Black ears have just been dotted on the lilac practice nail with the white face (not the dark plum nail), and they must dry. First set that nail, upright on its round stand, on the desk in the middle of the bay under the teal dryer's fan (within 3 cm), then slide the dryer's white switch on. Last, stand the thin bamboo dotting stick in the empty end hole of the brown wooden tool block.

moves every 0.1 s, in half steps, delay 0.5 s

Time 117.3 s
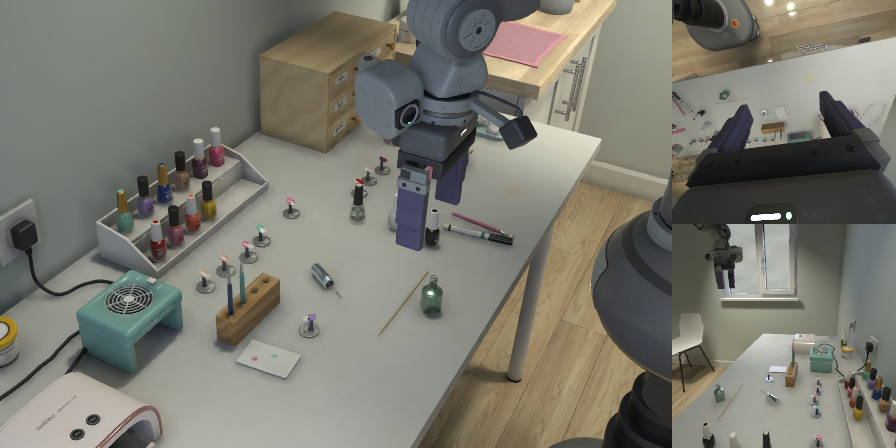C534 R532623439500600500451500413094e602539478

hold
R500504500
R500512500e500514500
R500528500e500528500
R500542500e500542500
R500554500e499548498
R501556502e499550498
R501556502e500550500
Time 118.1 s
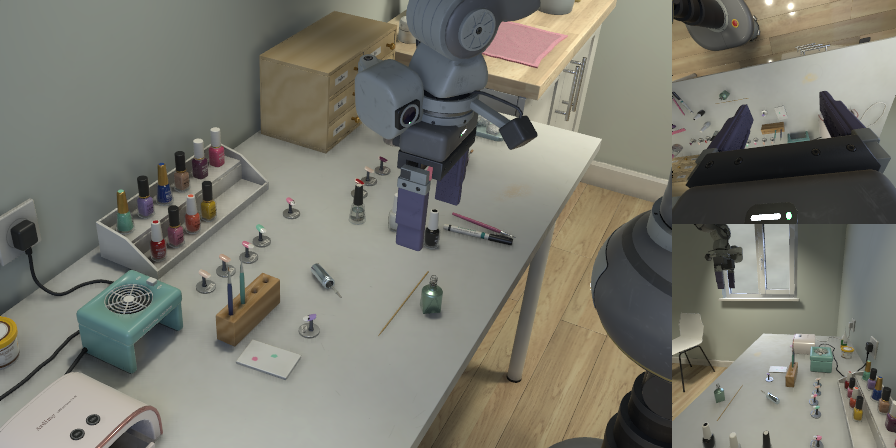C534 R532623439500600500451500413094e602539478

R500552500e500550500
R500548500e500550500
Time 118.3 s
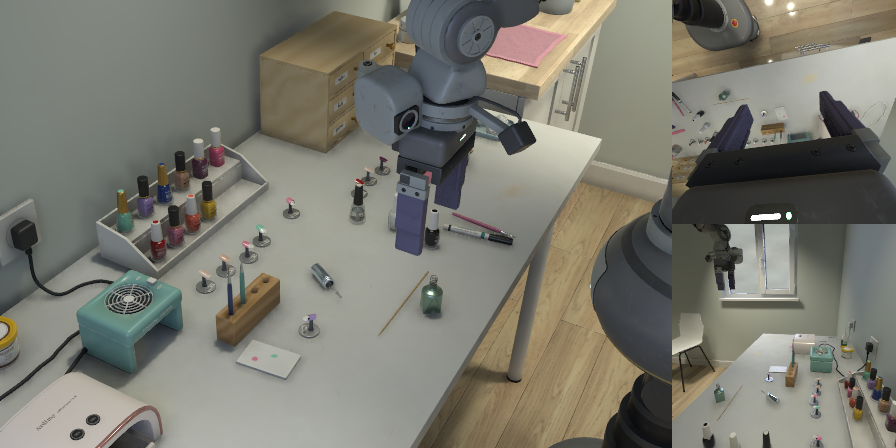C534 R532625439500600500451500413094e602541478

R502546499e501550502
R502550499e501550502
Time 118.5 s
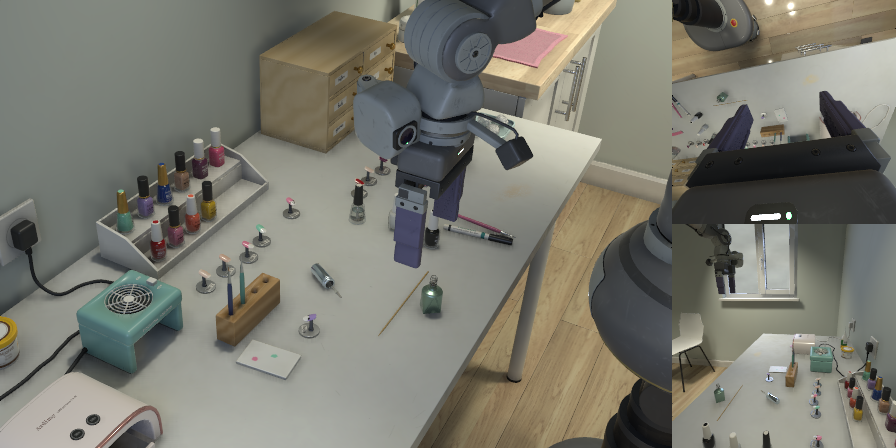C534 R532630439500600500451500413094e602545478

R500550500e500550500
R500550500e500550500
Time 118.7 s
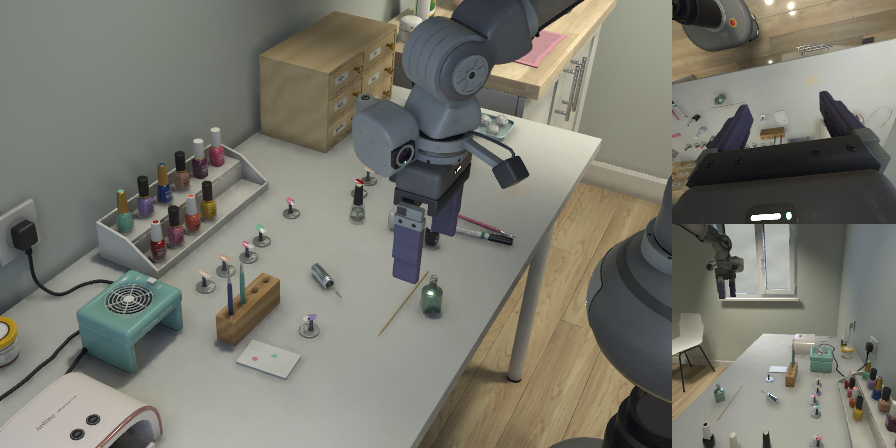C534 R532635439500600500451500413094e602550478

R500548500e500550500
R500548500e500550500
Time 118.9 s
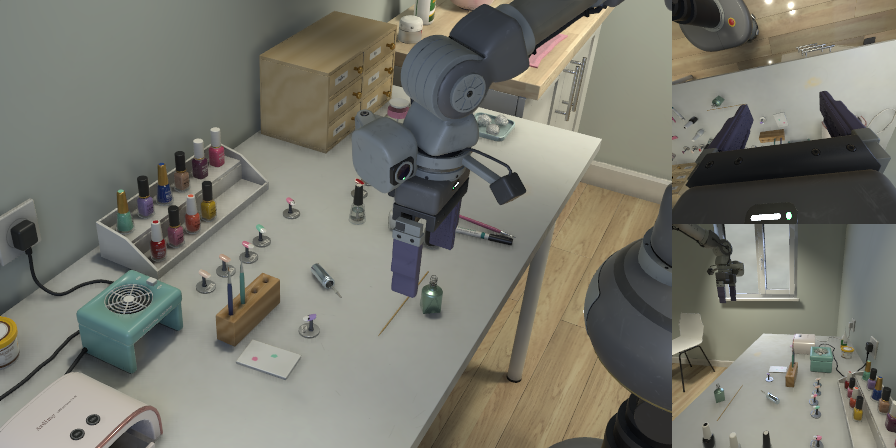C534 R532640439500600500451500413094e602554478

R500548500e500550500
R500544500e501550502
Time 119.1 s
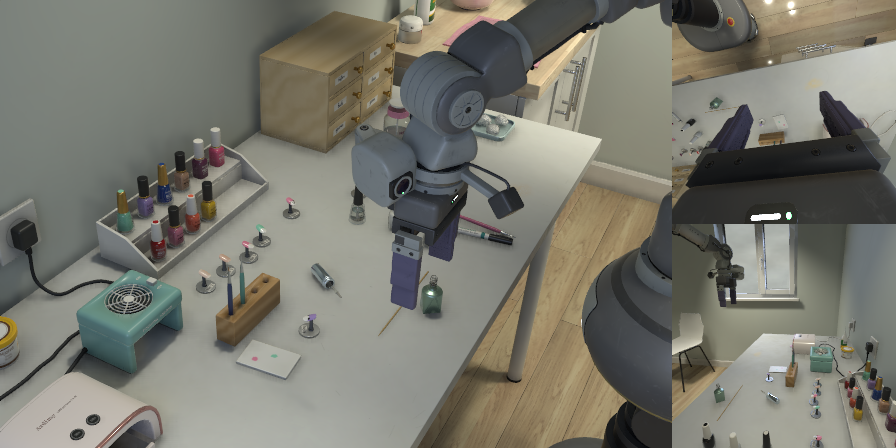C534 R532644439500600500451500413094e602559478

R500536500e504548502
R500520500e504532502
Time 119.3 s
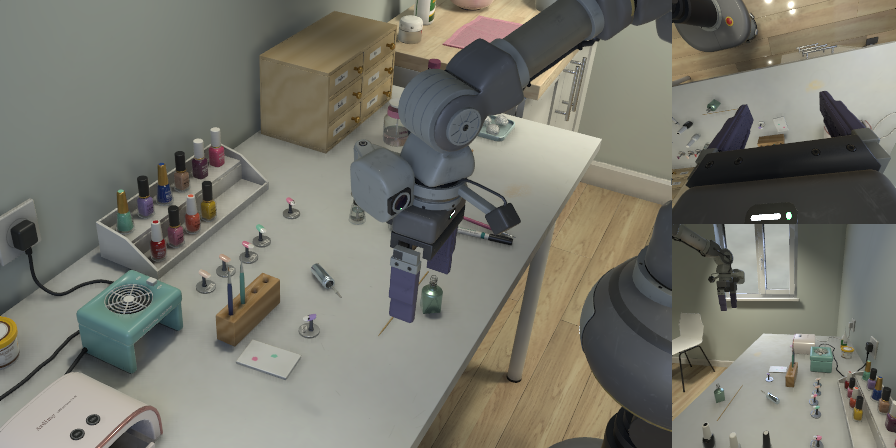C534 R532649439500600500451500413094e602563478

R501508502
hold
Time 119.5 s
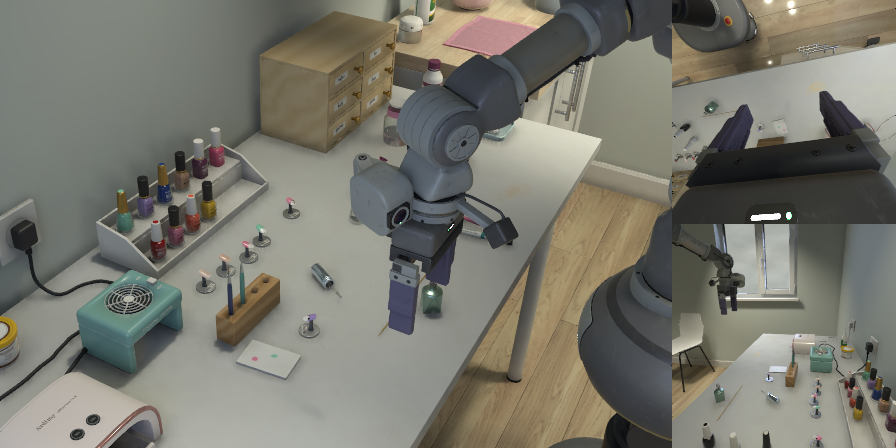C534 R532653439500600500451500413094e602568478

hold
R500502500
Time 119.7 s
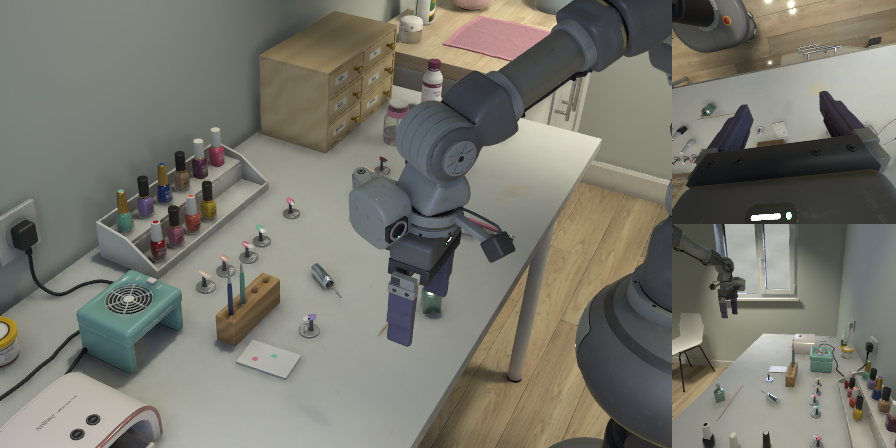C534 R532657439500600500451500413094e602572478

hold
hold
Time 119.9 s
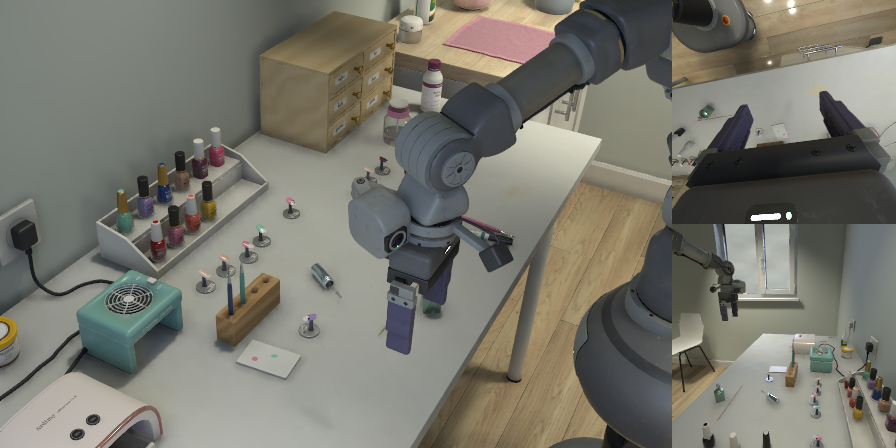C534 R532660439500600500451500413094e602576478

R498502504501504502500
R496504509500512504460
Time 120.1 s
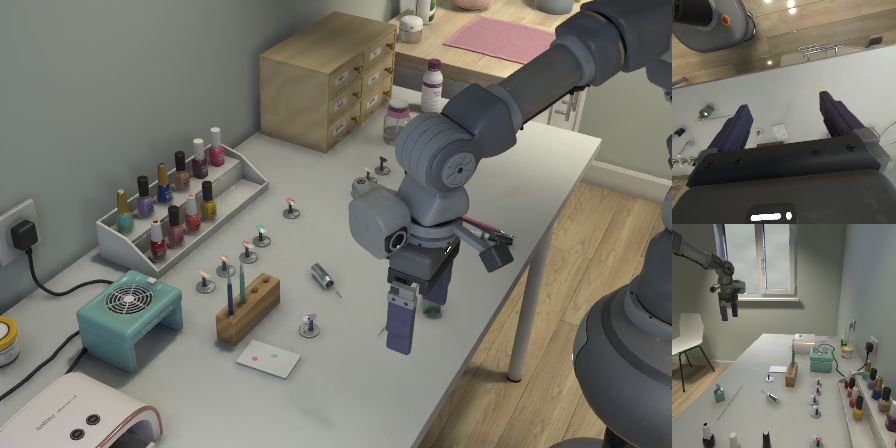C534 R532660439500600500451500413094e603576478

R489508521502526508460
R483512534504542514460
R475520548503558520500
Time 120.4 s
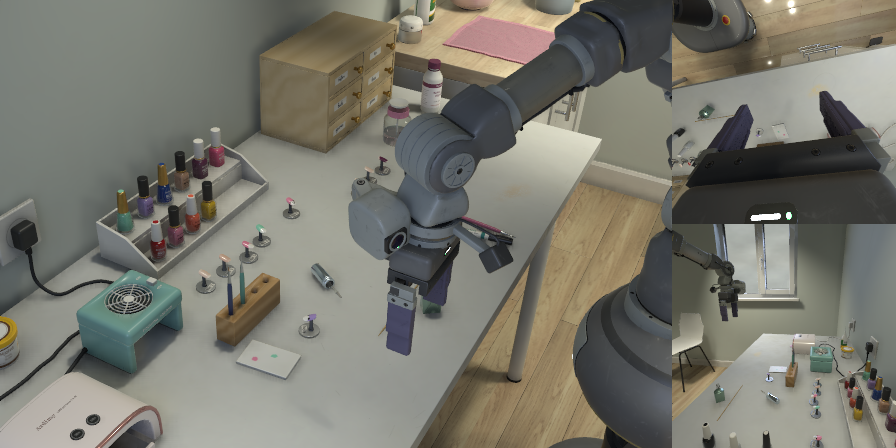C534 R532660439500600500451500413094e602576478

R470524558502570527460
R468526567502578529479
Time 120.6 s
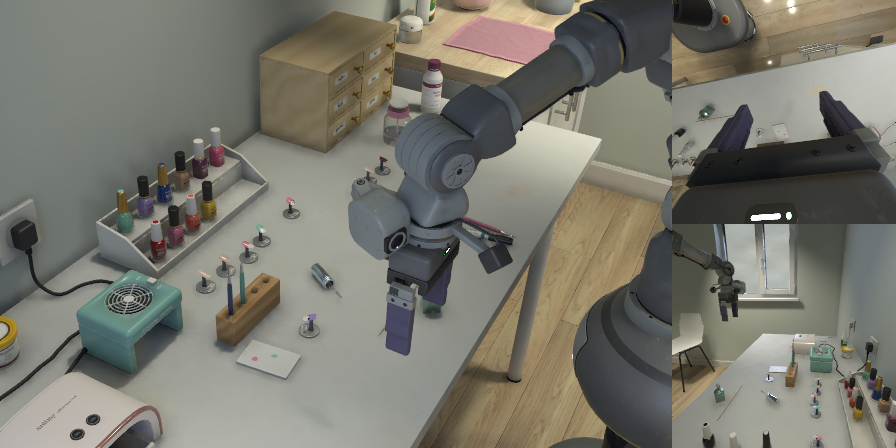C534 R532660439500600500450500413094e602576478

R468528567498582532500
R468530567495582534500
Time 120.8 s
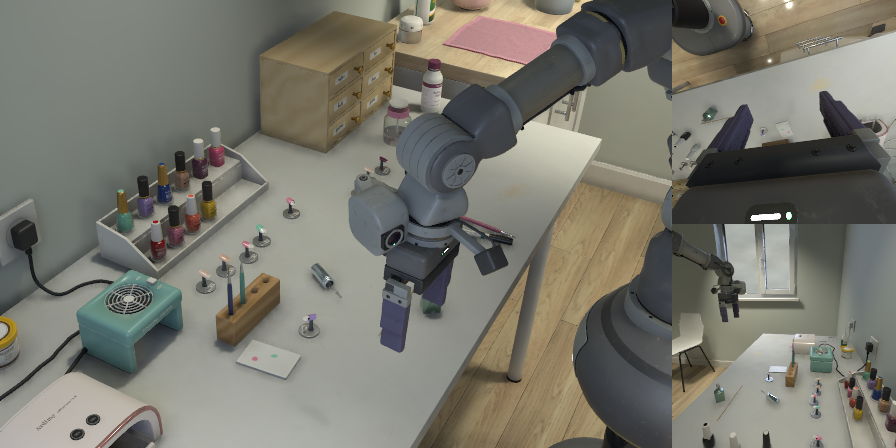C534 R531660441498600501445499416094e603576479

R468530567493580535500
R468532567489580535500
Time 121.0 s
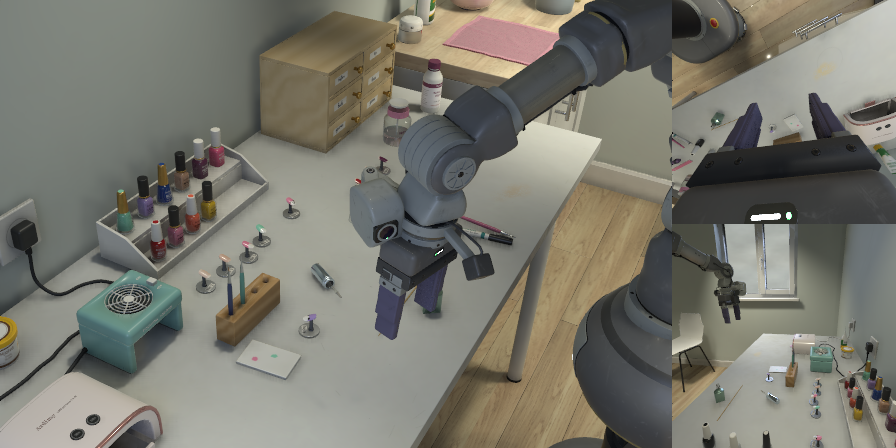C534 R529662444493600502432497427067e604575479

R469534564485578537500
R469536564482578539500
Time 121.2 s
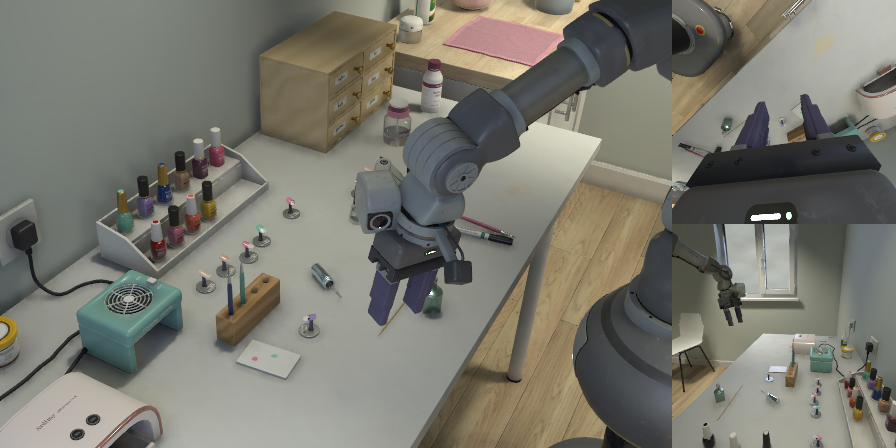C534 R525665452483598506414489450046e606574479

R470536563480576540500
R472538562476574541500e502522438
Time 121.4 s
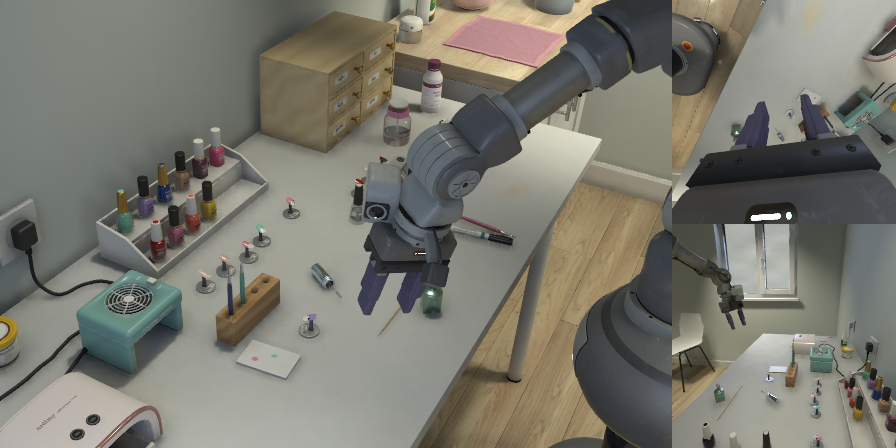C534 R523667456477597509407481468046e608574478

R472538562474572542500e501532417
R471538560471570544500e495544404
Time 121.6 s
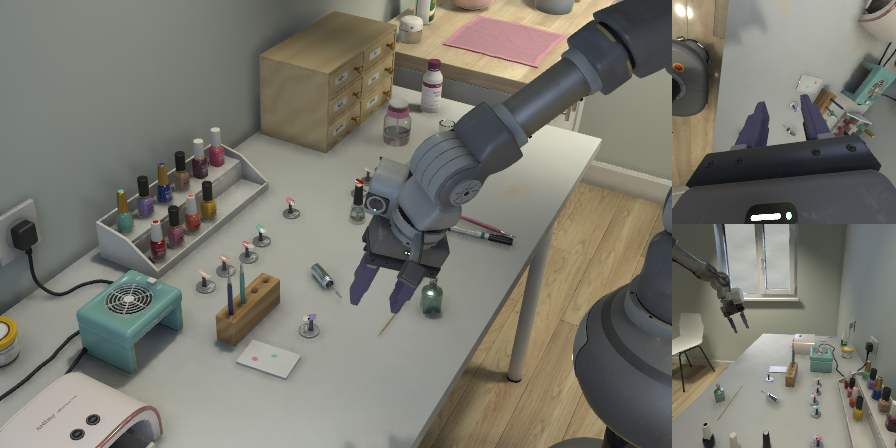C534 R519671464468594513405468498046e608574477

R471538560470568547500e487554407
R470538558467566549500e478556422
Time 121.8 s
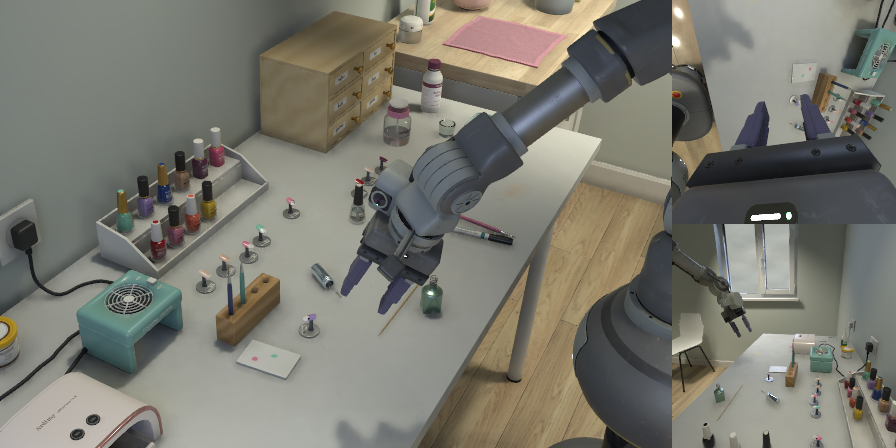C534 R517674469460590517412457522046e609574475

R470540558464564548500e465552447
R471542556460562550500e451542481
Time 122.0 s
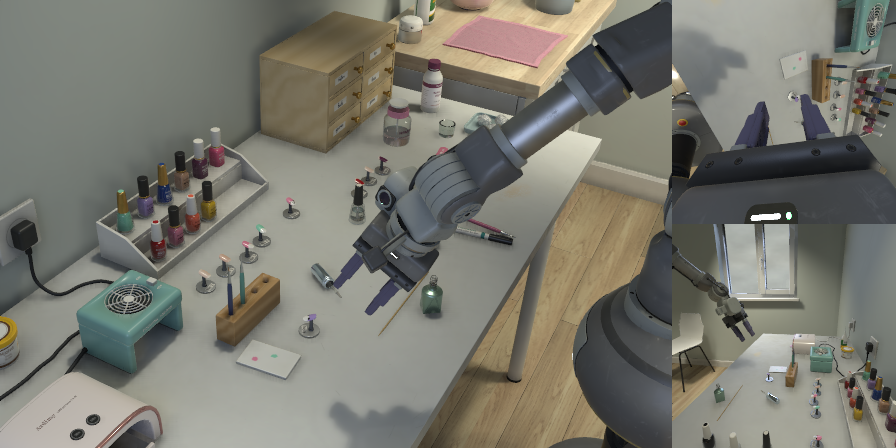C534 R515677473455587519422451539046e609576471

R472546554458560550500e438528517
R474550553456556551500e423518554
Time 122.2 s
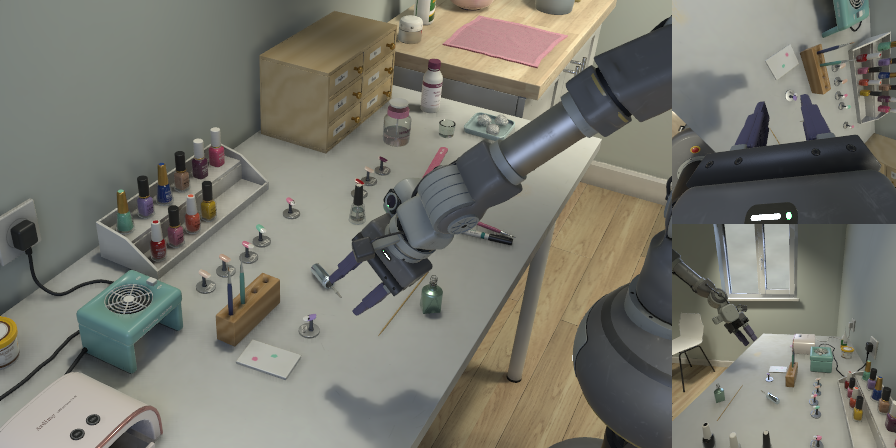C534 R512682480447582522444447564046e608579463

R475552551453552550500e413516584
R475554543456546546500e410522595
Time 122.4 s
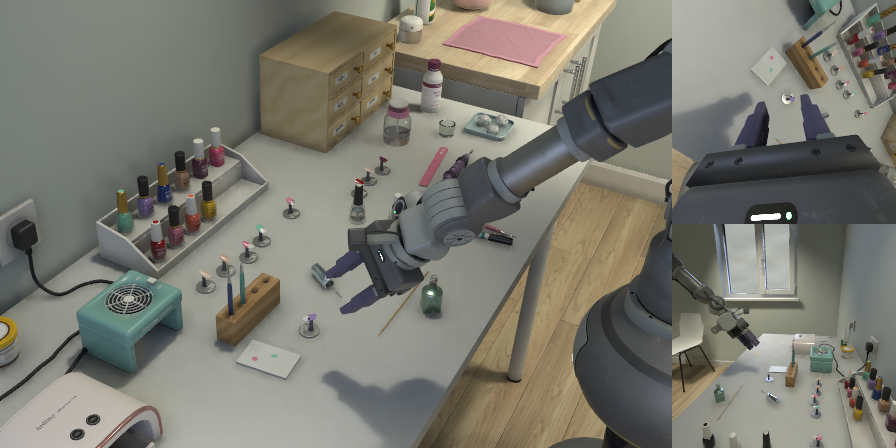C534 R509685485440576525467447578046e607584456

R477554535461538540500e411528607
R479550527470528532500e419530609
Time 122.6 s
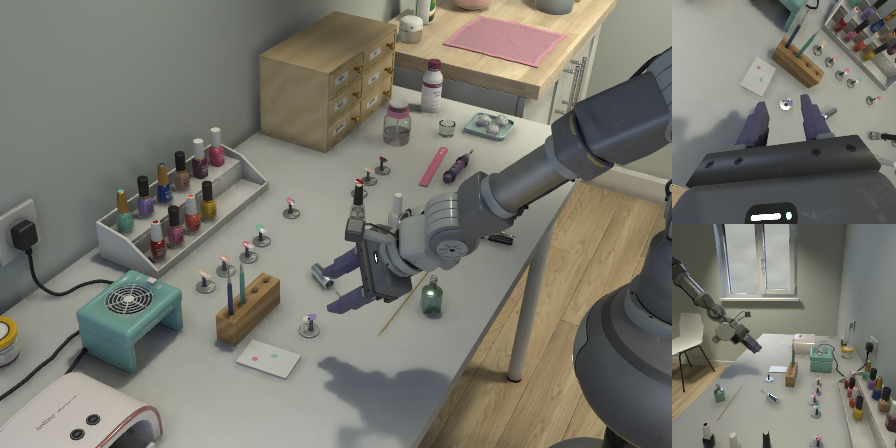C534 R506689489434569528490455589046e603588453

R482542520479516523500e435530596
R487532513488508512500e454524570
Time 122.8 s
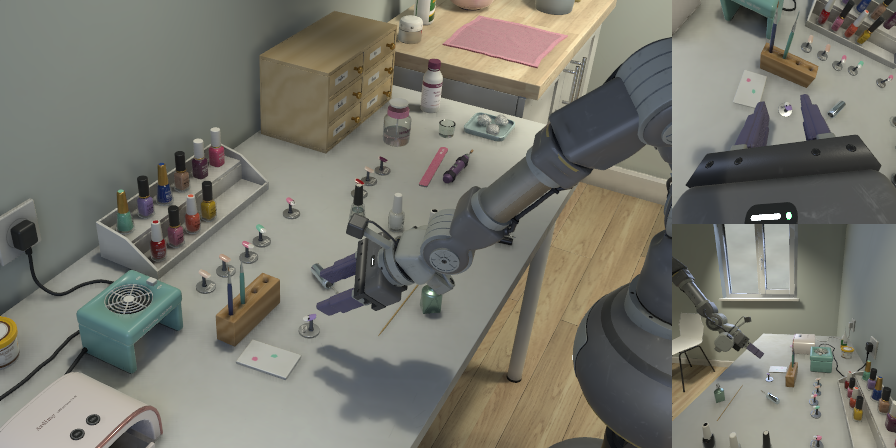C534 R504694494429563531513468594046e596590456

R491522505e473516545
R497512502e485508528
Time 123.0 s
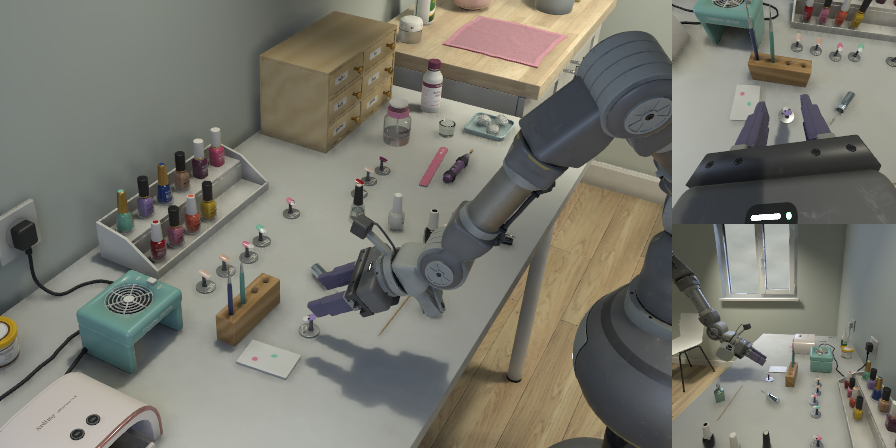C534 R501699498425556534530484594046e588591464

R498506501e492504521
R500502500e496500517
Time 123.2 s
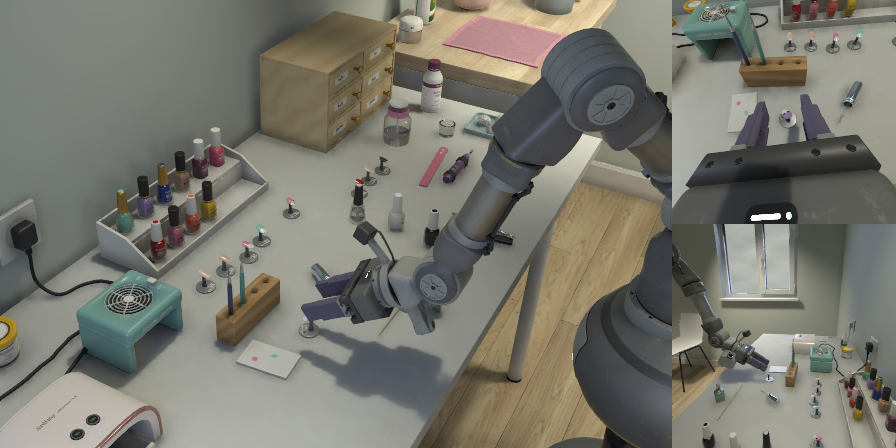C534 R500702500423553536538493592046e580594474

hold
hold
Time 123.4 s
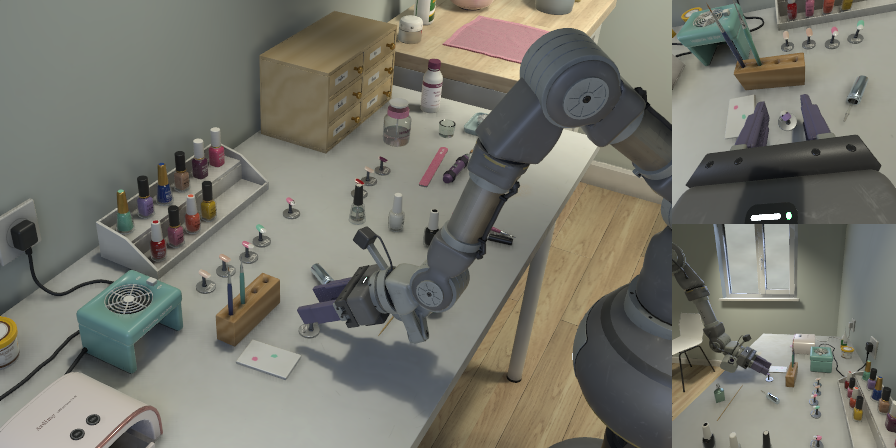C534 R499706502422551536542499591046e576597481

hold
R500500500
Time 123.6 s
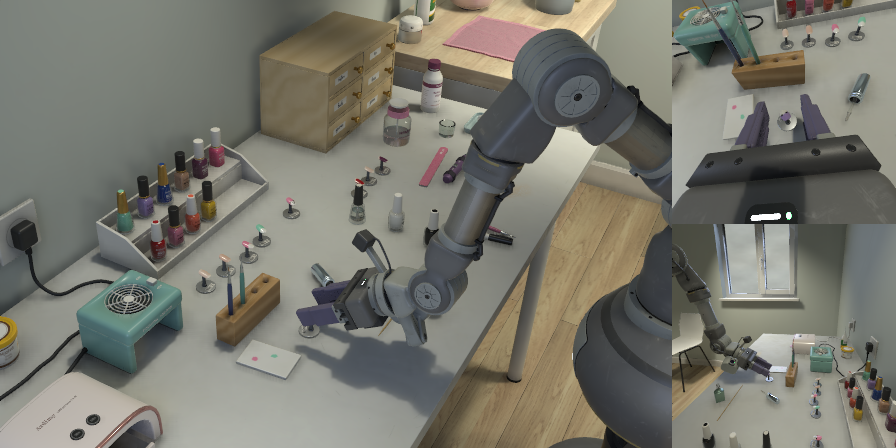C534 R498707502422550536542500591046e574598483

R500504500
R498510501e491508512
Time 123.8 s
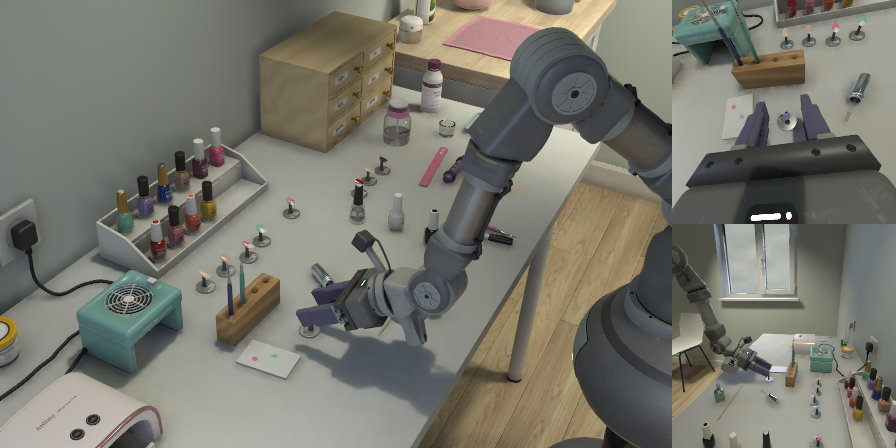C534 R498707502422551536541500591046e574598485

R496512500e488510519
R496512500e486512523
R497512499e489510521
R498512501e489512521
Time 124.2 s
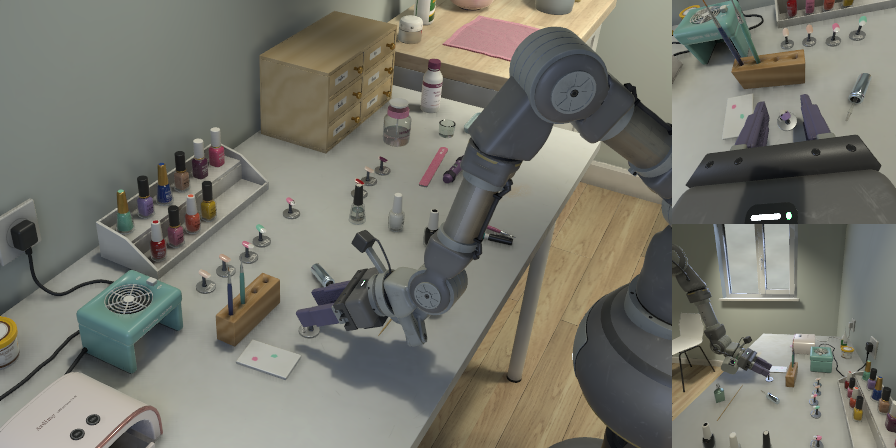C534 R498707502422551536541500591046e574598485

R498514501e489512521
R496512500e488512519
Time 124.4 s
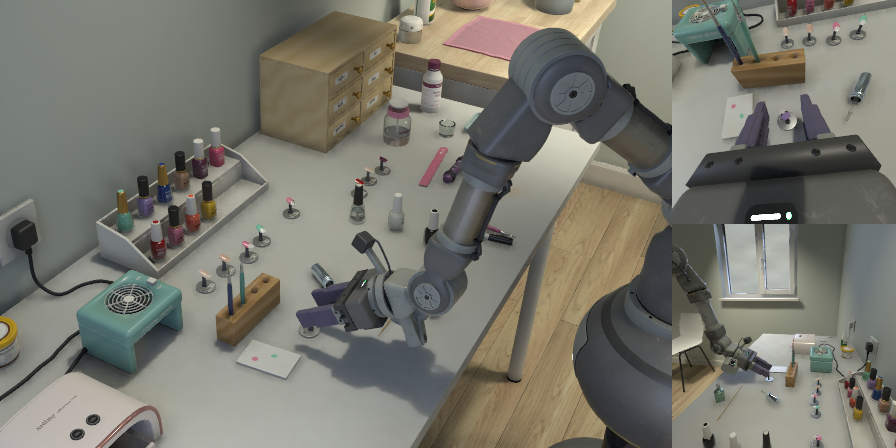C534 R498708502422551536541500591046e573599486

R496512500e488512519
R496512500e489514521
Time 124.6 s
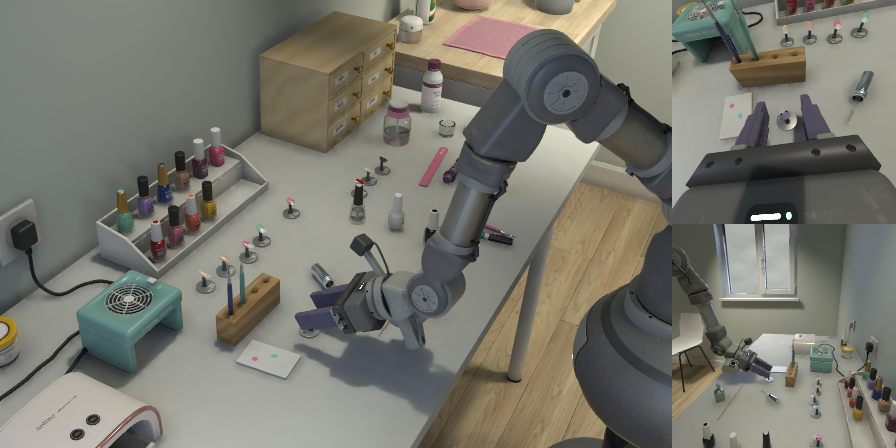C534 R498709502422551536541500591046e572600488

R497514499e489514521
R498514501e489514521
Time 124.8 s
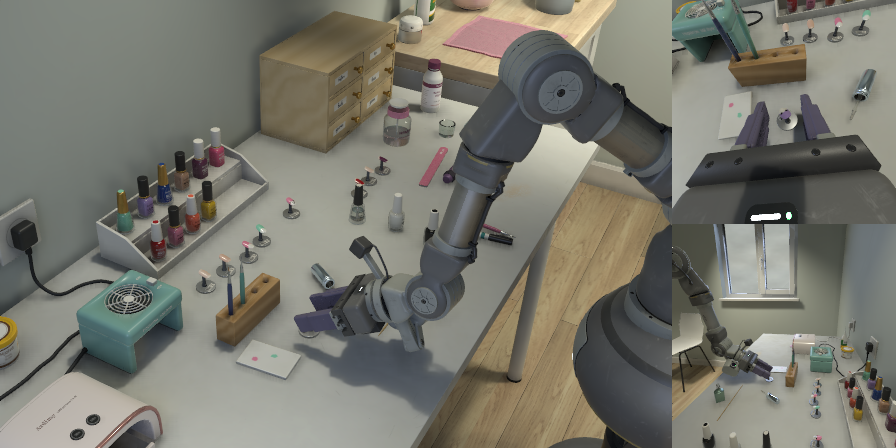C534 R497710502422551536541500591046e571601490

R498512501e489514521
R498512501e489514521
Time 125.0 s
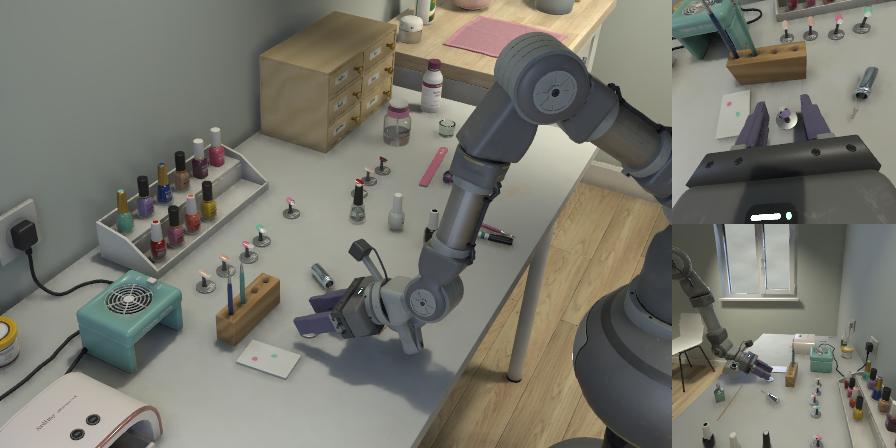C534 R497711502422551536541500591046e570602491

R500514500e489514521
R500514500e490514522
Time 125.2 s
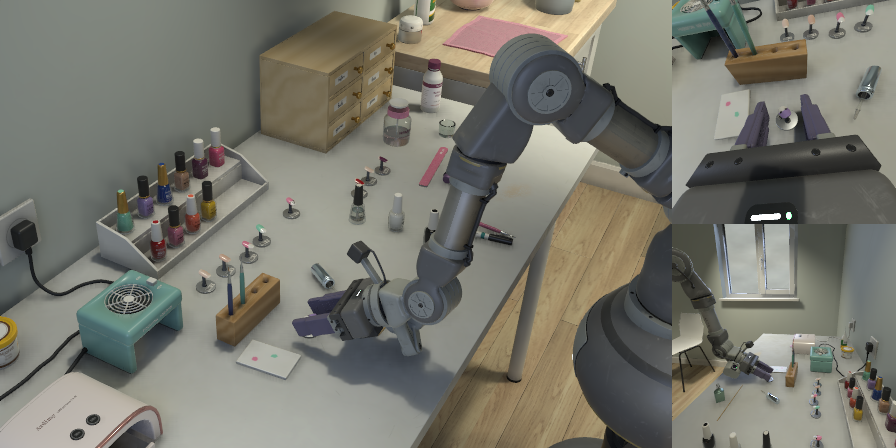C534 R497712502422551536541500591046e569603493

R500512500e492514521
R500500500e501498494
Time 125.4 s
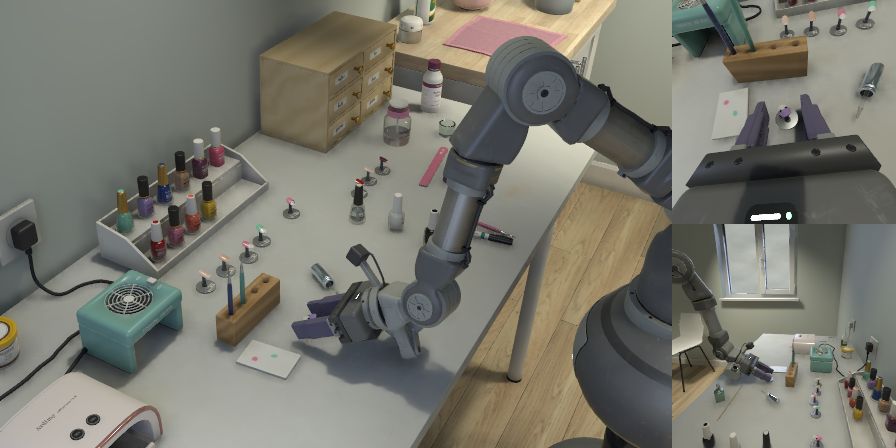C534 R496714502422551536541500591046e568605495

hold
hold
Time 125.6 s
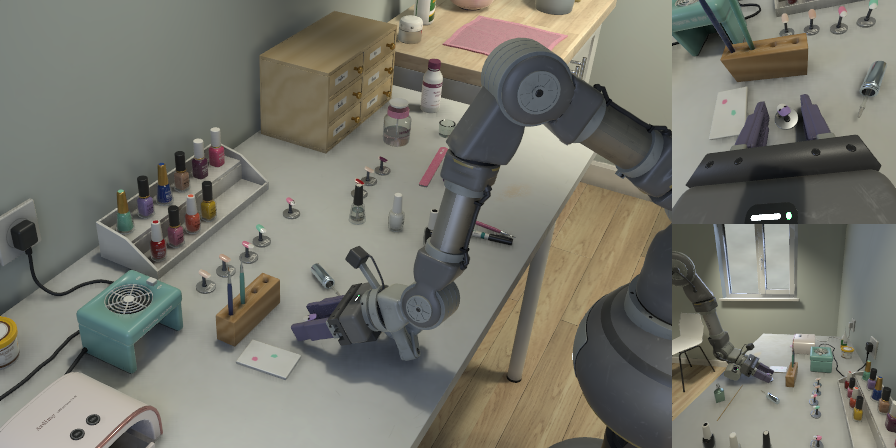C534 R496715502422551536541499591046e567606497

hold
hold
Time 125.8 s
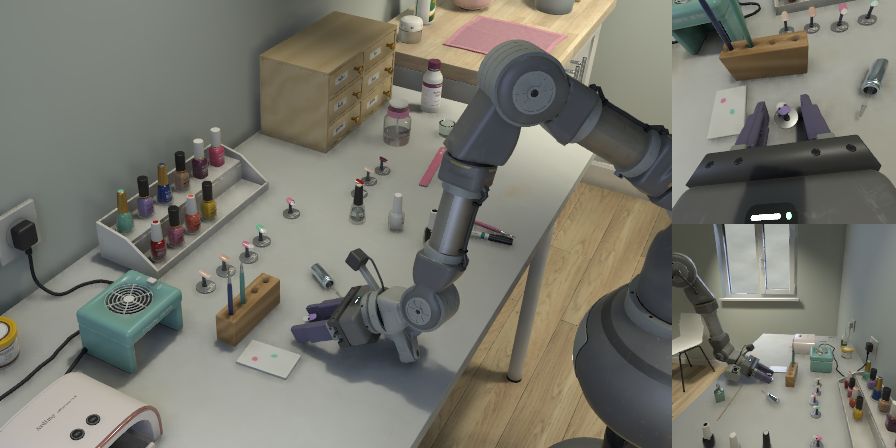C534 R496716502421550536541500591045e566607499

hold
R500500500500500500493
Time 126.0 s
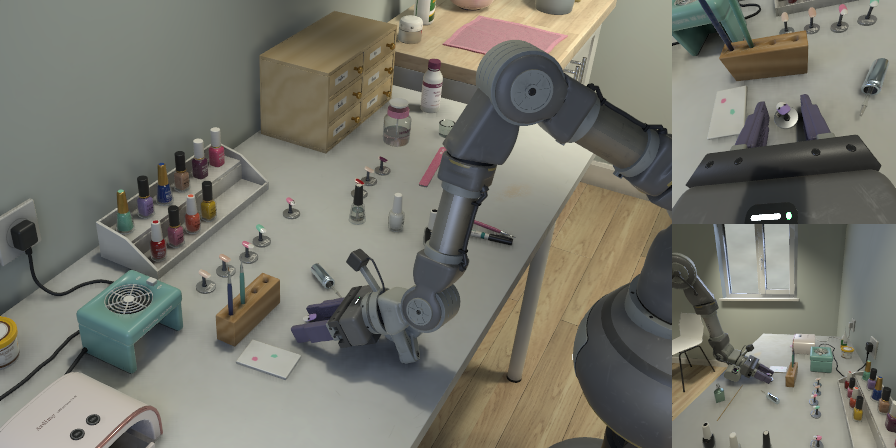C534 R496716502421550536541500591045e566607499

hold
hold
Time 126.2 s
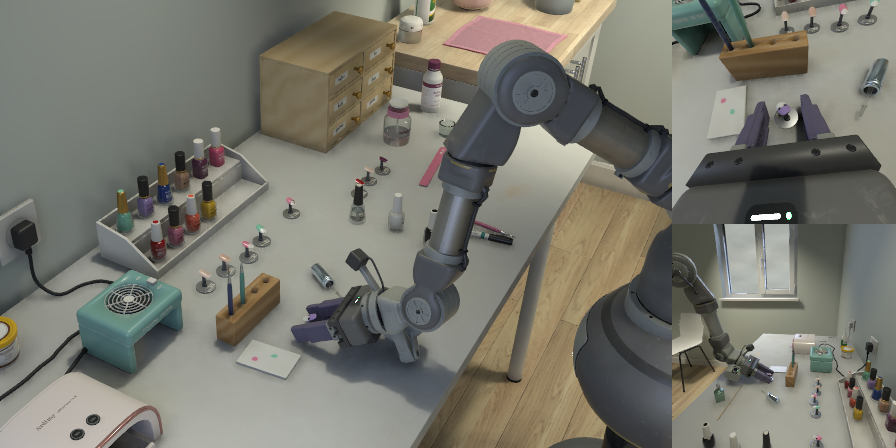C534 R496716502421550536541500591046e566607498

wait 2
R500500500500500500493
hold
R500500500500500500493
hold
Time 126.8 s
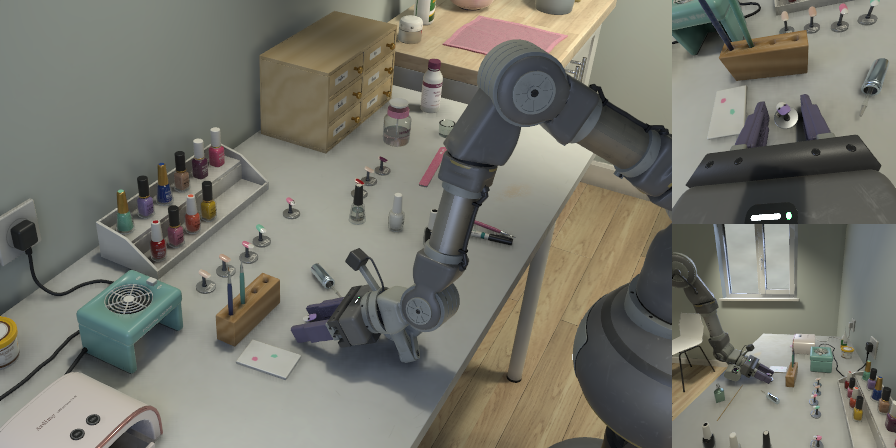C534 R496716502421550536541500591045e566607498

hold
hold
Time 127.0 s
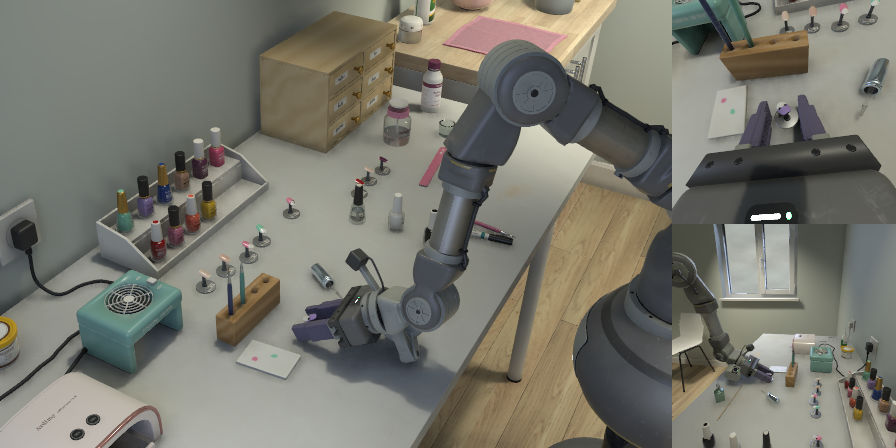C534 R496716502421550535541500591039e566607498

hold
R502494499
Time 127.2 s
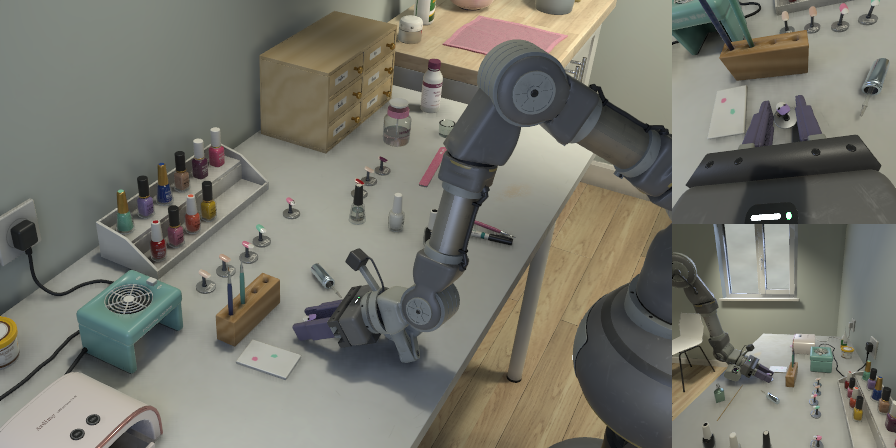C534 R496716502421550535541500591033e566607498

R504488495e506492513
R505472485e512482519
R502458473
R488442458500502500500
R474436446500504500500
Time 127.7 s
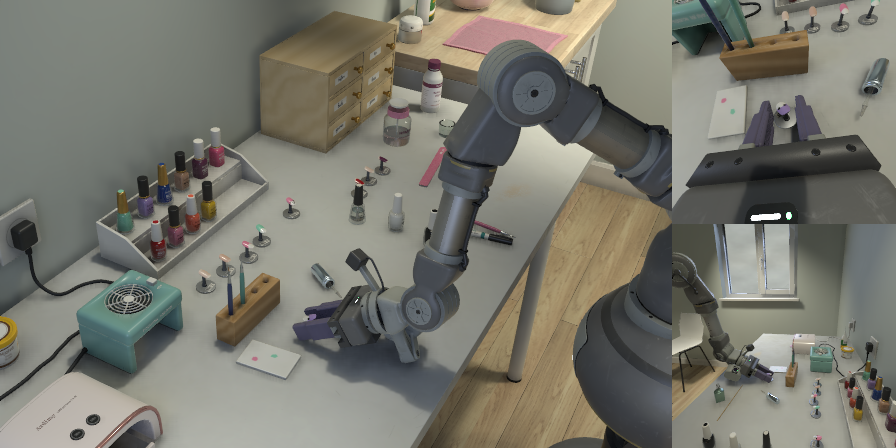C534 R496716502421550535541500591032e566607498

R451440439
R431450437500506500500
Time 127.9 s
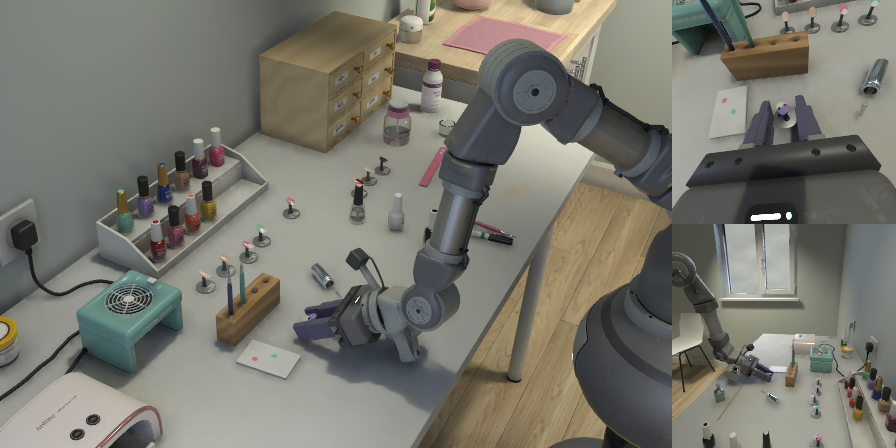C534 R496715502421551535541500591032e566606498

R410464438500506500500
R399478442500508500500
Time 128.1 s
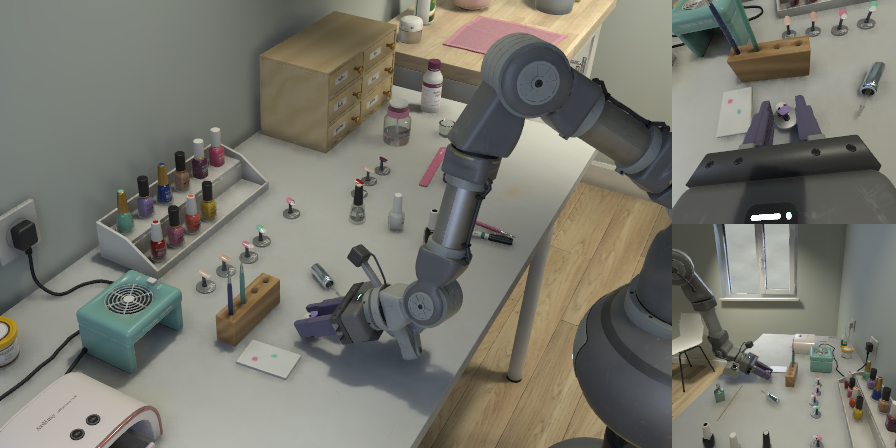C534 R497712500421551535541500591032e568604500

R392492454498506501500
R387506466498506501500
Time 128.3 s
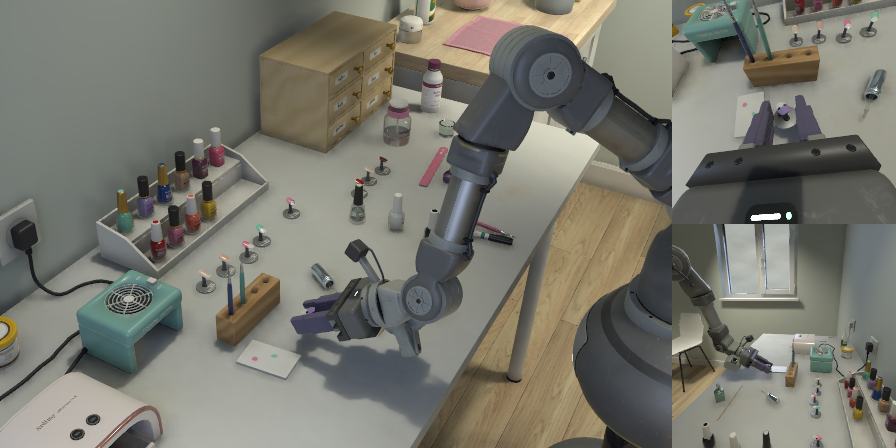C534 R495706496422551536542500591032e570601497

R390520478499504503500
R395530489501504502500
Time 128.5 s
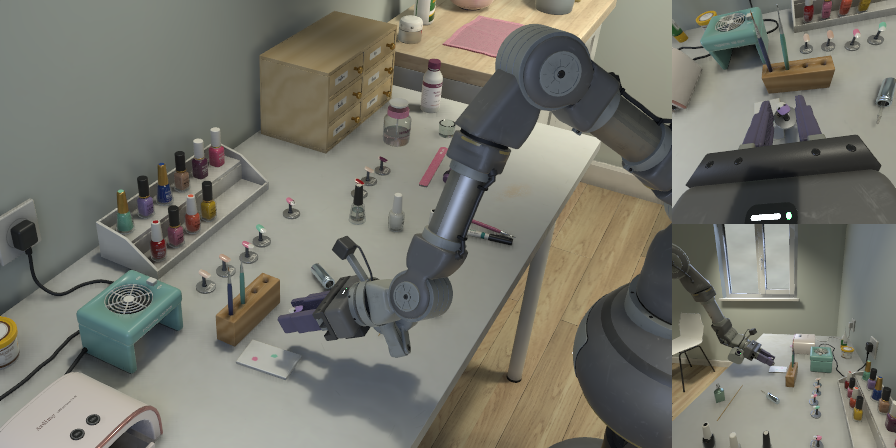C534 R489702490423551538543500590032e571600494

R408536503
R422538510501502502500
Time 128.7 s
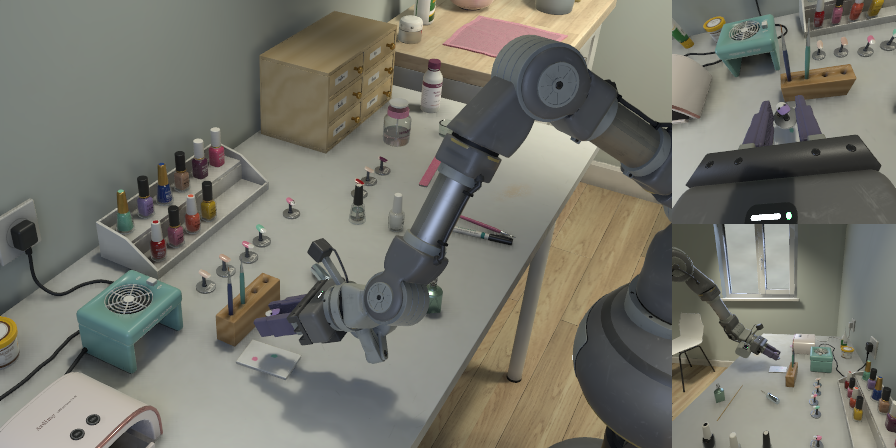C534 R480699485424551540546499589032e569603491

R442534512
R458528512
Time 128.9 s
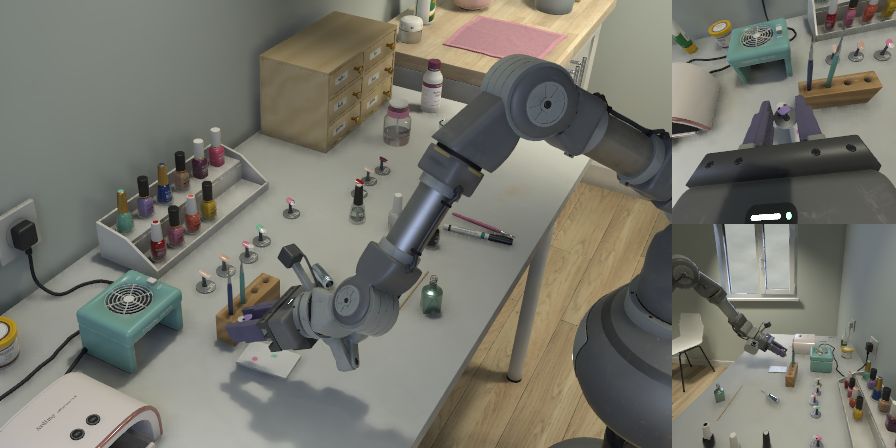C534 R470699481425551541548500588032e565609488

R474518511
R485512509
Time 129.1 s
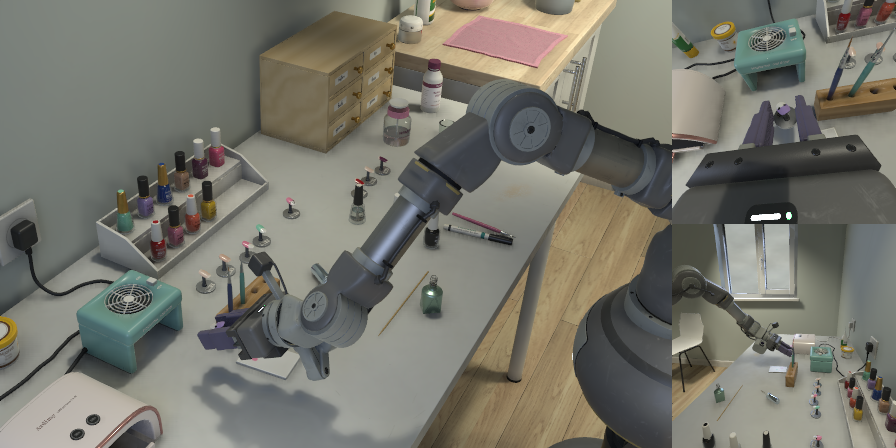C534 R461702480425551542549500587032e561617487

hold
hold
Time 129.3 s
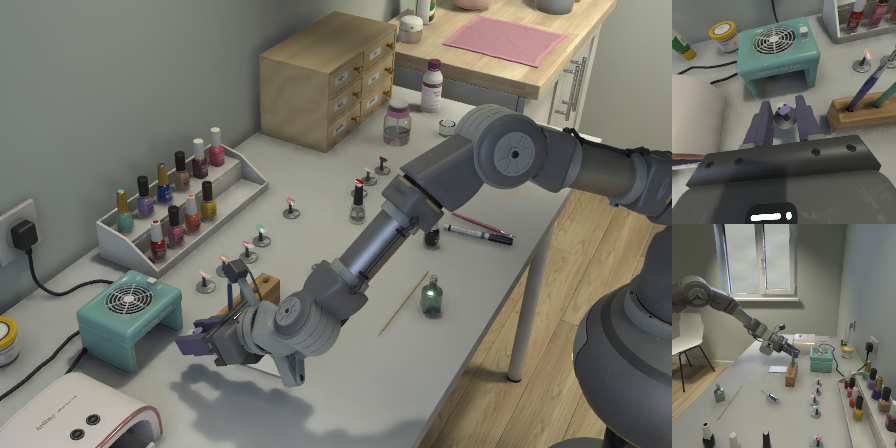C534 R453705480426551543550500587032e558626486

hold
hold
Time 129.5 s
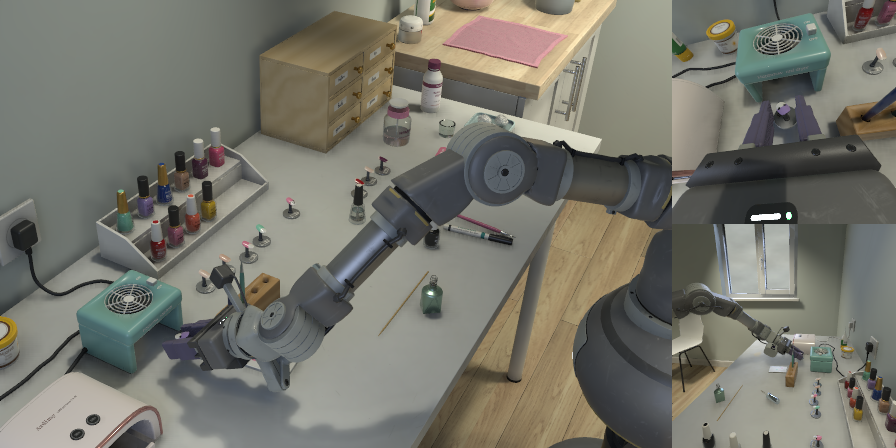C534 R449708481426551543550500586032e557631486

R495502503
R488506507499502498500
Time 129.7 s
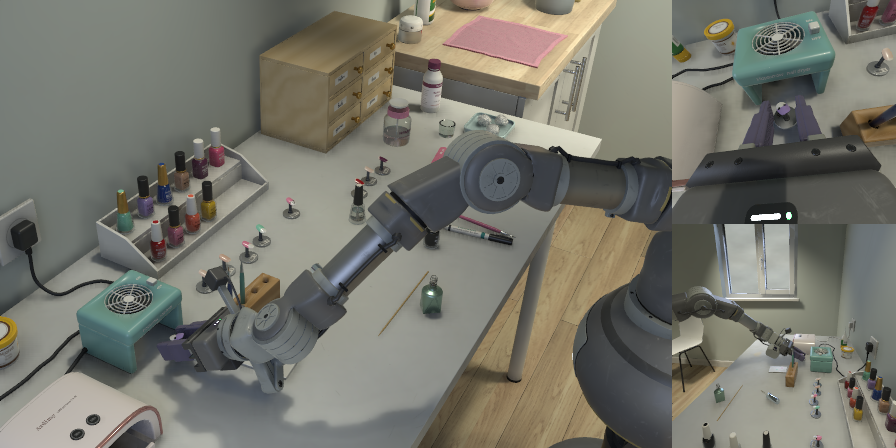C534 R448709482426551543550500586032e556633486

R476512515
R466518521500502500500
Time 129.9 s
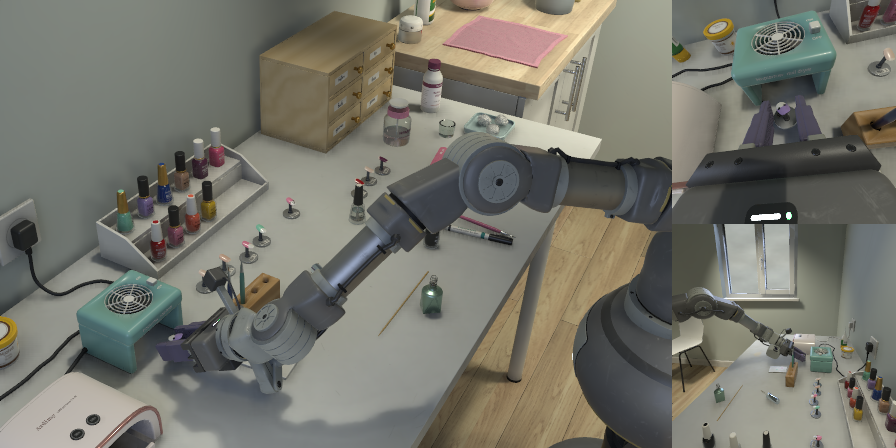C534 R447710482425551543550500587032e556634486

R459520525
R457518526501502502500
R459514525
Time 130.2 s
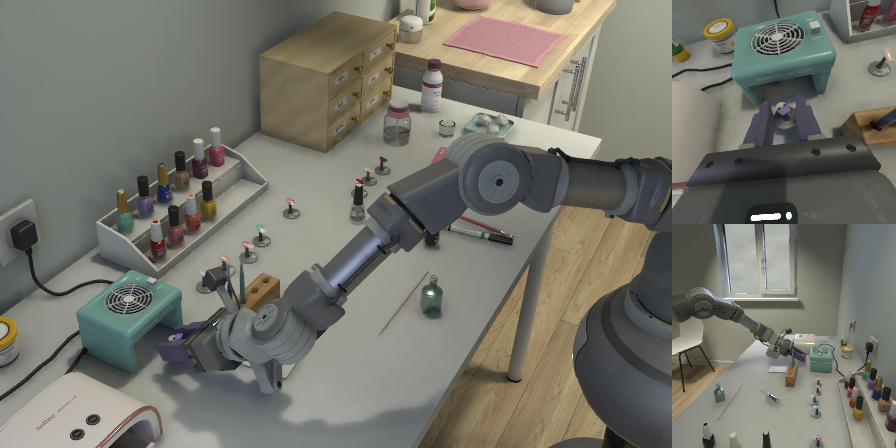C534 R447710483425551543550500587032e556634486

R463512523
R469510519
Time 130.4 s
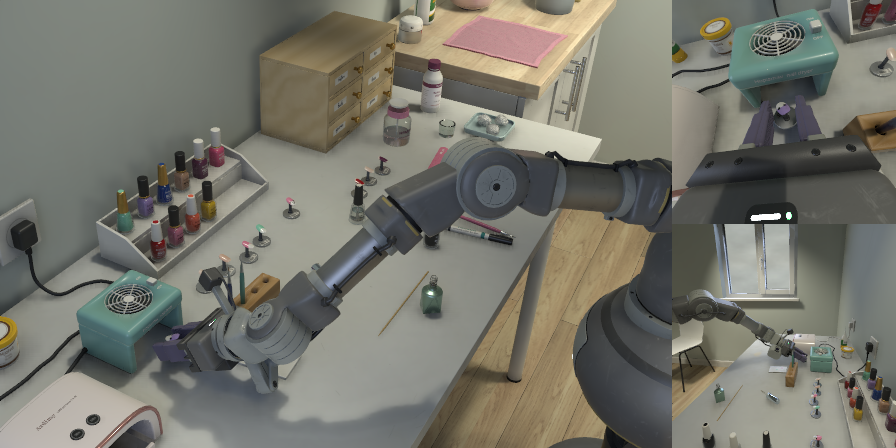C534 R445711484426551544551500586032e555637486

R476506515
R485504509
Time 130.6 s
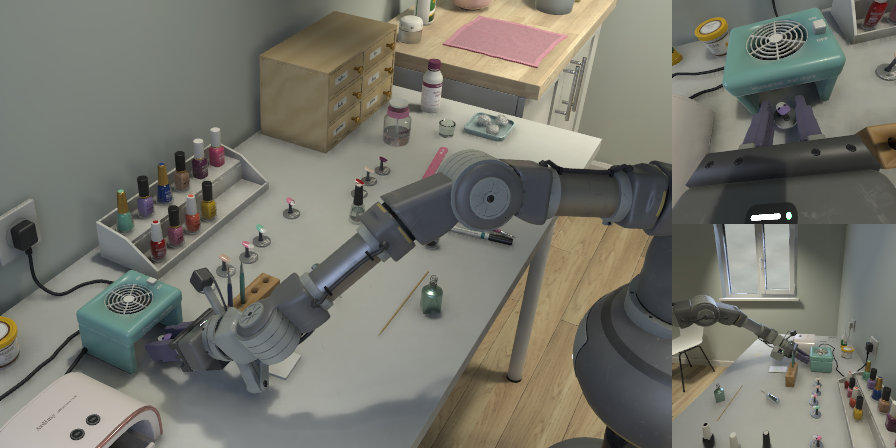C534 R441713486427551544551500586032e554642487

R491502505500500500511
hold
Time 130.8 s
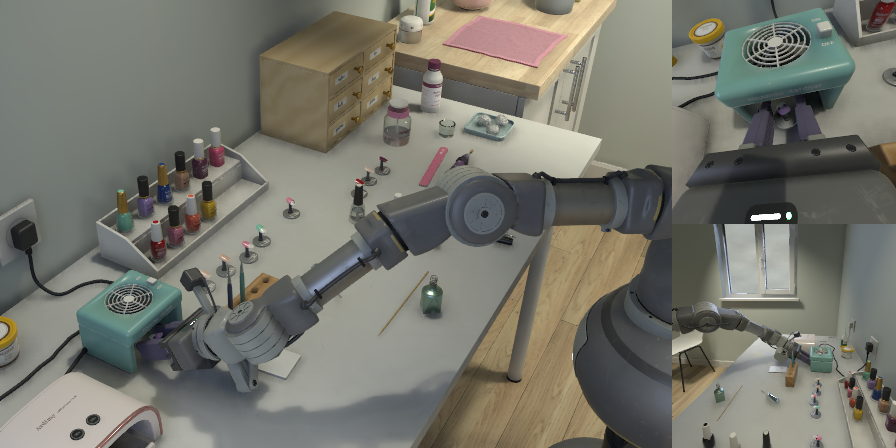C534 R438714488427551545552500585032e553649487

hold
hold
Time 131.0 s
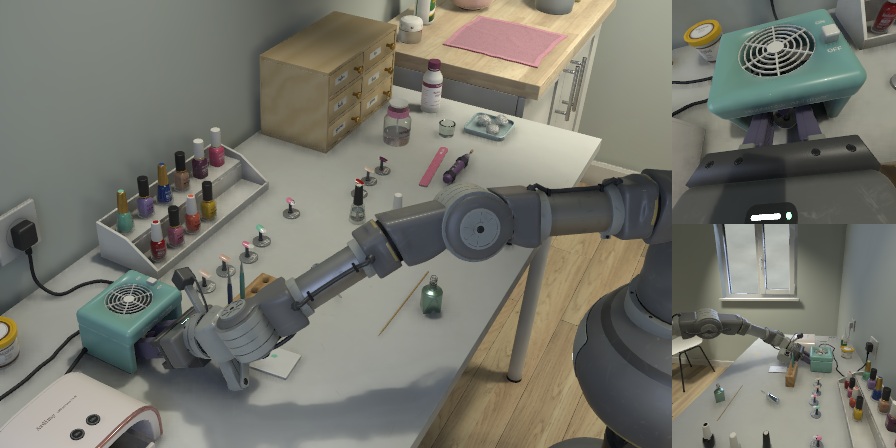C534 R435715490427551545552500585032e553655486

hold
hold
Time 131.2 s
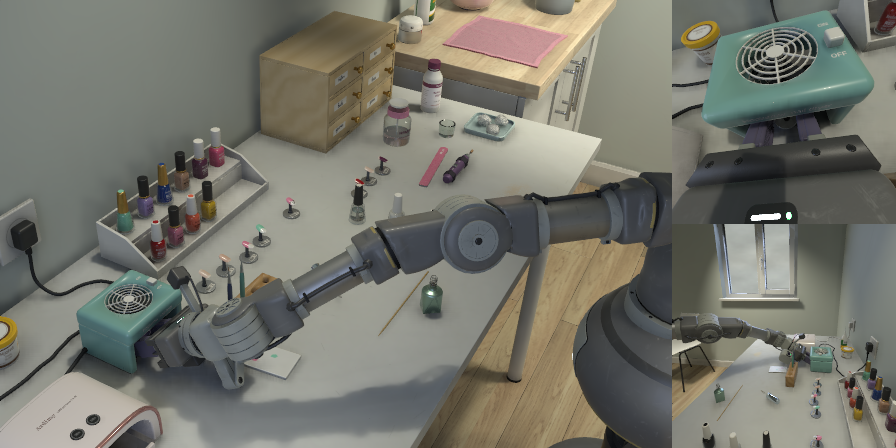C534 R433716491427551545552500585032e553659486

hold
hold
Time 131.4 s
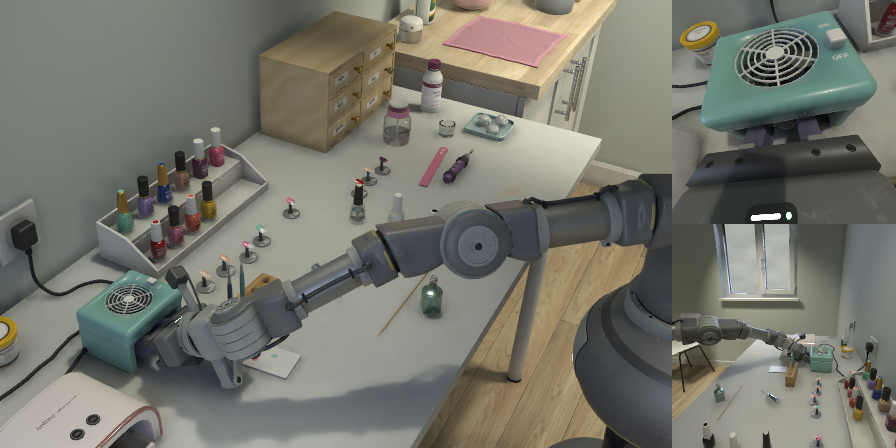C534 R433716491427551545552500585032e554661485

R507498496
R515496491
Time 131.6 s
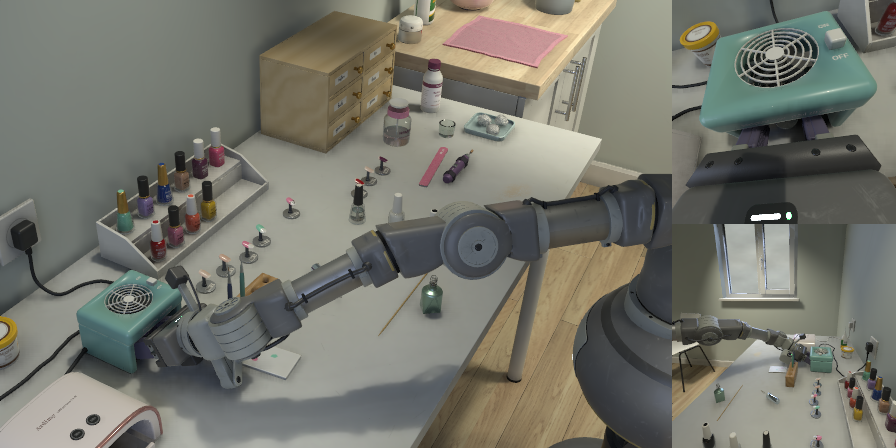C534 R432716491427551545552500585043e554661485

R531492481
R544486476
R554478469
R556470468
R549462472
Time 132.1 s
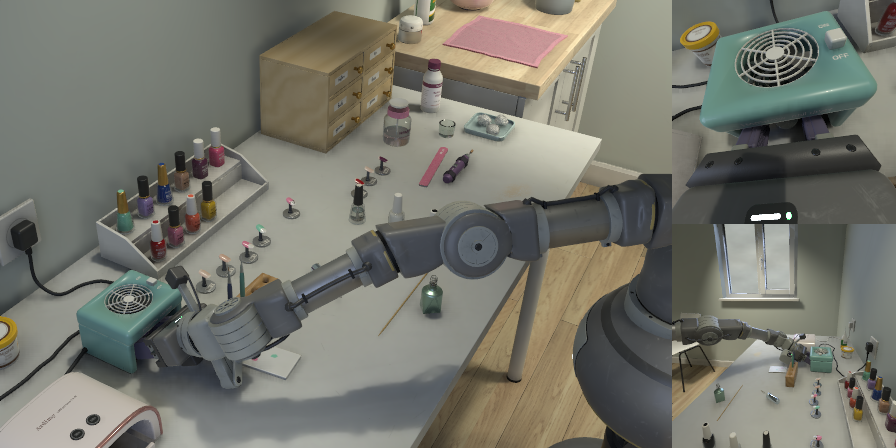C534 R433716491427551545552500585043e554660486

R537458480
R524464485
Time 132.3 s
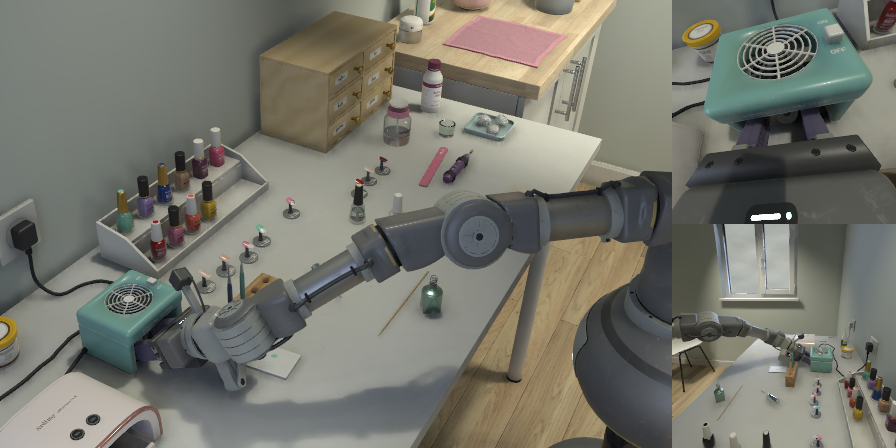C534 R434716490427551545552500585043e553655486

R514474492
R505484497
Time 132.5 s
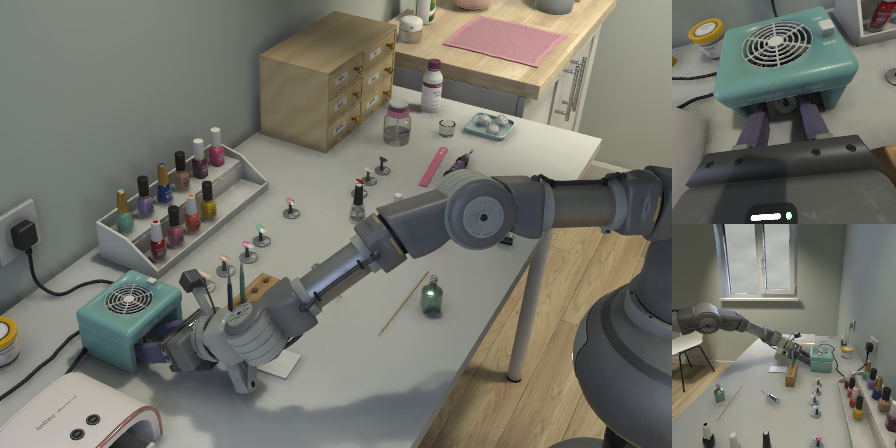C534 R439714487426551545552500586043e554646486

R502492499
hold
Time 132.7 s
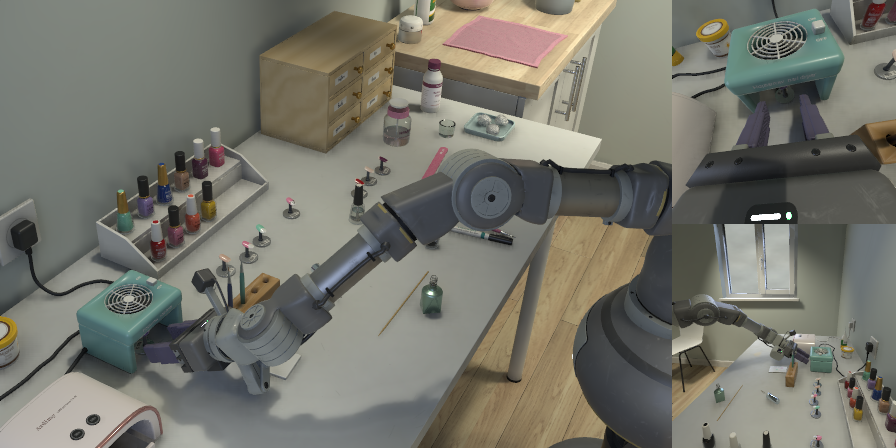C534 R444711484426551545552500586043e555639486

hold
hold
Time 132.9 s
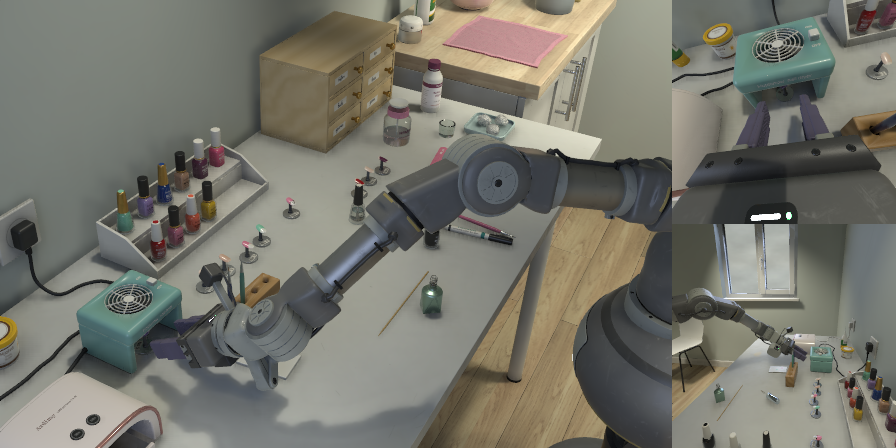C534 R446708483426551545552500586043e556634486

R502490499499498498460
R502480499497494495460
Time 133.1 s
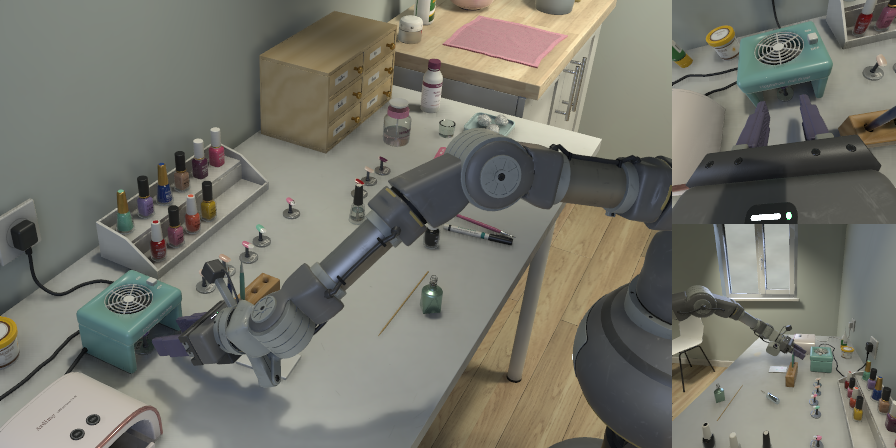C534 R447706482427551545552500585043e556632486

R501462502494486490460
R500448504491480485500
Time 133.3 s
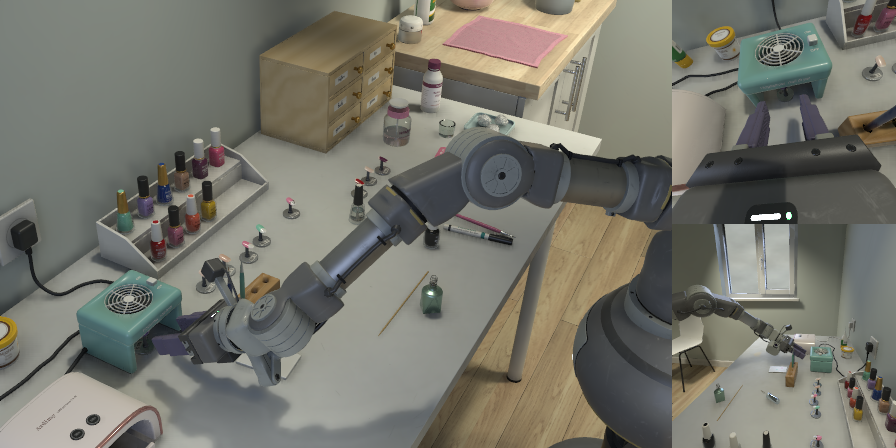C534 R447705482427551545552500585043e556632486

R496436509489476479460
R495432515488476477500
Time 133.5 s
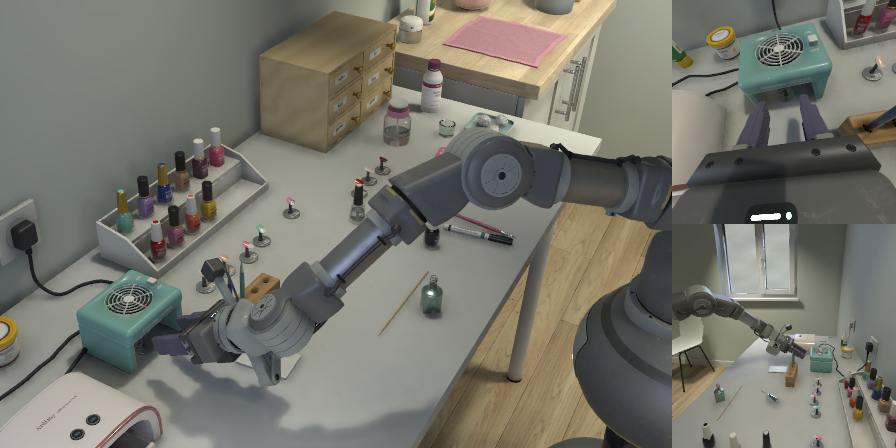C534 R447705482427551545552500585043e556632486

R490434525490474476500
R488440533491474477500
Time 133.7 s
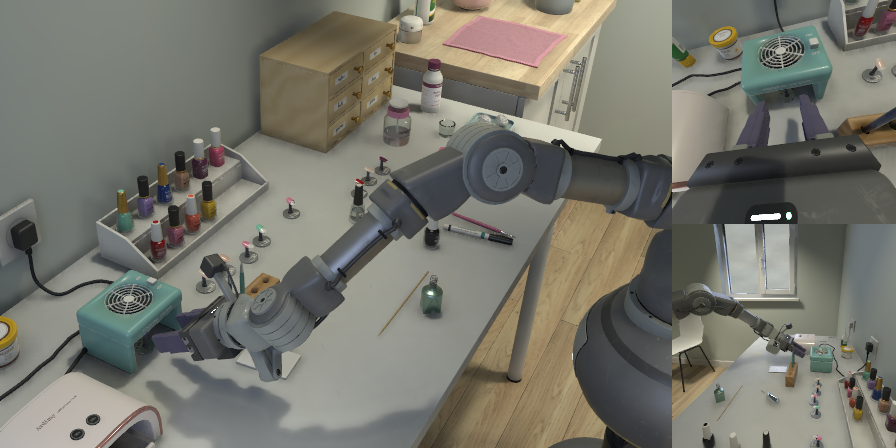C534 R447703482427553543550500587043e557630487

R483454545493474476500
R480470552493474476500
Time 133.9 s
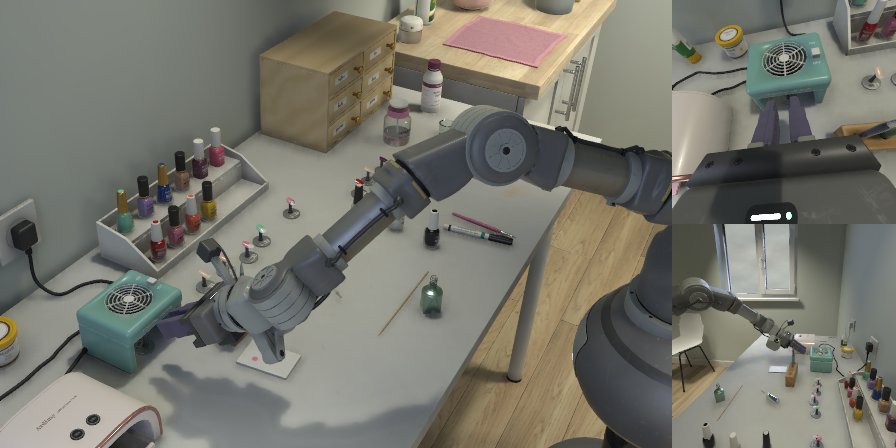C534 R447698482427558536544500590008e558626491

R478496556495474480500
R477516554496474486500
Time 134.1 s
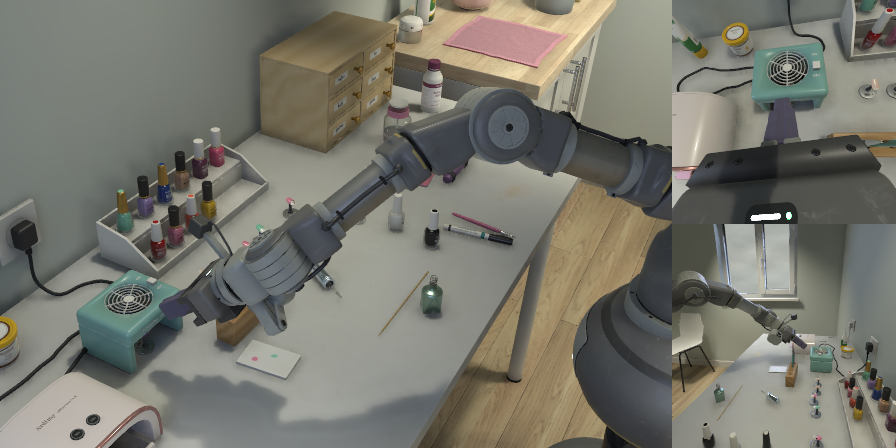C534 R447693484429564529538500593000e559621496

R481538545499478494500
R483544534501482497500
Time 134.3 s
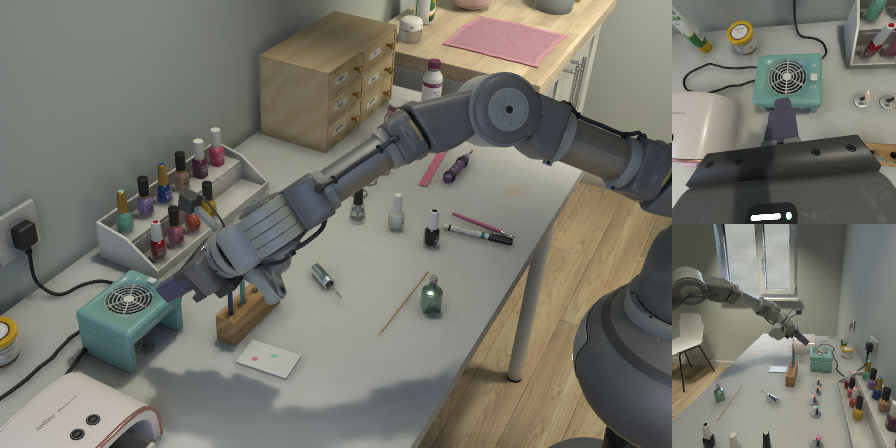C534 R445687487432570522530500595000e560619502

R486542523500488500500
R488534515
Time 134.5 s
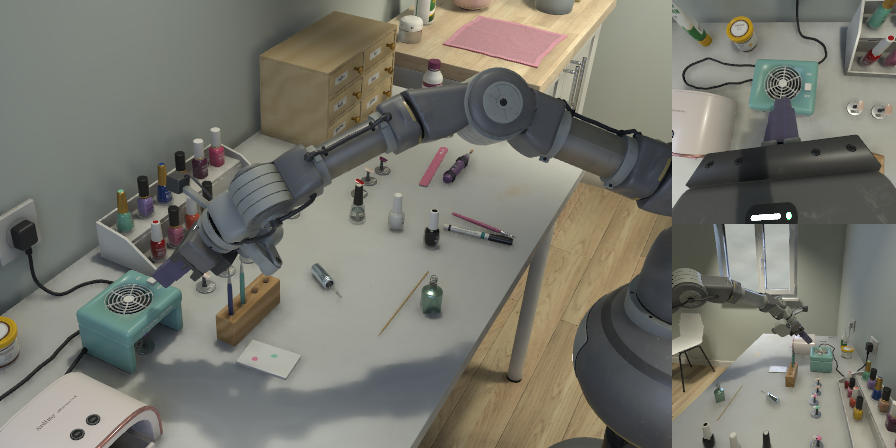C534 R444685492436575515523500597000e560621508

R486522511
R485510509
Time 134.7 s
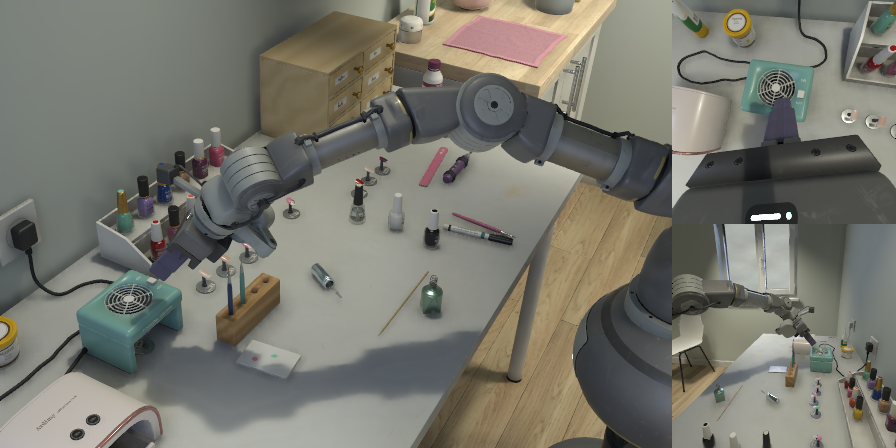C534 R442686495438578510517500599000e558625513

R482504509
R484500508
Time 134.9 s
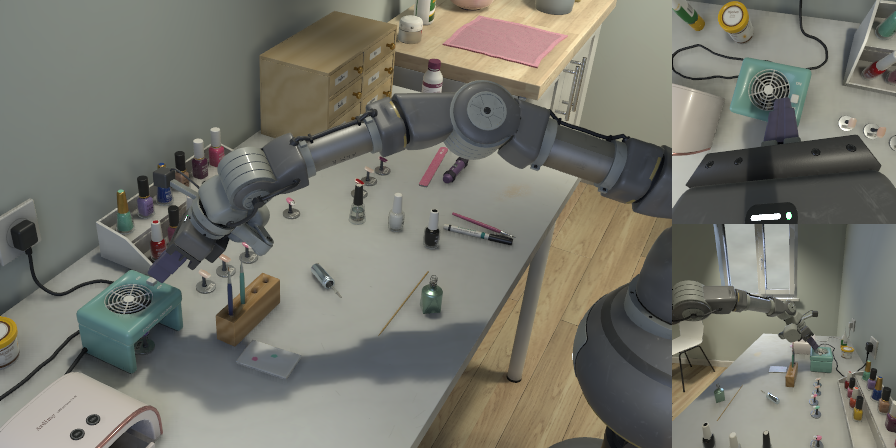C534 R440690499438579506511500599000e558630515

R488500507
R491500505
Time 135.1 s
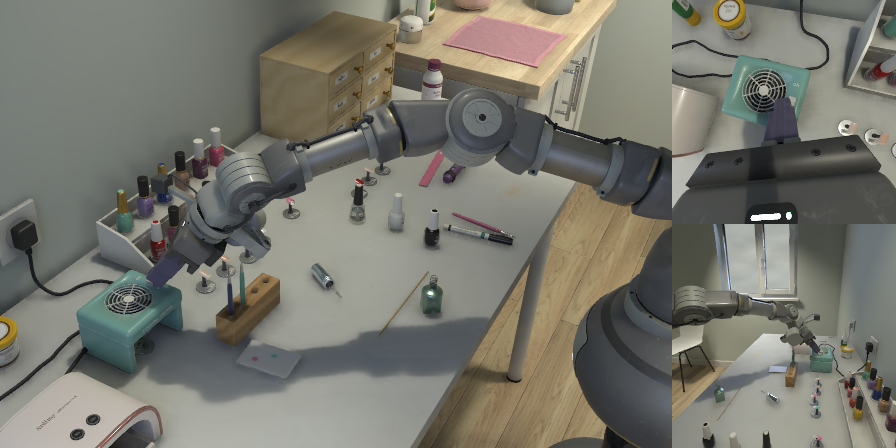C534 R439694501438579505508500600000e557633516

hold
hold
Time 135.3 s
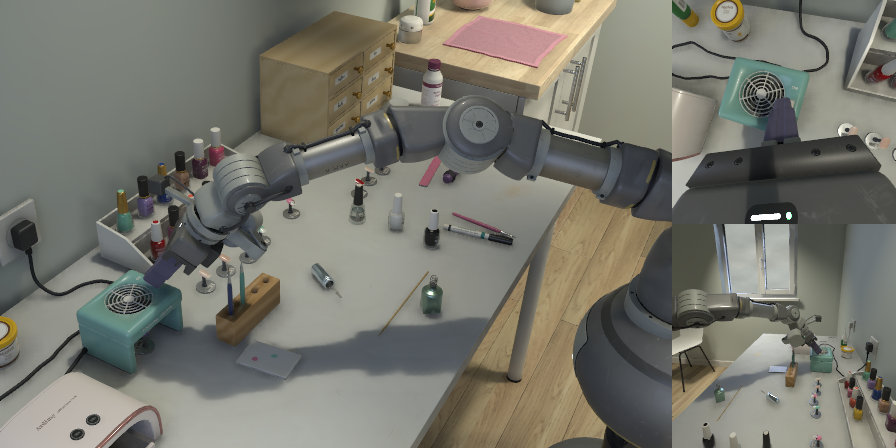C534 R438695501438579505508500600000e556636515

hold
hold
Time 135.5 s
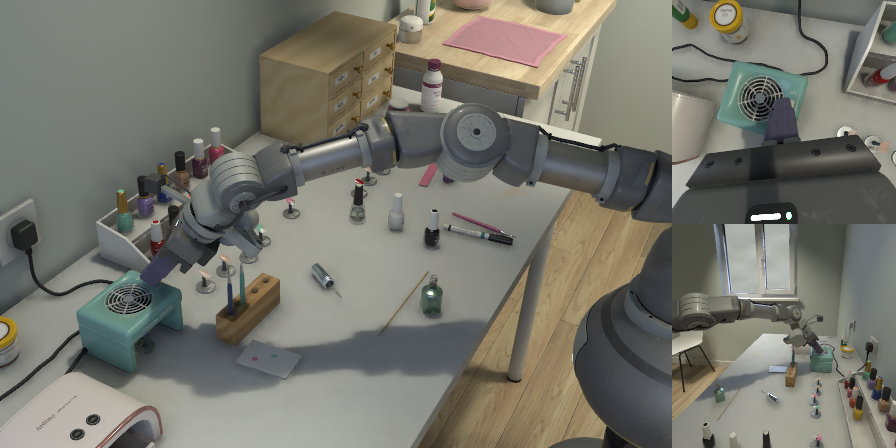C534 R436695502438579505508500600000e555638514

hold
R502492499
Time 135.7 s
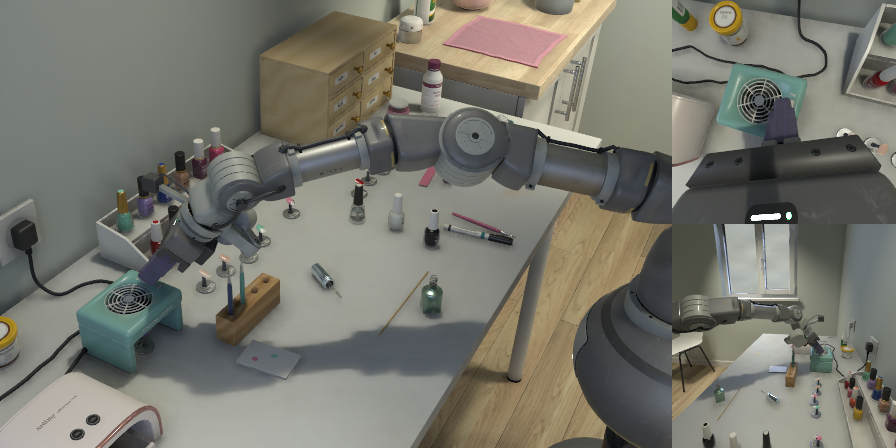C534 R435695503438579505508500600000e555639513

R510482496500500500514
R525460494500496500500
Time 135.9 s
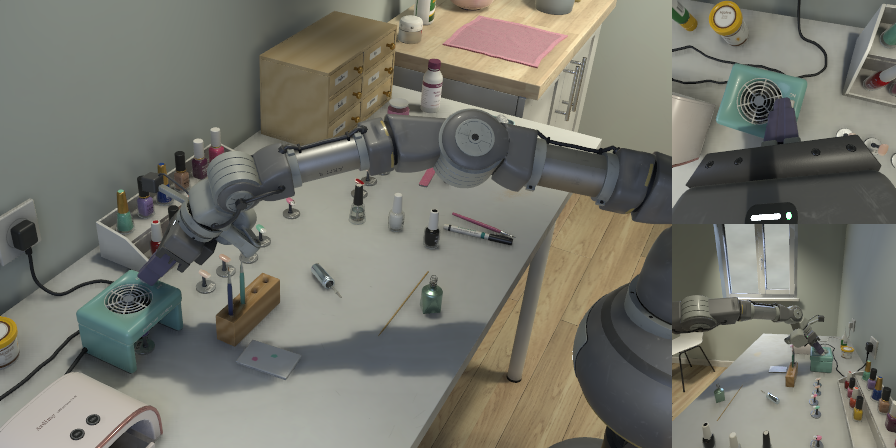C534 R435695503438579505508500600000e555640513

R545442493500490500500
R570428495499480498500
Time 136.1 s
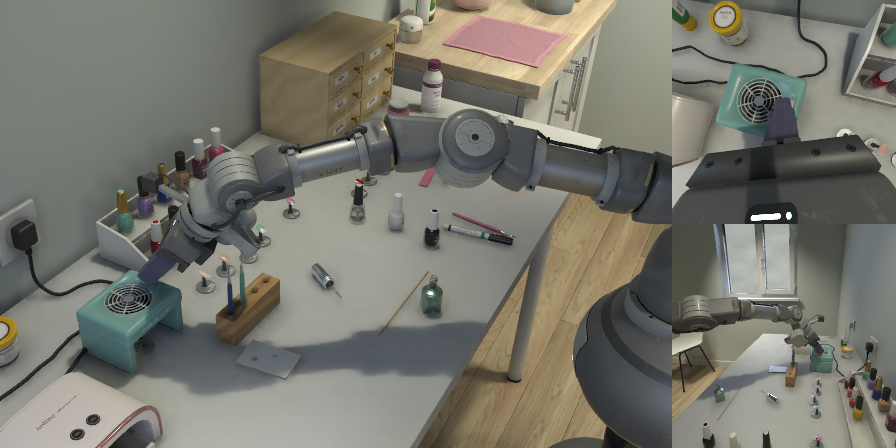C534 R435695503438579505508500600000e555640513

R593424495501472497500
R612432499500464496500
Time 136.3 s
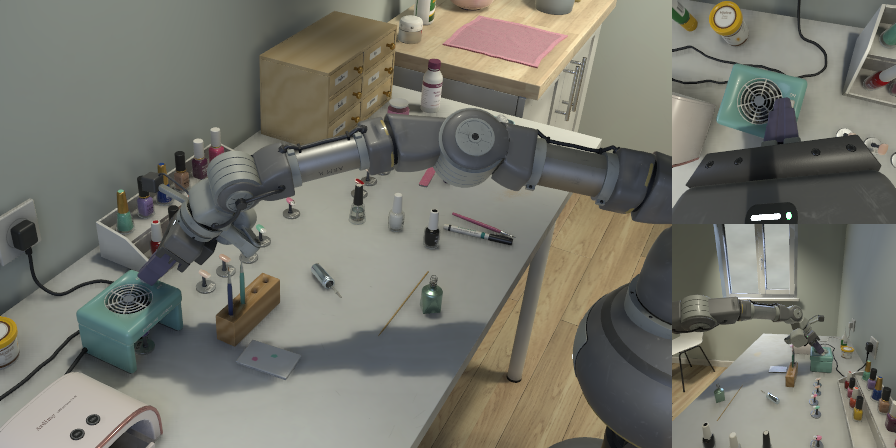C534 R435695503438579505508500600000e555640513

R626444502501458494500
R635464509501454494500
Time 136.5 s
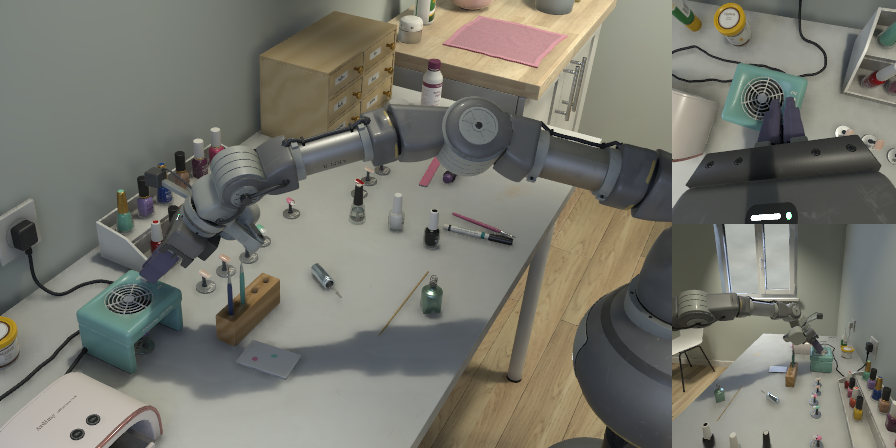C534 R438691502438578504507500600014e556636515

R639476513500452496500
R641492516500452496500
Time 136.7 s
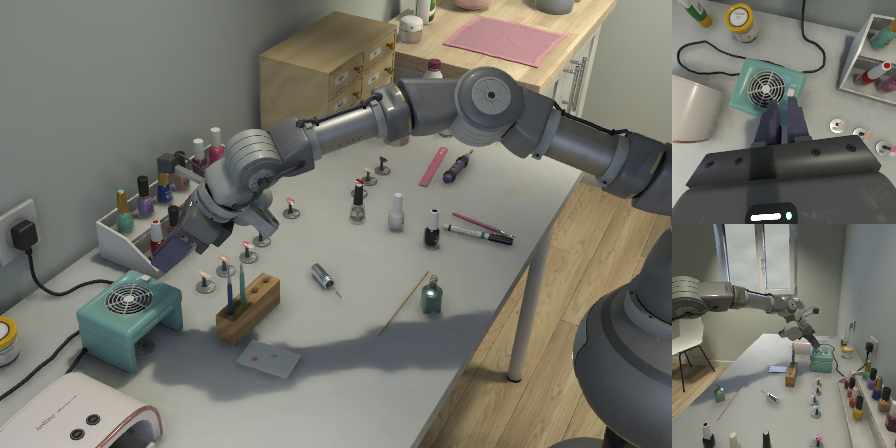C534 R444685502438579500501500600014e560627521

R641502519501452494500
R639516520501452494500
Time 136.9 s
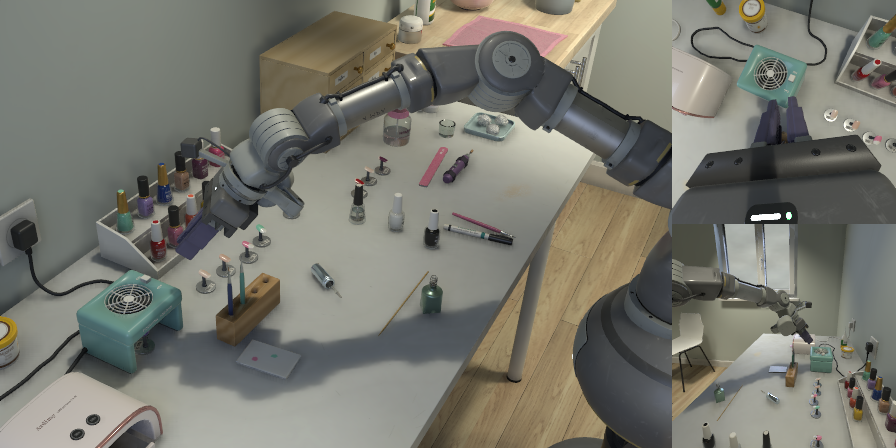C534 R454679501439579494490500599014e566617529

R635524521501452494500
R632536524501452494500
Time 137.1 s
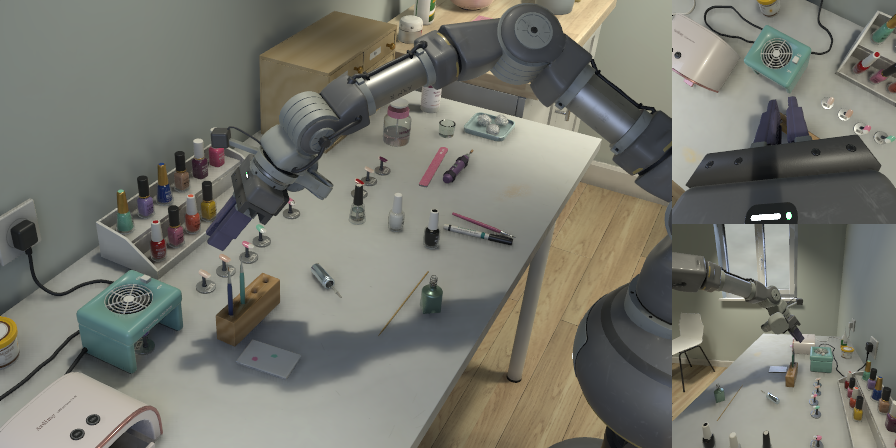C534 R466676502441580486476499597014e575609538

R631544523501452494500
R628556525501452494500
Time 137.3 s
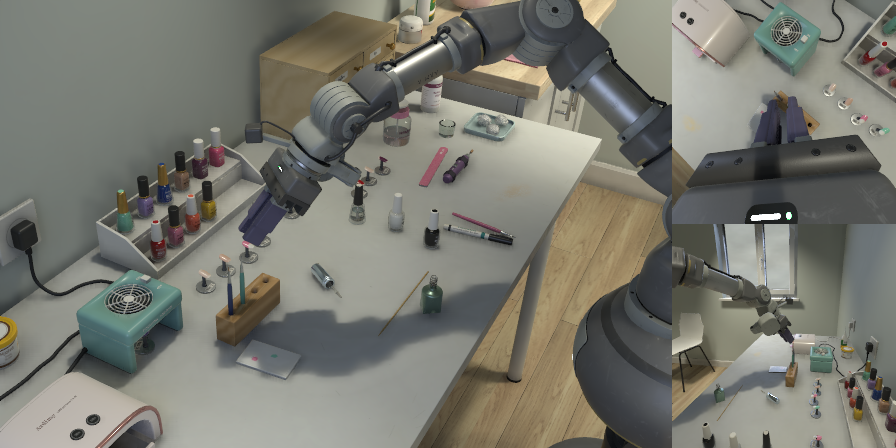C534 R478675504445580478463499593014e584606547

R623566525500454496500
R612580522501456497500
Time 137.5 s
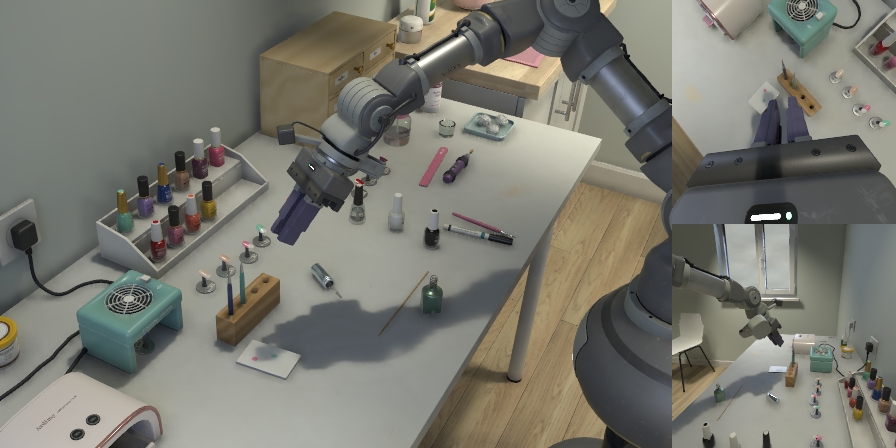C534 R490677506449581472450499587014e592605555

R601590520501460497500
R580594516501470497500
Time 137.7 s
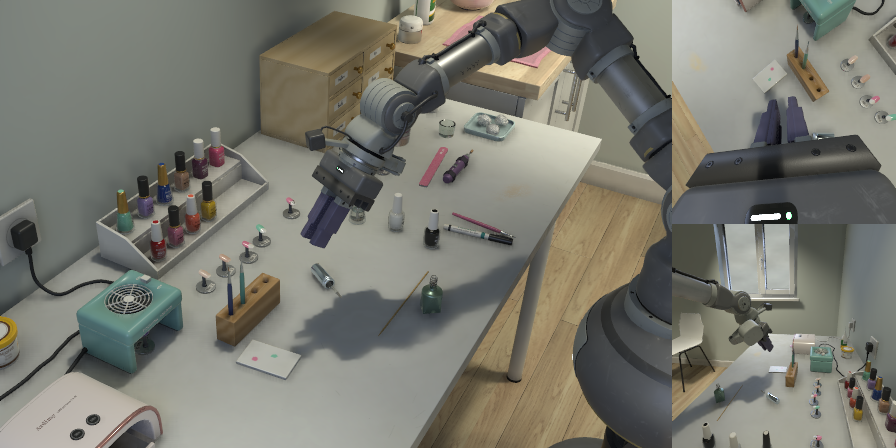C534 R502680508455582466438499579014e599608563

R562590513501480497500
R540578508
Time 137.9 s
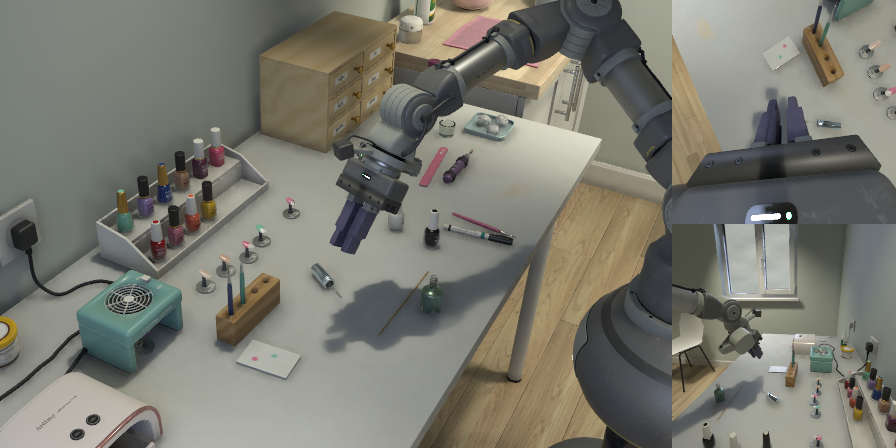C534 R513685510461583460428499569014e606612571

R524562504
R511542503
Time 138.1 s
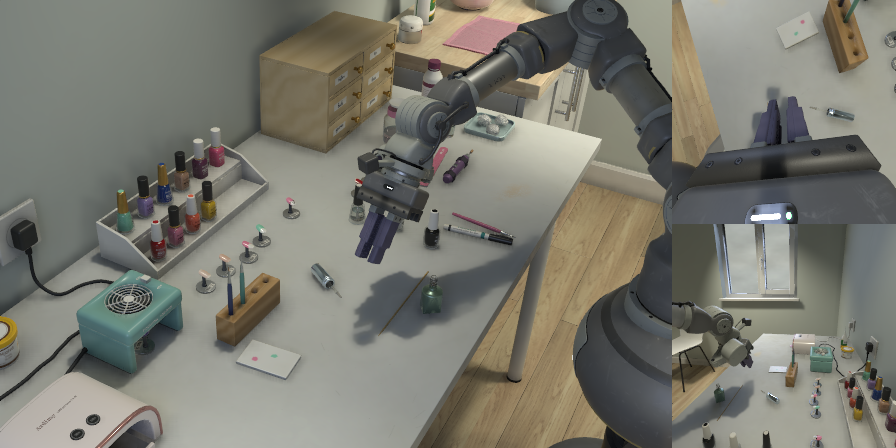C534 R523692512467583456419499559014e612619577

R504524502
R501512502
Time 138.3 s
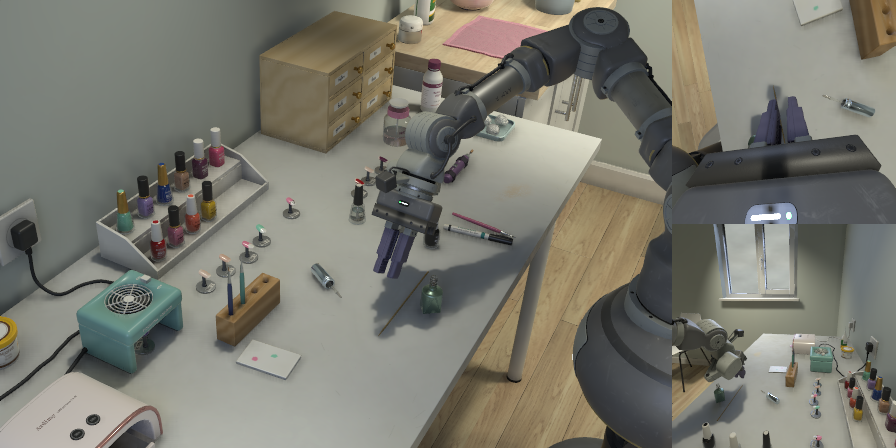C534 R530701514472584453414500552014e616625581

hold
hold
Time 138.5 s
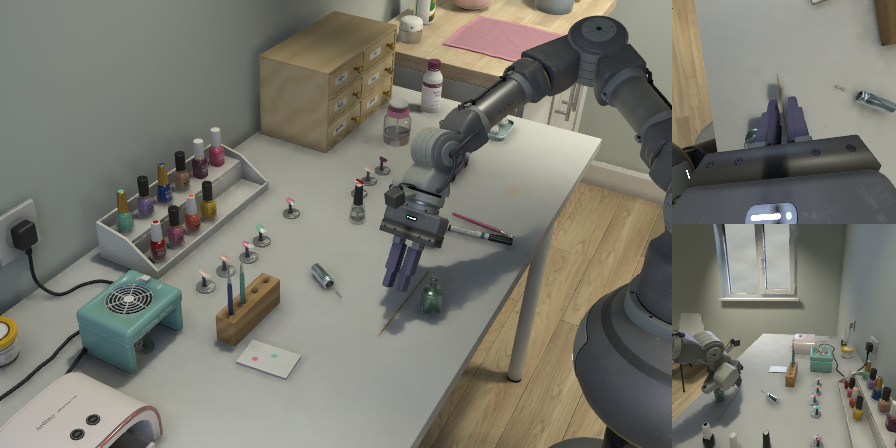C534 R533708515473584452413500549014e618629583

hold
hold
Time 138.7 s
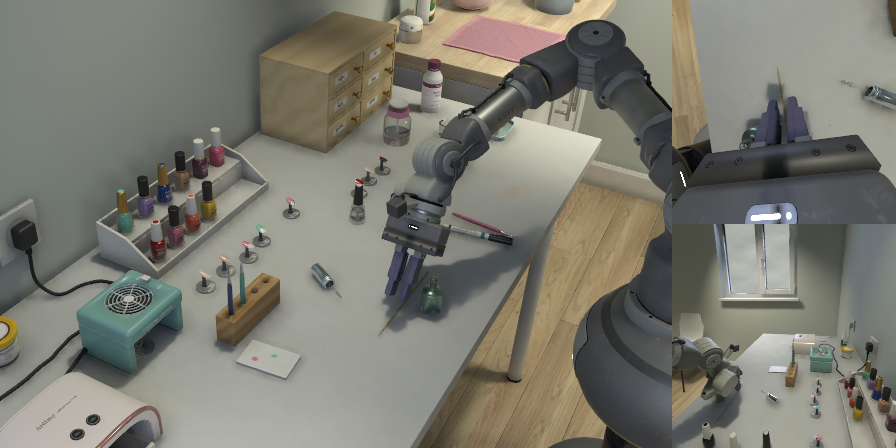C534 R534711515473584452413500549014e618631583

hold
hold
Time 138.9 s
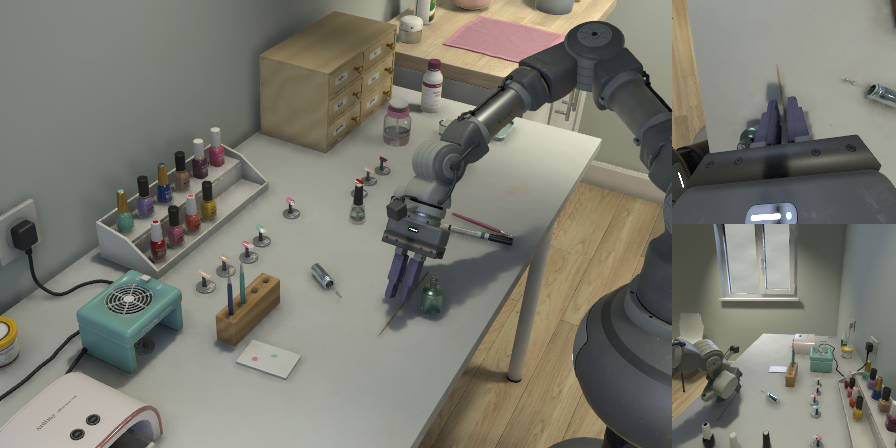C534 R534712515473584452413500549014e617632583

hold
hold
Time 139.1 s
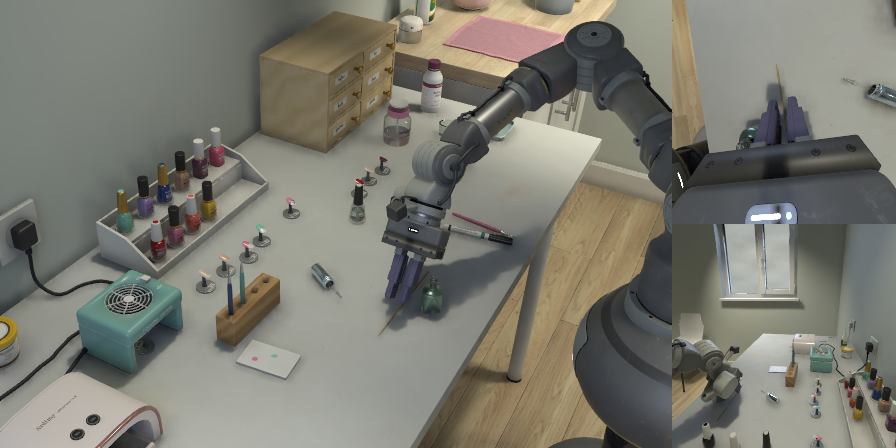C534 R534712515473584452413500549014e617632583

hold
hold
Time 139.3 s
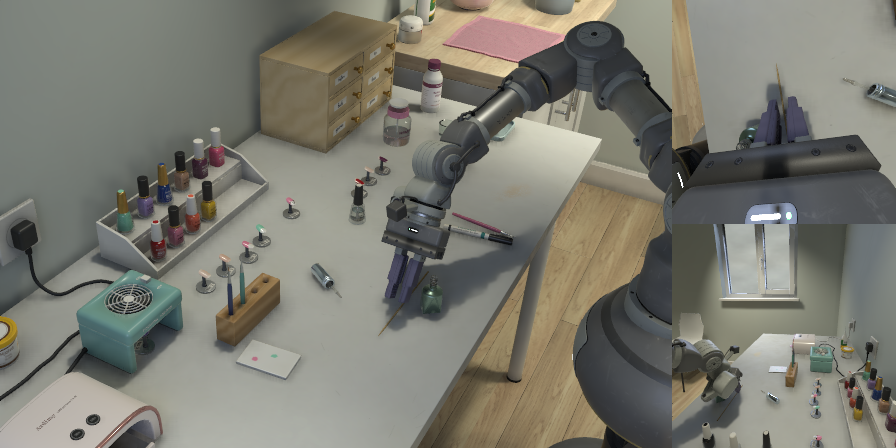C534 R534712515473584453413500549014e617632583

hold
hold
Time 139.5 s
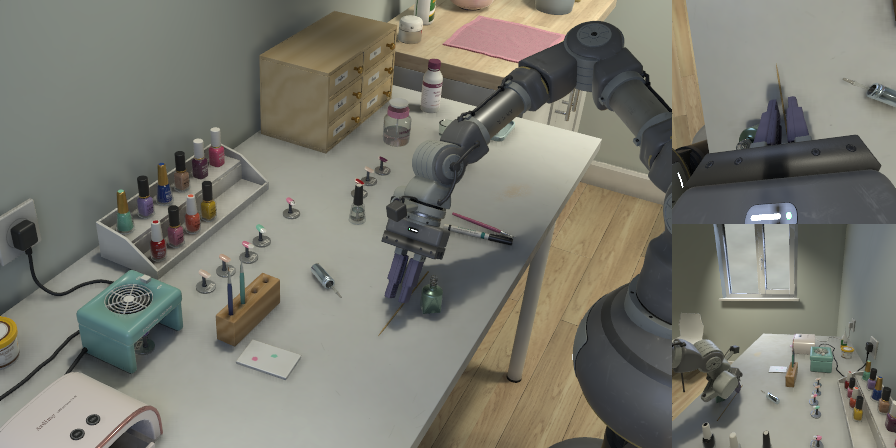C534 R534712515473584453413500549014e617632583

hold
hold
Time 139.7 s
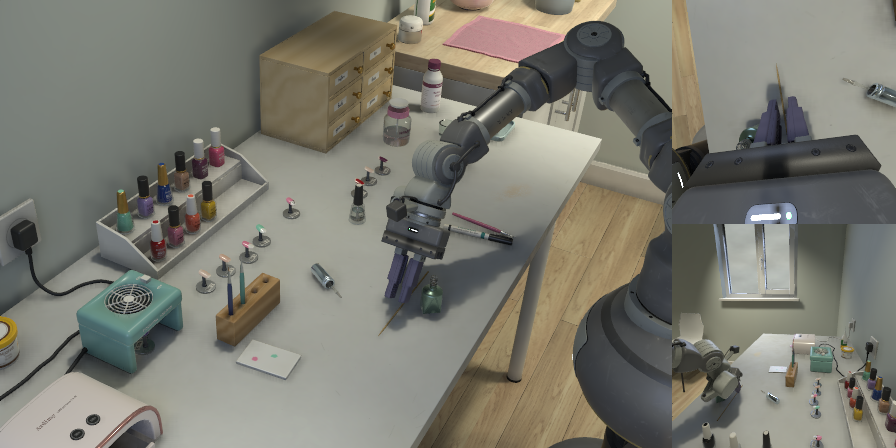C534 R534712515473584453413500549014e617632583

hold
hold
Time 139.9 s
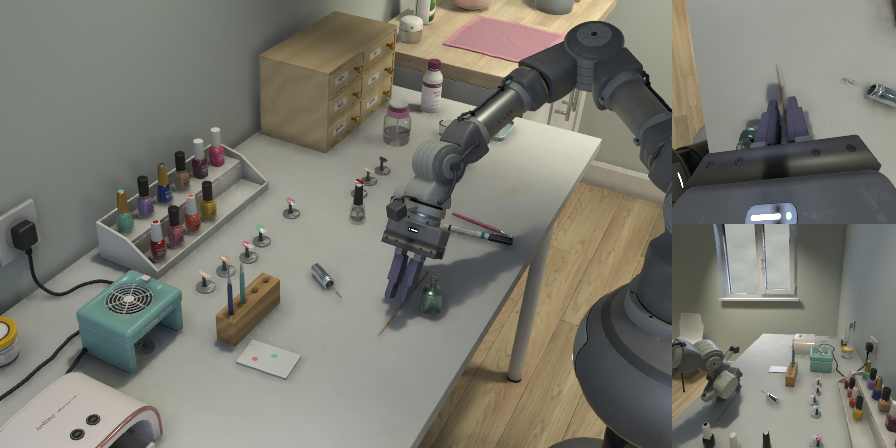C534 R534712515473584453413500549014e617632583

hold
hold
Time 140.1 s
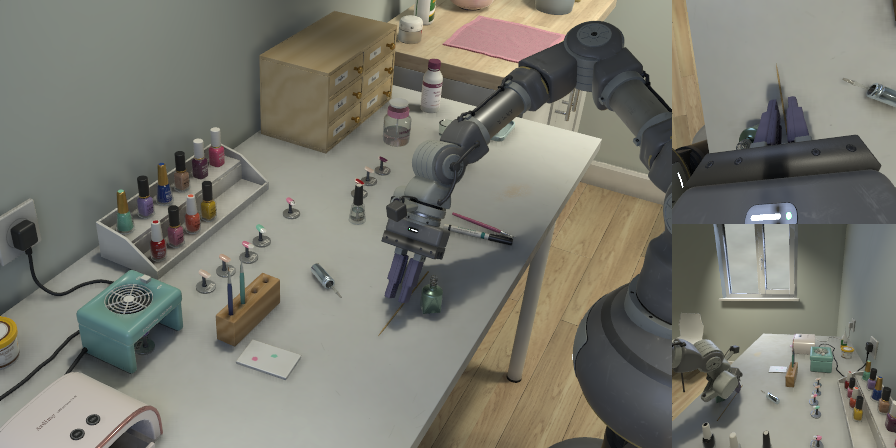C534 R534712515473584453413500549014e617632583

hold
hold
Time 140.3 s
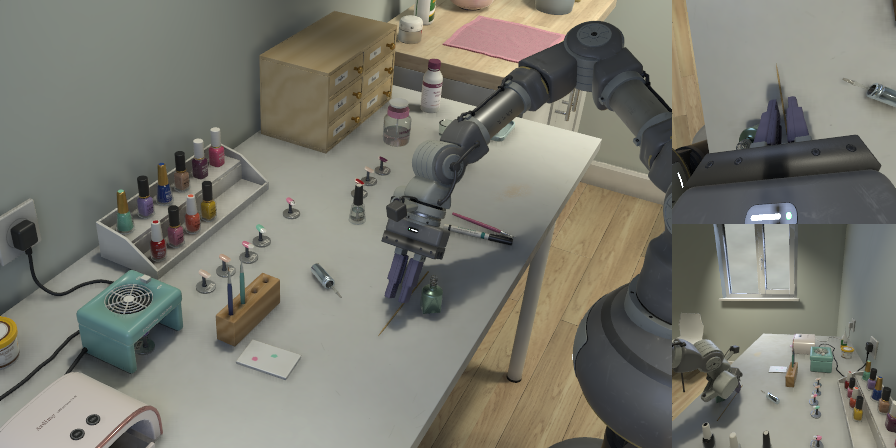C534 R534712515473584453413500549014e617632583

hold
hold
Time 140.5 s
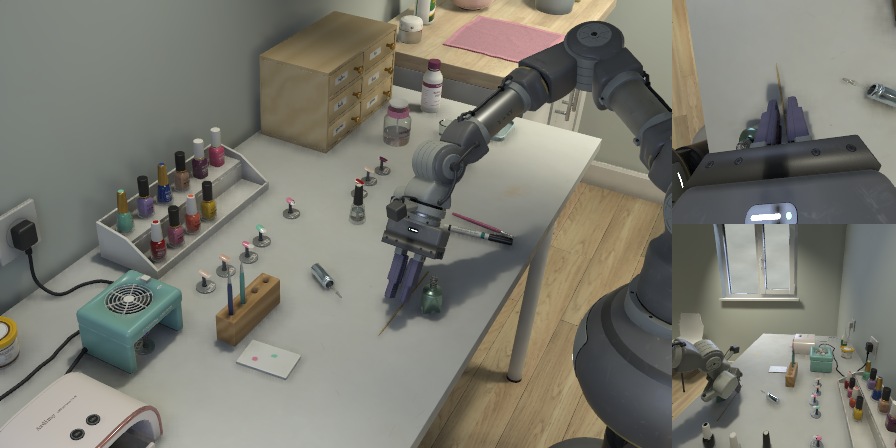C534 R534712515473584453413500549014e617632583

hold
hold
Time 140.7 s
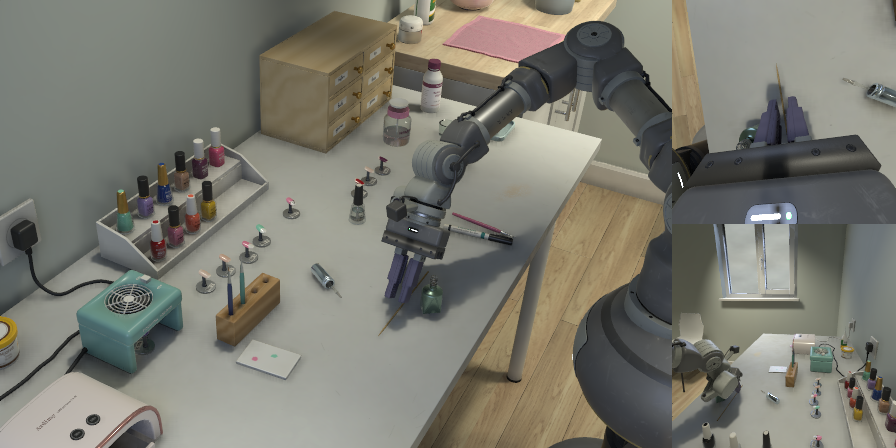C534 R534712515473584453413500549014e617632583

hold
hold
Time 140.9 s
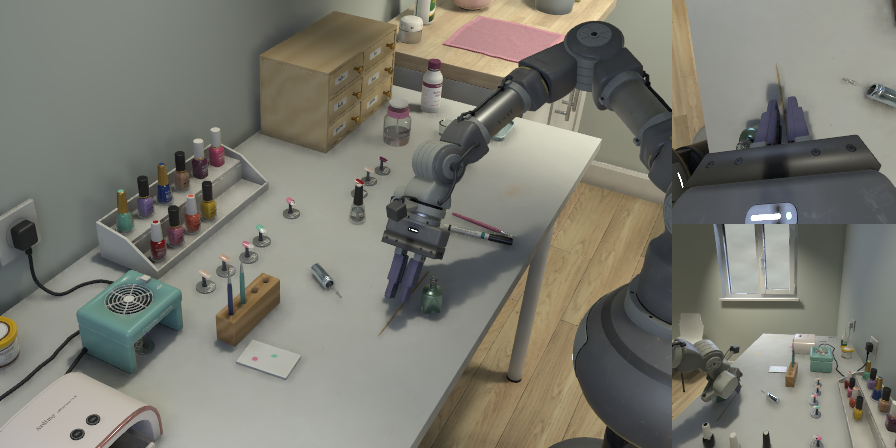C534 R534712515473584453413500549014e617632583

hold
hold
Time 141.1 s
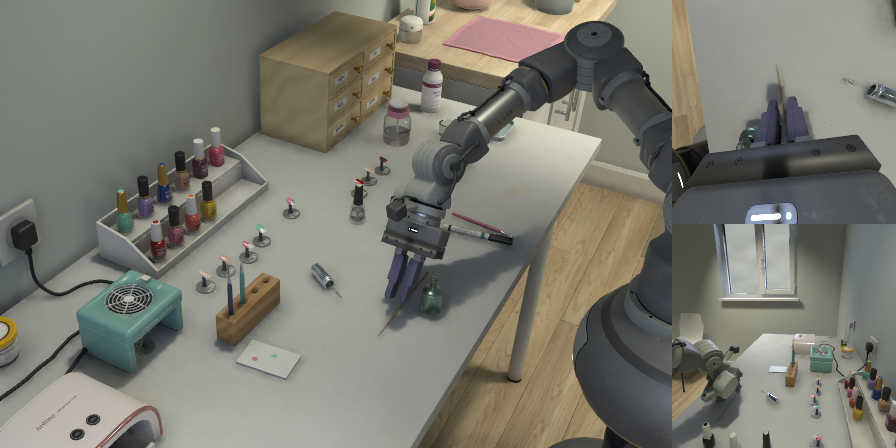C534 R534712515473584453413500549014e617632583

hold
hold
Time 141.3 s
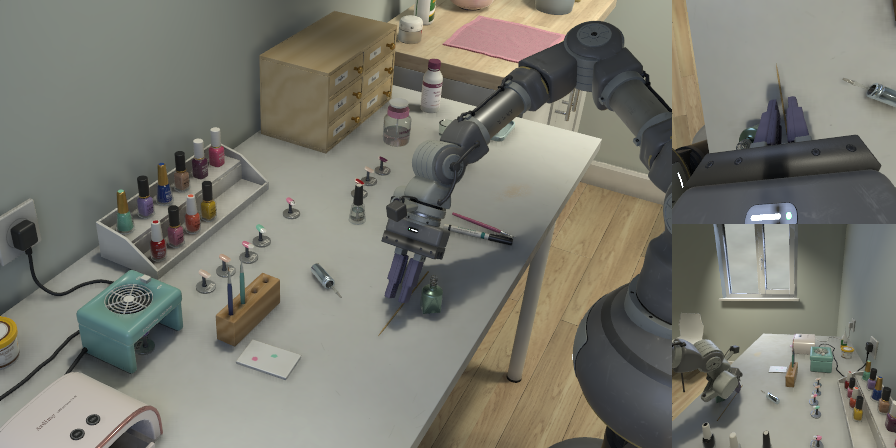C534 R534712515473584453413500549014e617632583

hold
R502500499
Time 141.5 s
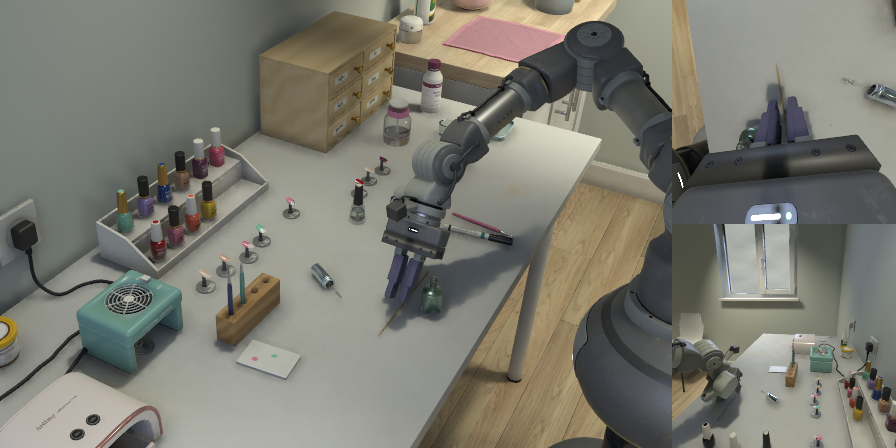C534 R534712515473584453413500549014e617632583

R502504499
R501508497
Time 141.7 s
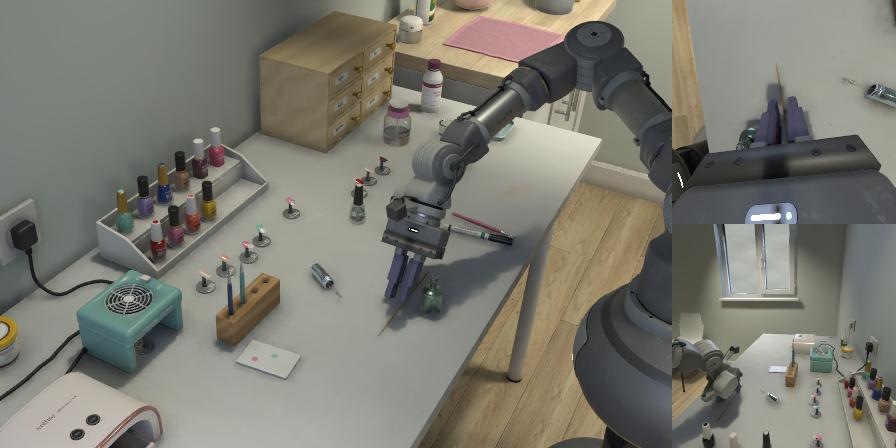C534 R534712515473584453413500549014e617632583

R498510497
R498512497
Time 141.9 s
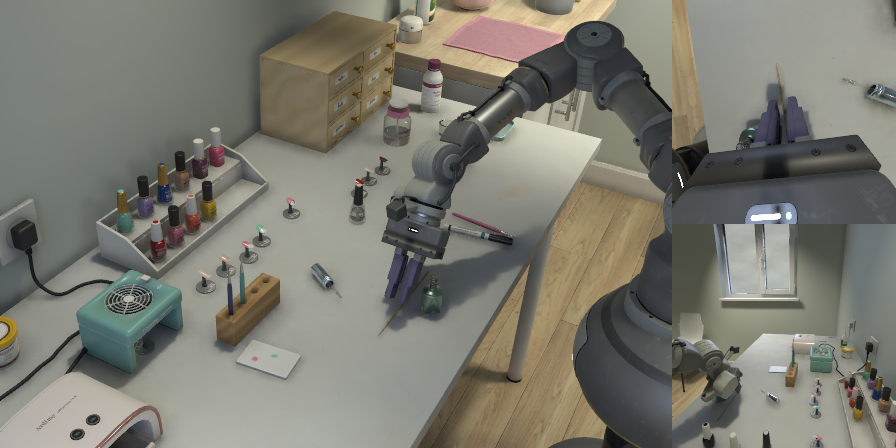C534 R534712515473584453413500549014e617632583

R500512496
R501512497
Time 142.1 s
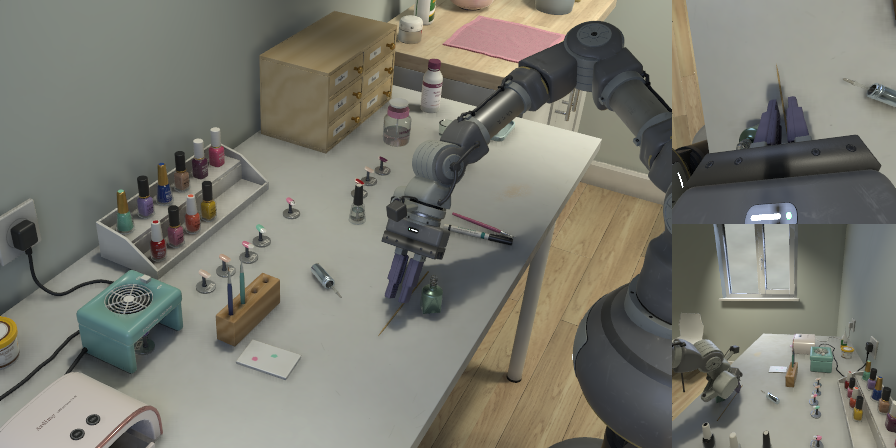C534 R534713515473584453413500549014e617632583

R501512497
R500512500
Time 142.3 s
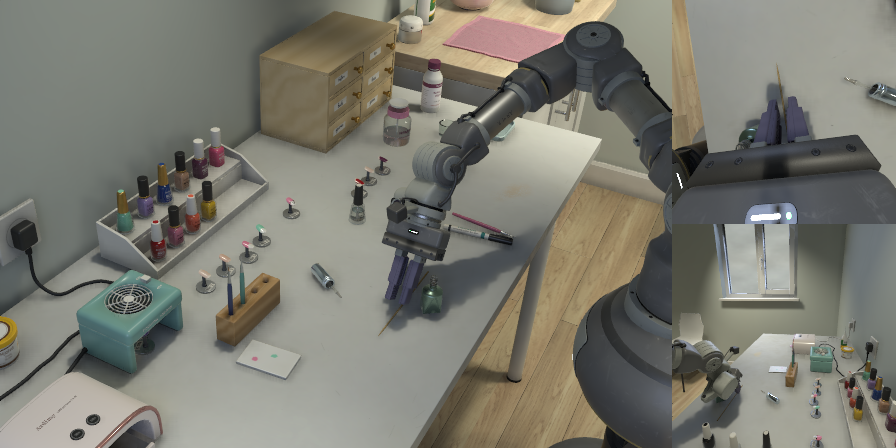C534 R534713515473584453413500549014e617632583

R500512500
R500510500
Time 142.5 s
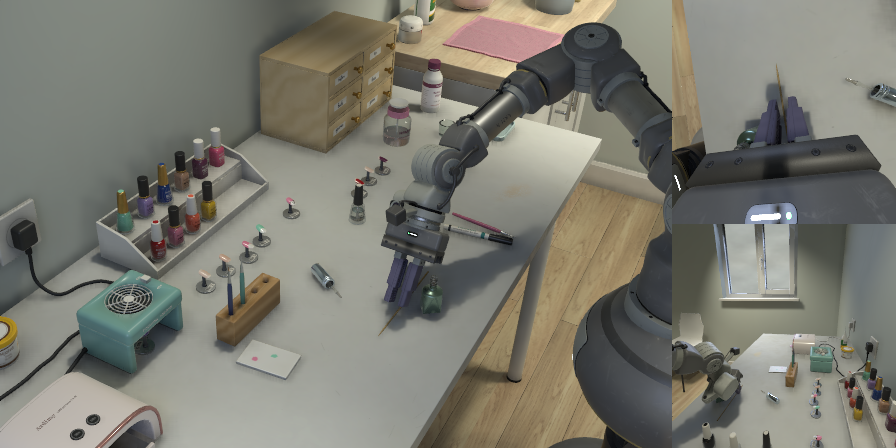C534 R534714514473584453413500549014e616632583

R500500500
hold
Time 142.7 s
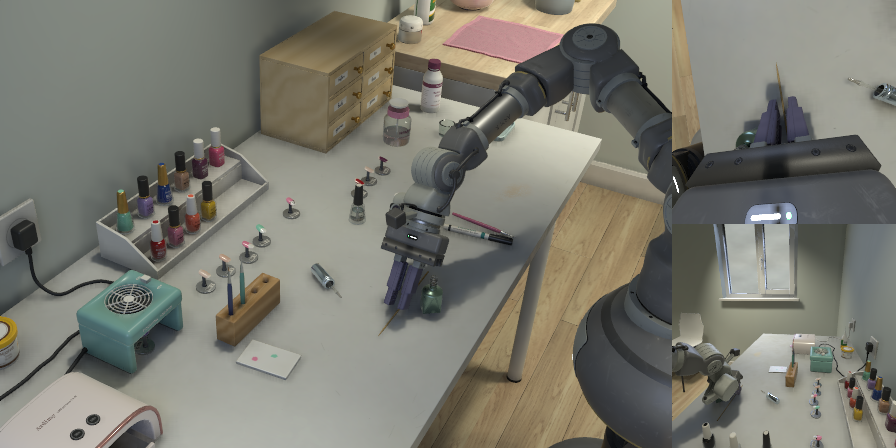C534 R534715514473584453413500549014e616633583

hold
hold
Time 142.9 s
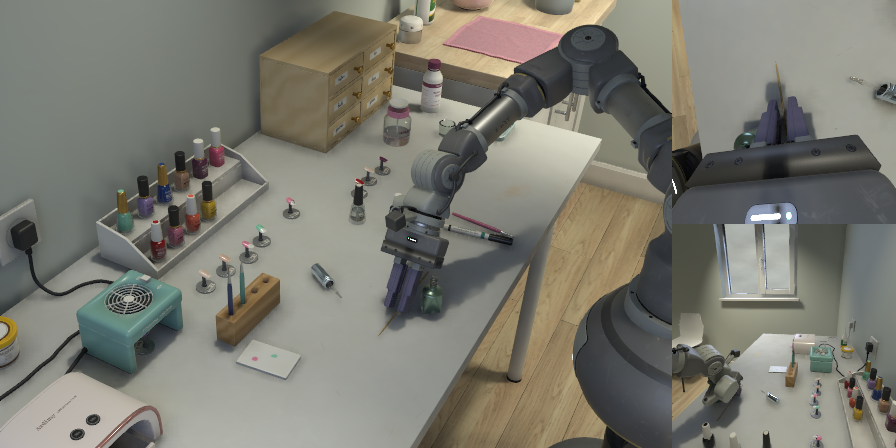C534 R534717514473584453413500549014e615633583

hold
hold
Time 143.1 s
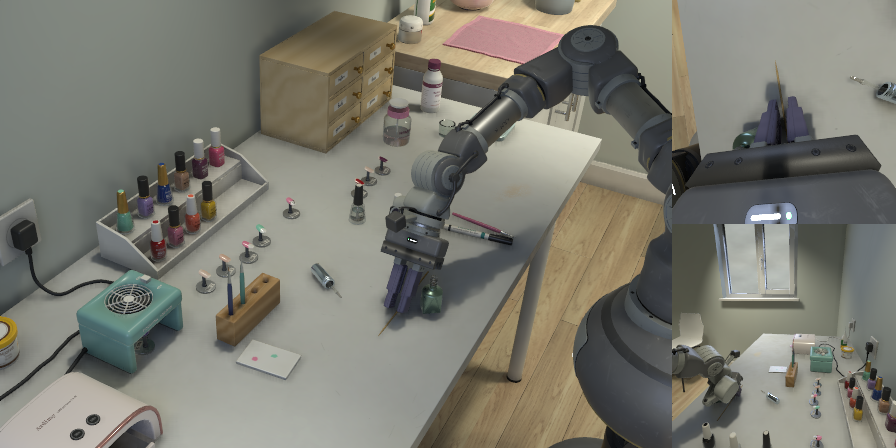C534 R534717514473584452413500549014e615634583

R500500500500500500486
hold
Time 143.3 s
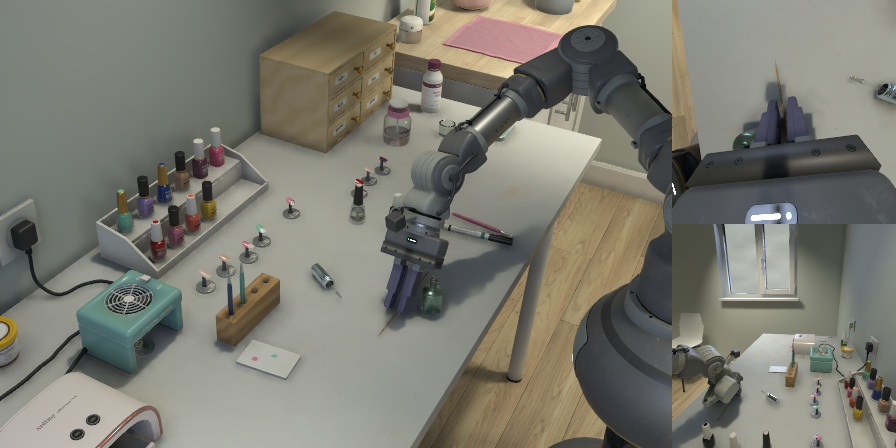C534 R534717514473584453413500549014e615634583

hold
hold
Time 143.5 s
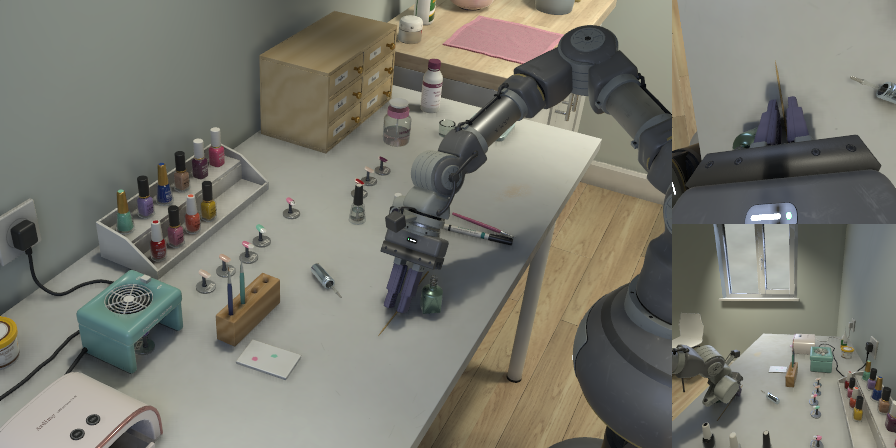C534 R534717514473584453413500549014e615634583

hold
hold
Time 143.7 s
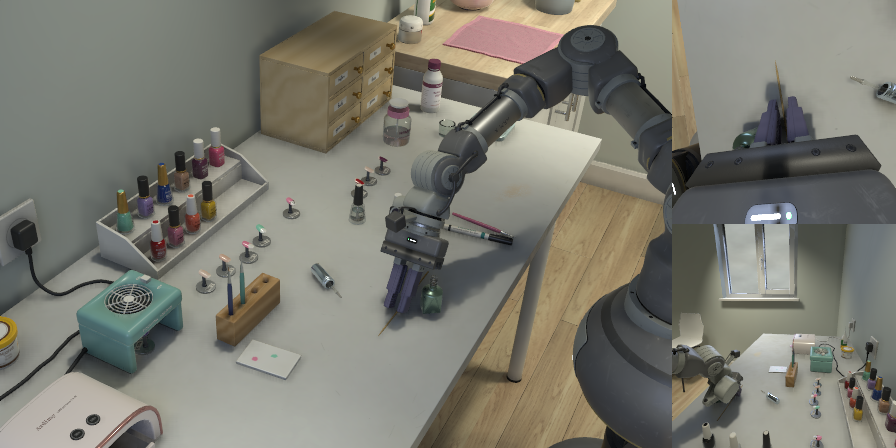C534 R534717514473584453413500549014e615634583

hold
hold
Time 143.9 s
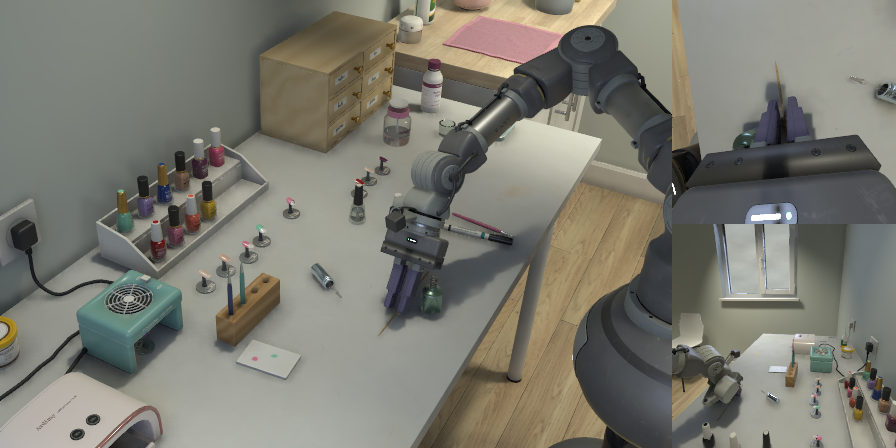C534 R534717514473584452413500549014e615634583

hold
hold
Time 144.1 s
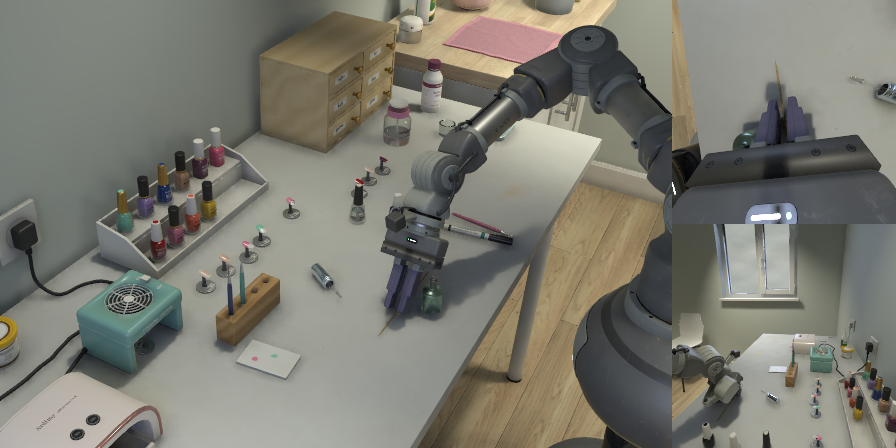C534 R534717514473584452413500549014e615634583

hold
hold
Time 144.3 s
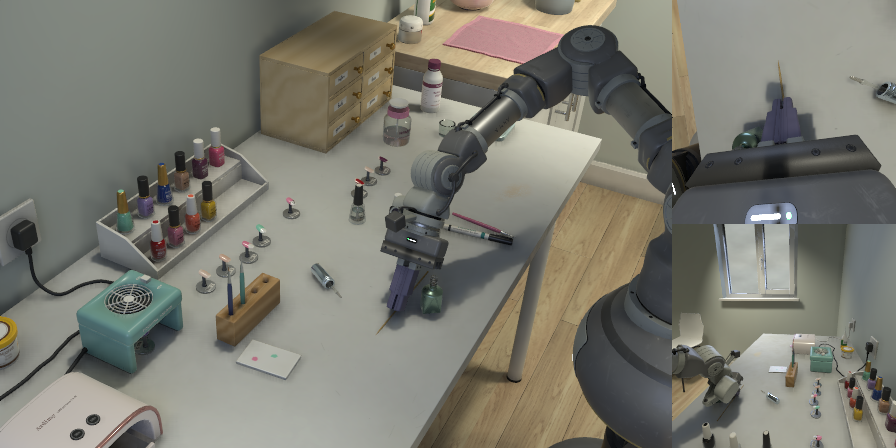C534 R534717514473584453413500549002e615634583

R500492500
R499484498503498501500
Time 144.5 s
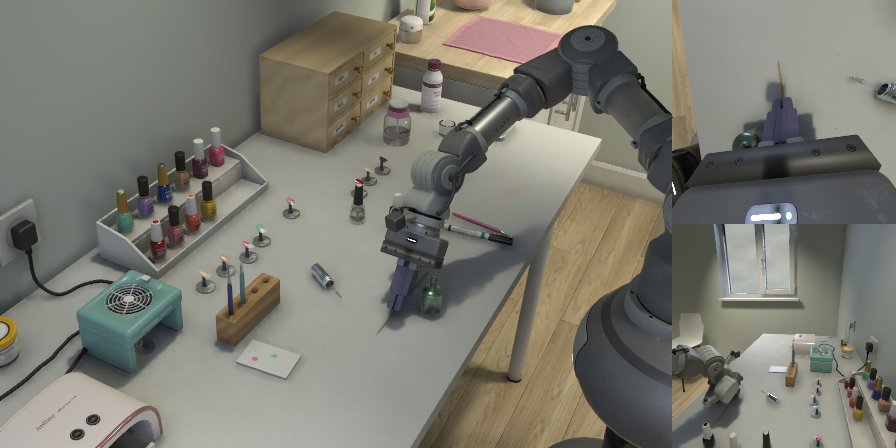C534 R534717514473584452413500549002e615634583

R494468499506494501500
R491456501510490505500
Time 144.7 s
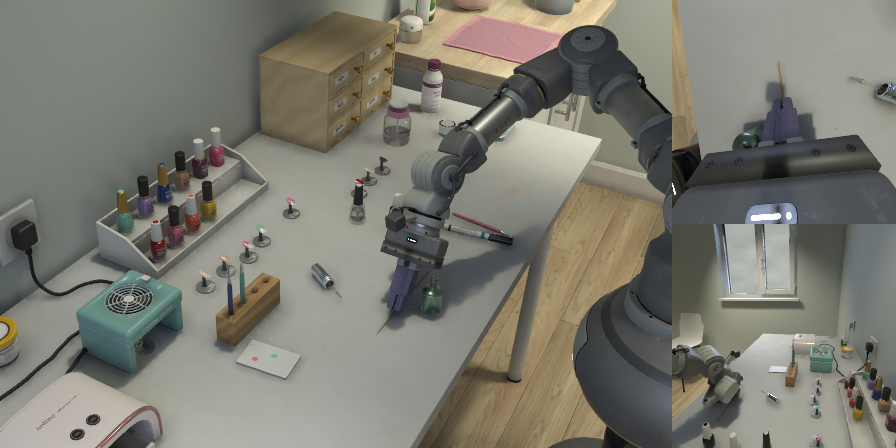C534 R534717514473584453413500549002e615634583

R485446502520482509500
R479442504529474513500
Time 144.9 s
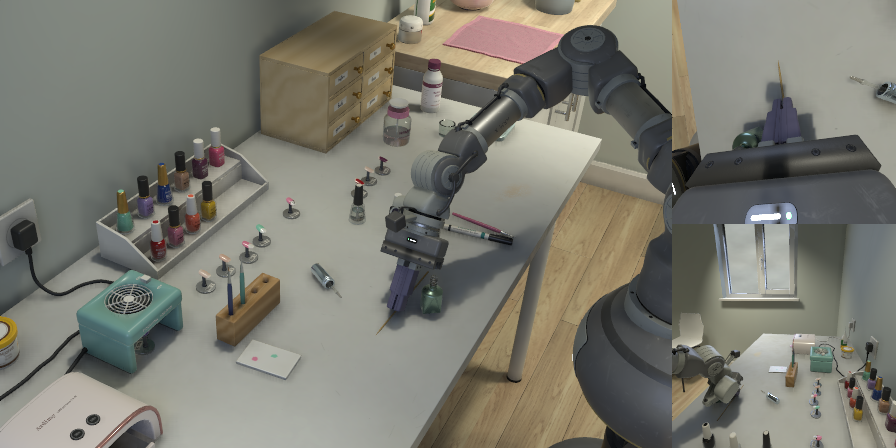C534 R534717514473584453413500549002e615634583

R473444505541464517500
R466448507549458522500
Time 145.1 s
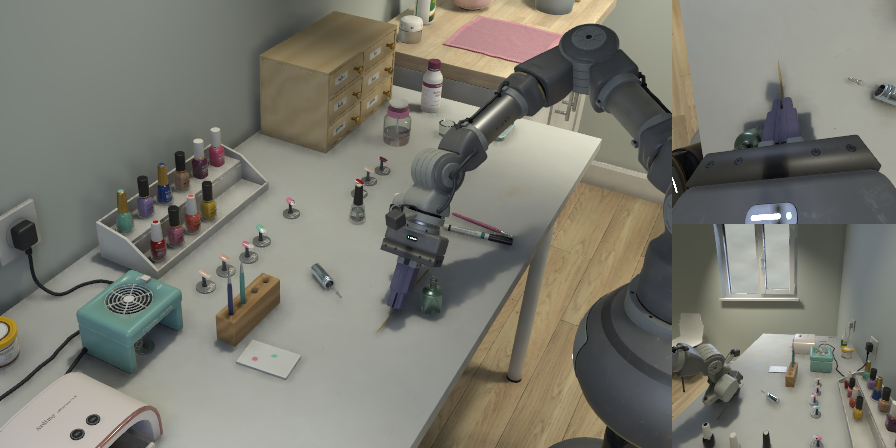C534 R534715514473584453413500549002e615633583

R460452508554454523500
R455454507554454523500
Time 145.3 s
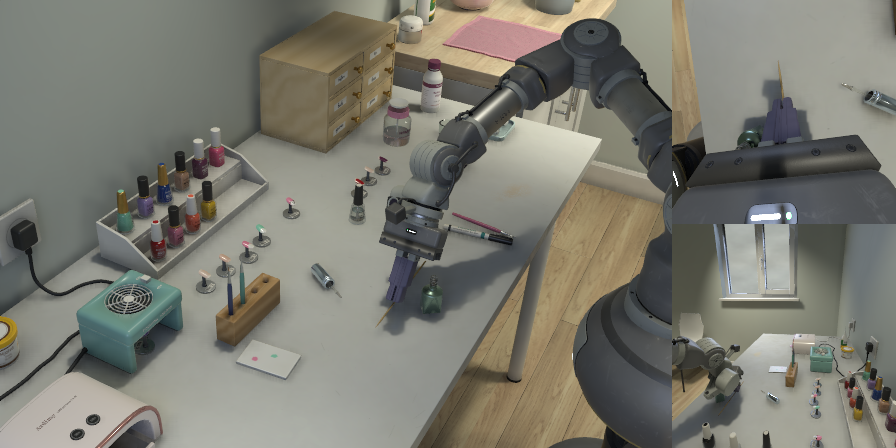C534 R533712514474585454412498547002e615630582

R452458506554454523500
R449460505552456524500
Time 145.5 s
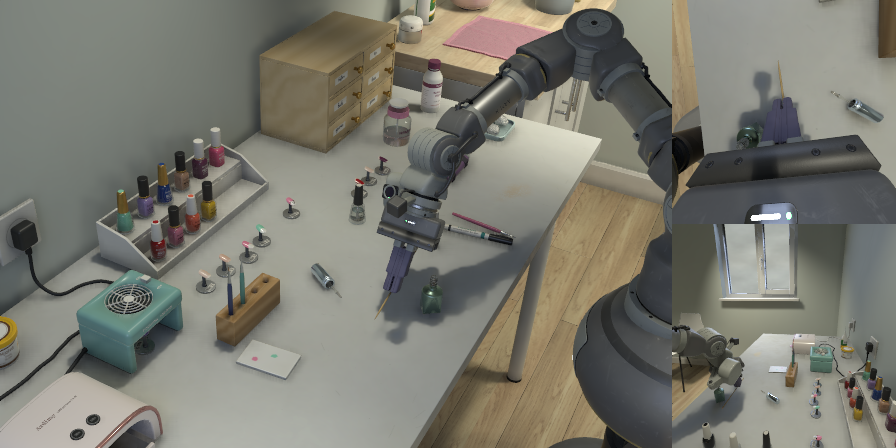C534 R532707515474588459409491540002e614625580

R448464506551456522500
R445466506551456522500
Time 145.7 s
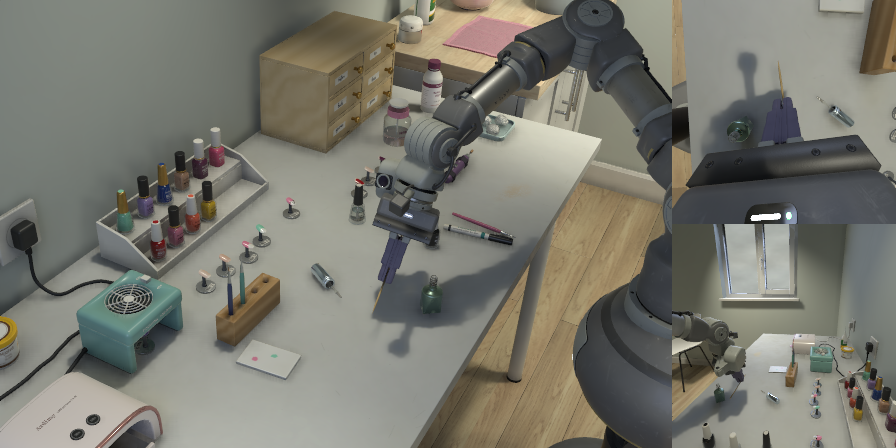C534 R528701515472592472405478521002e611619577

R442468505552454524500e468472456
R439470504552454524500
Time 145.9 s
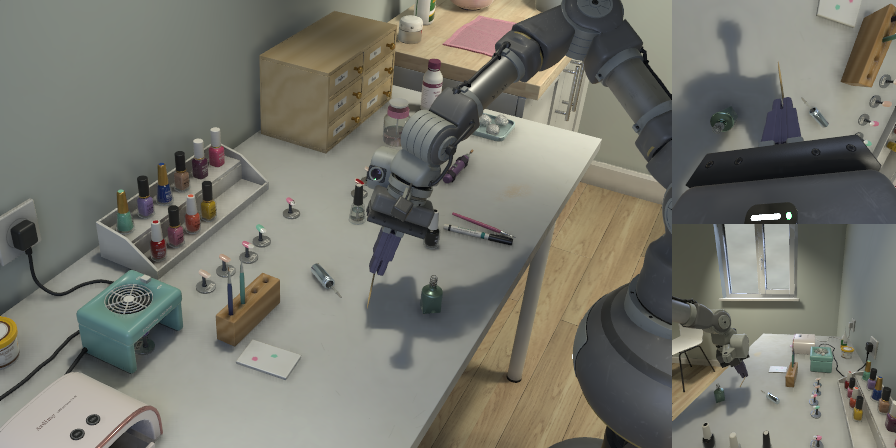C534 R524698516469594483405469503002e608613572

R437472504555454525500
R436476502554454523500
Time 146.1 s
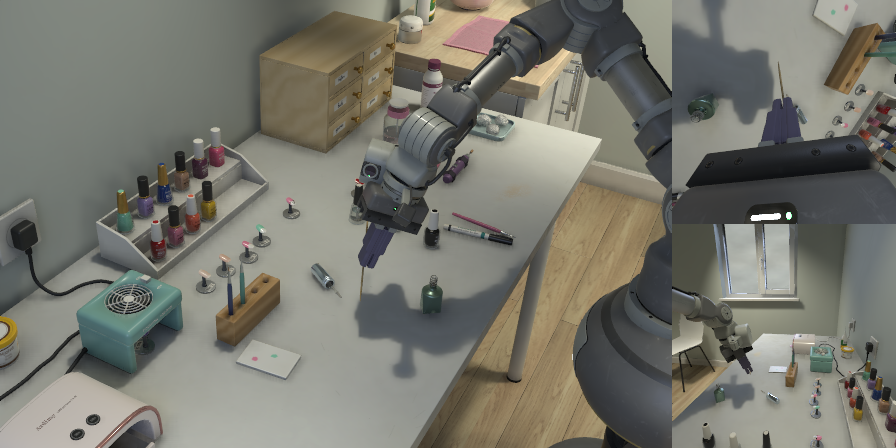C534 R519694517464593494408463484002e605608567

R434476500552454524500
R434480500552454524500e471504476
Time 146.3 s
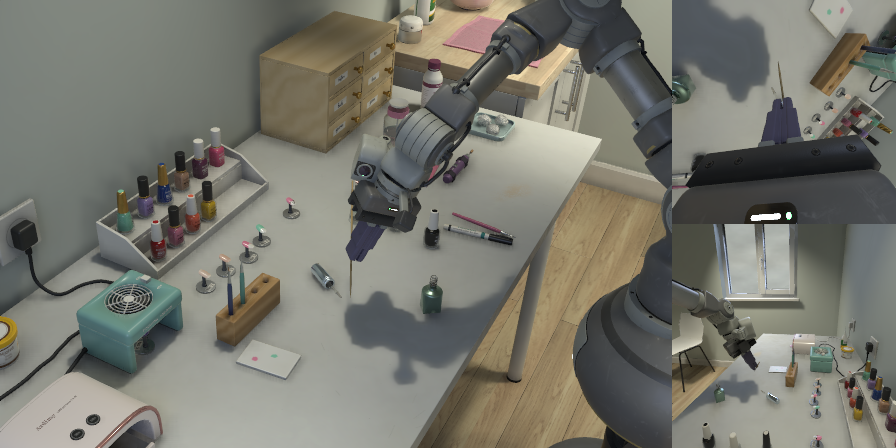C534 R514691517458591503414462466002e602604562

R436484499552454524500e471512483
R436490499550456523500
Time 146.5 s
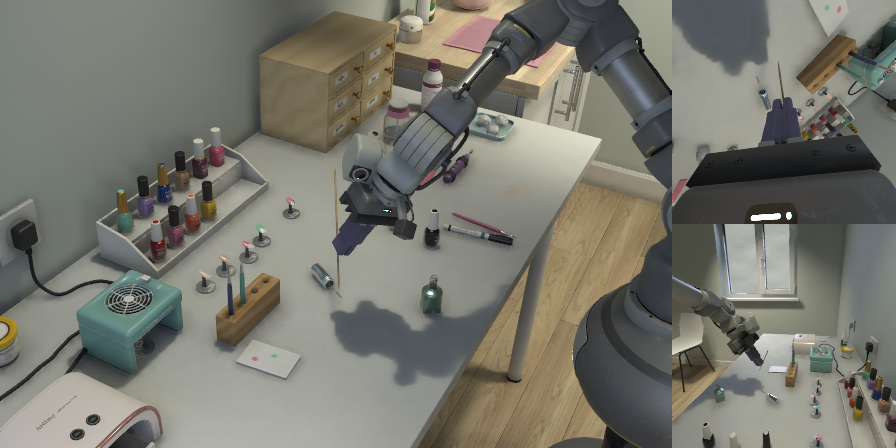C534 R509689518451586511423463448002e599602559

R437496497546460521500
R441504496539466518500
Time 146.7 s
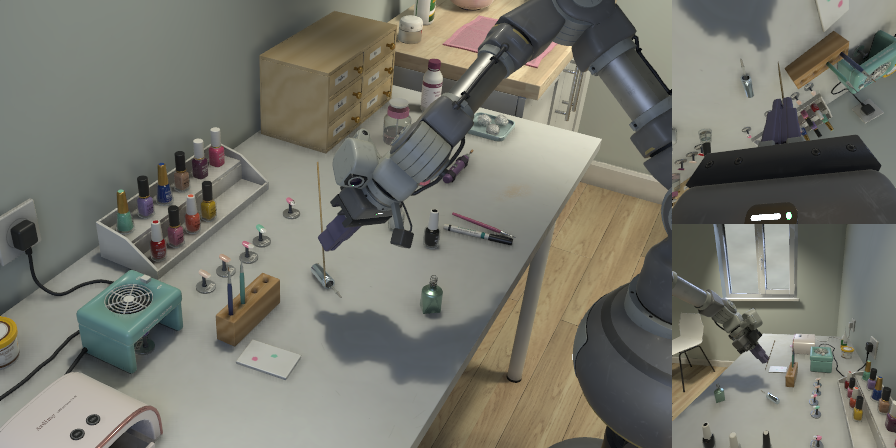C534 R505687518445582516432467435002e596600555

R450512495529474513500
R461516498517484508500
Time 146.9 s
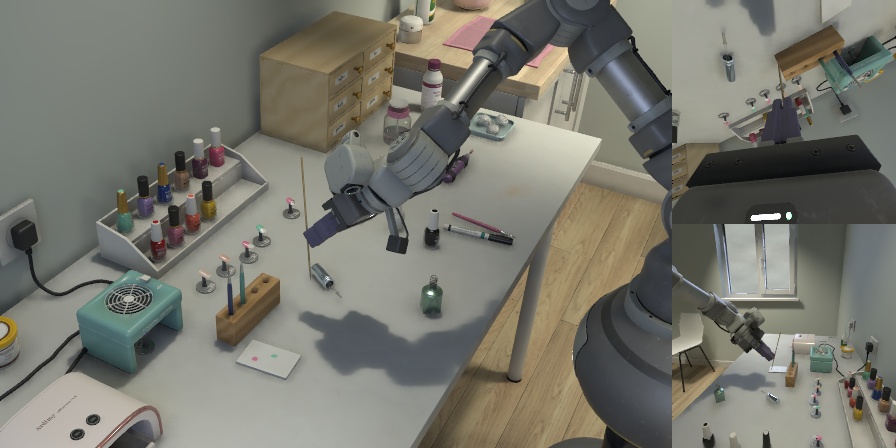C534 R497685518434573521447476418002e593600552

R477516500508492505500
R488512500
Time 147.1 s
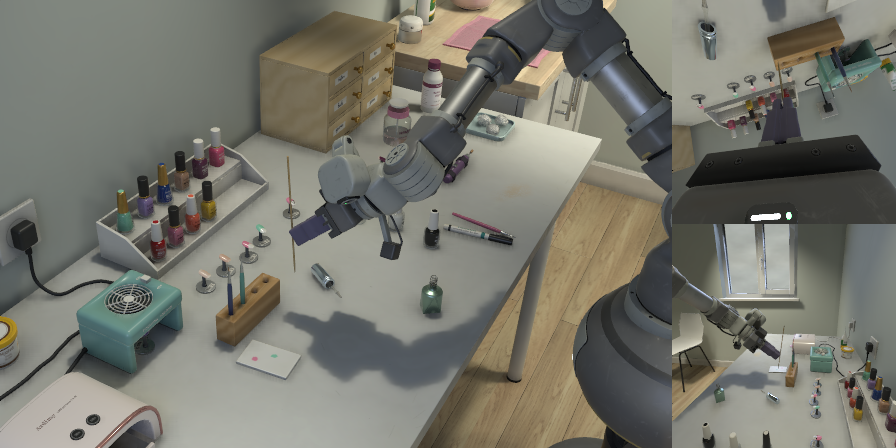C534 R491684518427564522460486409002e591601551

hold
hold
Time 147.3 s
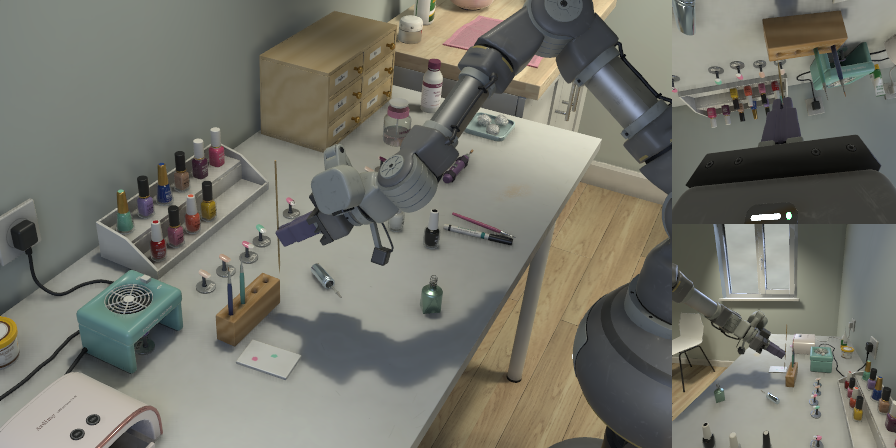C534 R486684517421558522470496405002e588603549

R500500500
hold
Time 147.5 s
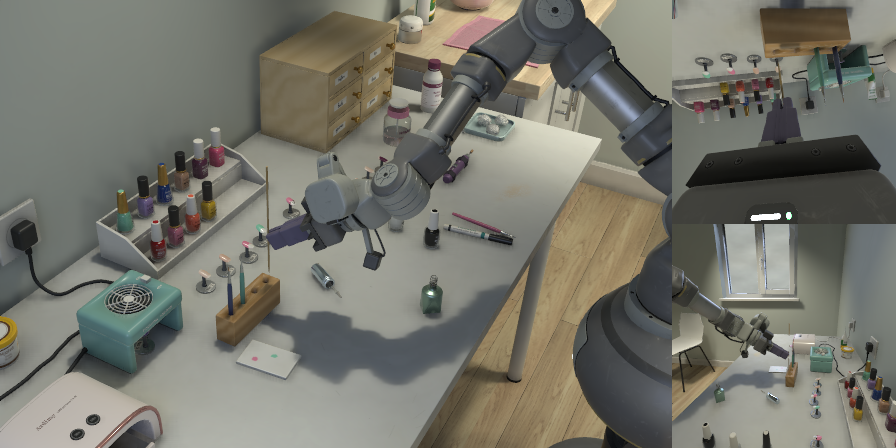C534 R483686517419555521475500403002e585606549

hold
hold
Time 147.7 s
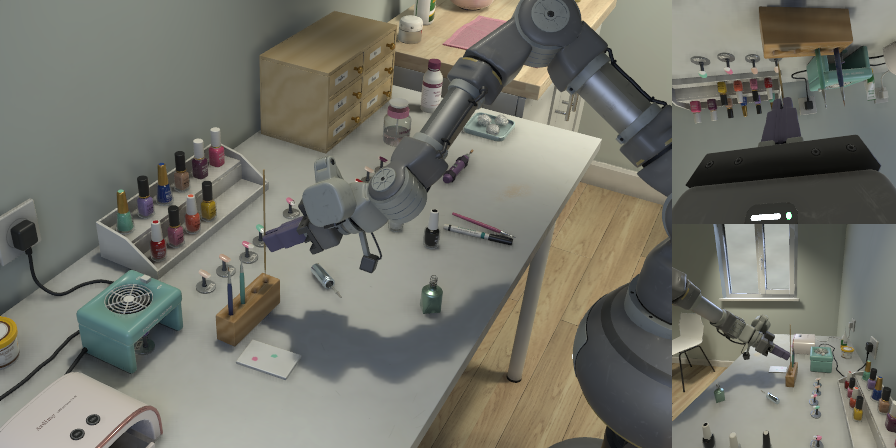C534 R482687517419554521476501403002e584607549

hold
hold
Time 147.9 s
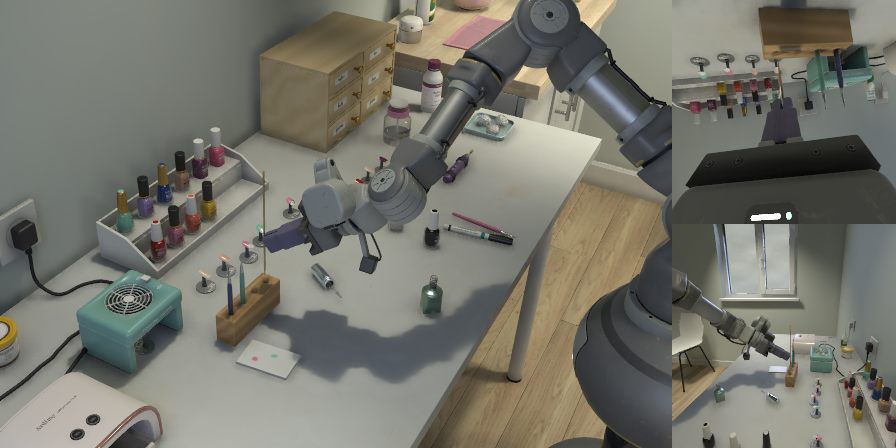C534 R482687517419554521476501403002e584608549

hold
hold
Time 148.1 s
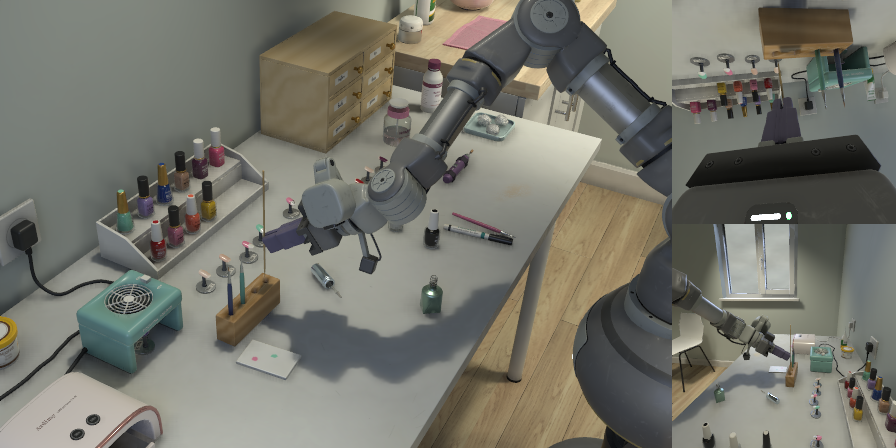C534 R482687517419554521476501403002e584608549

hold
hold
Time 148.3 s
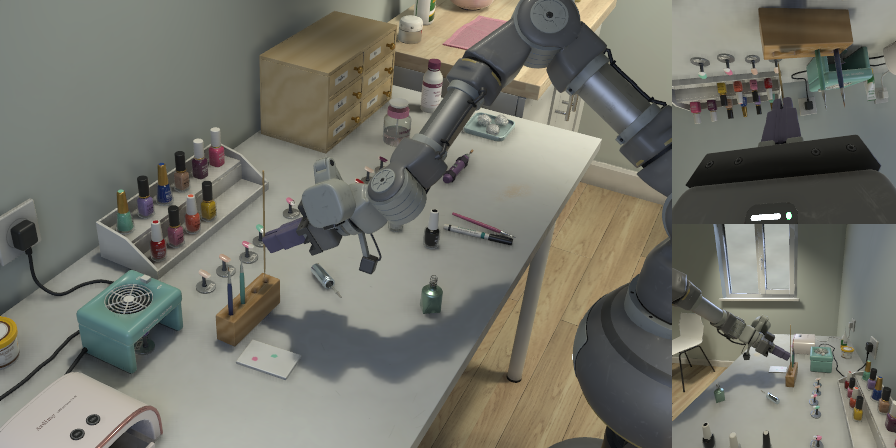C534 R482687517419554521476501403002e584608549

hold
hold
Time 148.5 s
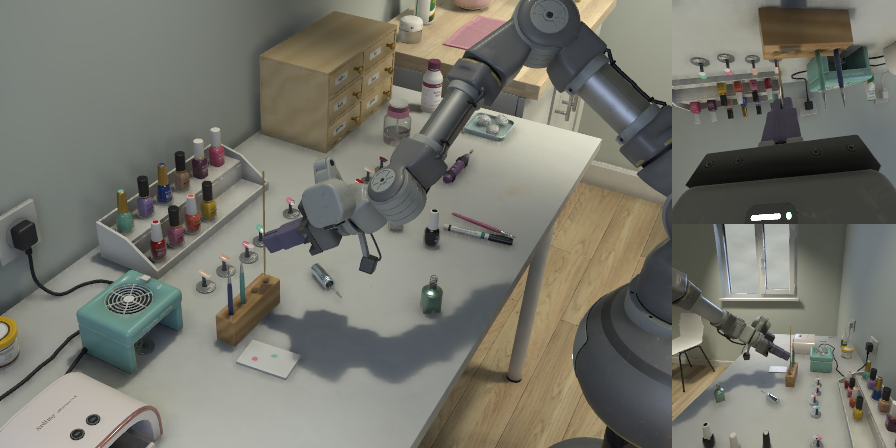C534 R482687517419554521476500403002e584608549

hold
hold
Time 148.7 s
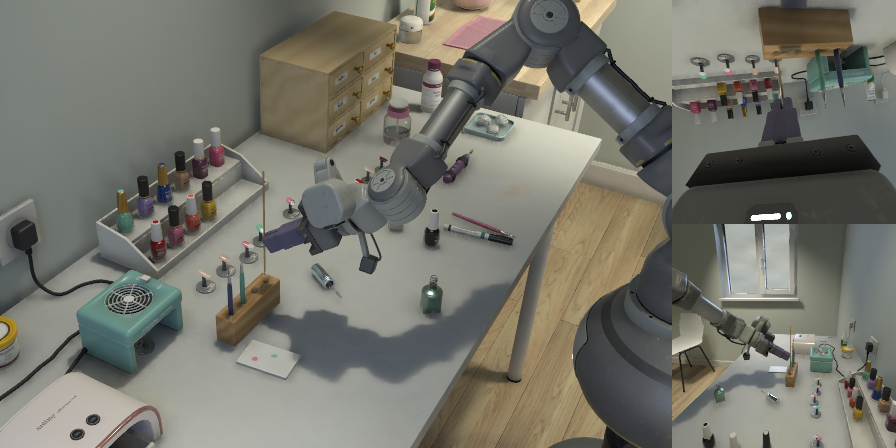C534 R482687517419554521476500403002e584608549

hold
hold
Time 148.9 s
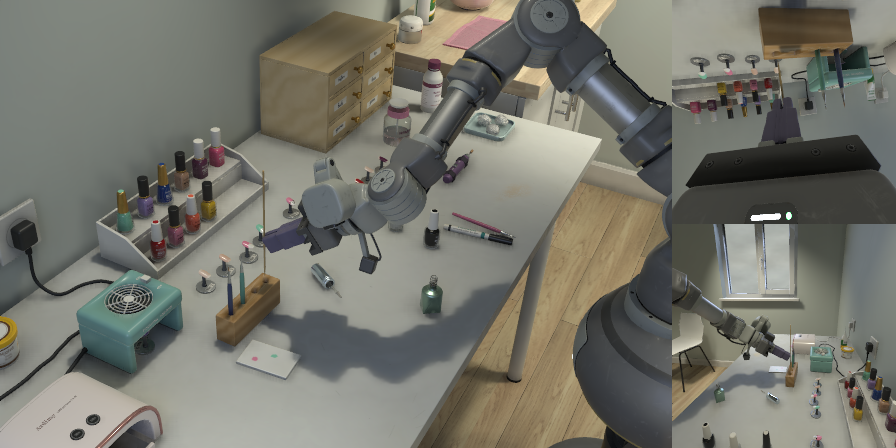C534 R482687517419554521476500403002e584608549

hold
hold
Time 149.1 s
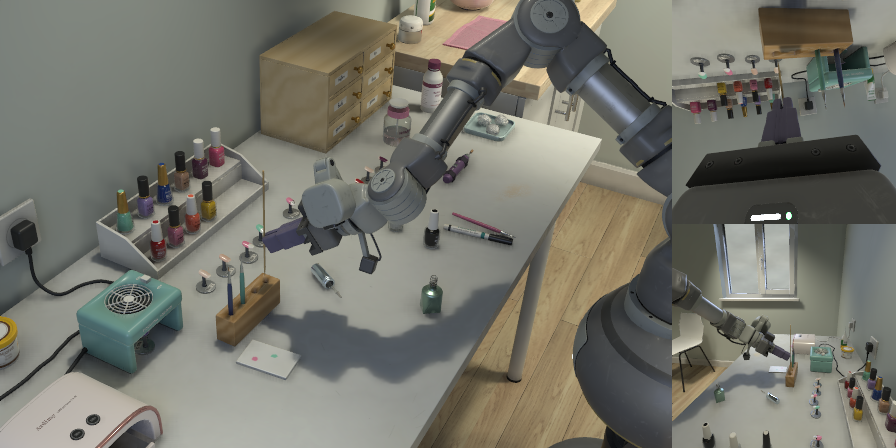C534 R482687517419554521476500403002e584608549

hold
hold
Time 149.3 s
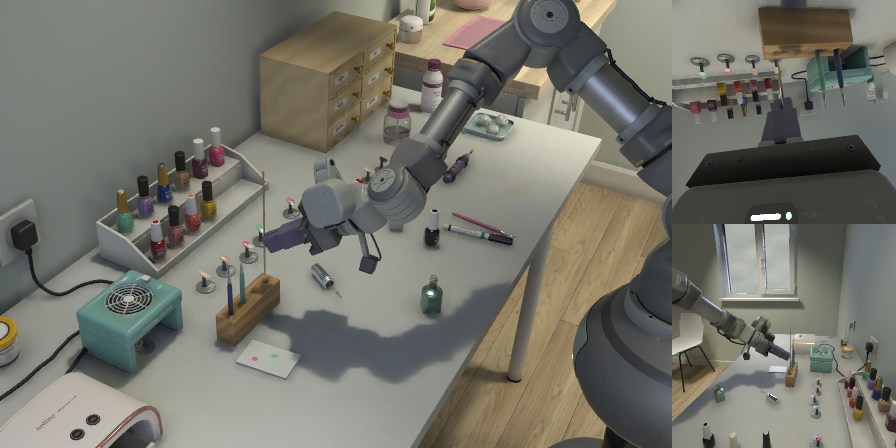C534 R482687517419554521476500403002e584608549

hold
R500504500
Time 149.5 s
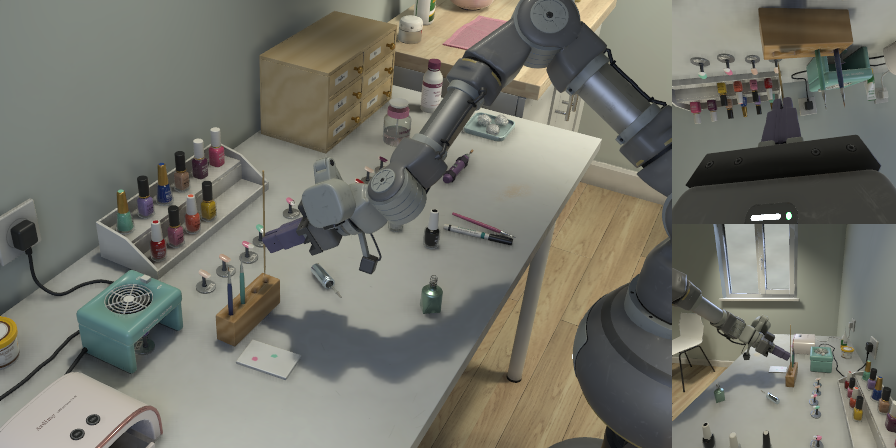C534 R482687517419554521476500403002e584608549

R502508499e497512507
R502516499
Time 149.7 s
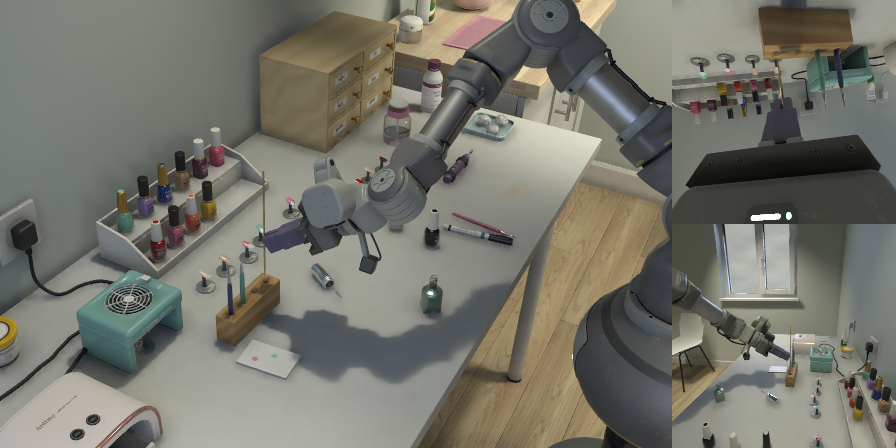C534 R482687517419554521476500403002e584608549

R503522501
R501532502498500497500
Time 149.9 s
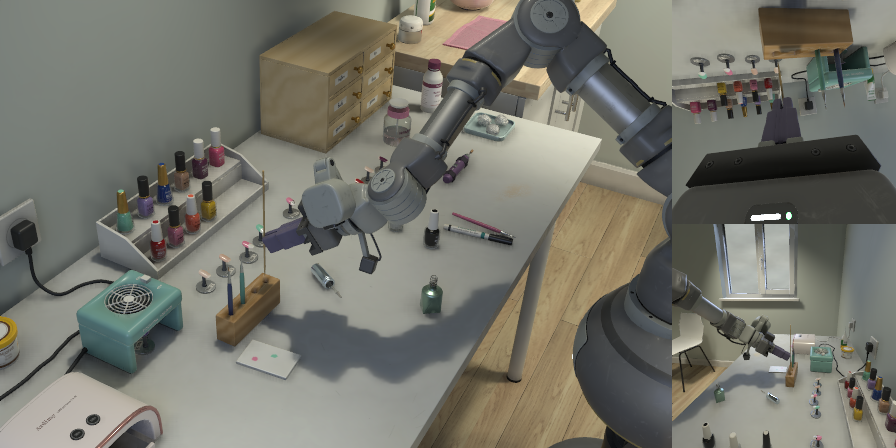C534 R482687517419554521476500403002e584608549

R498540501496500493500
R497542502495500491500
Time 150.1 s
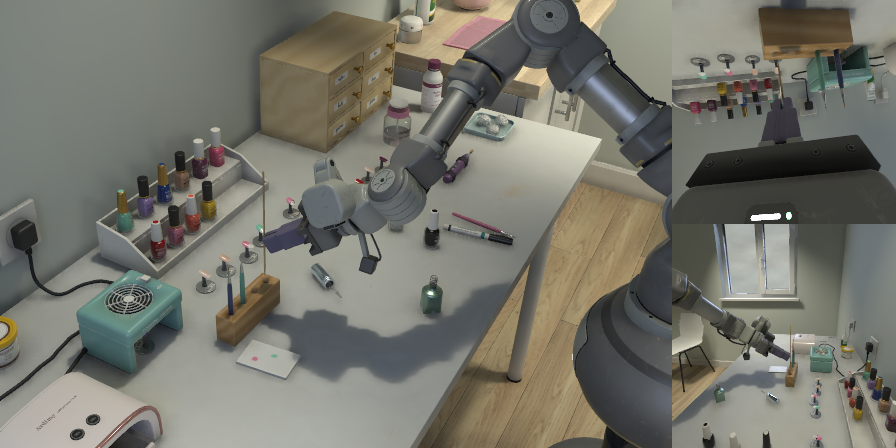C534 R482687517419554521476500403002e584608549

R497542502494500490500e487526506
R497534502495500491500
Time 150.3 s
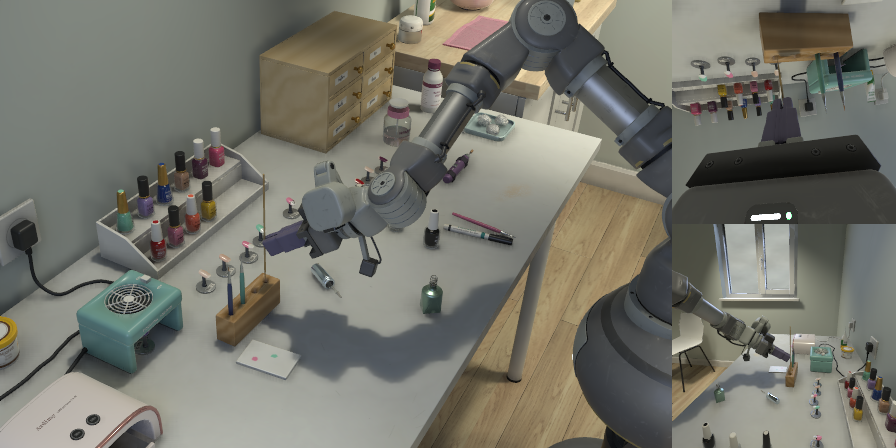C534 R482689517419554521475500403002e583609550

R498522501496500493524
R500512500
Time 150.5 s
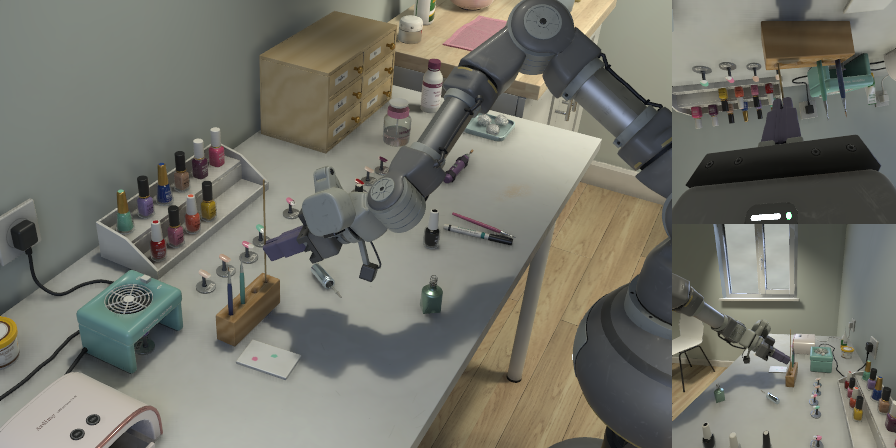C534 R482691517419555521475500403002e582611550

hold
R500500500
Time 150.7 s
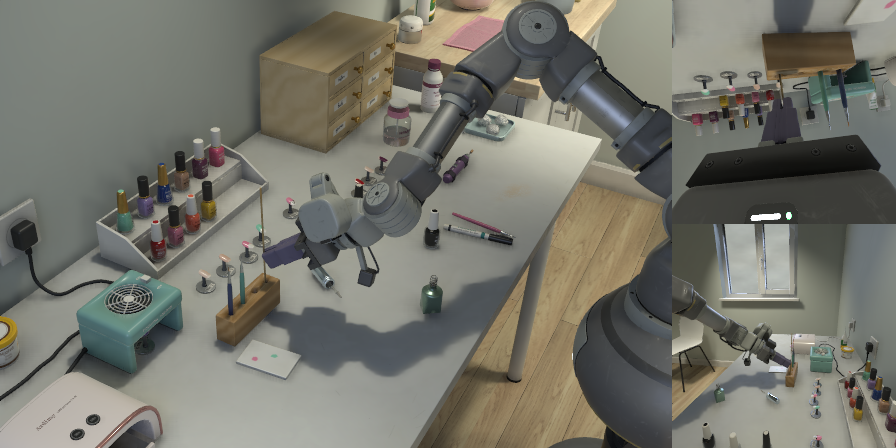C534 R481695517420557520475499403002e581613551

hold
hold
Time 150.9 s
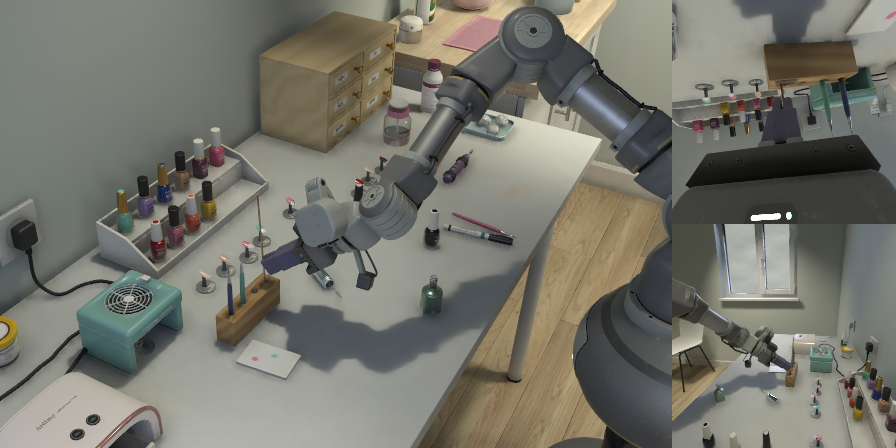C534 R481698518422560519475498403002e580615551

hold
hold
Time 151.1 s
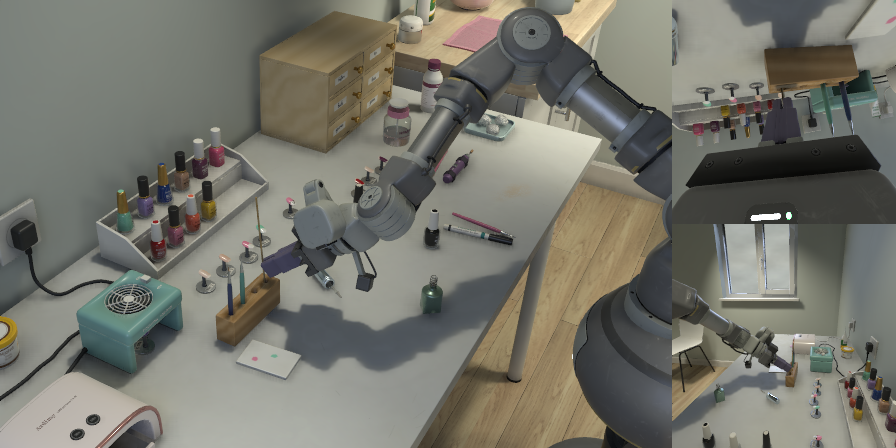C534 R481700518423561518475498403002e580616551

hold
hold
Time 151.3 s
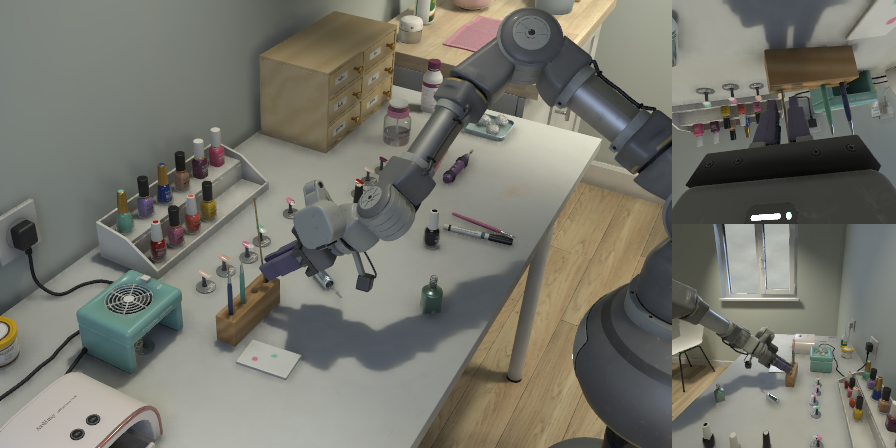C534 R481700518423561518475498403016e580616551

R504498500
R511496498
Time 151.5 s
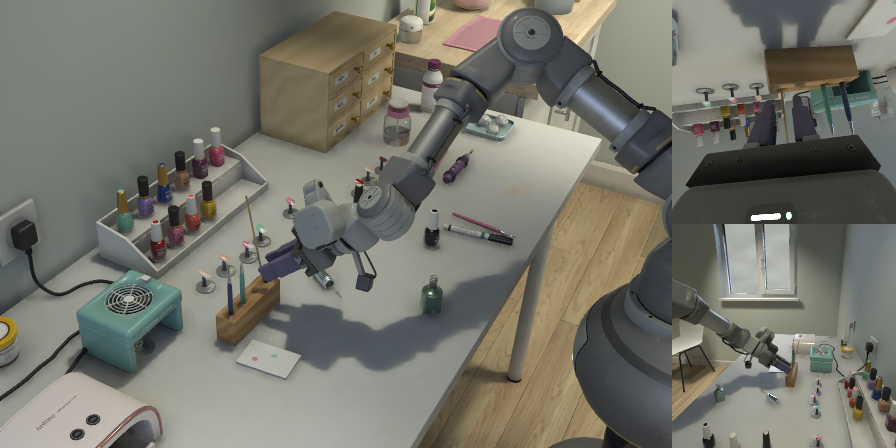C534 R481700518423561518475498403026e580616551

R525494494501500497500
R537490491500500496540
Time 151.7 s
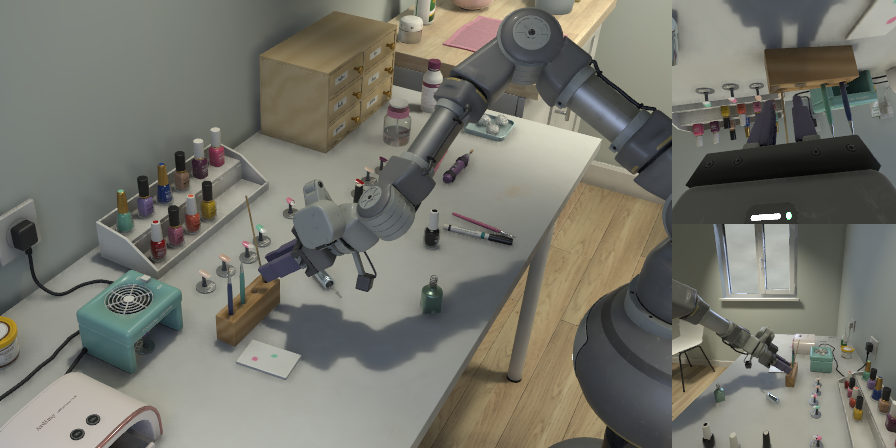C534 R481700518423561518475498403026e580616551

R549482489498500489540
R559476485497500483540e531448490
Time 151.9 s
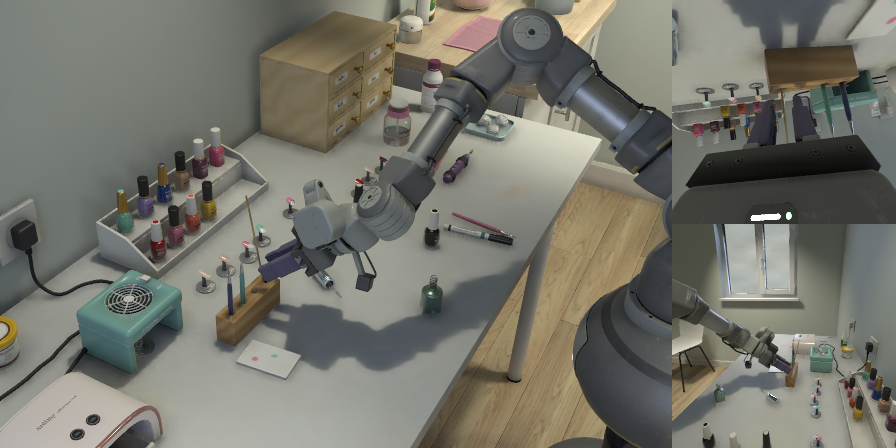C534 R481700518423561518475498403026e580616551

R561468484496498479540
R559464485496500474526
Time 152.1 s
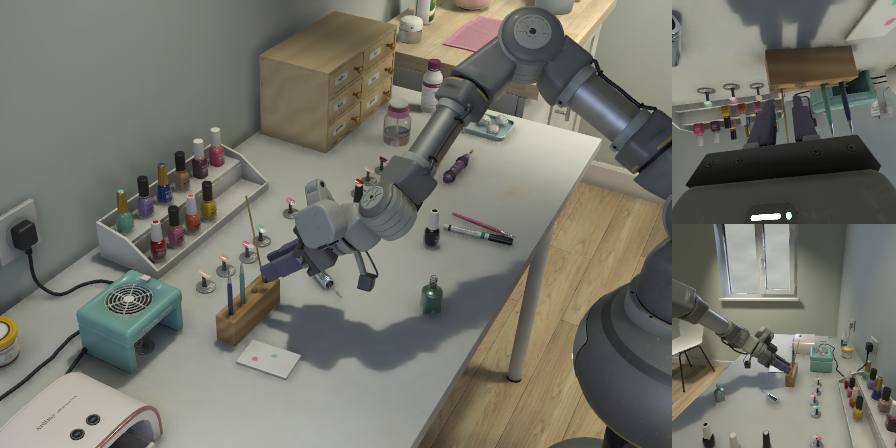C534 R482700517423561518475498403026e580615551

R554454488497500472500
R547450488496500470500e542430465
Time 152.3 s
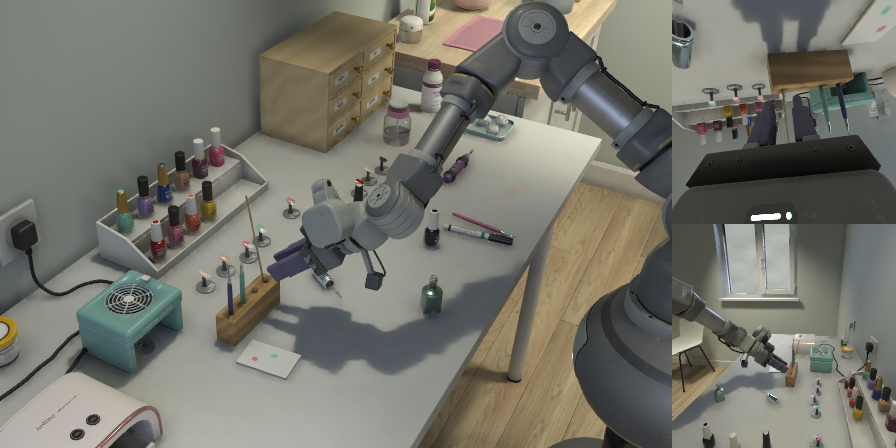C534 R485699517424562518475498403026e581613551

R539450490495500473500e538446474
R528456492495500477500
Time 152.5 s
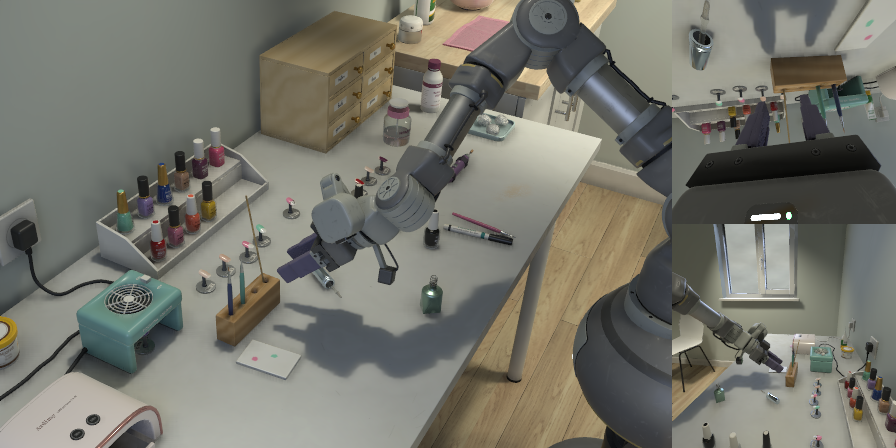C534 R491696515427567517475498403055e584609550

R519466493497500483500
R510478494
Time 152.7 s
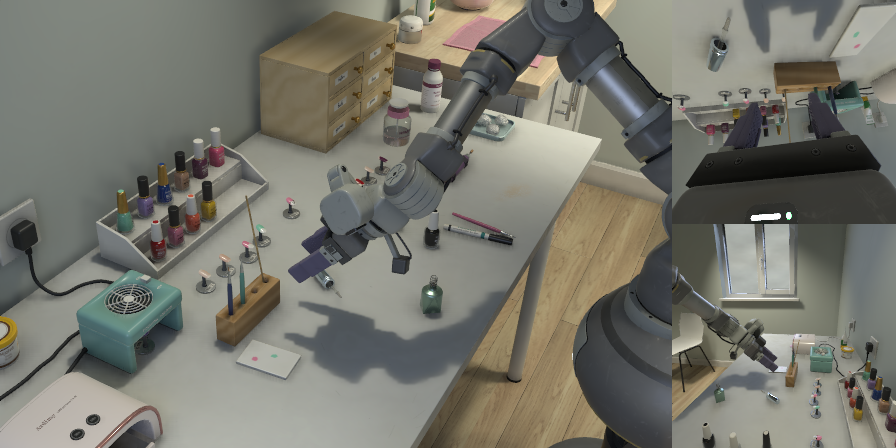C534 R496693514433572516476499403066e588603549

hold
R502496499499500498500
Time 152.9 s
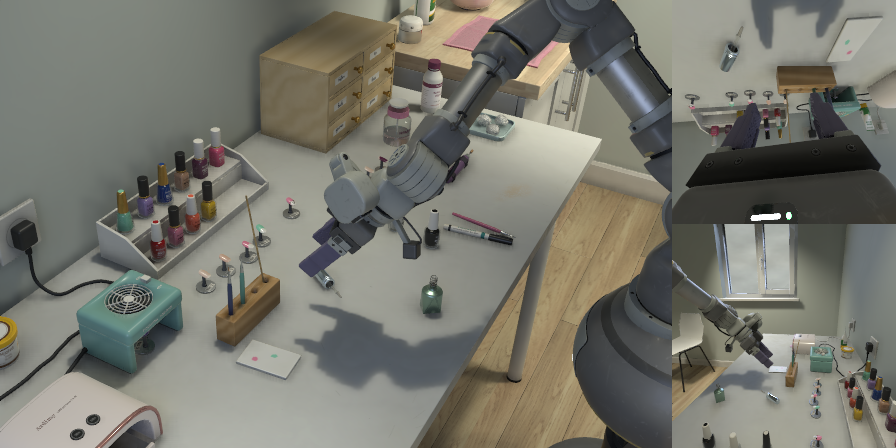C534 R500689513439578515476500403070e591596545

hold
hold
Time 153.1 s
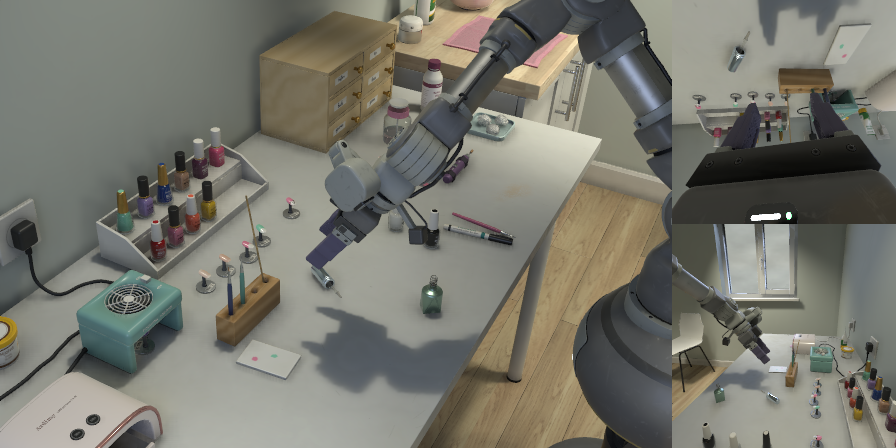C534 R503685513445582514476501403070e595592544

hold
hold
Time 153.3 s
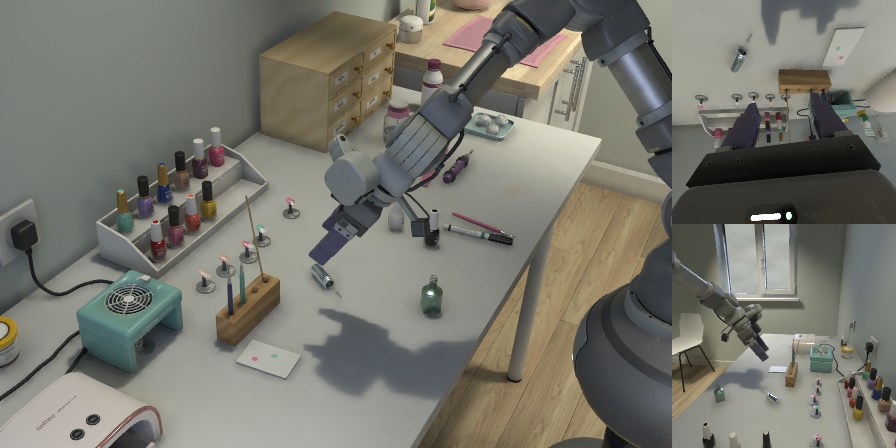C534 R503683512446583514476501403070e596591543

hold
hold
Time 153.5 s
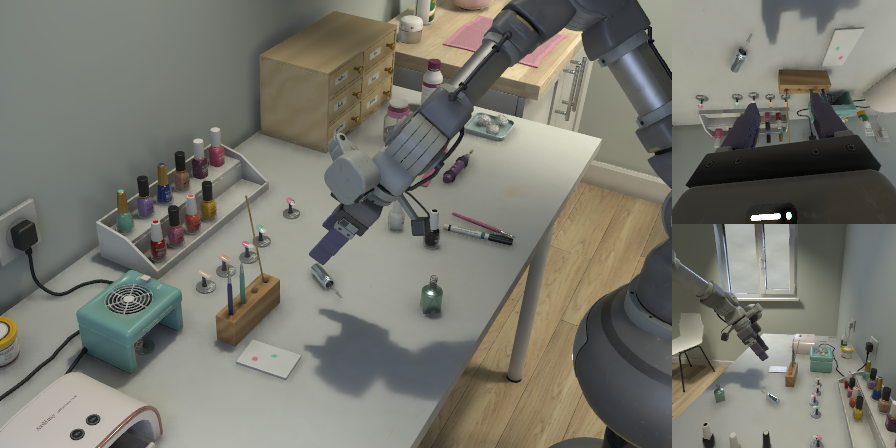C534 R503683512447584514476500403070e596590543

hold
hold
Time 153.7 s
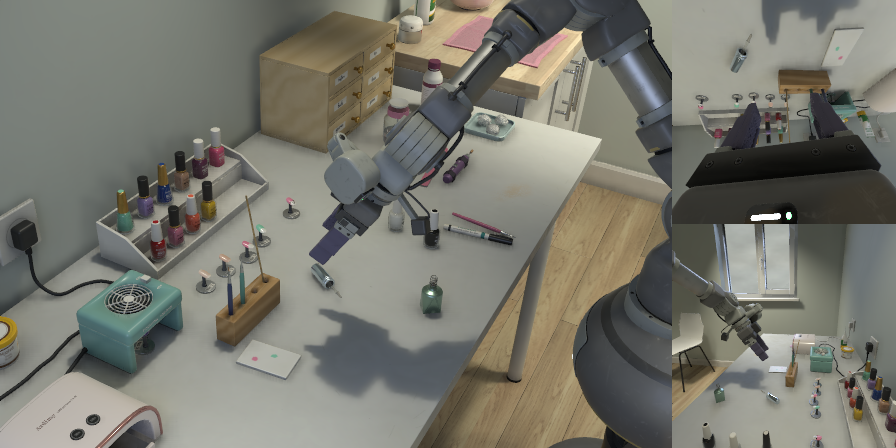C534 R503683512447584514476500403070e596591543

hold
hold
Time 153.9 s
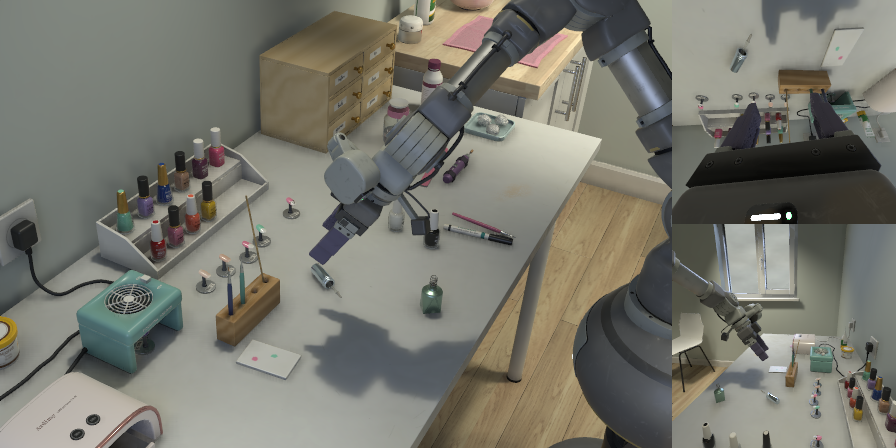C534 R503683512447584514476500403070e596591543

hold
hold
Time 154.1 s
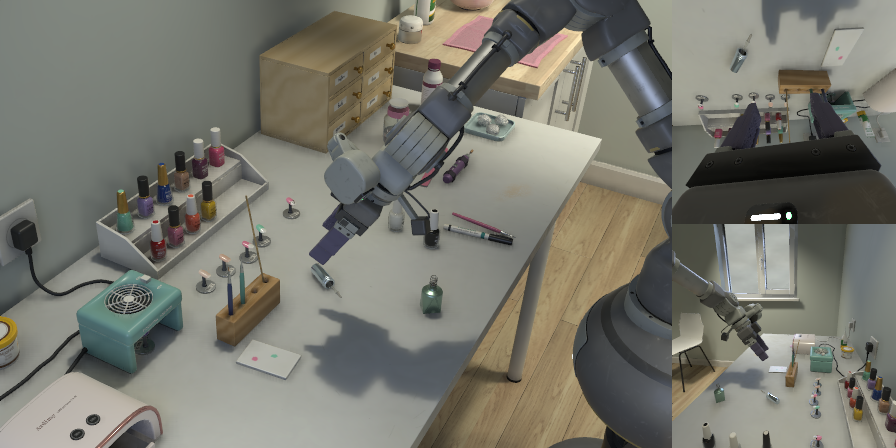C534 R503683512447584514476500403070e596591543

hold
hold
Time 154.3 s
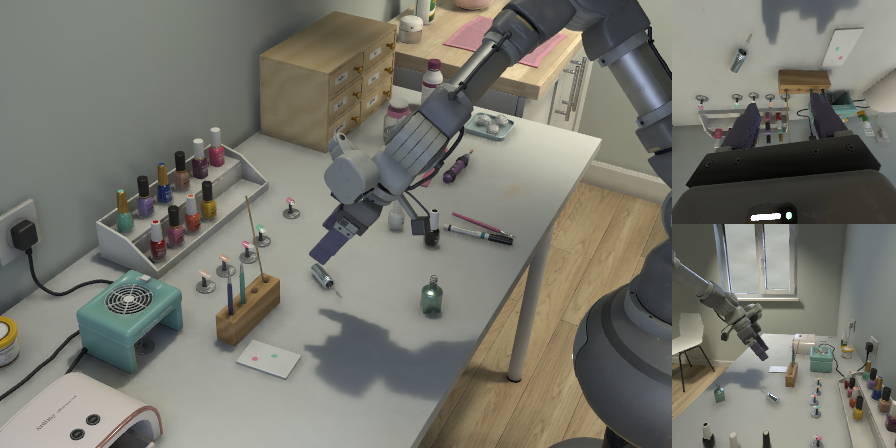C534 R503683512447584514476500403070e596591543

hold
hold
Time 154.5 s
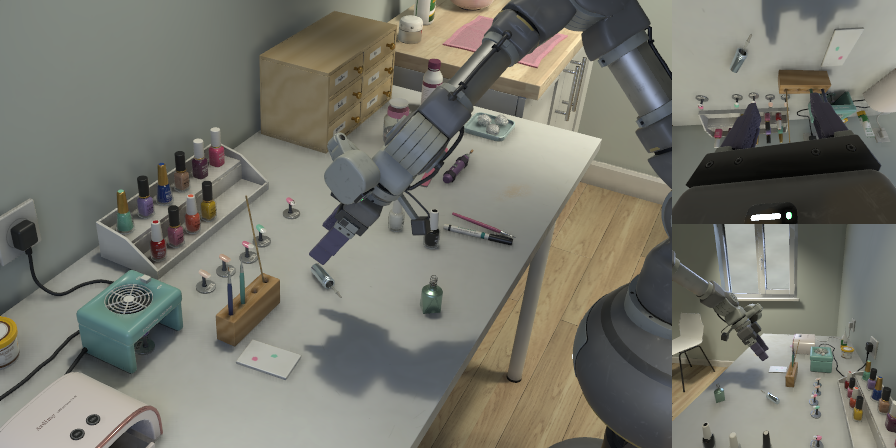C534 R503683512447584514476500403070e596591543

hold
hold
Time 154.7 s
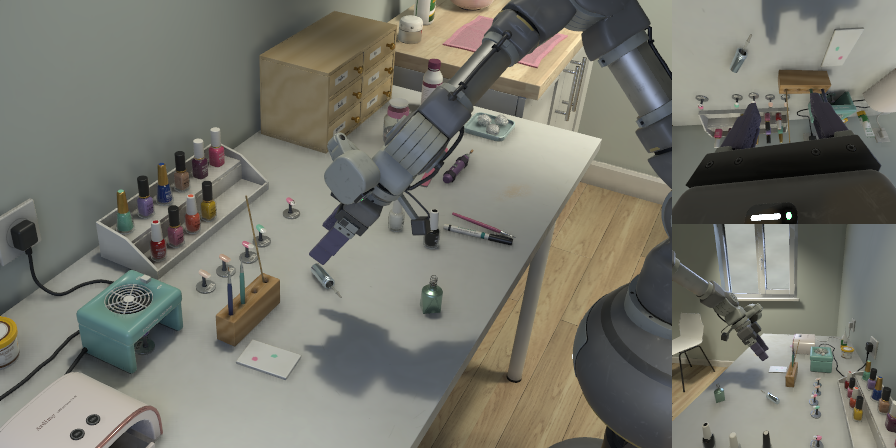C534 R503683512447584514476500403070e596591543

hold
hold
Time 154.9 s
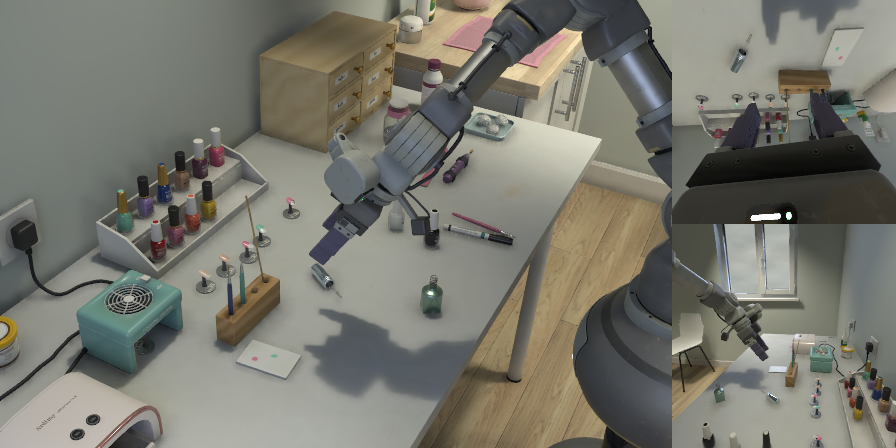C534 R503683512447584514476500403070e596591543

hold
hold
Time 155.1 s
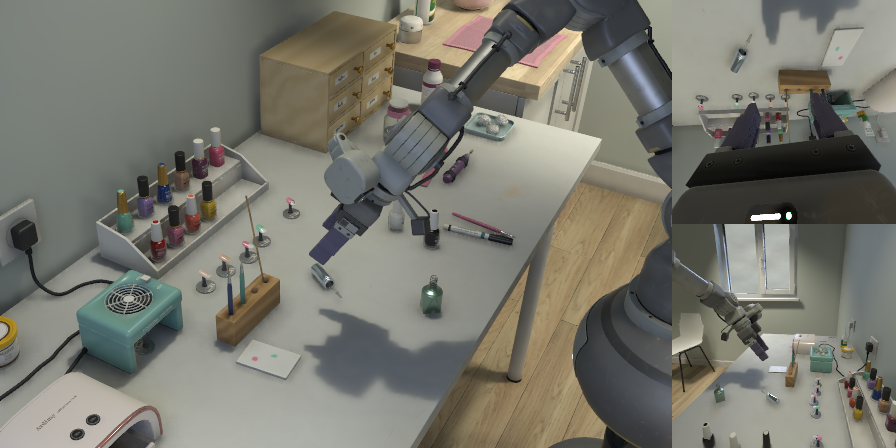C534 R503683512447584514476500403070e596591543

hold
hold
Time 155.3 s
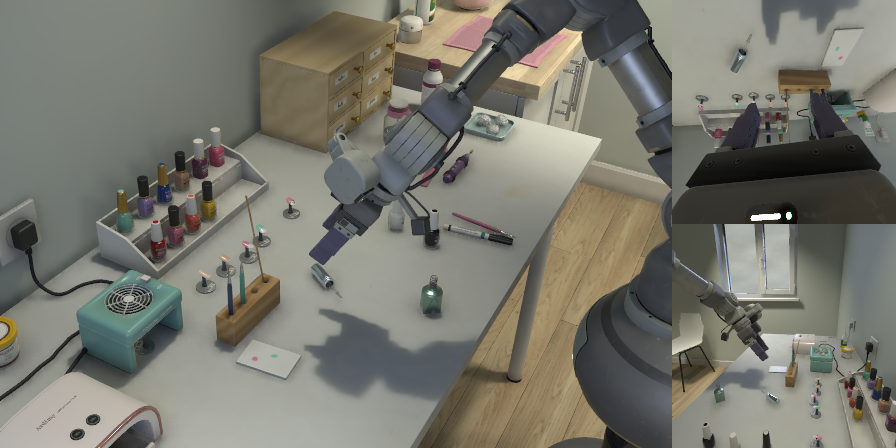C534 R503683512447584514476500403070e596591543

hold
hold
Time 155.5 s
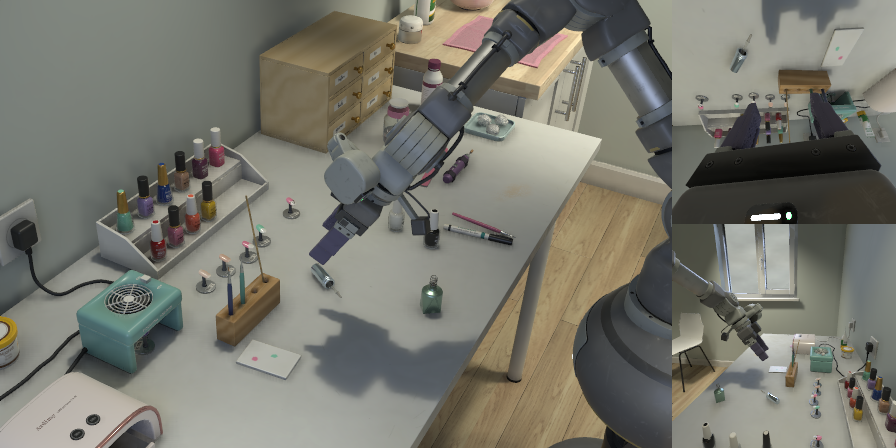C534 R503683512447584514476500403070e596591543

hold
hold
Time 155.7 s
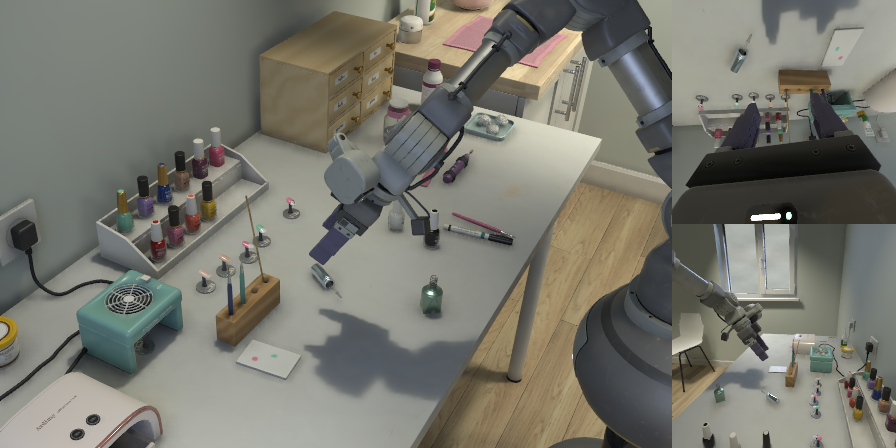C534 R503683512447584514476500403070e596591543

hold
hold
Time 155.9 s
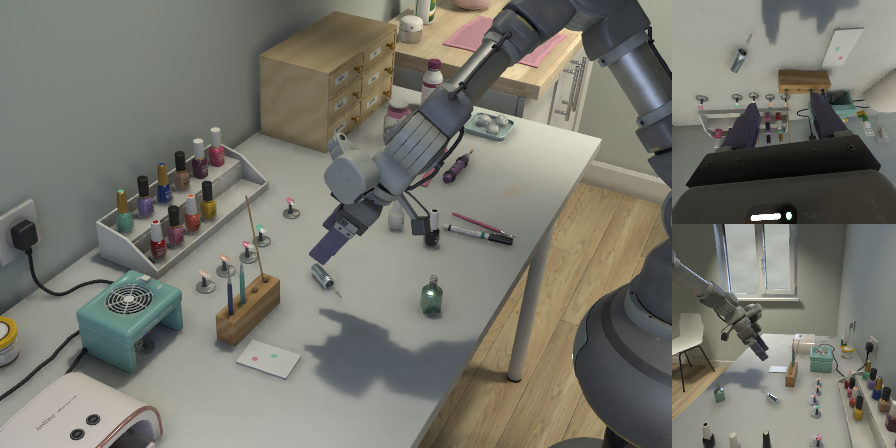C534 R503683512447584514476500403070e596591543

hold
hold
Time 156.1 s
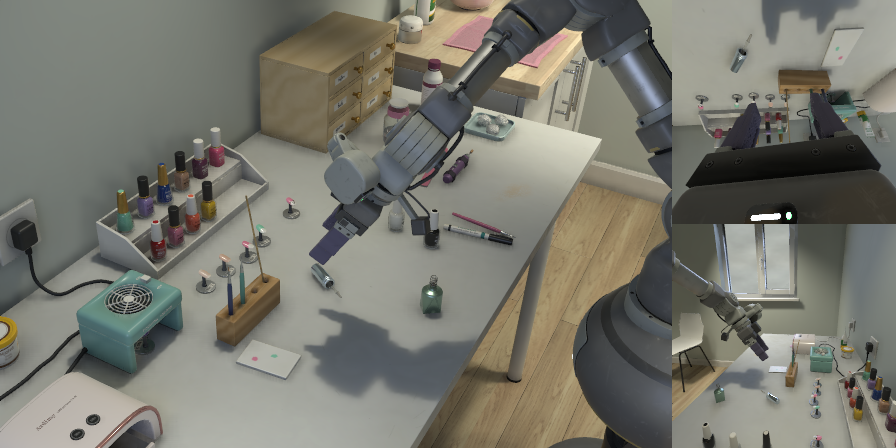C534 R503683512447584514476500403070e596591543

hold
hold
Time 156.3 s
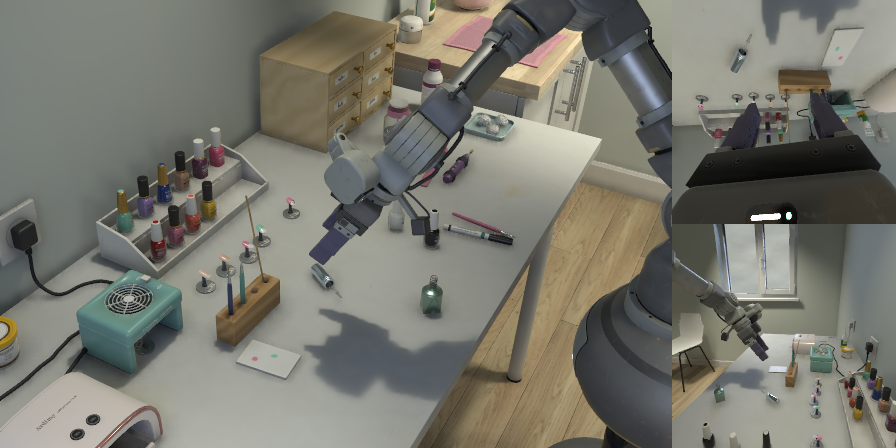C534 R503683512447584514476500403070e596591543

hold
hold
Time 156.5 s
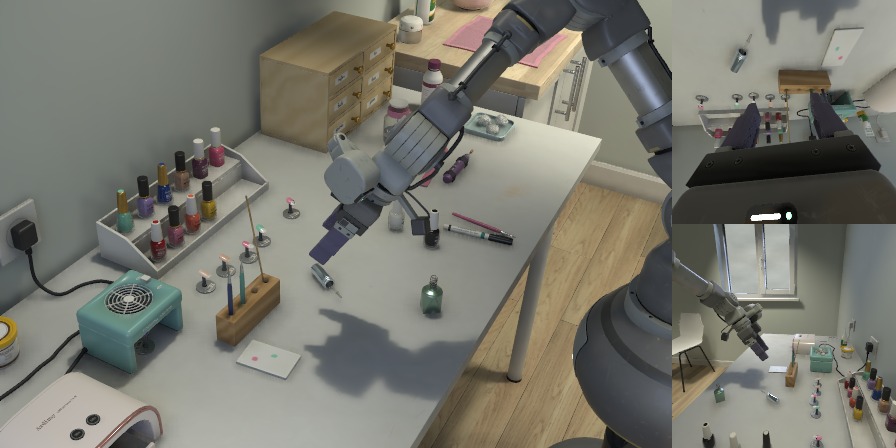C534 R503683512447584514476500403070e596591543

hold
hold
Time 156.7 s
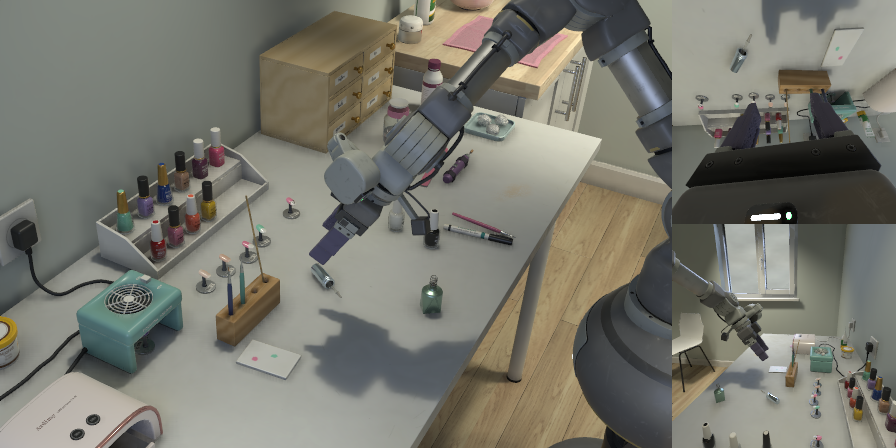C534 R503683512447584514476500403070e596591543

done
